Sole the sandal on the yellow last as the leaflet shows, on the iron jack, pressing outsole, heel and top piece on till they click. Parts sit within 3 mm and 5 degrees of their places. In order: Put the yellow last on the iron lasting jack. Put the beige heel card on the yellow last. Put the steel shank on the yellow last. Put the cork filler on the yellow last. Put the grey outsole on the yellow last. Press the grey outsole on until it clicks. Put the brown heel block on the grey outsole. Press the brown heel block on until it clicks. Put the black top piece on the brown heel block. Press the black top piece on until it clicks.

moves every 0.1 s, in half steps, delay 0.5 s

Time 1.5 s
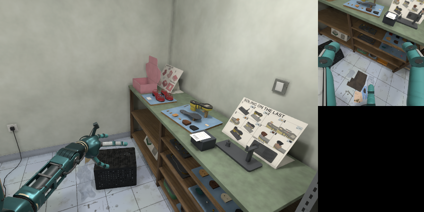C524 R451632417560552560555528421148t500416653i573542653m427542653e416598304

hold
B500500503
B500500511
B500500523
B500500536
R499500502 B500500547
B500500556
R497500500 B500500565
B500500572
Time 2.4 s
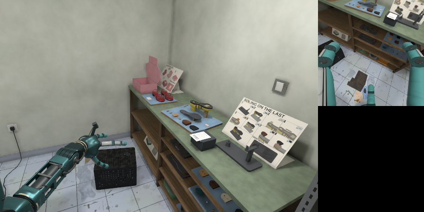C524 R449632418559552561556528422148t500416653i573542653m427542653e416598304

B500500578
B500500582
B500500584
B500500583
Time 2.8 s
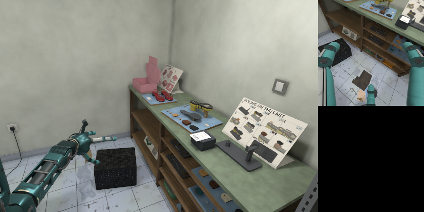C524 R434632424550552569567528431148t500416653i573542653m427542653e417598306

B500500582
B500500579
B500500574
B500500567
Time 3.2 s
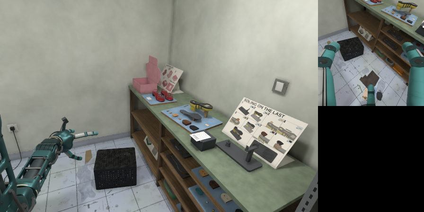C524 R408632429534552579580528447148t500416653i573542653m427542653e418598311

B500500560
B500500550
B500500540
B500500528
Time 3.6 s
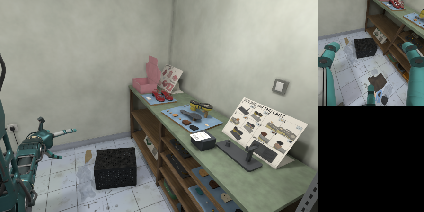C524 R381632429515552584590527467148t500416653i573542653m427542653e418598315

R488500494 B500500516
R493500493 B502500508
B513500513
B528501529
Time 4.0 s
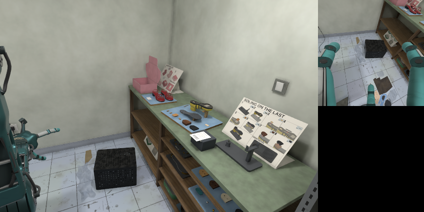C524 R364631425501552585594528482148t500416653i573542653m427542653e417598319

B543502546
B553503557
R492510519 B560503563
B561504566
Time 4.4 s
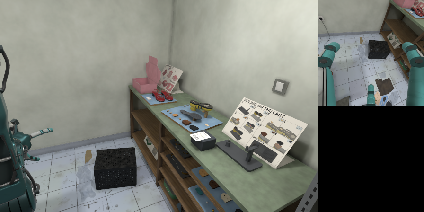C524 R358631423497552585595527487148t500416653i573542653m427542653e417598320

B558503562
B551502552
R473496454 B537501537
R465498448504498496500 B520501523
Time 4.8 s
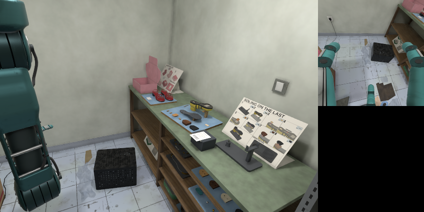C524 R354631430486552584596528499148t500416653i573542653m427542653e424598335

R479496455
R502490470 B499500501
B499500501
R522504533495502503500 B503500503
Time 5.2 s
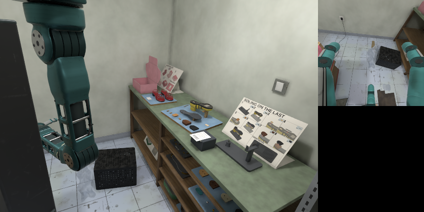C524 R351632446471553580594529515148t500416653i573542653m427542653e435598358

R518516557494502501500 B505500505
R507518550 B506500506
R501508522498500500500 B507500507
B507500508
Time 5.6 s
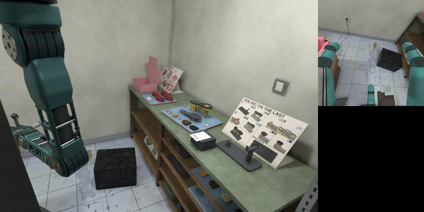C524 R344630435469550581595526520148t500416653i573542653m427542653e437598363

B507500509
B507500509
B509500510
B510500511
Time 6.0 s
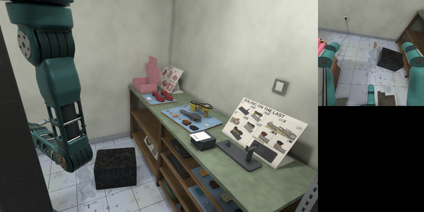C524 R346632444469553579594527519148t500416653i573542653m427542653e436598365

B511500512
B511500512
B512500512
R506504511 B512500512
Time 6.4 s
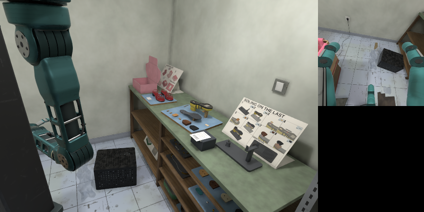C524 R345631442467552579594527522148t500416653i573542653m427542653e438598367

B512500512
R511496498 B511500512
R505496489502500500500 B511500512
B510500512
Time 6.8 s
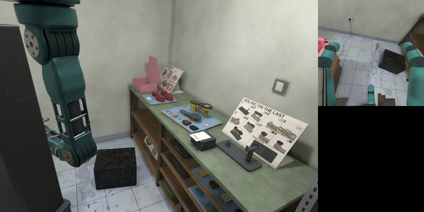C524 R343631444464552577593527524148t500416653i573542653m427542653e438598372

B510500512
B510500513
B510500512
B509500511
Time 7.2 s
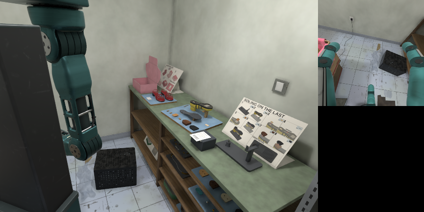C524 R342632448461552576592528528148t500416653i573542653m427542653e439598377

B509500509
B508500508
B506500506
B505500505
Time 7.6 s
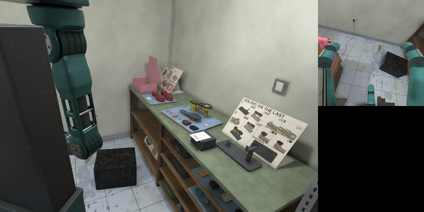C524 R340631446459552575591527531148t500416653i573542653m427542653e440598382

B504500504
B502500503
B501500502
hold
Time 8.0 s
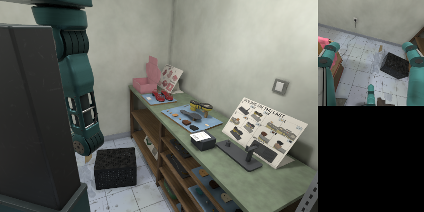C524 R339631448457552574590527533148t500416653i573542653m427542653e440598386

hold
B501500500
hold
B502500501
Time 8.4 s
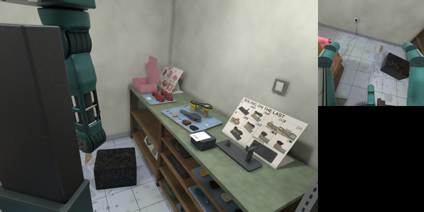C524 R338632450456552573590527534148t500416653i573542653m427542653e441598388

B502500502
B502500503
B502500503
B503500503
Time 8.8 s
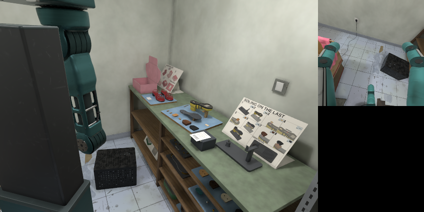C524 R339631449456552573590527534148t500416653i573542653m427542653e441598388

B504500503
B504500504
B503500504
B503500504
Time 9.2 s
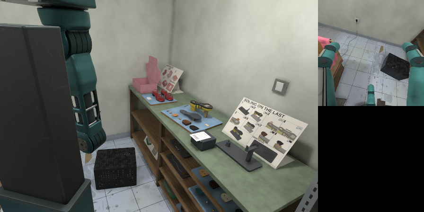C524 R338632450456552573590527535148t500416653i573542653m427542653e440598389

B504500504
B505500505
B505500505
B505500506
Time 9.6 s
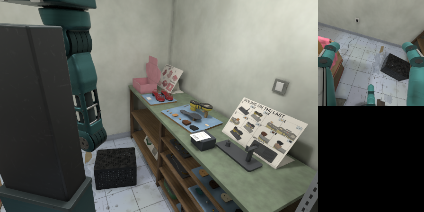C524 R338632450455552573589527536148t500416653i573542653m427542653e441598390

B506500507
B506500507
B506500507
B506500507
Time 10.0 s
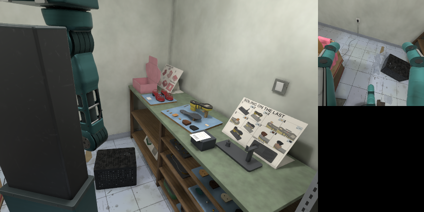C524 R338632451454552572589527537148t500416653i573542653m427542653e441598392

B507500508
B506500507
B506501506
B505501506
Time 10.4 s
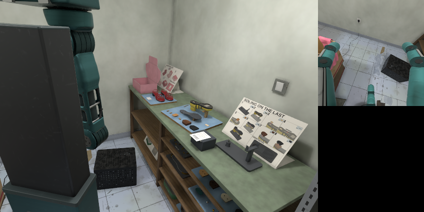C524 R336632451453552571588527538148t500416653i573542653m427542653e441598394

B506501506
B505501505
B505501504
B505501505
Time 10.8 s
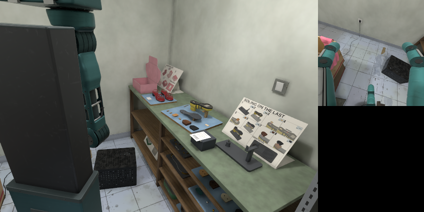C524 R336632452452552570587528540148t500416653i573542653m427542653e441598397

B505501505
B505501505
B505501505
B505501505
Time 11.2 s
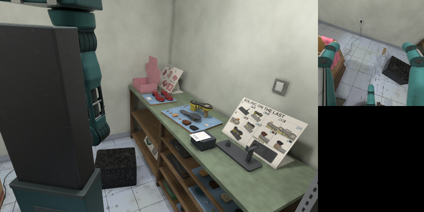C524 R335632453450552569587527541148t500416653i573542653m427542653e441598400

B505501505
B505501504
B504501504
B504501504
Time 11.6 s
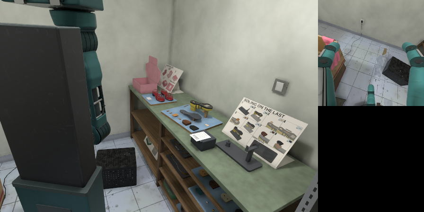C524 R334632453449552569586527543148t500416653i573542653m427542653e441598402

B504501504
B503501504
B503501503
B503501503
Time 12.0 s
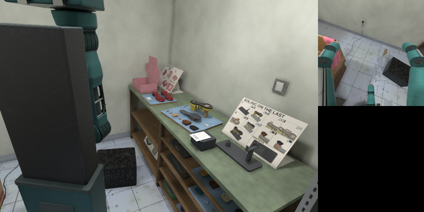C524 R333632454448552568585527544148t500416653i573542653m427542653e441598404

B502501502
B501501502
B501501502
B502501502
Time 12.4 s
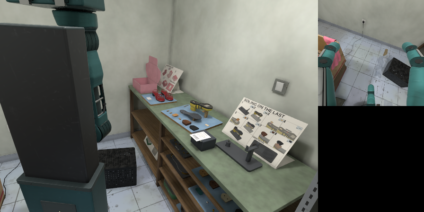C524 R332632454448552567585527545148t500416653i573542653m427542653e441598406

hold
hold
B506501507
B519501521
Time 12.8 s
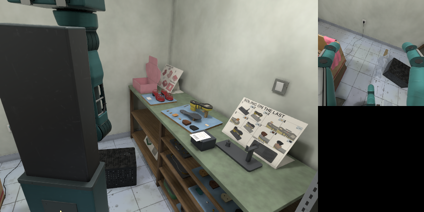C524 R332632455447552567585527546148t500416653i573542653m427542653e441598406

R499500502 B531501532
R498502508 B534501529
B525500518
hold
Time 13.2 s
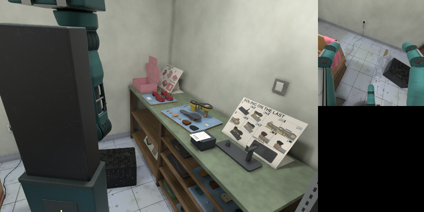C524 R332632455447552567585527546148t500416653i573542653m427542653e441598407

R501498491 B501500495
B500500498
B501500500
B503500499
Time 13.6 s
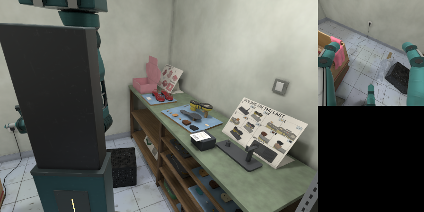C524 R326632456440552561579528554148t500416653i573542653m427542653e439598418

B504500496
B505500494
B505500492
B506500491
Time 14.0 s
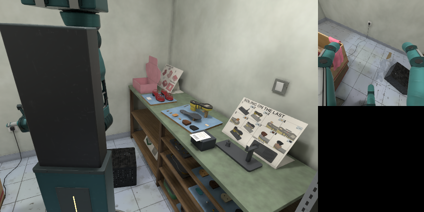C524 R326631458441552562580527553148t500416653i573542653m427542653e439598421

B507500490
B507500489
B508500488
R501500503 B508500488
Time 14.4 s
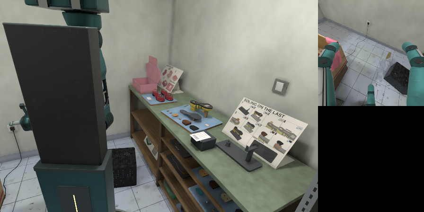C524 R327632462442552562581528552148t500416653i573542653m427542653e439598423

B509500487
B509500487
B510500486
B510500485
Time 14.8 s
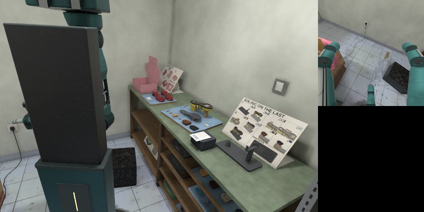C524 R328632467443552564582527550148t500416653i573542653m427542653e440598425

B511500484
B511500484
B511500484
B511500484
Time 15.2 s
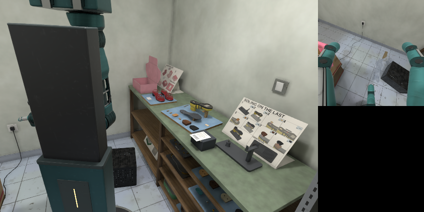C524 R331631474446552566584527547148t500416653i573542653m427542653e440598428

B512500483
B512500483
B512500483
B512499483
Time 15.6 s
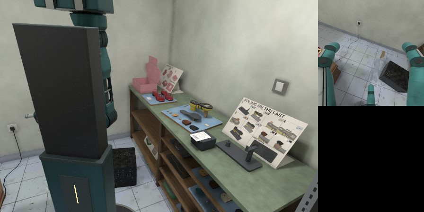C524 R334632483448552568586527544148t500416653i573542653m427542653e441598432

B512499482
B512499483
B511499484
B511500485
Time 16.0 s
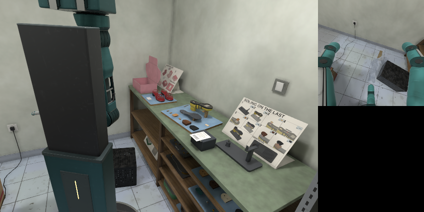C524 R338632491452552570587527540148t500416653i573542653m427542653e443598436

B511500485
B511500486
B510500485
B510500487
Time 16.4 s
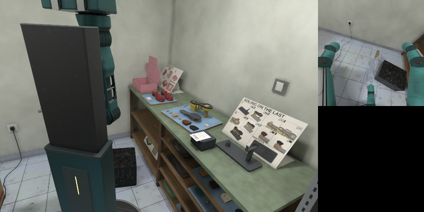C524 R341632501455552573589527536148t500416653i573542653m427542653e445598440

B509500487
B509500488
B508500489
B508500490
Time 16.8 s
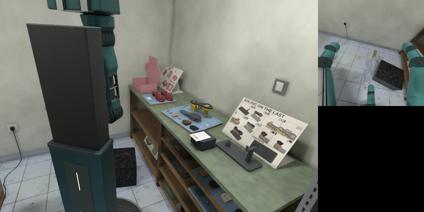C524 R346632509458552574591527532148t500416653i573542653m427542653e446598444

B507500490
B507500491
B506500493
B505500494
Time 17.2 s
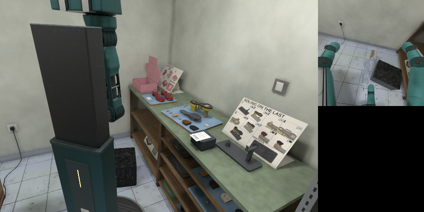C524 R350632515461552576592527528148t500416653i573542653m427542653e448598447

B504500494
B503500495
B503500496
hold
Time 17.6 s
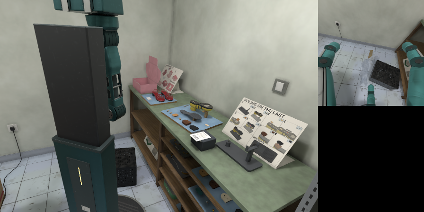C524 R353632521463552577593527526148t500416653i573542653m427542653e449598449

B501500499
B501500499
B506500493
B514499481
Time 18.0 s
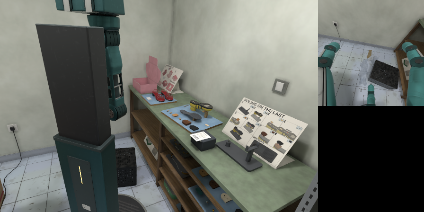C524 R355632523464552578593527524148t500416653i573542653m427542653e450598451

B524499466
B533498453
R507502507 B541497443
B548497433
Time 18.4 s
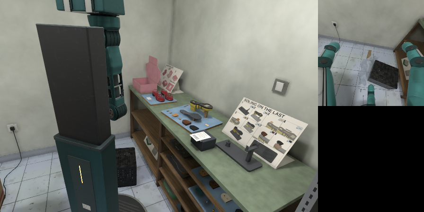C524 R355632524465552578593527524148t500416653i573542653m427542653e450598451

B553496430
B557496422
R506498500 B559495419
B559495419
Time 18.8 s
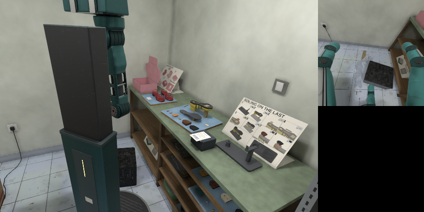C524 R368631542473552581595527514148t500416653i573542653m427542653e454598458

B556495422
R496502501 B553496428
B549496434
B543497442
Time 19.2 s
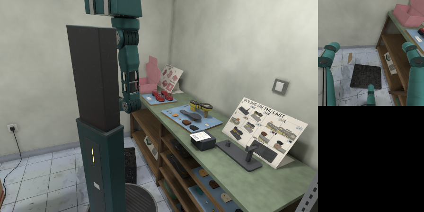C524 R401631573490552585596528494148t500416653i573542653m427542653e466598473

B535498453
B526498466
R493500499 B517499478
hold
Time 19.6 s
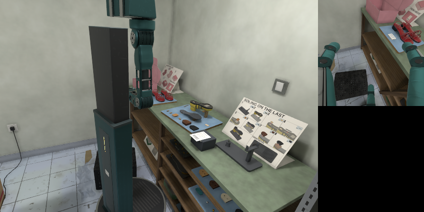C524 R441632599509552585592527473148t500416653i573542653m427542653e483598487

R492498497
hold
R499498498
hold
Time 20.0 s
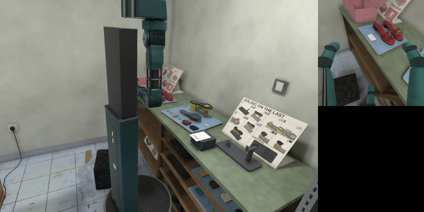C524 R468632609520552583588528461148t500416653i573542653m427542653e495598493

hold
hold
hold
hold
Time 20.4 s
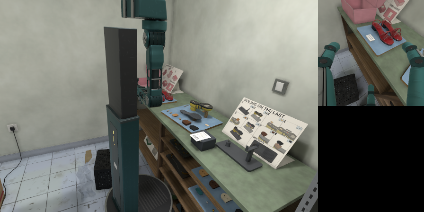C524 R467631609520552583588527461148t500416653i573542653m427542653e497598494

E498501
E482510
E453526
E418545
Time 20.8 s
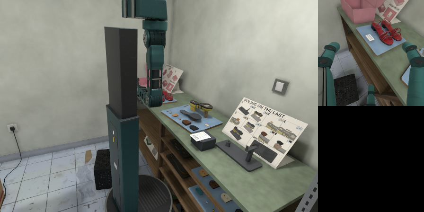C524 R468632609520552583588528461148t500416653i573542653m427542653e497598494

E389561
E375569
E378567
E400555
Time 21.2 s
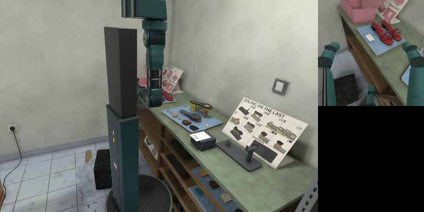C524 R468632609521552583588527461148t500416653i573542653m427542653e497598494

E435536
hold
hold
hold
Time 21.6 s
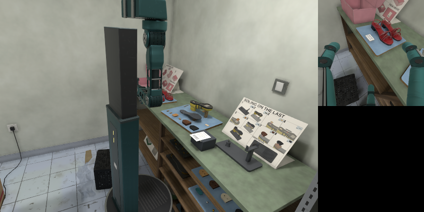C524 R468632609521552583588527461148t500416653i573542653m427542653e497598494

hold
hold
hold
hold
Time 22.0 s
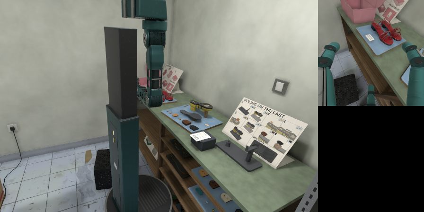C524 R468632609521552583588527461148t500416653i573542653m427542653e497598494

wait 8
R518500498490502509500t500502500i498499500m502499500
R540500495479506518500t500508500i493496500m507496500
R564498494464510528500t500511500i492495500m508495500
R584498490454514534500t500509502i488493503m512493503
R602498488450520537500t500498500i500500499m500500499
R616500487450526537500t500499499i498499499m502499499
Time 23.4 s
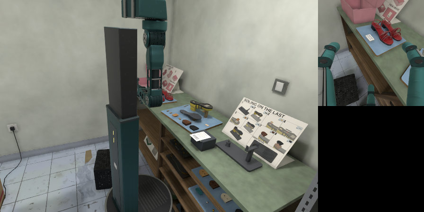C524 R468632609520552583588528461148t500416653i573542653m427542653e497598494

R628502483455534530500
R635502481464538523500t500504499
R637504480476540515500t500511502i487493502m513493502
R635506479484542509500t500502500i501500500m499500500
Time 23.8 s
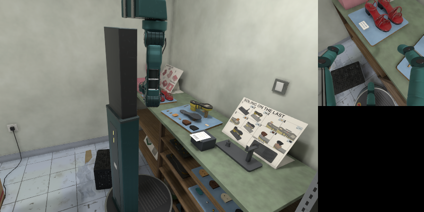C524 R482632607513576564578532446129t500426654i563536654m437536654e494598494

R634506476492542504500i502501500m498501500
R634506476497542501500t500496499
R635506479501542498500
R635506481499542497500
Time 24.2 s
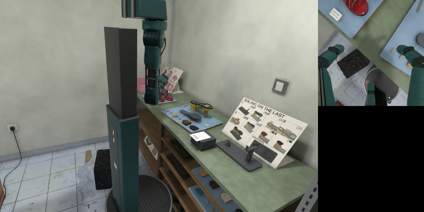C524 R508633603506592538556529422128t500426652i562536652m438536652e494599505

R635506479498542499500
R635504479499542502500
R635504479499542502500
R635504479495542502500
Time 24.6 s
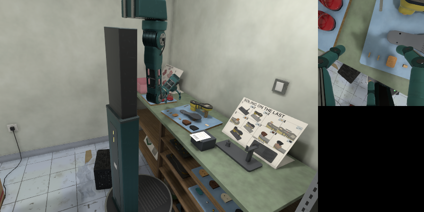C524 R535634598512594532531527409127t500428652i562536653m438536653e497598510

R635504481489542507500
R634504483482542508500
R625504484478540509500
R614502486474536508500
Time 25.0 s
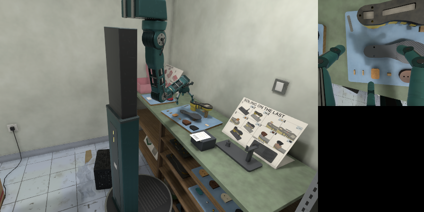C524 R563635594519594527503527404128t500428652i562536653m438536653e505597515

R585500488476528506500
R555498495482520502500
R525500496
R506500500496502499500
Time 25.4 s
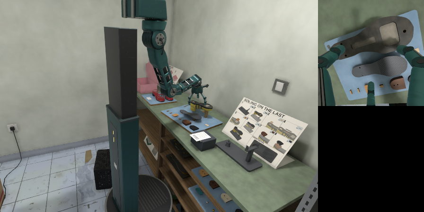C524 R590636590520597512474517405128t500428652i562536653m438536653e520592524

R498500499
hold
R500502500
R499510496
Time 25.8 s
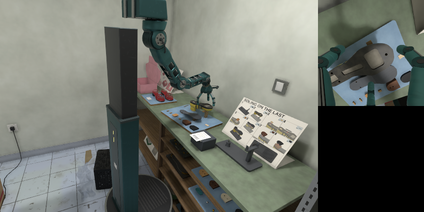C524 R606636587516599495456502410128t500428652i562536653m438536653e535581534

R499520491500502500500
R499526491
R499528496
R501526498
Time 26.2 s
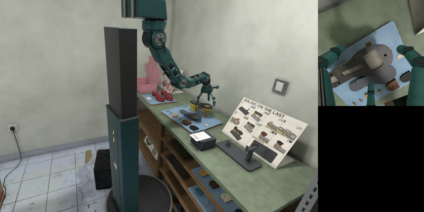C524 R606636587516598494456502410128t500428652i562536653m438536653e536580535

R500522500
R500514500
hold
hold
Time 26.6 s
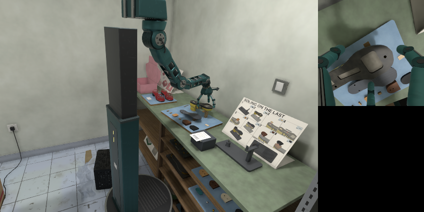C524 R606640586516598494456502410128t500428652i562536653m438536653e536580534

hold
Rt500508500i496498500m504498500
Rt500514500i491495500m509495500
Ri490494500m510494500
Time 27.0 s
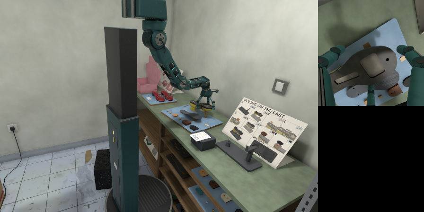C524 R606644586516598494456502410128t500428652i562536653m438536653e536580534

Ri490494500m510494500
Rt500503500i501501500m510494500
Rt500502500m510494500
Rt500504500m510494500
Rt500507500m503498500
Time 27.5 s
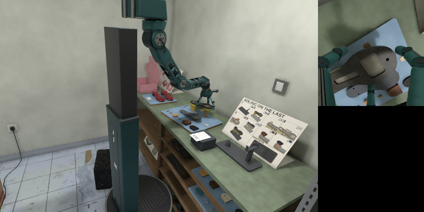C524 R606644586516598494456502410114t500437653i557533653m443533653e536580534

Rt500508500m498501500
Rt500502500i492495501m507496499
Rt500511499i477487499m523487495
Rt500522497i463479495m538479488
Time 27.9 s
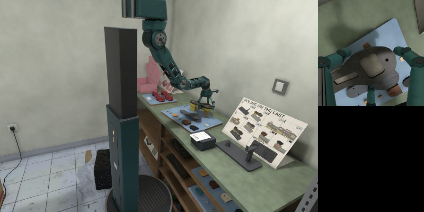C524 R606644586516598494456502410101t500442652i557533653m454527653e536580534

R500494500t500526495i462478493m538478486
R500486500i463479494m537479487
R500478500i464480494
R499474502
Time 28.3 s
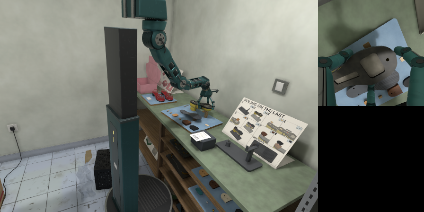C524 R606644586516598494456502410098t500446653i556532653m455526653e536580534

R502466501i465480494
R500456500
R500448500
R500452500
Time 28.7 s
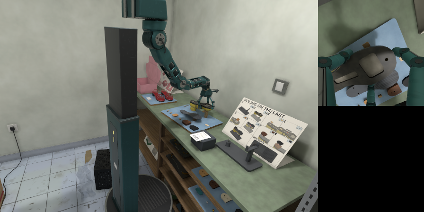C524 R606643586516598494456501410094t500446652i553531653m457525652e536580534

R500466500
R498482499
hold
hold
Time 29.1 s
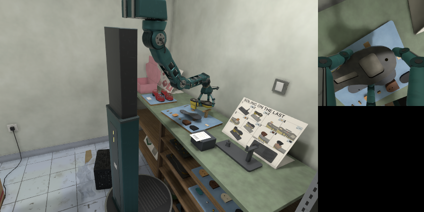C524 R606637586517598493456501410094t500446652i553531653m457525652e536581534

R500496500504500501500i465481494m536478487
Ri464481494m536477487
Ri464481494m536477487
R500492489506500500500i464481494m536477487
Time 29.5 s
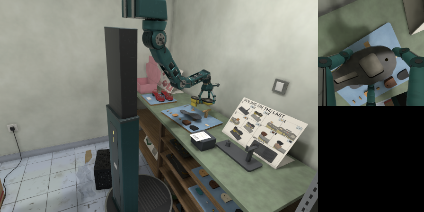C524 R606631586517598493456501410094t500446652i553531653m457525652e536580535

R504488472509500499500i464481494m536477487
R509484446514502497500i464481494m536477487
R515478424517502494500i464481494m536477486
R518476409518502492500i464481494m536477487
R520474405516500491500i464481494m536477487
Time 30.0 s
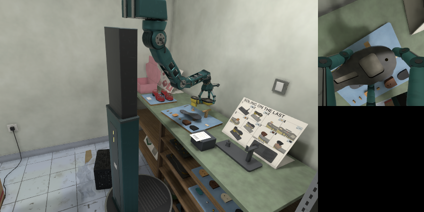C524 R606632586517598493456502410094t500446652i553531653m457525652e536580534

R519476407514502490500i464482494m536476487
R518476409512502491500i464482494m536476487
R518476409509502493500i464482494m536476487
R519476407505502493500i464482494m536476486
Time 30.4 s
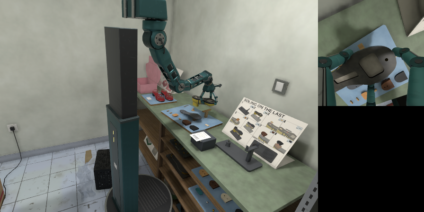C524 R608629577520598500455510411094t500446652i553531653m457525652e533585527

R519476407502504494500i464482494m535476486
R521476408499504496500i464482494m536476486
R520474409498504499500i464482494m536476486
R520474409497504501500i464482494m536475486
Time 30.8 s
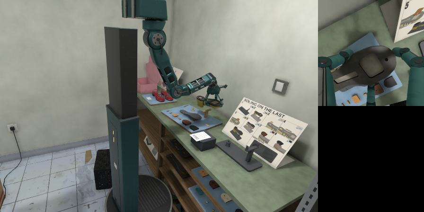C524 R613625558528596509456521413094t500446652i553531653m457525653e529590516

R520474409496504501500i465482494m536475486
R520476409496504499500i465482494m536475486
R520474409496506501500i465483494m536475486
R518474409497506501500i465483495m536475486
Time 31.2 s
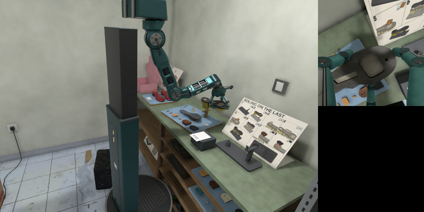C524 R617621539533594509455524414094t500446652i553531653m457525653e528591509

R518476409497504501500i465483495m536475486
R520476409497504503500i465483495m536475486
R520474409496504505500i465483495m536475486
R520474409496504505500i465483495m536475486
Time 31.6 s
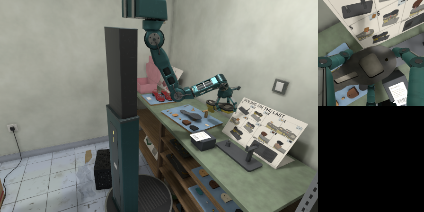C524 R622616520534594505453521414093t500446652i553530653m457525653e532589503

R520474409497504508500i466483495m536474486
R520474409498504512500i466483495m536474486
R520474409500504513500i466484495m536474485
R520474409501504515500i466484495m536474485
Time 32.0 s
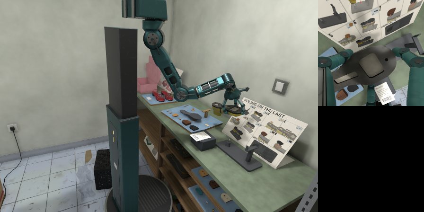C524 R627612501534594500451517415093t500446652i553530653m457525653e538586496

R520472409501504515500i466484495m536474485
R521472412503504516500t499526495i466484495m536474485
R518476421503502514500t499526495i466484495m536474485
R514480439505502510500t499526495i466484495m537474485
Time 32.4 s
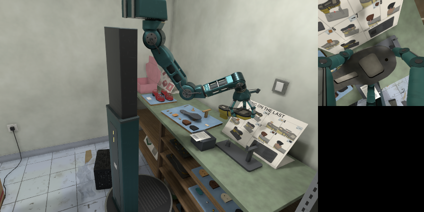C524 R631608483529596495448512416093t500446652i553531653m457525653e546579487

R505486463t499526495i466484495m537474485
Rt499526495i466484495m537474485
R498492499502500501500i467484496m537473485
Ri467485496m537473485
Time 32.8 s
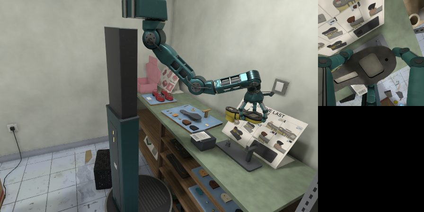C524 R636604464518598494445506417093t500446652i553531653m457525653e556565477

Ri467485496m537473485
Ri467485496m536473485
Ri467485496m536473485
Ri467485496m536473485
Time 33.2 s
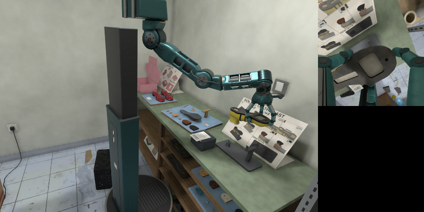C524 R638602455514599495444504417093t500446652i553531653m457525653e560556471

Ri467485496m536473485
R495494502i467485496m536473485
Ri467485496m536473485
Ri468485496m536473485
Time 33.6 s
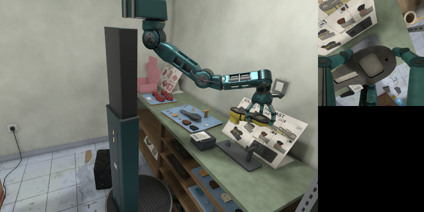C524 R638602455514599495444504417093t500446652i553531653m457525653e561556471

Rt499526495i468486496m536473485
R498496499t499526495i468486496m536473485
R498502499t499526495i468486496m536473485e500504500
R497514501t499526495i468486496m536473485e500520500
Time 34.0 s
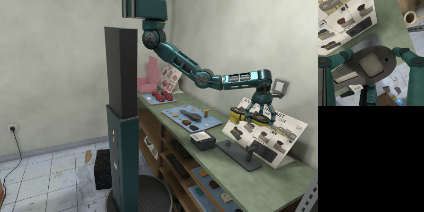C524 R638601455514599495444504417093t500446652i553531653m457525653e560556471

R497532501t499526495i468486496m536473485e500536500
R497544501t499526495i468486496m536473485e502544501
R500554500t499526495i468486496m536473485e500548500
R500556500t499526495i468486496m536473485e500548500
R497548501t499526495i468486496m536472484e500546500
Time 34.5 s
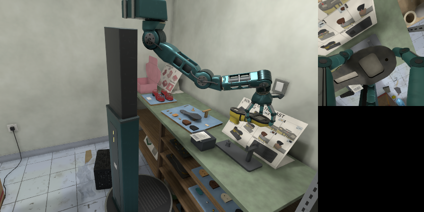C524 R638603455514599495444504418094t500446652i553531653m457525653e560556471

R497544501t499526495i469487496m536472485e500546500
R497542501t499526495i469487496m536473485e500546500
R497542501t499526495i469487496m536472485e500544500
R497540501t499526495i469487496m536472485e500544500
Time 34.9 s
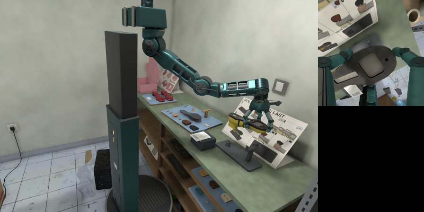C524 R638613455514599495444504418094t500446652i553531653m457525653e560566471

R498536499t499526495i469487496m535472485e503544499
R498526499t499526495i469487496m535472485e503538499
R498510499t499526495i469487496m535472485e502518501
R497498501t499526495i469487497m535472485
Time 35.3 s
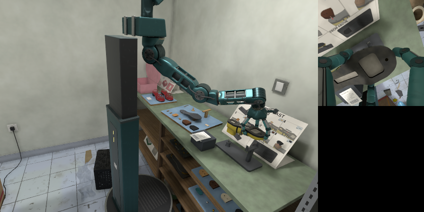C524 R638624455514599495444504418094t500446652i553531653m457525653e560576471

Rt499526495i469487497m535472485
Rt499526495i469487497m536472485
Rt499526495i470488497m535472485
Rt499526495i470488497m535472485
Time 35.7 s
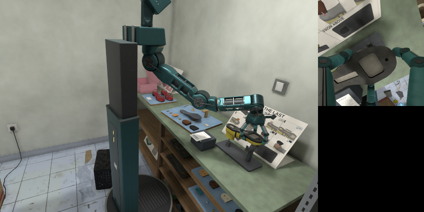C524 R638631455514599495444504418094t500446652i553531652m457525653e560585471

R496498494501500503500t499526495i470488497m535472485
R492498487t499526495i470488497m535472485
R492498487t499526495i470488497m535472485
Rt499526495i470488497m535472485
Rt499526495i470488497m535472485
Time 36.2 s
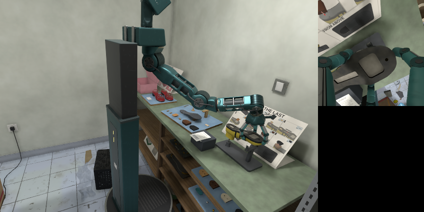C524 R638631455514599495444504417094t500446652i553531652m457525653e560586471

Rt499526495i470488497m535472485
Rt499526495i470488497m535472485
R497494501t499526495i470489497m535472485
Rt499526495i471489497m535472485
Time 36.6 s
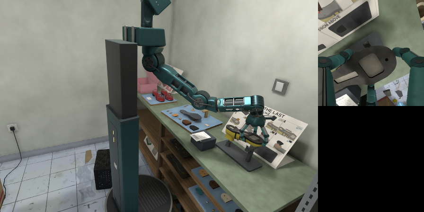C524 R637632453513599494444503417094t500446652i553531652m457525653e560586470

R496494501501502503500t499526495i471489497m535472485
R497498503t499526495i471489497m535472485
R497506503t499526495i471489497m535472485
R497514501t499526495i471489497m535472485
R498518499t499526495i471489497m535471485
R497518501t499526495i471489497m534472485
R497522503502500501500t499526495i471489497m533472486
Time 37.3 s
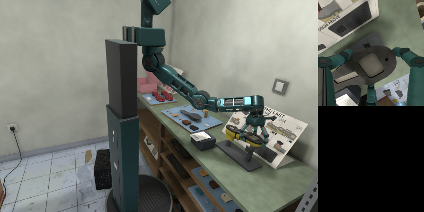C524 R637632453513599494443503418094t500446652i553531652m457525653e560586470

R499514504t499526495i471489497m535471485
R497504501t499526495i471490497m534471485
Rt499526495i471490497m534472485
Rt499526496i471490498m534471486
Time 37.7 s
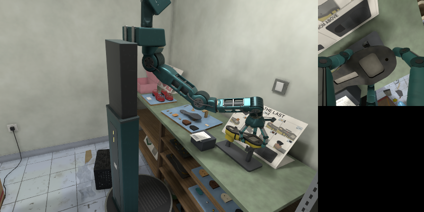C524 R637634453513599494443502418094t500447652i553531652m457525652e560586471

Rt499526495i471490497m534471485
R499498502500500500500t499516498i482494500m523483494
Rt500503500i497499501m504497500
R497498501t500499500i501500500m499500500
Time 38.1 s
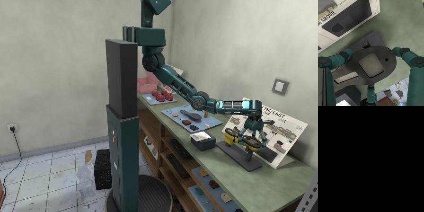C524 R637639454513599494443502418094t500446652i553531652m457525653e559587471

R497498501t500499500i501501500m499501500
Rt500498500i501501500m499501500
Rt500498500i501501500m499501500
Rt500492500i506503500m491505500
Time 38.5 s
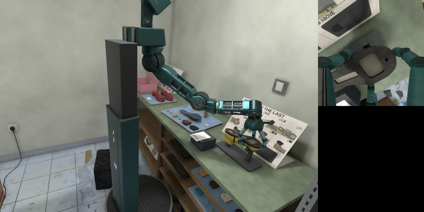C524 R637639453513599493443502418094t500446652i553531652m457525653e559588471

Rt500487500i512507500m483510499
Ri510506500m486508499
Ri504502500m492504499
Ri498499500
Ri496498500
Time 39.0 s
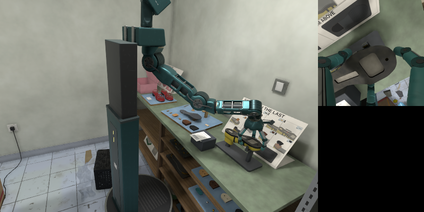C524 R636638453513599493443502418100t500443652i556532653m454527653e559587471

R500494500i496498499
R500478500i496498499
R500464500
R500460500i499499500
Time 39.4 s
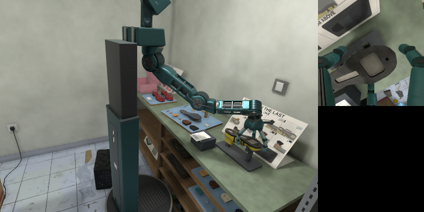C524 R636638454513599494443502418127t500431652i566538653m440535652e559587471

R500468500
R500482500
hold
hold
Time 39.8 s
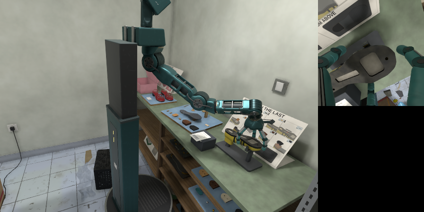C524 R636637454513599494443502418124t500430652i561535652m440535652e560587471

hold
hold
hold
R502500501
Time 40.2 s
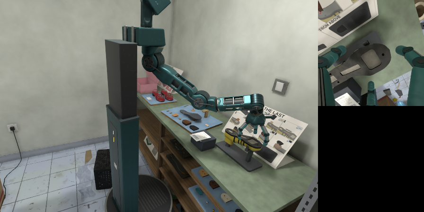C524 R636630453513599494443502418123t500430652i560535652m440535652e560586471

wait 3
R507484505498494495500t500504500i496497500m504497500
R516466510495488490500t500510500i491495500m509495500
R525446518494482483500t500511500i489494500m511494500
R530434524492478480500t500509500i489494500m511494500
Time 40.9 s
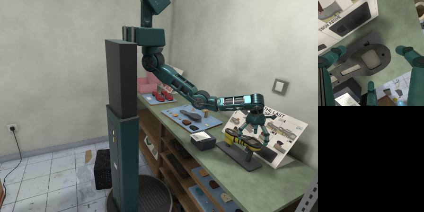C524 R637630454513599494443502418123t500430652i560535652m440535652e560585471

R531426526490474479500t500505500i489494500m511494500
R531424526489472477500t500504500i489494500m511494500
R528424527487474476500t500505500i489494497m511494498
R526424529487474476500t500507500i490494492m511494493
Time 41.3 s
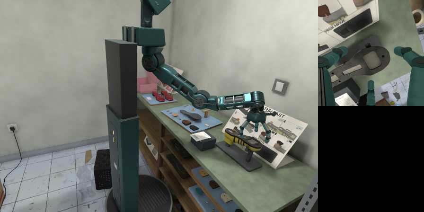C524 R639626455518598492448503415111t500436652i555532652m445532652e561585471

R523424530487474476500t500508500i490494488m510494489
R521424531485474476500t500511496i489494487m511494486
R518424532484474475500t500512493i490494491m510494490
R516424531482474474500t500511490i491495496m509495495
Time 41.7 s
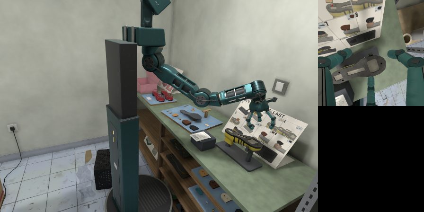C524 R646611460535593490465504407086t500444652i542524652m457525652e563583473

R516424533482476472500t500512487i498499498m502499498
R513424535481476472500t500512491i496498500m504498500
R509426533479476471500t500509495i498499500
R509426535477476468500t500507498
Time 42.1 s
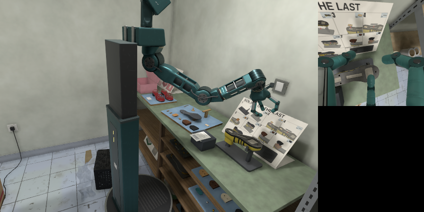C524 R651595466552584490483499402058t500455651i529516639m471517640e565581475

R506426536477478468500t500497503i498499499m502499499
R503426537474478467500t500500499i491495494m509495494
R499426538471478464500t500498499i499500500m500500499
R498428540469480461500t500503498m499500501
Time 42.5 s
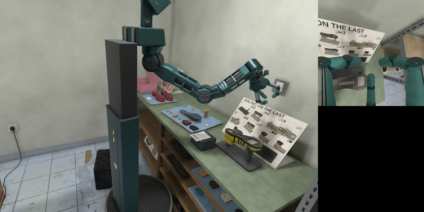C524 R654579473570571490499487401039t500470637i523513637m477513637e567579477

R495428538466482458500t500504500
R495428538461484454500m498501502
R491434537452486451500t500502500
R488444538444490448500
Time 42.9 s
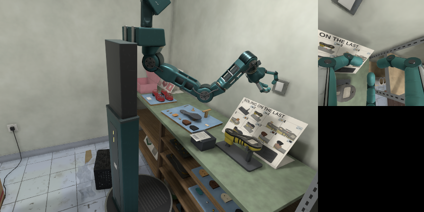C524 R656563480586551492509469406030t500472638i518510634m482510634e568579480

R489462536437494450500
R490482535432498454500
R495508532430502464500
R498528533430502475500
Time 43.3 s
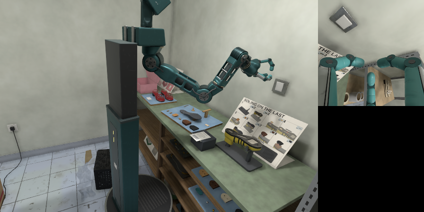C524 R655547488598520494507443418031t500476637i520512636m480512636e567582484

R502546535435502485500
R503558537437500492500
R506568541441498500500
R506570543443496505500
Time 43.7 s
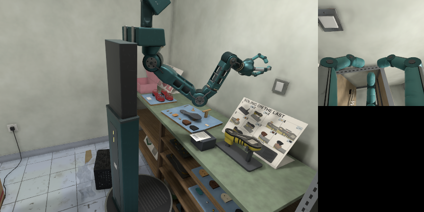C524 R653540496599484498485414451031t500476637i520512637m480512637e564591492

R506572543448494509500
R504572542452492510500
R504572542455492511500
R502572541457490512500
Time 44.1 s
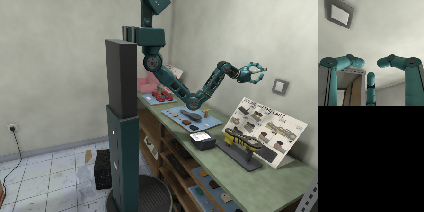C524 R653549503596475507475403494031t500476637i520512637m480512637e557600499

R500574540458490515500
R496574539458488515500
R495572538460486515500
R493574538464486517500
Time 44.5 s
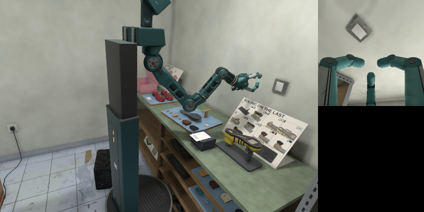C524 R654564512597485520480406529031t500476637i520512637m480512637e552606504

R491574537466486517500
R489574536464486517500
R487572536464484517500
R483574534465484519500
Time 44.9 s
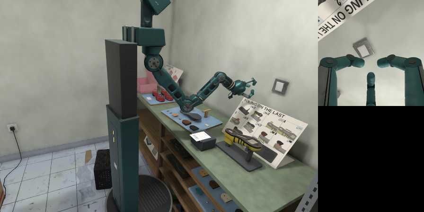C524 R654580521596502530485417554031t500476637i520512637m480512637e548609508

R479572533467482520500
R478572532467482520500
R475572533467480520500
R472572530469480521500
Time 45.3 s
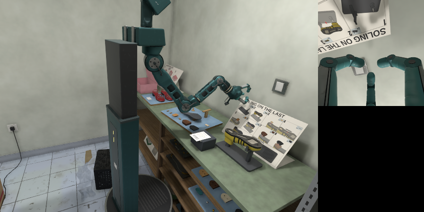C524 R652596529591521536487432572031t500476637i520512637m480512637e545611511

R468572529468480523500
R464570528468480523500
R463568527468478523500
R461568524468478524500
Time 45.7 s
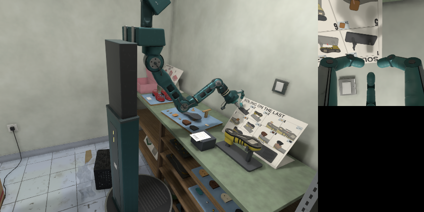C524 R647611535582542540485449585031t500476637i520512637m480512637e543612514

R458564523470478525500
R454564522470476525500
R448564519469474527500
R446562519469474527500
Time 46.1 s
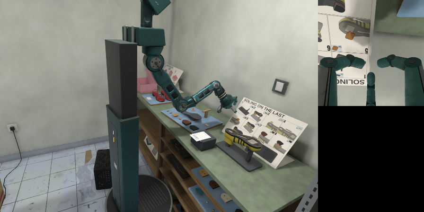C524 R640627541568563539478466592031t500476637i520512637m480512637e541613517

R445556516471474528500
R442554513470474530500
R436552511468472531500
R435550510468472531500
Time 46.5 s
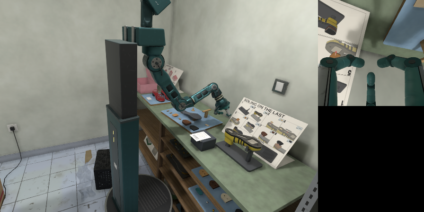C524 R630641546549581533467483593031t500476637i520512637m480512637e539614520

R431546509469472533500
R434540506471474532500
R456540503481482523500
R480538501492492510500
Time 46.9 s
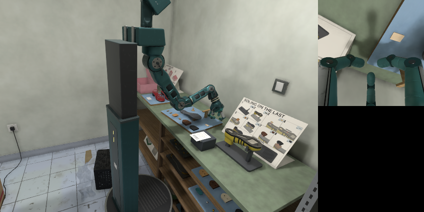C524 R618653548526594520452495588031t500476637i520512637m480512637e537614524

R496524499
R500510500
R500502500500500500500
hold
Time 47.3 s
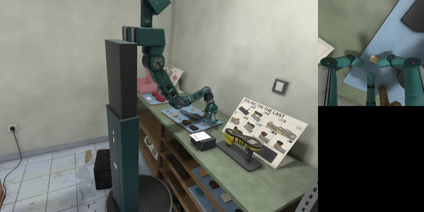C524 R604662549502600502437500577031t500476637i520512637m480512637e535614528

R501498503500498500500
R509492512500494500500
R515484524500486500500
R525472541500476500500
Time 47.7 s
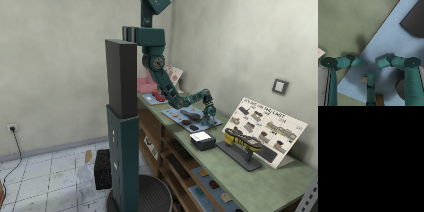C524 R603667549500600500436500576031t500476637i520512637m480512637e535614528

R532470552500470500500
R531486550500472500500
R521512535500480500500
R510526519502488501500
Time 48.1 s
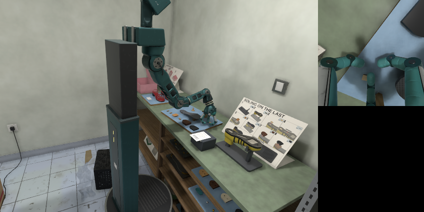C524 R603666550500600500433500574031t500476637i520512637m480512637e535613529

R502528505503496499500
R501518498501500498500
hold
hold
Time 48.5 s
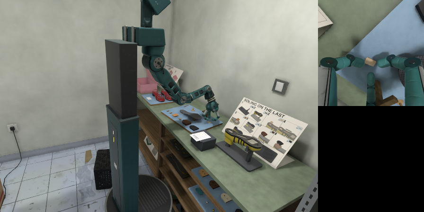C524 R609662560500600499420500561031t500476637i520512637m480512637e540608534

hold
R500508500
R500514500
R500518500
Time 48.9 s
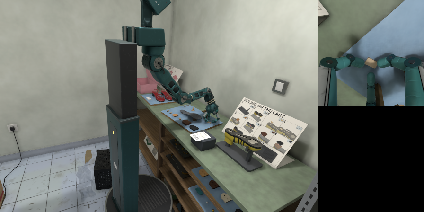C524 R610667561500600500418500558031t500476637i520512637m480512637e541607535

R500516500
R500510500
hold
hold
Rt500505500i496498500m504498500
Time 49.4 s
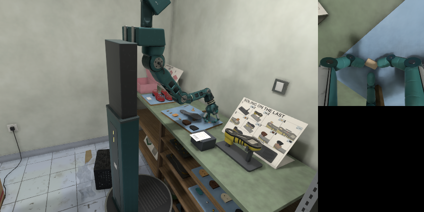C524 R610668561500600500419500558031t500476637i520512637m480512637e541607535

hold
Ri496498500m504497500
Rt500504500i496498500m504498500
Ri499500500m501500500
Rt500499499
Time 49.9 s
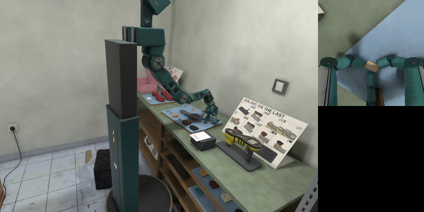C524 R610670561500600500419500558031t500476636i520512636m480512636e541607535

Rt500500498i496498497m504498497
Rt500501498i495497497m505497497
R500498500
R500490500
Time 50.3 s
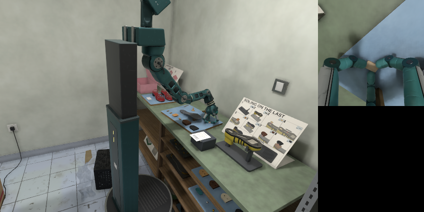C524 R610670561500600500419500558023t500481637i517510637m483510637e541607535

R500480500
R500474500
R500478500
R500488500
hold
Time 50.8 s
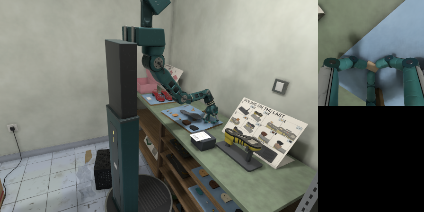C524 R610670561500600500419500558022t500482635i517510637m483510637e541607535

hold
hold
R502492484503502492500
R505484463505506485500
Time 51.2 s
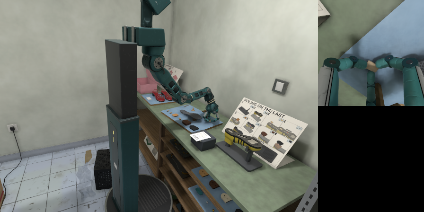C524 R610666561500600500418500558022t500482635i517510637m483510637e541607535

R504474436510512478500
R507464415512516472500
R509456395510518472500
R511450387507520475500
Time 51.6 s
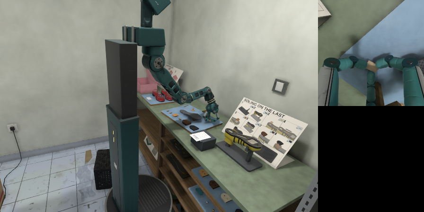C524 R610665561500600500419500558022t500482635i517510637m483510637e541607535

R515450384502522482500
R515450384500522489500
R516450385498522499500
R516448385498522506500
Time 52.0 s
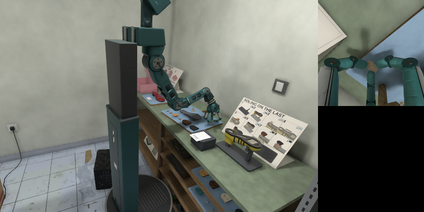C524 R612659547517598507425509565022t500482635i517510637m483510637e533616526

R517448383498522512500
R516456385497522520500
R517478394498522529500
R516500404500518534500
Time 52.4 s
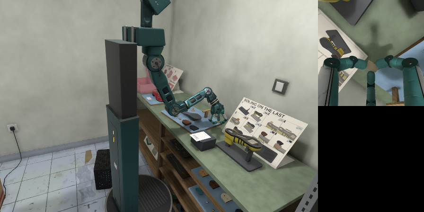C524 R615648524529595505437515576022t500482635i517510637m483510637e529620516

R511514428502514530500
R508516454501508522500
R503510480
R500502494499502502500
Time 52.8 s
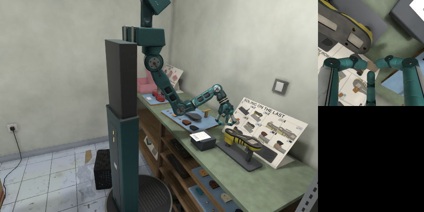C524 R618639500519598500448510585022t500482635i517510637m483510637e538616509

hold
hold
R502504501
R504506501
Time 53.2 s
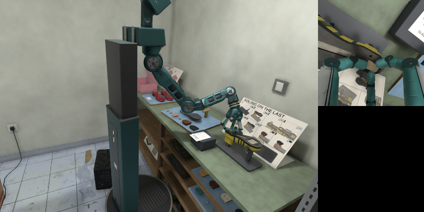C524 R620642487500600500454500589022t500482635i517510637m483510637e550608503

R501508503
R501506503
hold
R500502500
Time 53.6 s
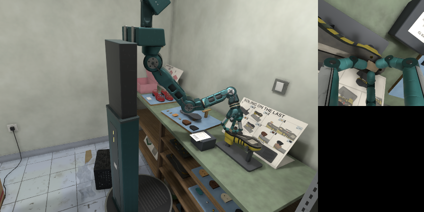C524 R620642486500600500455500589022t500482635i517510637m483510637e550607502

hold
hold
Ri497499499m503499499
Rt500501500i499500500m501500500
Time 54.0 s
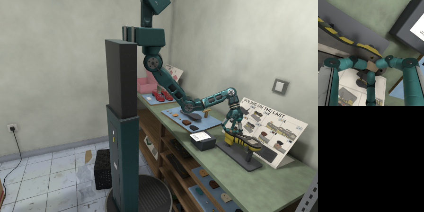C524 R621643487500600500455500589022t500482635i517510637m483510637e550607503

Rt500499500i501501500m499501500
Rt500498500i502501500m498501500
Rt500497500i503502500m497502500
Rt500496500i504502500m496502500
Rt500496500i505503501m495503501
Ri505503501m495503501
hold
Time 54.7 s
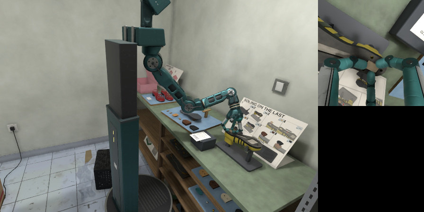C524 R621643487500600500455500589022t500482635i517510636m483510637e550607503

Ri503502501
R500496500
R500484500
R500480500i500500501
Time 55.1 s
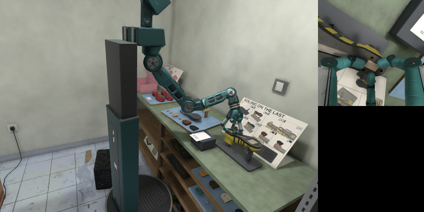C524 R621643487500600500455500589031t500477635i521512636m479512636e550607503

Rt500499501i499499500m501499500
Ri498499499
Rt500499501
hold
R499496508498498499500i498499499m502499499
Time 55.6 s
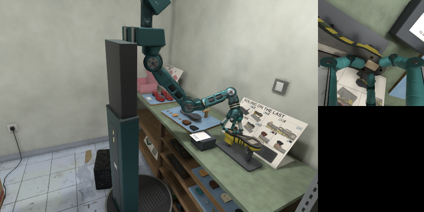C524 R620642487500600500455500589036t500476635i524514637m476514637e550607503

R495488519499494496500t500502499i496498498m504497497
R486486544500488489500t500500499i499500500m501499499
R476492572498480482500t500502499i497498499m503498499
R468496599498474476500t500500501i501500501m499501501
R463494614499470472500t500501501i498499500m501499500
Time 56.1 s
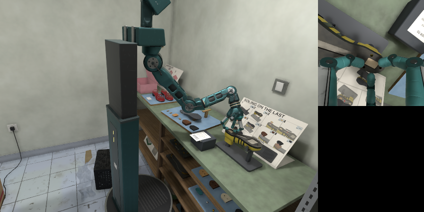C524 R620640487500600500455500589035t500475636i522513636m477513637e551607503

R461492620501468473500t500499501i501501501m499501501
R461490620503468475500
R463490620503468480500
R464490621504468484500
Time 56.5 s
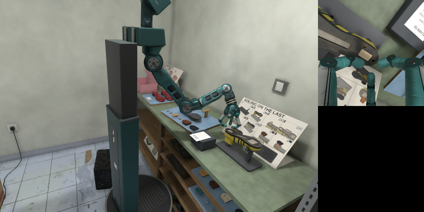C524 R618638495508600500448504585031t500476635i520512635m480512635e546611506

R464490621503468491500
R464490621503468497500
R464488621503468499500
R465488619500468500500
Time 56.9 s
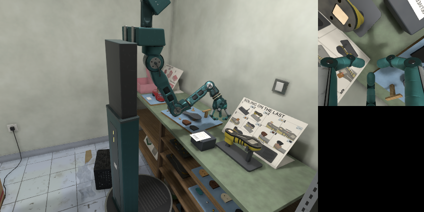C524 R611636519526596503433516572030t500476636i520512636m480512636e531620514

R464488621500468500500
R466490622500468500500
R464490621500468500500
R465488619499468502500
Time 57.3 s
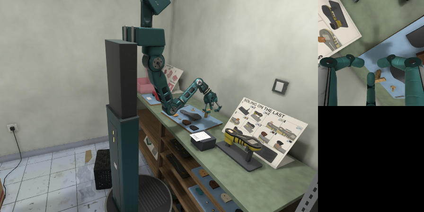C524 R603634544532594511420521556031t500476636i521512636m480512636e524622520

R465488619499468504500
R467488620494468504500
R466488622491468507500
R466486624488468510500
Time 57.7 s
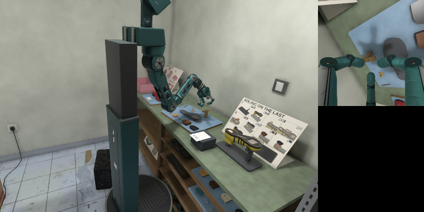C524 R596632569529594518409521536031t500476636i521512636m480512636e523619529

R466486624483468513500
R466486624479468516500
R468488616479470516500
R473490603483474513500
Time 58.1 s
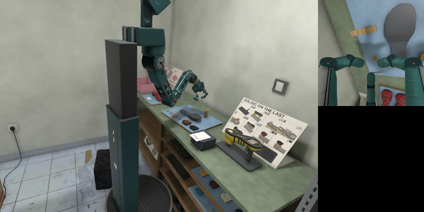C524 R588630594523595521403520515031t500476636i521512636m480512636e523614541

R478492584486480510500
R484492560488484509500
R491494537494490506500
R496498516
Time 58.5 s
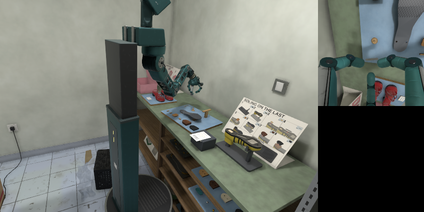C524 R581627619510599513401512490031t500476636i521512636m480512636e526600558

hold
R500500500501500498500
hold
hold
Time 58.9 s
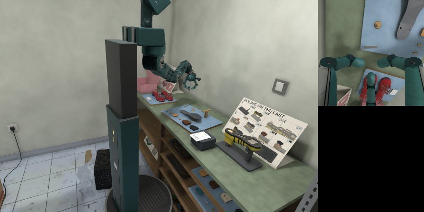C524 R575626636501600501403501474031t500476636i521512636m480512636e528579573

R502502501
R502508501e502506501
R501520498e502520501
R501536498e501534498
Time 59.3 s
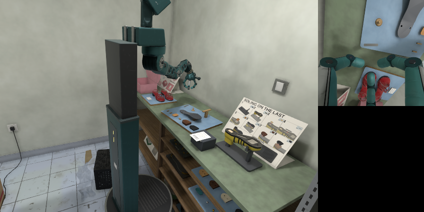C524 R575625638500600500404500472031t500476636i521512636m480512636e529575574

R500546500e501540498
R500550500e500542500
R500546500e500542500
R500542500e500542500
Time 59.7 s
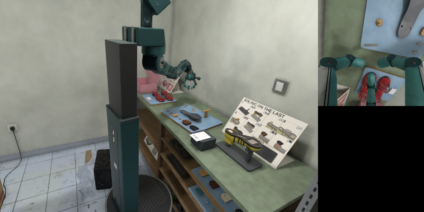C524 R575626639500600500404500472031t500476636i521512636m480512636e529575575

R500540500e502542501
R500542500e500542500
R500540500e500542500
R500540500e500542500
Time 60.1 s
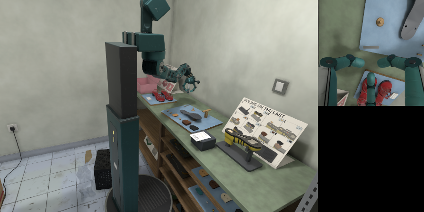C524 R575635638500600500404500472031t500476636i521512636m480512636e529583574

R500538500e502542501
R500544500e500542500
R500544500e500542500
R500542500e500542500
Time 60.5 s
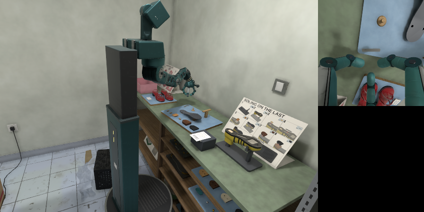C524 R575644638500600500404500472031t500476636i521512636m480512636e528591574

R500538500e500542500
R500538500e500542500
R500542500e500542500
R500538500e502542501
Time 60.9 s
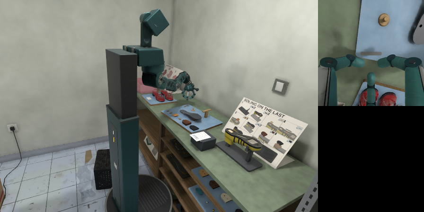C524 R575652638500600500404500472031t500476636i521512636m480512636e528600574

R500526500e502536501
R500512500e502522501
hold
hold
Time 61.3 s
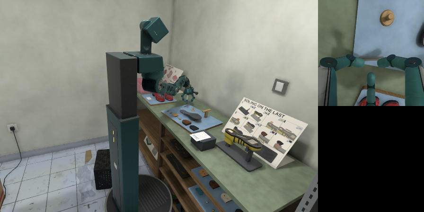C524 R575661638500600500404500472031t500476636i521512636m480512636e528608574

hold
hold
R499510497
R499518497
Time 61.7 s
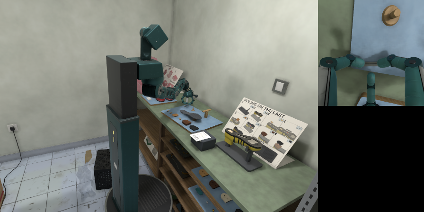C524 R575666638500600500404500472031t500476636i521512636m480512636e529616575

R498522499499498502500
R500518500
R500510500500500500500
hold
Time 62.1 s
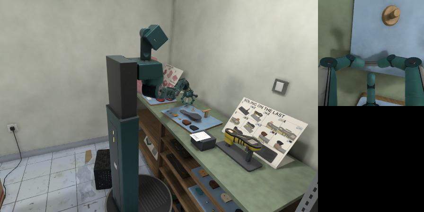C524 R575666638500600500404500472031t500476636i521512636m480512636e529616575

R500504500
Rt500500501
Rt500503501i498499501m502499501
Rt500505500i496498500m504498500
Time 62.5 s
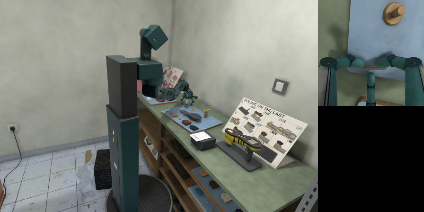C524 R574670638500600500404499471031t500476636i521512636m480512636e529616574

Rt500505500
Rt500504500i496498500m504498500
Rt500503500i496498500m504498500
Rt500503501i496498501m504498501
Rt500503500i496498500m504498500
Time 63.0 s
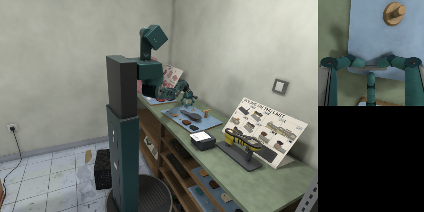C524 R575670638500600500404500472029t500477636i520512636m480511636e528616574

Rt500504500i500500501m500500501
Rt500505500i501500500
Rt500500499i499499499m501499499
Rt500501498i496498497m504498497
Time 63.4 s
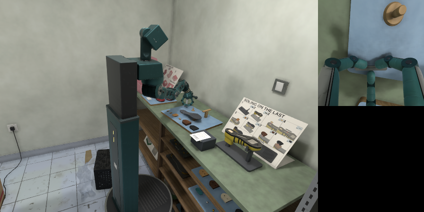C524 R575670638500600500404500472019t500482636i515509636m485509636e528616574

Rt500501498i494497497m506496497
Rm506497497
R498496499i496498498
R498488499
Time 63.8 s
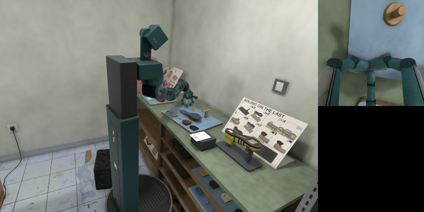C524 R575670638500600500404500472017t500485637i515508637m485509637e529616574

R500478500
R500474500i497498498
R500482500
R500492500
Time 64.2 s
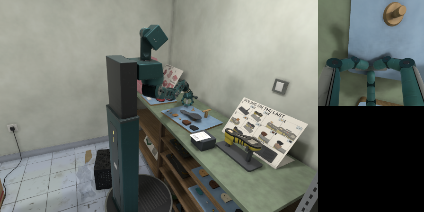C524 R575670638500600500404500472016t500485636i513508636m484509637e529616574

Rt500501499
hold
hold
R500496500e500494500
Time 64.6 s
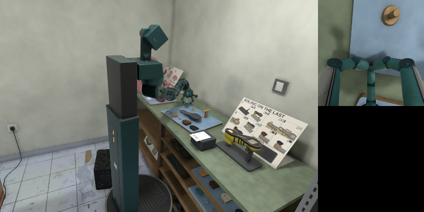C524 R574666638500600500404500472015t500486635i512507636m484509637e529616574

R500486500e500484500
R500474500e500474500
R501464498e500464500
R501456498e500458500
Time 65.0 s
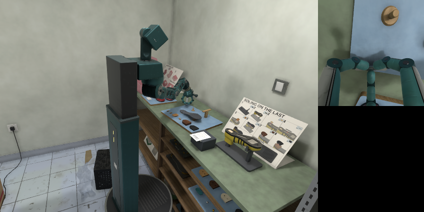C524 R575665638500600500404500472014t500486635i512507636m485509637e529616575

R500446500e500454500
R498448499e500456500
R500450500e500454500
R500456500e500454500
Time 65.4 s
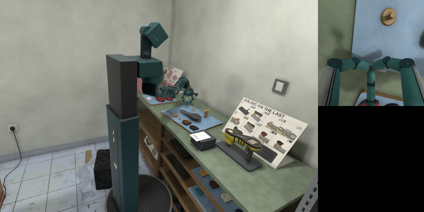C524 R575662638500600500404500472014t500487635i513507636m485509637e529613575

R500458500e500456500
R500458500e500456500
R500456500e500456500
R500456500e500456500
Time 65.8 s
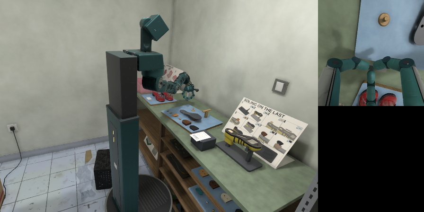C524 R574651638500600500404500472014t500487635i513507636m485509637e529604575

R500454500e500456500
R500458500e500458500
R500460500e500460500
R500462500e500460500
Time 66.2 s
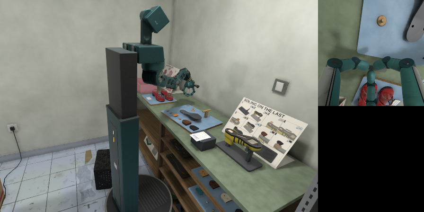C524 R575642638500600500404500472014t500487635i513507636m485509637e529595575

R500458500e500460500
R500460500e500460500
R501460498e500460500
R501460498e500458500
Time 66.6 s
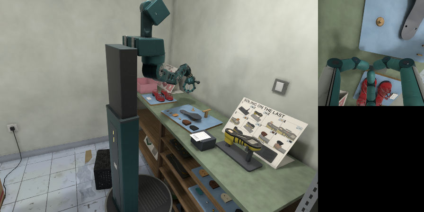C524 R575633638500600500404500472014t500487635i513507636m485509637e529586575

R500456500e500456500
R498458499e500458500
R498456499e500456500
R500458500e500454500
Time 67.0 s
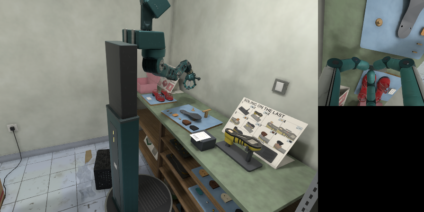C524 R575625638500600500404500472014t500487635i513507636m485509637e529577575

R500462500e500456500
R500472500e500464500
R500484500e500478500
hold
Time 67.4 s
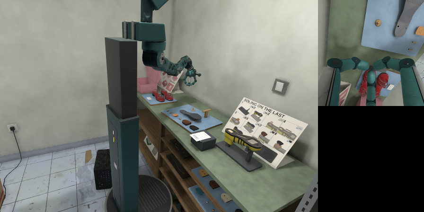C524 R574617638500600500404500472014t500487635i513507636m485509637e529569575

hold
hold
hold
hold
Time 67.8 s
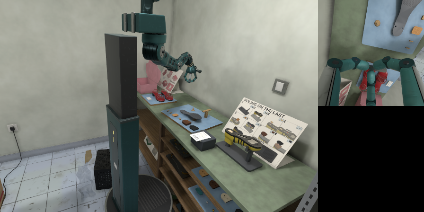C524 R574610638500600500404500472014t500487635i513507636m485509637e529560575

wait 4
R505502481503506497500
R512506460506512494500
R521512431512522491500
R526514410514528490500
R530520389517534487500
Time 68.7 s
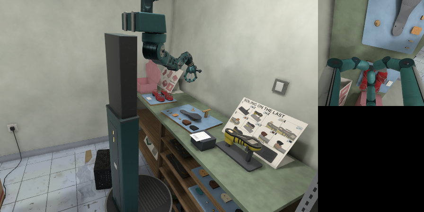C524 R574609638500600500404500472014t500487635i513507636m485509637e529559575

R534522378520538486500
R536522373522540487500
R536522373521540489500
R538522373516540491500
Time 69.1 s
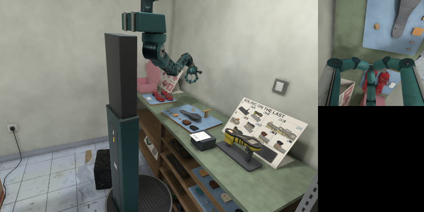C524 R577610632504600504402505480014t500487635i513507636m485509637e528571569

R537524375513540494500
R538522373510542497500
R537522375507540498500
R539522376504540499500
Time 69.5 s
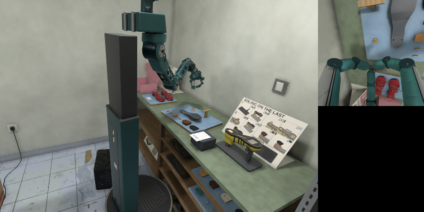C524 R584614608516597517401515506014t500487635i513507636m485509637e525591551

R536522377502540501500
R536520377501540503500
R538520378501540503500
R538522378501540503500
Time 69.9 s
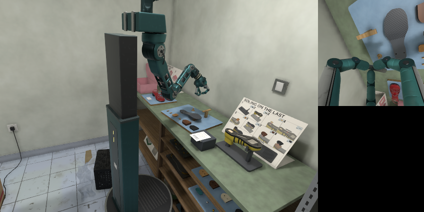C524 R592619583526594521408517535014t500487635i513507636m485509637e523602535

R536522377502540501500
R537520375500542500500
R536520377499542502500
R537520380498540506500
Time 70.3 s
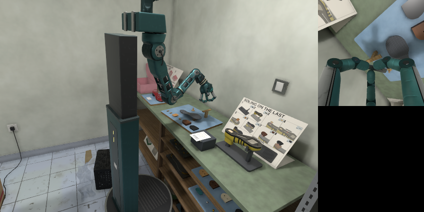C524 R600623557531594516422515560014t500487635i513507636m485509637e523605525

R540520378495540509500
R540520378492542510500
R540520378491542512500
R538520378489542513500
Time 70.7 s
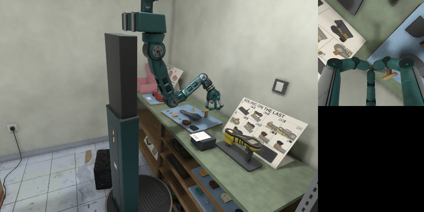C524 R608628531533594509442513580014t500487635i513507636m485509637e525606517

R539518380489542513500
R537518388490540511500
R532516399488536509500
R524514423491526507500
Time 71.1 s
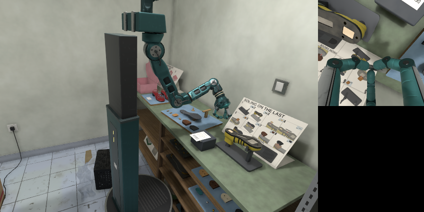C524 R616632506529596498466512593014t500487635i513507636m485509637e533603511

R516508450494516504500
R509504476496508501500
hold
hold
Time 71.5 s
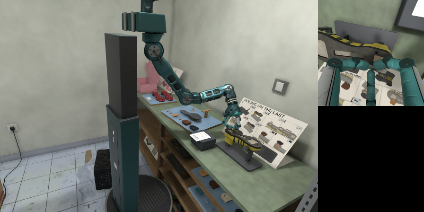C524 R623636481517597484494517598014t500487635i513507636m485509637e548594505

R499500502500500500500
R500500500
hold
hold
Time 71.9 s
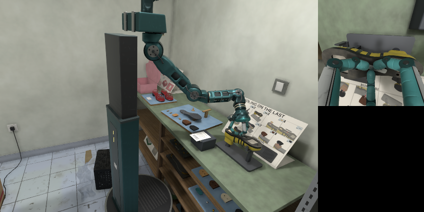C524 R627639469511597478507521597014t500487635i513507636m485509637e556586501

hold
hold
hold
hold
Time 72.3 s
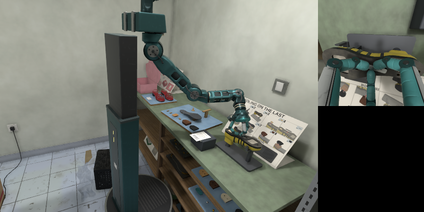C524 R627639469511597478507522597014t500487635i513507636m485509637e556586501

hold
hold
hold
hold
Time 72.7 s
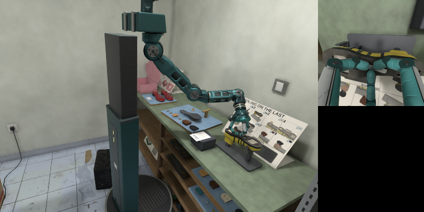C524 R627639469511597478507522597014t500487635i513507636m485509637e556586501

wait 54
R504502501
R506504502
R506506502
R504508499
hold
R498502499
hold
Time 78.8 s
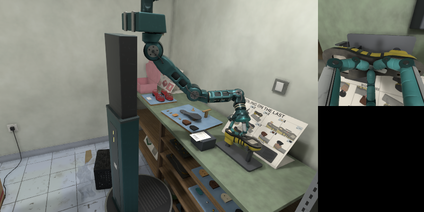C524 R627639469511597478507522597014t500487635i513507636m485509637e556586501

hold
R500502500499494502500
R502502501499488504500
R502502501499482504500
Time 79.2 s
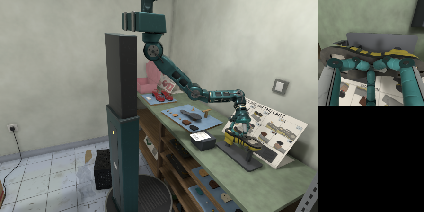C524 R628640469511597478507522597014t500487634i513507636m485508637e557585501

R502502501499480504500
R500502500498480506500
R502500501498482506500
R502502501497482503500
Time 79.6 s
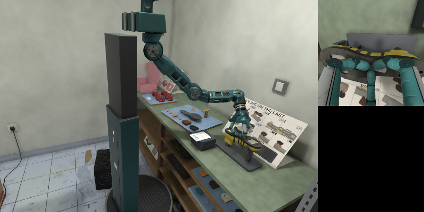C524 R628640469511597478506522597014t500487634i513507636m485508637e557585501

R502502501497484503500
R500500500499490502500
hold
hold
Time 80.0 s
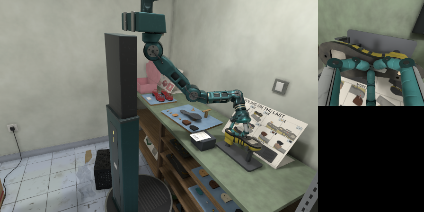C524 R628640469511597478492523597014t500487634i513508636m486508637e555588501

R500500500499496502500
R502500501499492502500
R502500501499490502500
R501500498499492502500
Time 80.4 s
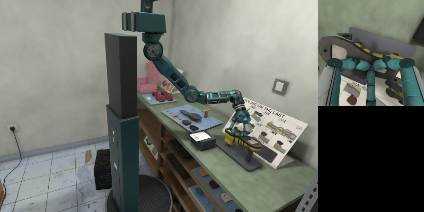C524 R628640469511597477481524595014t500487634i513508636m486508637e553589501

hold
R500500500
hold
hold
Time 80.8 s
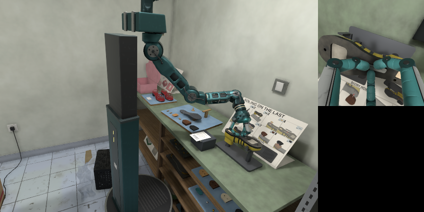C524 R629640469511597478479524595014t500487634i513508636m486508637e553590501

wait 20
Rt500499501i497498498m504498498
Rt500496502i500500499m501500499
Rt500493502i504502500m497502500
Rt500493501i505503500m496502500
hold
hold
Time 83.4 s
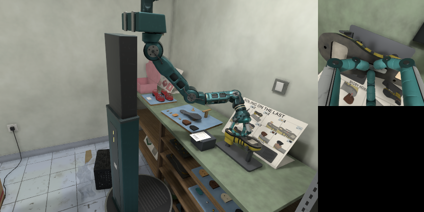C524 R629640469511597478475524594014t500487634i513508636m486508637e552590501

hold
hold
R500494500
R500482500
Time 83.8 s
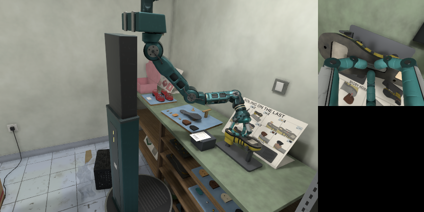C524 R629640469511597478475524594021t500481636i516509636m484509636e552590501

R500480500
hold
hold
hold
R492490510501496498500t500497500i503502500m497502500
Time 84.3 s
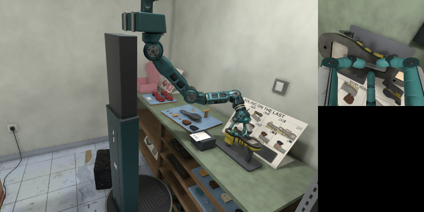C524 R629640469511597478475524594026t500479636i518511636m482510637e552590501

R481484523503494497500t500491500i508504500m492504500
R461492548507488492500t500488502i510506501m490506501
R445502569511484487500
R430512587514478484500
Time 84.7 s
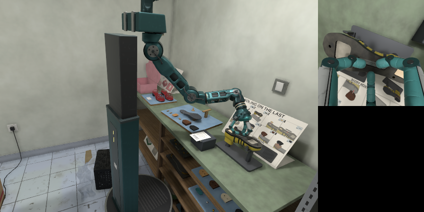C524 R629637469511597478475524594026t500479636i518511636m482510637e552590501

R425514596515476482500
R421516599514476484500
R421518601512476485500
R423518600510476489500
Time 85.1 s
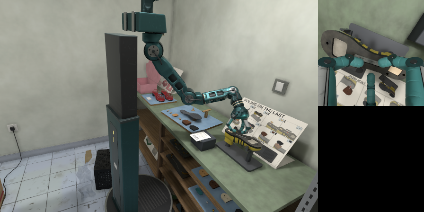C524 R625635474514597480472523593040t500471636i524514637m476514637e547595502

R423520600507476492500
R425520600505478498500
R425522600506478500500
R426526599506478502500
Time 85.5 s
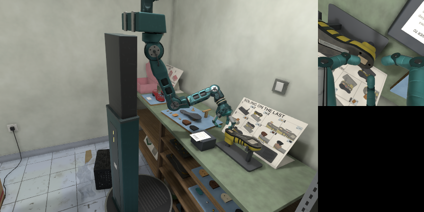C524 R611637493528596493459518590050t500466638i528516637m472516637e525607506

R426532599506478502500
R427534597505478504500
R428536597505478504500
R428536599504478506500
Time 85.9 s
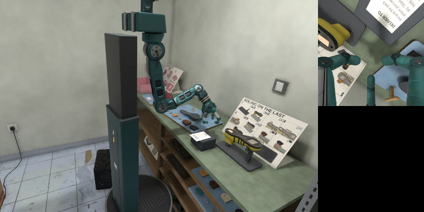C524 R595641514534594503446517583050t500466638i528516637m472516637e506612507

R428536599503478510500
R427534601496478516500
R430534600491478520500
R431534603487478523500
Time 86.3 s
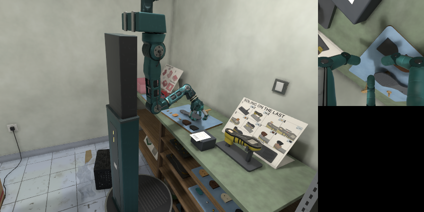C524 R579647534533594511434514574050t500466638i528516637m472516637e496614505

R431534603485478524500
R434530593483480524500
R443526581484484522500
R457520561488488517500
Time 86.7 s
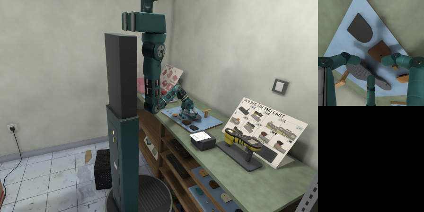C524 R564654554525596515423510563050t500466638i528516637m472516637e495614506

R472512541492492510500
R487506519496496505500
R495502507499498502500
hold
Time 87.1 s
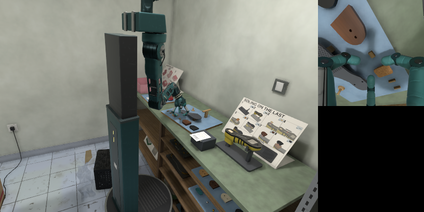C524 R549661574509599507413504550050t500466638i528516637m472516637e501612519

hold
R501508498
R501516498
R501520498
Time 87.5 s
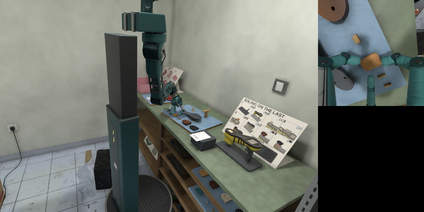C524 R542664583500600500410500544050t500466638i528516637m472516637e503609529

R501516498
R501510498
hold
hold
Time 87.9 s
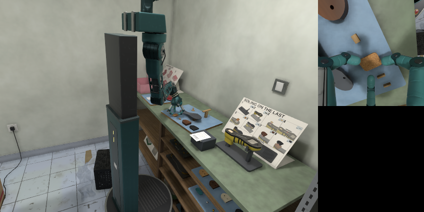C524 R542665583500600500410500544050t500466638i528516637m472516637e503609529

hold
Rt500506498i496497499m504498499
hold
Rt500505499
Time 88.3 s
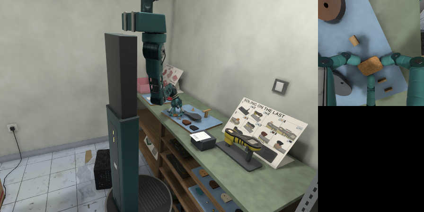C524 R542668582500600500410500544050t500466638i528516637m472516637e503609528

Rt500498501i495497500m505497500
Rt500500499i496497499m505497499
Rt500503498i493496497m507496497
R500496500t500505497
R500488500i495497498
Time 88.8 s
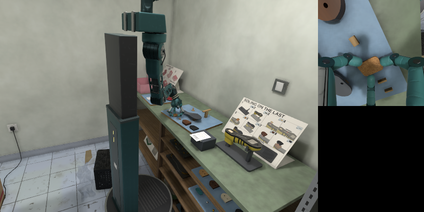C524 R542668582500600500410500544043t500471637i526515637m474515637e503609528

R500480500t500504498i496497498
R500476500
R500480500m505496497
R500488500
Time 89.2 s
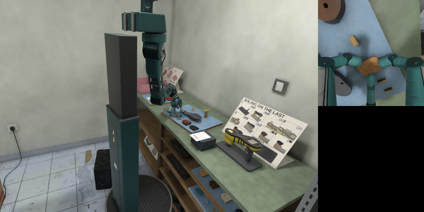C524 R542668582500600500410500544039t500470637i523513636m476514637e503609528

hold
hold
Ri497497498m505496497
R505498491503500499500i497497498m505496497
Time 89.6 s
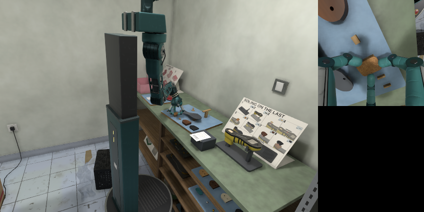C524 R542664582500600500410500544039t500470636i522513636m476514637e503609528

R515492478506502496500i497497498m505496497
R528486457509502493500i497496498m505495497
R545478435513502488500i497496498m504495497
R559472415515502482500i497496498m504495497
R565468402516502478500i497496498m504495497
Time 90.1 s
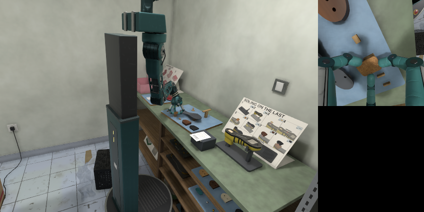C524 R542663582500600500410500544039t500470636i522513636m476514637e503609528

R569466397513504475500i497496498m504495497
R569466397510504474500i497496498m504495497
R569466397503504475500i497496498m504495497
R571466398497504480500t500503499i497496499m504495498
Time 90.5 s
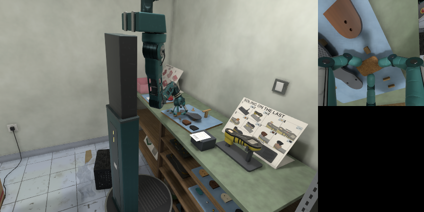C524 R549659573507599508411502545039t500470636i522513636m476514637e501612520

R573466399493506485500i497496499m504495498
R573466399491506490500i497496498m504495497
R575468400488504493500i498496498m504495498
R575470400487504495500i498496498m504495498
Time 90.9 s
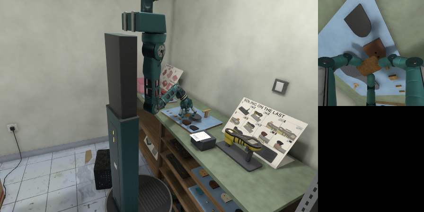C524 R564652552523596516413513548039t500470636i522513636m476514637e494614504

R576476398489506496500i498496498m504495498
R576480396488506498500i498496498m504495498
R576482396488506498500i498496498m504495497
R576482396489504500500i498496498m504495497
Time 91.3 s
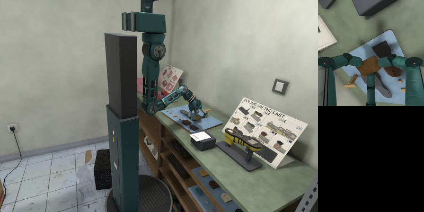C524 R579645531532594511416522550039t500470637i522513637m477514637e490614501

R578482396492504504500i498496498m504495497
R579482395493504508500i498496498m504495497
R579482395493504512500i498496498m504495498
R579482395496504518500i498496498m504495498
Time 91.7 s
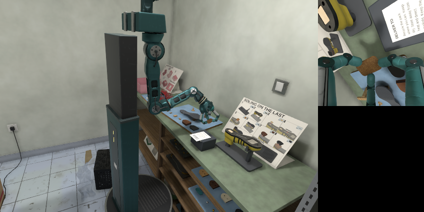C524 R594640510534594503418528550039t500470637i522513637m477513637e498613504

R579482395501504522500i498496498m503495498
R579482395502504524500i498496498m503495497
R573488399503504527500i498496498m504495497
R567498409504502525500i498496498m504495497
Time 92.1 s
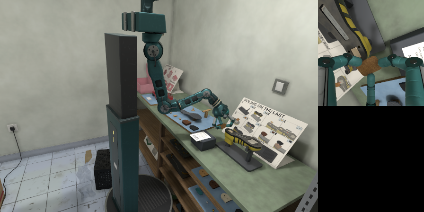C524 R610637488530595497419527551039t500470637i522513637m477513637e514611503

R554508428506502519500i498496498m503495498
R537512450504502512500i498496498m503495498
R521510471502502507500i498496498m503495498
Ri498496498m503495497
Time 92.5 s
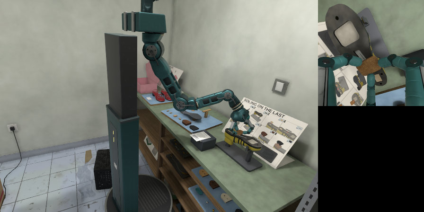C524 R626634467514599497417514553039t500470637i522513637m477513637e538600494

R503502499i498496498m503495497
Ri498496498m503495497
Ri498496498m503495498
R499502502i498496498m503495498
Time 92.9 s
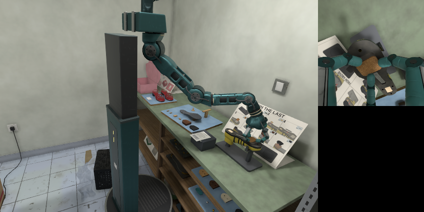C524 R635635453500600500416500555038t500470637i522513637m477513637e556583483

R499506502500498500500i498496498m503495498
R499508504i498496498m503495498
R499506502500498500500i498496498m503495498
Ri498496498m503495498
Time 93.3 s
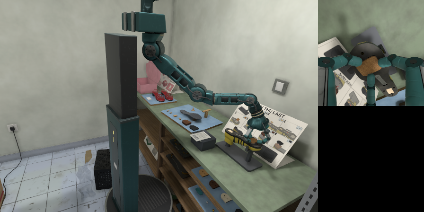C524 R636636452500600500416500555038t500470637i522513637m477513637e558580482

Ri498496498m503495498
Ri498496498m503495498
Ri498496498m503495498
Rt500503499i498497498m503496498
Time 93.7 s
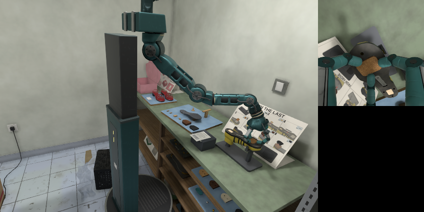C524 R636637453500600500416500554038t500470637i522513637m477513637e558580482

Rt500501499i499499499m501499499
Rt500499500i501500500m499500500
Ri501501500m499501500
Rt500498500i502501500m498501500
Rt500497500i503502500m497502500
Rt500495503i506503501m494504502
Rt500493506i507504504m492505505
Rt500493507m492505506
Rt500494505i504502504m493504505
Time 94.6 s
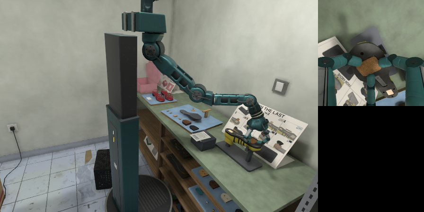C524 R636637453500600500416500554039t500469636i522513636m476514636e558580482

Rt500497502m495503504
Rt500498499i503501502
R500510500t500500497
R500500500
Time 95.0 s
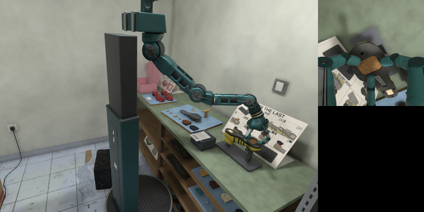C524 R636637453500600500416500554049t500466638i527516637m472516638e558580482

R499490502t500502500i503502502
R499488502m498501501
R500492500t500501502i500500499m502499499
Ri499499499m503498498
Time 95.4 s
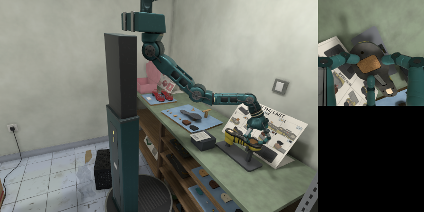C524 R636636453501600500416501554055t500463641i530517640m468518641e558580482

Rm503498498
R500498500t500499502i502501503m500500502
R499486504t500493510i507504511m494504510
R496472511499502497500t500488511i511507511m489506511
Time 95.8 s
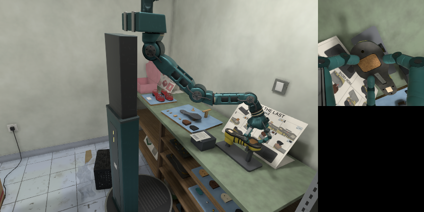C524 R636634453500600500416500554059t500464640i532519642m466520643e558580482

R483478541496504488500t500484509i514508508m486508508
R468494571494506476500t500482504i514508503m485509503
R452508597496510471500t500481501i515509501m484509501
R445510610496512469500
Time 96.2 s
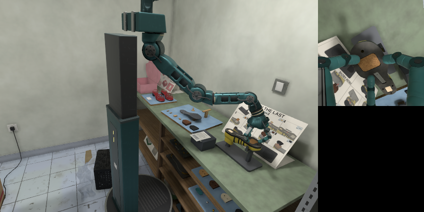C524 R636634453500600500416500554056t500464641i532518641m468518642e558580482

R442514617500512470500
R444514618503510474500m498501499
R447512617507510481500
R449512618510510489500
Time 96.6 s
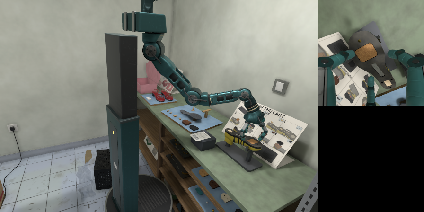C524 R633630460509600498417508556090t500447653i546527653m454527653e551589488

R449512616513510494500
R448512615513508498500
R448512615515508501500
R449514616516508504500
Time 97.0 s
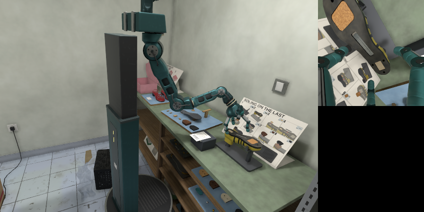C524 R622632483529596496426526562115t500434653i557533653m443533653e530605500

R450518614514510507500
R450524614514510509500
R452528614510510514500
R452530614507508522500
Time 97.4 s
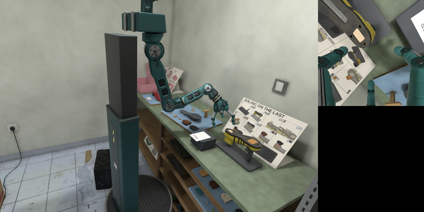C524 R611634506535594501432525569115t500434653i557533653m443533652e519610508

R453530613501508528500
R453530613497510533500
R458534604493510531500
R465538590490508526500
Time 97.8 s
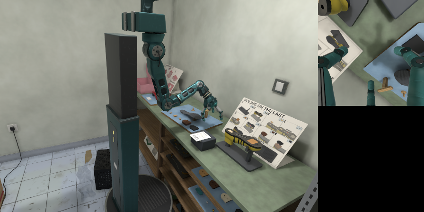C524 R600638530532594507437516576115t500434653i557533653m443533652e515610513

R472536564492506521500
R482528543495504513500
R491516520497502508500
hold
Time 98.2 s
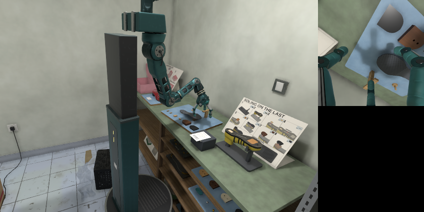C524 R590644553516598506440505580115t500434653i557533653m443533652e520606524

hold
hold
R502514501
R504526501
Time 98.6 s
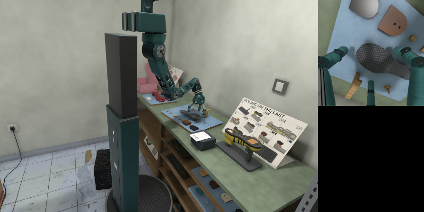C524 R583652567502600500444501583115t500434653i557533653m443533652e526600535

R503530499
R503526499
R501516498
R500506500
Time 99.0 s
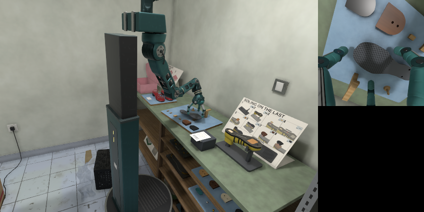C524 R583652568500600499444501583115t500434653i557533653m443533652e526599536

hold
hold
Rt500507500i496498500m505497500
Rt500513500i491495500m510494500
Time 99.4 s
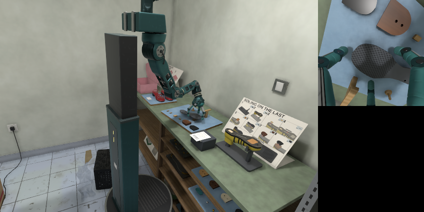C524 R583658568500600499444501583115t500434653i557533653m443533652e527599536

Rt500513500i491495500m511494500
Ri490494500m510494500
Rt500491500i496498500m501500500
Rt500495500i495497500m506497500
Rt500502500i489494499m512493499
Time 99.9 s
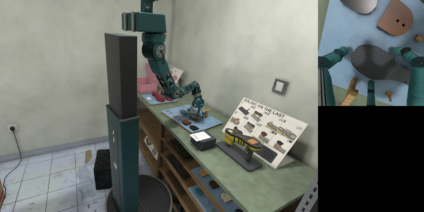C524 R583659568500600499444501583110t500437653i555532653m445532652e527599536

Rt500511499i483490498m518490498
Ri484491498
hold
R500496500t500505500i484491498
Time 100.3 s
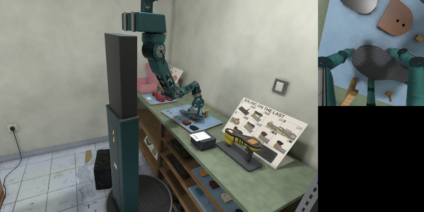C524 R583659568500600499444501583098t500442653i549528653m451528652e527599536

R500488500i483491498
R500480500
R500478500
R500474500m517491498
R500472500m517491498
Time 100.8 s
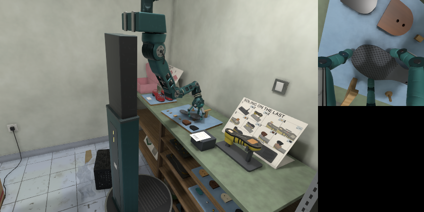C524 R583659568500600499444501583094t500445652i549528653m453527652e527599536

R500476500m517491498
Ri483491498m517491498
R500496500i483491498m517491498
Ri483491498m517491498
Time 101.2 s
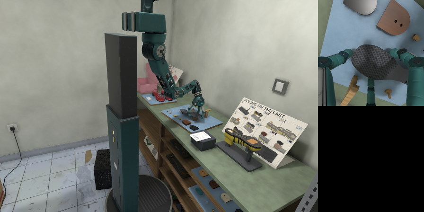C524 R584655568501600499444501583094t500445652i548528653m453527652e527599536

Ri483491498m517491498
R503496491503500499500i483491498m517492498
R510492478505500493500i483491498m517492498
R519486454509502488500i483491498m517492498
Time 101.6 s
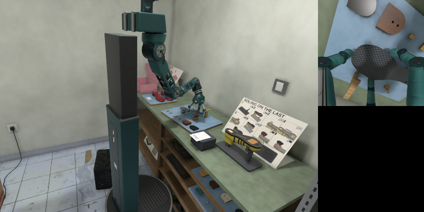C524 R583651568501600499444501583094t500445653i548528653m453527652e527599537

R528480429511502481500i483492498m517492498
R538474407511504474500i483492498m517492498
R544470397508504471500i483492498m517492498
R546468391506504472500i483492498m517492498
R547468389503504475500i483492498m517492498
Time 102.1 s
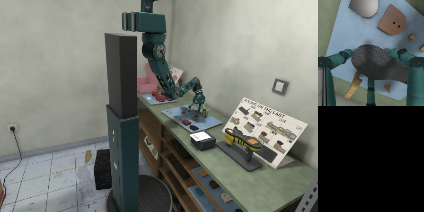C524 R585650566502600501444501583094t500445653i548528653m453527652e526600535

R549470388499506480500i483492498m517492498
R550470391494506487500i483492498m517492498
R550470391492506493500i483492498m517492498
R551470389491506497500i483492498m517492498
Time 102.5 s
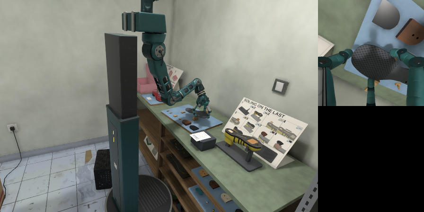C524 R592645549519598508446503584094t500445653i548528653m453527652e520607523

R551472389492506497500i483492498m517493498
R551472389492504499500i483492498m517493498
R551472389492504499500i483492498m517493498
R551472389491506501500i483492498m518493498
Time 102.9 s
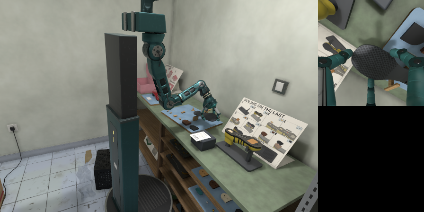C524 R603639527532594507450510586094t500445653i548528653m453527652e518609514

R551472389494506506500i483492498m518493498
R553472389496506516500i483492498m518493498
R554476386498504523500i483492498m518493498
R556486386502504529500i483492498m518493498
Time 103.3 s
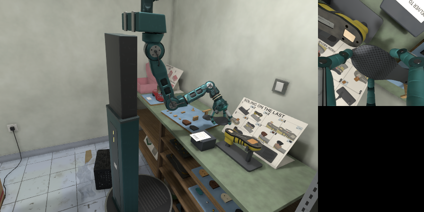C524 R614633504534594501453516587094t500445653i548528653m453527652e526607508

R550500397504504529500i483492498m518493498
R542512415506504525500i482493498m518493498
R533520431505502521500i482493498m518493498
R525520449505502515500i482493498m518493498
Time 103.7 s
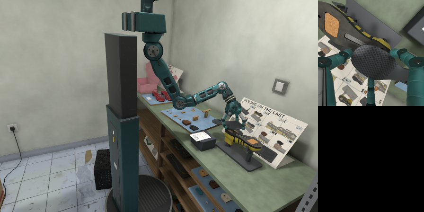C524 R624628481529596496455517588093t500445653i549528653m453527652e539600501

R517518466503502510500i482493498m518494498
R508512484i482493498m518494498
R503504497500500500500i482493498m518494498
R499502502i482493498m518494498
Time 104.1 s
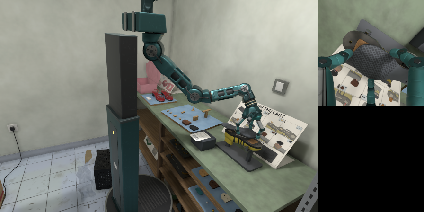C524 R634627460509600498455506589093t500445653i548528653m453527652e558583490

Ri482493498m518494498
Ri482493498m518494498
Ri482493498m518494498
Ri482493498m518494498
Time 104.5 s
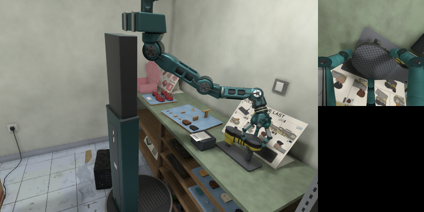C524 R638631451500600500456500590093t500445653i548528653m453527652e566568484

R499502502i482493498m518494498
R499504502i482493498m518494498
R499508502i482493498m518494498
R500508500i482493498m518494498
R500510500i482493498m518494498
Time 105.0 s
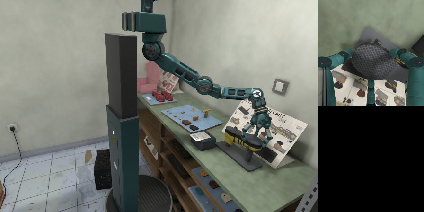C524 R638631451501600500456500590093t500445653i548528653m453527652e566569484

R500506500i482493498m518494498
Ri482493498m518494498
Ri482493498m518494498
Ri482493498m519494498
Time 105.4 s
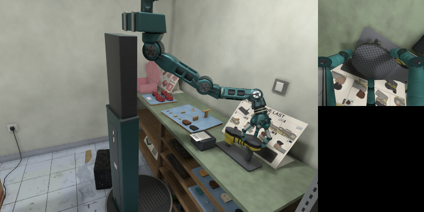C524 R638633452500600500456500590093t500445653i548528653m453527652e566569484

Ri482493498m519494498
R500502500t500502500i491497499m509497499
Rt500501500i500500501m500500501
Rt500499500i501500500m499501500
Rt500498500i501501500m499501500
Rt500497500i501501500m499501500
Rt500497500i502501500m498501500
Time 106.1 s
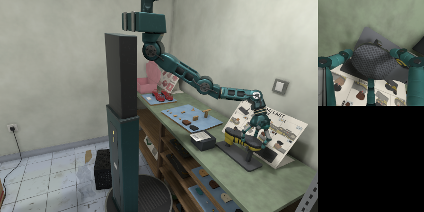C524 R638634452501600500456500590093t500445653i548528653m453527652e566568484

Rt500494500i505503500m493504500
Rm495503500
Ri502501500
hold
R500494500
R500486500
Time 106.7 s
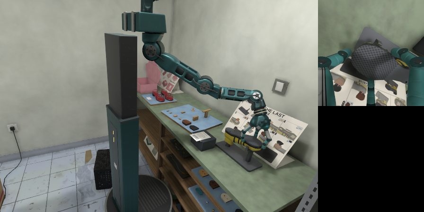C524 R638634452500600501456500590099t500442653i551529653m451528653e566568484

R500480500
R497480501
R489484500
R474488501
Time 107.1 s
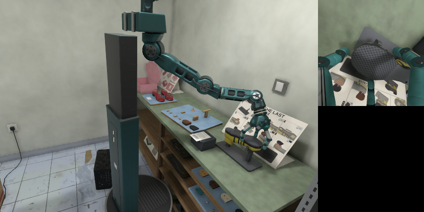C524 R638634452500600501456500590109t500437653i554531653m446531653e566568484

R455492501
R439498503499500502500
R437502503
R447504504
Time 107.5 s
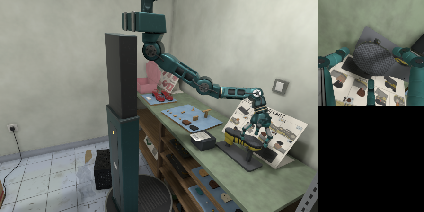C524 R638630452501600500456500590109t500437653i554531653m446531653e566569484

R467510503
R487520502
R498526499
R501528498
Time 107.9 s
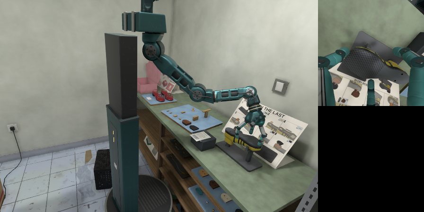C524 R628629452500600500456500590109t500437653i554531653m446531653e559580485

R500526500
R497532501
R497540501
R497548501m502499502
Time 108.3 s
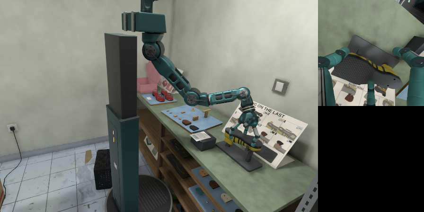C524 R622632452500600500456500590109t500437653i554531653m446531653e552588486

R497548503
Rm504498504
R497538503
R497524503m505497505
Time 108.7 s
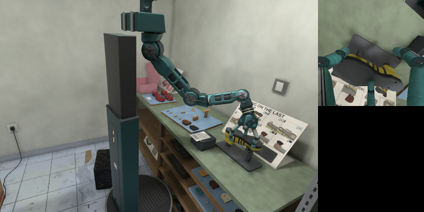C524 R623634452503600501456500590110t500437653i554531653m444532651e552588486

R498508506
R498490506491502514500m507496504
R499478504
R499470502
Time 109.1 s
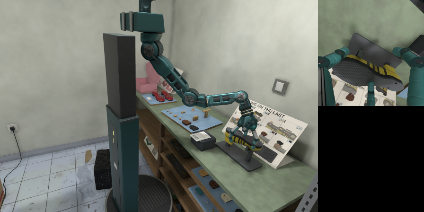C524 R623635452506600504455499589111t500437653i554531653m443533650e551589485

R497472501m500500499
Rm497502498
hold
hold
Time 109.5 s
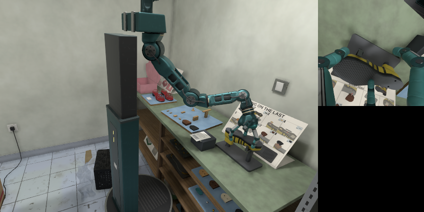C524 R622633452502600502456499590108t500437653i554531653m446531654e551588485

hold
hold
R490500516498500495500t500504500i498499500m501499500
R479500535496498488500t500509500i493496500m506496500
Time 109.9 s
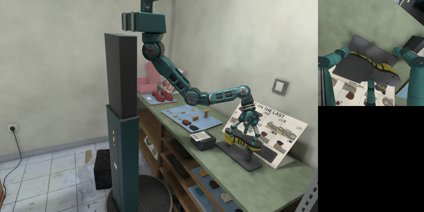C524 R622629452500600500456500590108t500437653i554531653m448530654e553587486

R460502564493496478500t500512500i490494500m509495500
R447504587491494471500i490494500m509495500
R435510604493492468500t500506500i490494500m510494500
R430514611495490468500t500503500i490494495m510494497
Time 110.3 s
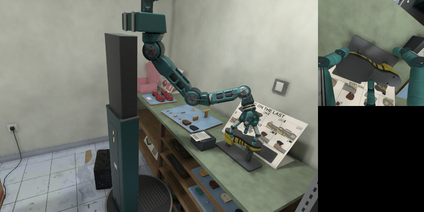C524 R622629452500600500456500590109t500437653i554531653m446531653e553587486

R429518613499490474500t500505500i494497499m509495495
R431520613502492484500t500506498i496498496m504498497
R433520614505492491500t500505499i498499497m502499497
R434520612508490496500t500505497
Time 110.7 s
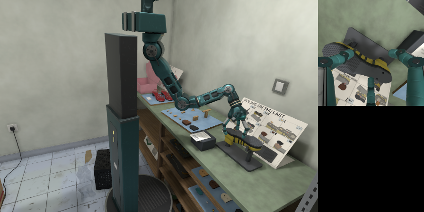C524 R614629466517598495454512588087t500449653i545526653m454526653e540599494

R433520614509490499500t500503500i498499500m503498499
R433520614510490502500t500508498i492495499m509495498
R434524612509490505500t500501500i498499500m502499500
R434530610509490510500t500505499i494496498m506497498
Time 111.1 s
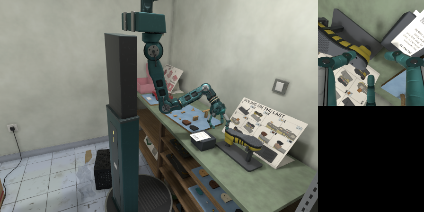C524 R600632489533594495452521585070t500455652i537521650m464521649e516611503

R436538611506490517500t500507498i491495496m508495497
R440546608504490523500t500509497i490494496m510494496
R446560602501490528500t500496498i507504501m493504501
R449576594495492530500i511506503
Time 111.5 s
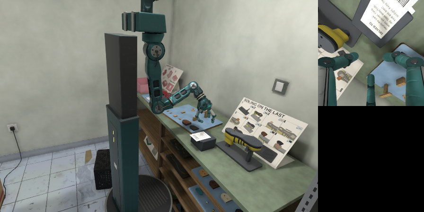C524 R586636512534594503446517583058t500461650i532518648m468518647e502613506

R455578584492494529500
R461570573490494526500m495503501
R472552554493496519500
R481534536495498513500
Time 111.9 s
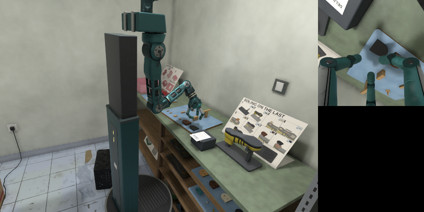C524 R573644534523597507440508579041t500468648i523513644m476514644e499613507

R489516517
hold
R498502499
hold
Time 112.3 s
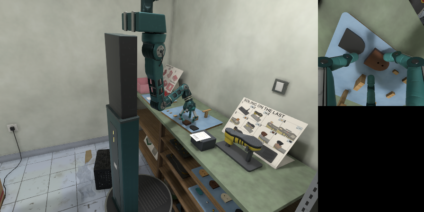C524 R564659550504600501435502576064t500460647i535520647m465520647e504612514

R500502500
R502512501499498502500
R503522499
R503526499
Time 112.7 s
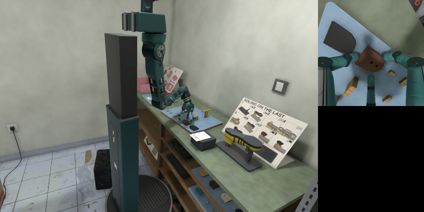C524 R561662553501600500435500576064t500460648i535520647m465520647e506611518

R503524499502500501500
R500516500
hold
Rt500499501
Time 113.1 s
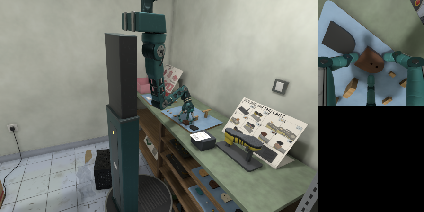C524 R562664553500600500434500575064t500460648i535520647m465520647e506611518

Rm500500501
Rt500501498i497498496m503498496
Rt500505493i495497493m505497493
hold
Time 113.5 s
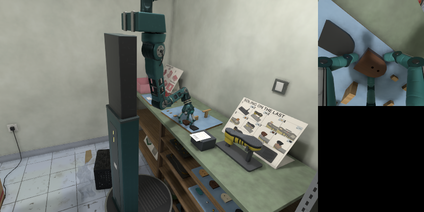C524 R562667553500600500434500575064t500460647i535520647m465520647e506611518

Ri499500499m501500499
Rt500502501i497499500m502499500
Rt500503504i492496499m508496499
Rt500507502i487493495m513493495
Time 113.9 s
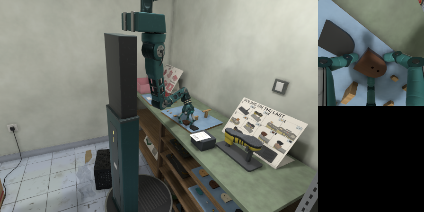C524 R562667553500600500434500575062t500460646i533519645m467519645e506611518

Rt500509499i486492494m514492494
Rt500509498
R499498502i487493495m513493495
R499488502
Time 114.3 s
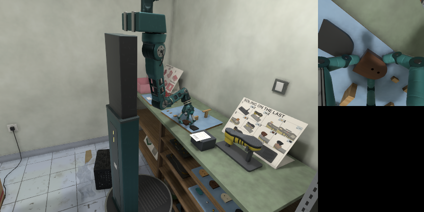C524 R562668553499600500434499575057t500464642i532518642m468519642e506611517

R500480500
R500476500
R500474500
R500472500
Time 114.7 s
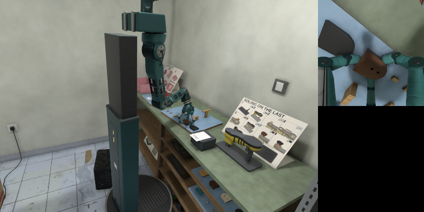C524 R562668553500600500434500575054t500465644i531518642m469518642e506611517

R500482500
R500492500
hold
hold
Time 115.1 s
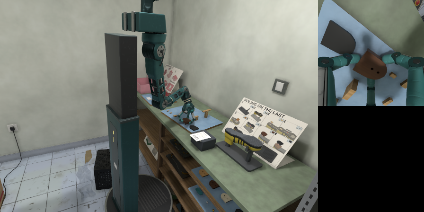C524 R562664553499600501434499575054t500465645i531518642m469518642e506611517

R509492488502500494500
R520480475505502487500t500509496i487493495
R535464455510504478500
R550452439513504471500
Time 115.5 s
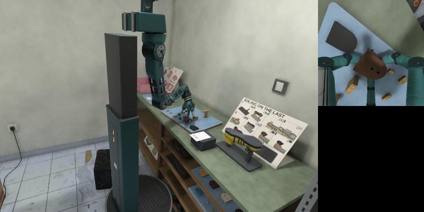C524 R562661553499600500434499575054t500465645i531518642m469518642e507611518

R559444426512504468500
R566438418507506469500
R571440415503508474500i487494496m513494496
R574446414499508480500
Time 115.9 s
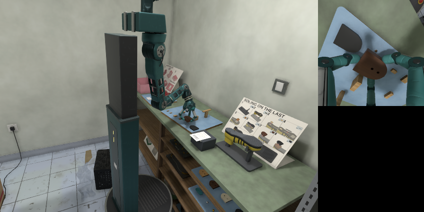C524 R565658550505600503435501576054t500465645i531518642m469518642e505612516

R577458411494508487500
R582468409491508495500
R583474407491508501500
R585474407492508505500
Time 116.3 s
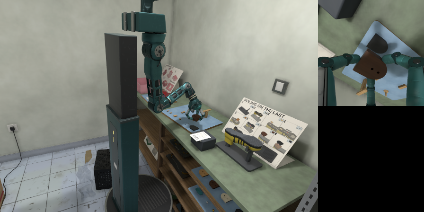C524 R578646535526596510439509579054t500465644i531518642m469518642e501613508

R585476407490508516500
R587478408490506526500
R580490414492506533500t500510496i487494495m513494495
R569504427495506532500i487494495m513494495
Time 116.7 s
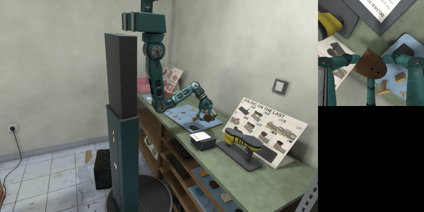C524 R594638517533594505444515581054t500465644i531518642m469518642e506612508

R550514446497506526500i487494495m513494496
R532514465498504518500i487494495m513494496
R512508483i487494496m513494496
Ri487494495m513494495
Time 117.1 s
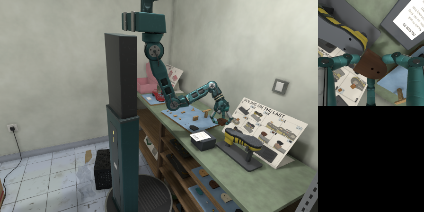C524 R611633497520598498446513583054t500465644i531518642m469518642e527607507

Ri487494495m513494495
Ri487494495m513494495
Ri487495496m513494496
Ri487495496m513495496
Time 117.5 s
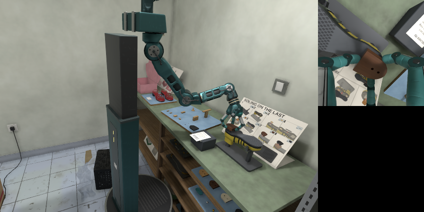C524 R620636487502600496447505585054t500465644i531518642m469518643e545596504

R502502501502500501500i487495496m513495496
R504502501506498502500i487495495m513495495
R504506501506498502500i487495495m513495495
R500510500i486495495m513495495
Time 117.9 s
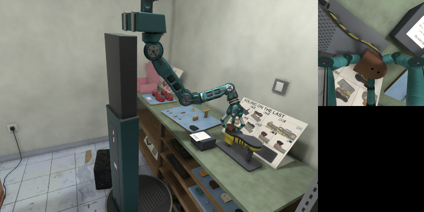C524 R620636487503600496447505585054t500465644i531518642m469518643e545596504

R500516500i487495495m513495495
R498518499i487495495m514495495
R498518499i487495496m514495495
R498518499i486495496m514495495
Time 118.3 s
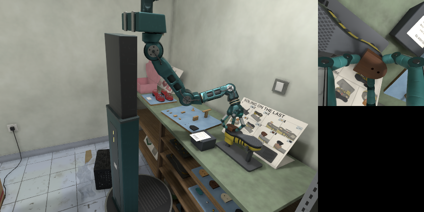C524 R621636487502600498446503584054t500466644i531518642m469518643e546595503

Ri487496497m514495496
Ri487496497m514495496
Ri487496497m514495496
R498510499i486496496m515495495
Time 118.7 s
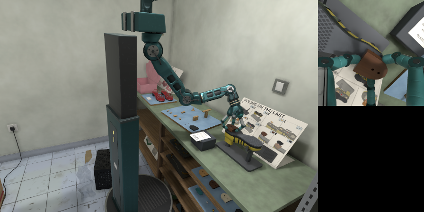C524 R621638487503600498446503584054t500466644i531518642m469518642e546595503

R498502499t500508498i486496496m515495495
R498498499505500504500i486496496m515495495
R497496497511502504500i486496496m515495495
R497496497511502504500i486496496m515496495
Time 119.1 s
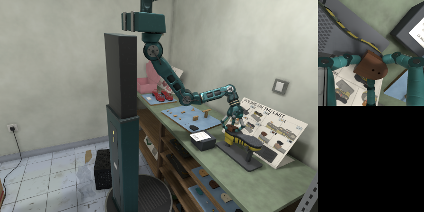C524 R621638487503600498446503584054t500467643i531518642m469518643e546595503

R497498497i486496496m515496495
R498498499i486496496m515496495
Ri486496496m515496495
Ri485496495m515496495
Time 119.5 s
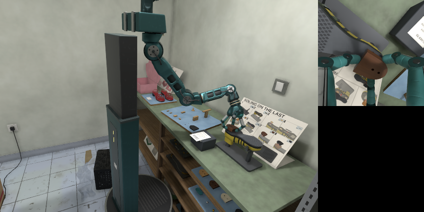C524 R621637487501600500446501584054t500466644i531518642m469518643e546595503

R502502501i485496495m515496495
R500504500i485496495m515496495
R500506500i485496495m515496495
R500506500i485496495m515496495
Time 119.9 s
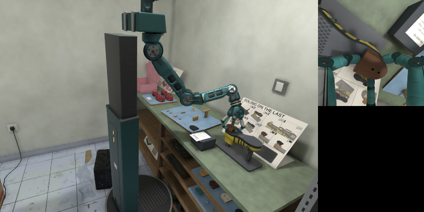C524 R620637487500600504447496585054t500466644i531518643m469518643e547595501

Ri485496495m515496494
R500502500i485496495m515496495
Ri485496495m515496495
Rt500508497i485496495m515496495
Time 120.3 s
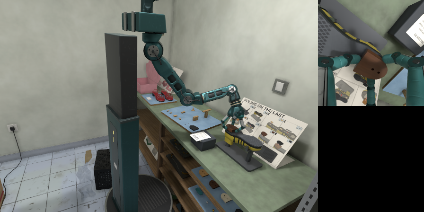C524 R620638487500600504447497585054t500466644i531518643m469518643e547595501

Ri485496495m515496495
R499502502i485496495m515496495
R501506503496500501500i485496495m515496495
R501506503494500500500i485496495m515496495
R501504503496500501500i485496495m515496495
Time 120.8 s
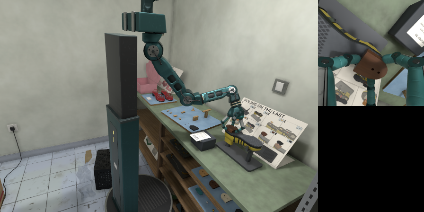C524 R620639487500600504447497585054t500466644i531518643m469518643e547595501

Ri485496495m515496495
Ri485496495m515496495
Ri485496495m516496495
Rt500504499i492498498m508498498
R500500500t500499500i499500500m501500500
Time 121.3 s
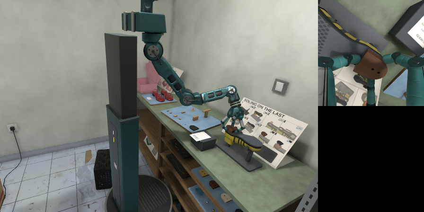C524 R621639487500600501447499585054t500466644i531518643m469518643e547595502

Rt500499502i501500502m499500502
Rt500498503i501501503m499501503
Ri501501504m499501504
Rt500496505i502501504m498501504
Rt500489509i506503507m494503507
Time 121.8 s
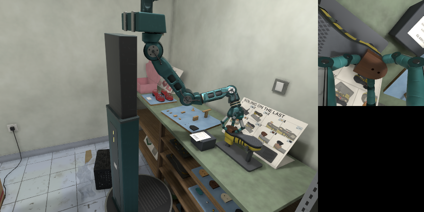C524 R621639487500600501447499585054t500466644i531518643m469518643e547595502

Rt500486508
Rt500483507
Rt500481505
Rt500481503
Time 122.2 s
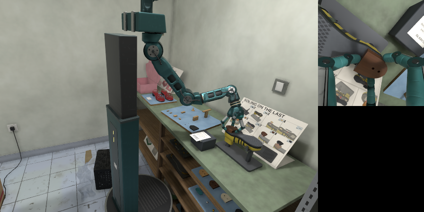C524 R621639487500600501447499585058t500466646i534519647m467519647e547595502

Rt500481503
R504514495503500503500t500480502
R504510495t500480502
R505508493t500479502
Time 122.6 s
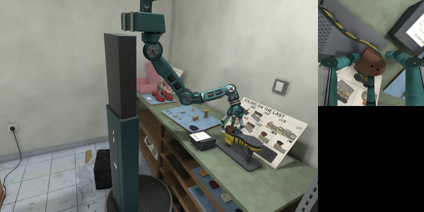C524 R620637487501600500447500585068t500464651i539523653m461523653e547595503

R503504492t500480502
R503498492t500480501m499500500
R503494492
R503486492
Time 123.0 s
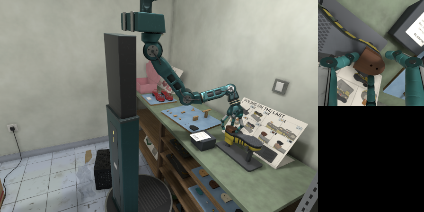C524 R620637488501600500447500585070t500461652i539523653m461523653e547595503

R502476494t500495500
R507472498t500506500
R516480502t500512500
R530492505t500512500
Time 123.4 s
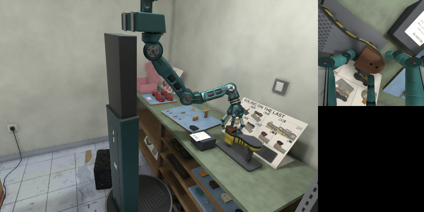C524 R620636488500600500447500585078t500448653i539523653m461523653e547595503

R545498506t500508499
R545502504498500499500
R538502501
R523508502
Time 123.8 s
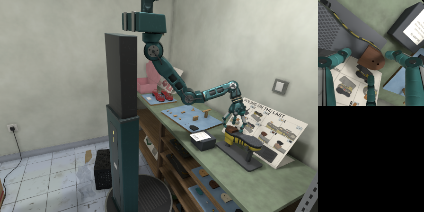C524 R621632487499600501447499585082t500443653i539523653m460523653e549593502

R509516499
R503524499
R499526497
R498534499
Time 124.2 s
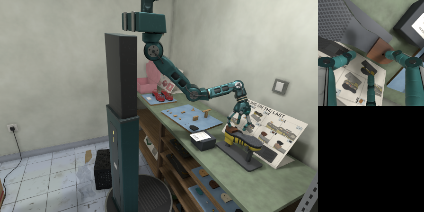C524 R630631488499600501447499585075t500454652i539523653m460523653e555587503

R500542500i501500501
R502544501
Ri501501503
R500530500i501501505
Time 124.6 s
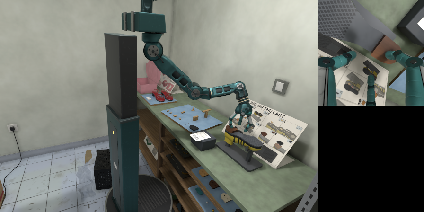C524 R632633488499600500447499585075t500454652i539523652m460523653e558584503

R500512500
R503496499i502501506
R501484498
R498480499i502501503
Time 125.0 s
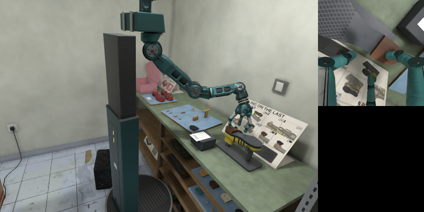C524 R632635488498600500447499585075t500454652i539523649m460523653e559583503

Ri500500499
R497494501i499499498
hold
hold
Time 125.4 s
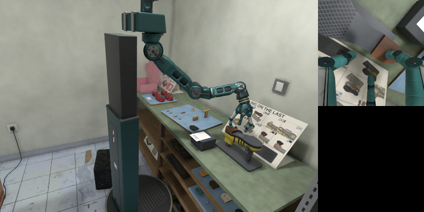C524 R632633488498600500447499585075t500454652i540523653m460523653e559583503

hold
R488494510500500494500t500503499i497498497m503498497
R470486523499500485500t500505496i495497494m505497494
R447484540497500473500
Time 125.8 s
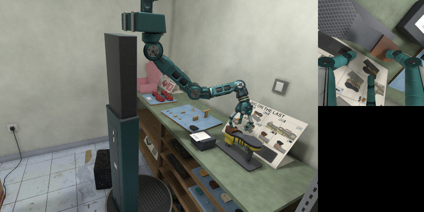C524 R631631488500600500447499585076t500454652i540523653m460523653e558585503

R431488554497500467500t500505499i495497499m505497499
R414502567501498468500t500501498i499500498m501500498
R407516575503498475500t500506499i493496498m507496498
R404528578504498484500t500513496i484491493m516491493
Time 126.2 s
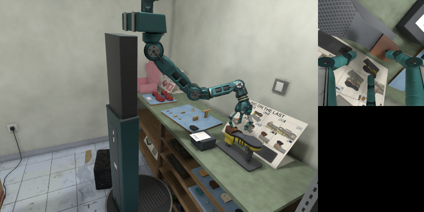C524 R631630489503600501447501585072t500455652i538522652m462522651e556586503

R406534578505498493500t500499498i502501499m498501499
R406538578506498502500t500499499i500500499m500500499
R407538579505498508500t500492500i510506502m490506502
R407538579505496517500
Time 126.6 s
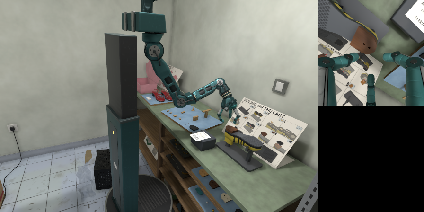C524 R616629500524597500448513585061t500460649i533519648m467519647e537601507

R411540576501496526500
R422556569499498532500
R436576560496500535500
R457590542494500528500
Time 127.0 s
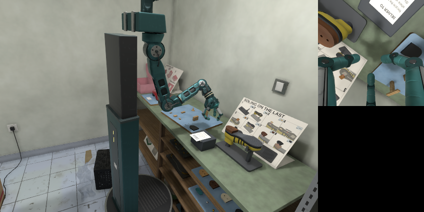C524 R597635516529596503448513584053t500463646i529517645m471517645e517610510

R474592525496498518500
R485576512
R492550505501500504500
R497524503
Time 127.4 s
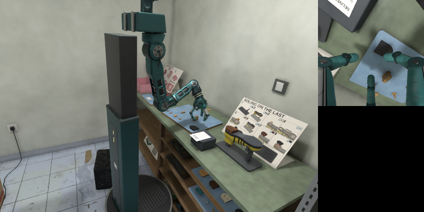C524 R579645531512599503445504583062t500461646i534519646m466519646e509612512

hold
R500502500
hold
hold
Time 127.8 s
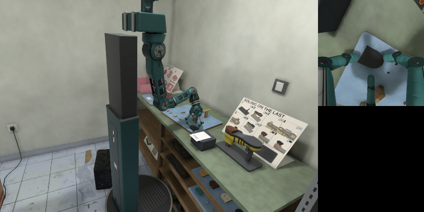C524 R573662535501600500444501583062t500461646i534520646m466519646e509612513

R500508500
R503518499
R503524499
R502524501
R500516500
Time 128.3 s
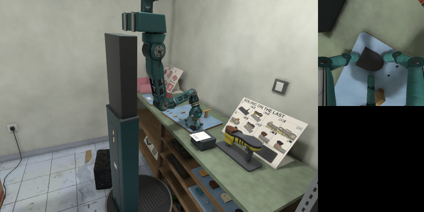C524 R573664536500600500445500583062t500461646i534520646m466519646e509612513

R499512502500498500500
R499512502499498502500i500500501m499500501
hold
Rt500501499i498499497m502499497
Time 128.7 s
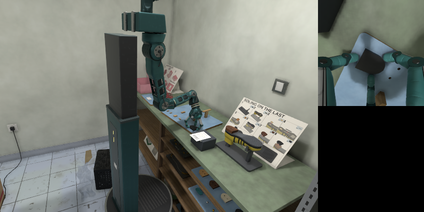C524 R573667535500600500445500583062t500461646i534520646m466519646e509612513

Rt500505494i495497493m504498493
Rt500505493
Ri497498496m502499496
Rt500502501i498499501m502499501
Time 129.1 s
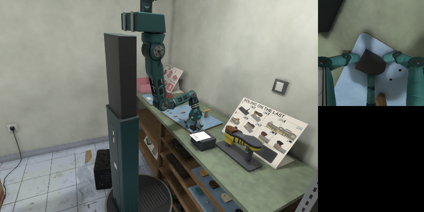C524 R574667535501600499444501583062t500461645i534520645m466519645e509611514

Rt500501504i495497500m506497500
Rt500504503i491495498m509495498
Rt500505501i491495497m509495497
hold
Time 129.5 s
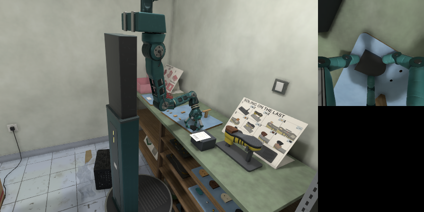C524 R574669535500600499444501583055t500464641i531518640m469518640e509612514

R497500501
R497490501
R498482499
R500476500
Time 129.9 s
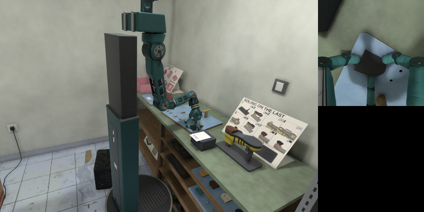C524 R574668535501600500444501583054t500464642i531518641m470518641e509611514

R500474500t500505498
R500472500
R502480501
R500492500
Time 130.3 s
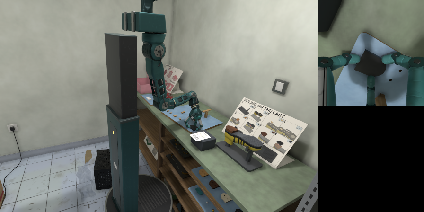C524 R573668536500600499444501583054t500465644i530517641m470517641e509612514

hold
hold
R503484497501500498500
R507464492501502496500
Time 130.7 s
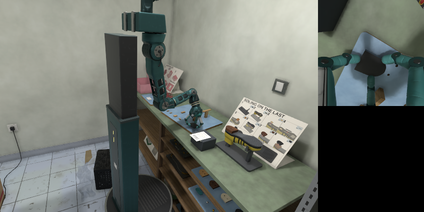C524 R573662536500600500444500583053t500465644i530517641m470517641e509612514

R515436482503502491500
R525420473505502485500
R543422452505504474500
R562436429505506468500
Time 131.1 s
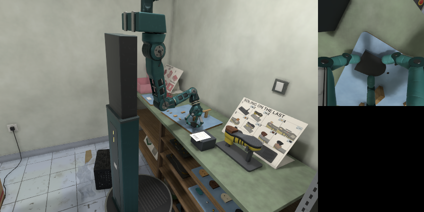C524 R573661535500600500444500583053t500465643i530517641m470517641e509611514

R575452417501506473500
R581460412498506482500
R585462412495508490500
R585464412495508496500
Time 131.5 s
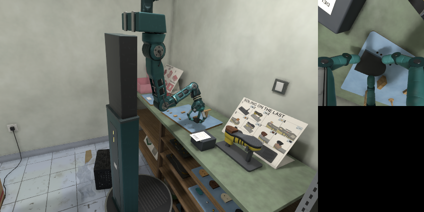C524 R578648531509600503445502584053t500465643i530517641m470517641e509612513

R586464414494508506500
R585466414495506515500t500506498i492496498m508496498
R581480419497506526500
R571498428499506532500
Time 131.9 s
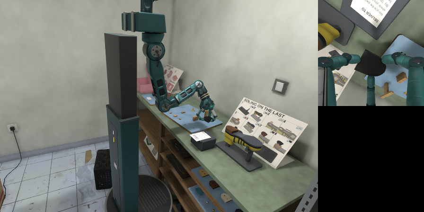C524 R593638514525597503450510586053t500465643i530517641m470517641e512611510

R553510449501506528500
R533514467499504519500
R514510486
hold
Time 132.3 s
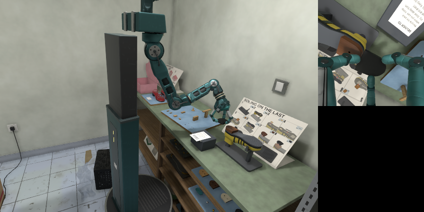C524 R611631497519598499453510588053t500465643i530517641m470517641e530605508

R497500501
hold
hold
R502502501502498501500
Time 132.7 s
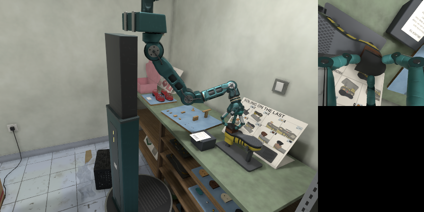C524 R620633487500600499456501590053t500465643i530517641m470517641e548594503

R502504501
R500506500502498501500
R500508500
R498510499
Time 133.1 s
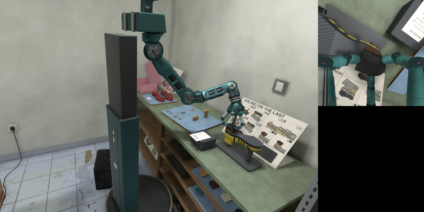C524 R620633487501600498456502590053t500465643i530517641m470517641e548593503

R500510500
hold
R500502500
hold
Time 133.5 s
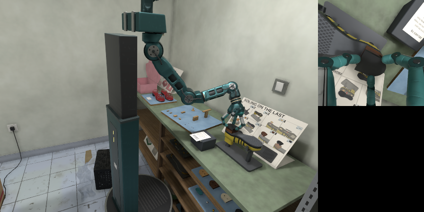C524 R620634487500600500454500589053t500465643i530517641m470517641e548593503

hold
Rt500503499i496498499m504498499
Rt500500501i499500500m501500500
R500500500t500499502i501500502m499500502
Rt500499502i501501503m499501503
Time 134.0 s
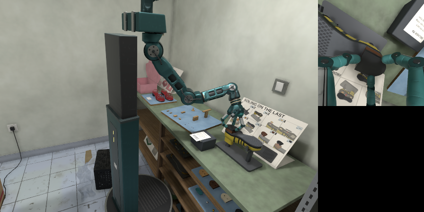C524 R620636487500600500454500589053t500465643i530517641m470517641e548594503

R500500500t500498503i502501504m498501504
Rt500498503i502501504m498501504
Rt500494507i506503508m494504508
hold
Rt500495504
Rt500497501
hold
R500498500
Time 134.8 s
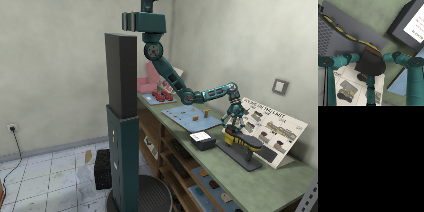C524 R620636487500600500454500589061t500462648i534519646m466519646e548594503

R500496500
R500494500
R500494500
R500492500
R500490500
R500488500
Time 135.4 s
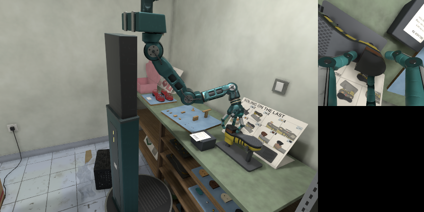C524 R620635487500600500454500589073t500455653i538522652m461522652e548594503

R499486502
R499478502
R495476496
R490484488
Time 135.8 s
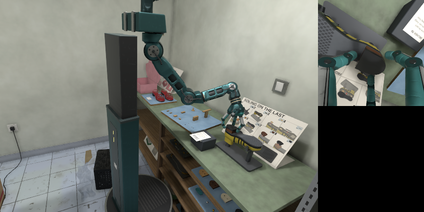C524 R620634487500600500454500589073t500455653i538522652m461522652e548594503

R481494476
R473498469
R471502468
R477504475502500501500
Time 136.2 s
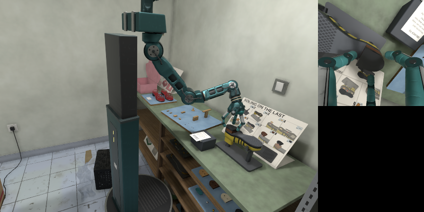C524 R620631487500600500454500589073t500455653i538522652m461522652e549593503

R485510484
R494516494
R499522497
R500526500
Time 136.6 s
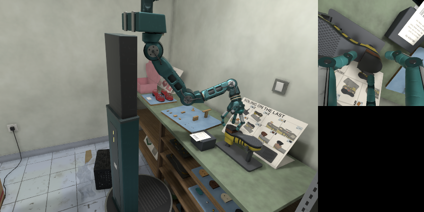C524 R617629483500600500454501589073t500455653i538522652m461522652e547595501

R498530499
R498536499
R498538499
R499536497m498501504
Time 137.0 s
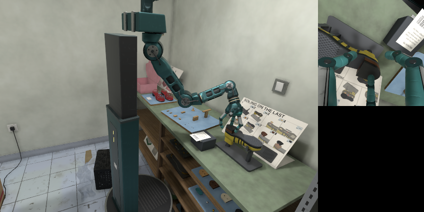C524 R613631479500600501454500589073t500455653i538522652m461522652e544597499

R499524497
R499508497m497502506
R499494497
R500482500m497502504
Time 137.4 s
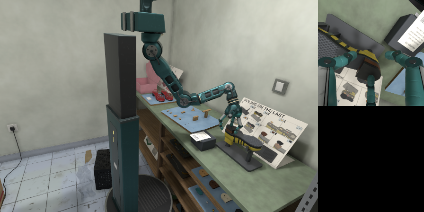C524 R614632480503600502454500589072t500455653i538522652m462522650e543597499

R502478501
Rm500500499
R497494501m502499498
hold
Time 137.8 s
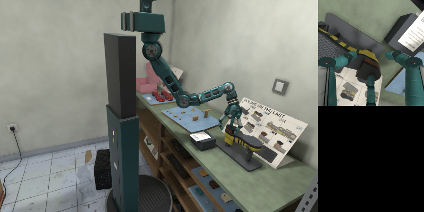C524 R614632479503600503454499589072t500455653i538522652m462522651e543597499

hold
R502484501t500495499i505503500m496502499
R500464500t500489499i510506500m491505499
R493442502499500497500t500484500i514508500m486508500
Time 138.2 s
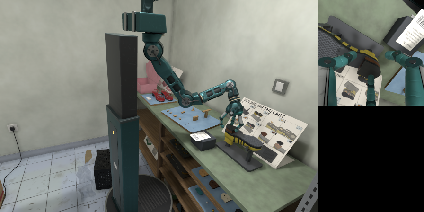C524 R614629479500600501454499589074t500455653i538522652m459524655e545596499

R484432503498500495500t500482500i516509500m484509500
R461430507498500489500t500482500i516509500m483510500
R438438512496500482500t500483500i516510500m484509500
R419446517496500477500t500481500i516509500m484509500
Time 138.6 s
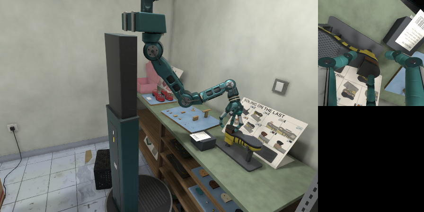C524 R614628479500600501454500589074t500455653i539522652m461523653e545596499

R412450519495500473500t500489501i512507500m488507500
R412454519495500473500t500492500
R417460517494500475500
R436468513496500482500t500499500
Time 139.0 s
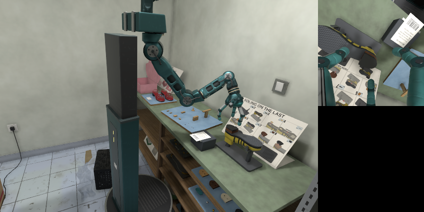C524 R610615480505600499454503589114t500434652i556532653m444532653e546596500

R457478508498500489500
R479490505t500501500
R493498502
R500500500500500500500
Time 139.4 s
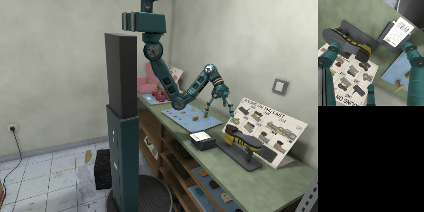C524 R594604483524597496456515589148t500417653i573542653m427542653e533604502

hold
hold
hold
hold
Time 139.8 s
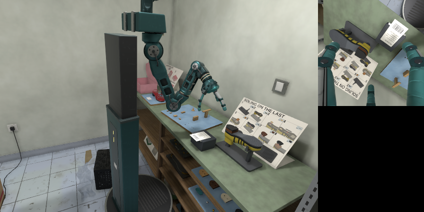C524 R584599485534594494458521588148t500416653i573542653m427542653e527607504

hold
hold
hold
hold
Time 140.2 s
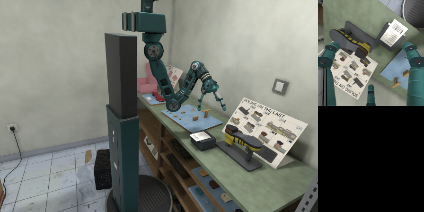C524 R584599485534594494458521588148t500416653i573542653m427542653e527607504

hold
hold
hold
hold
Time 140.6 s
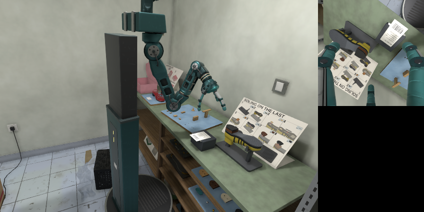C524 R584599485534594494458521588148t500416653i573542653m427542653e527607504

done
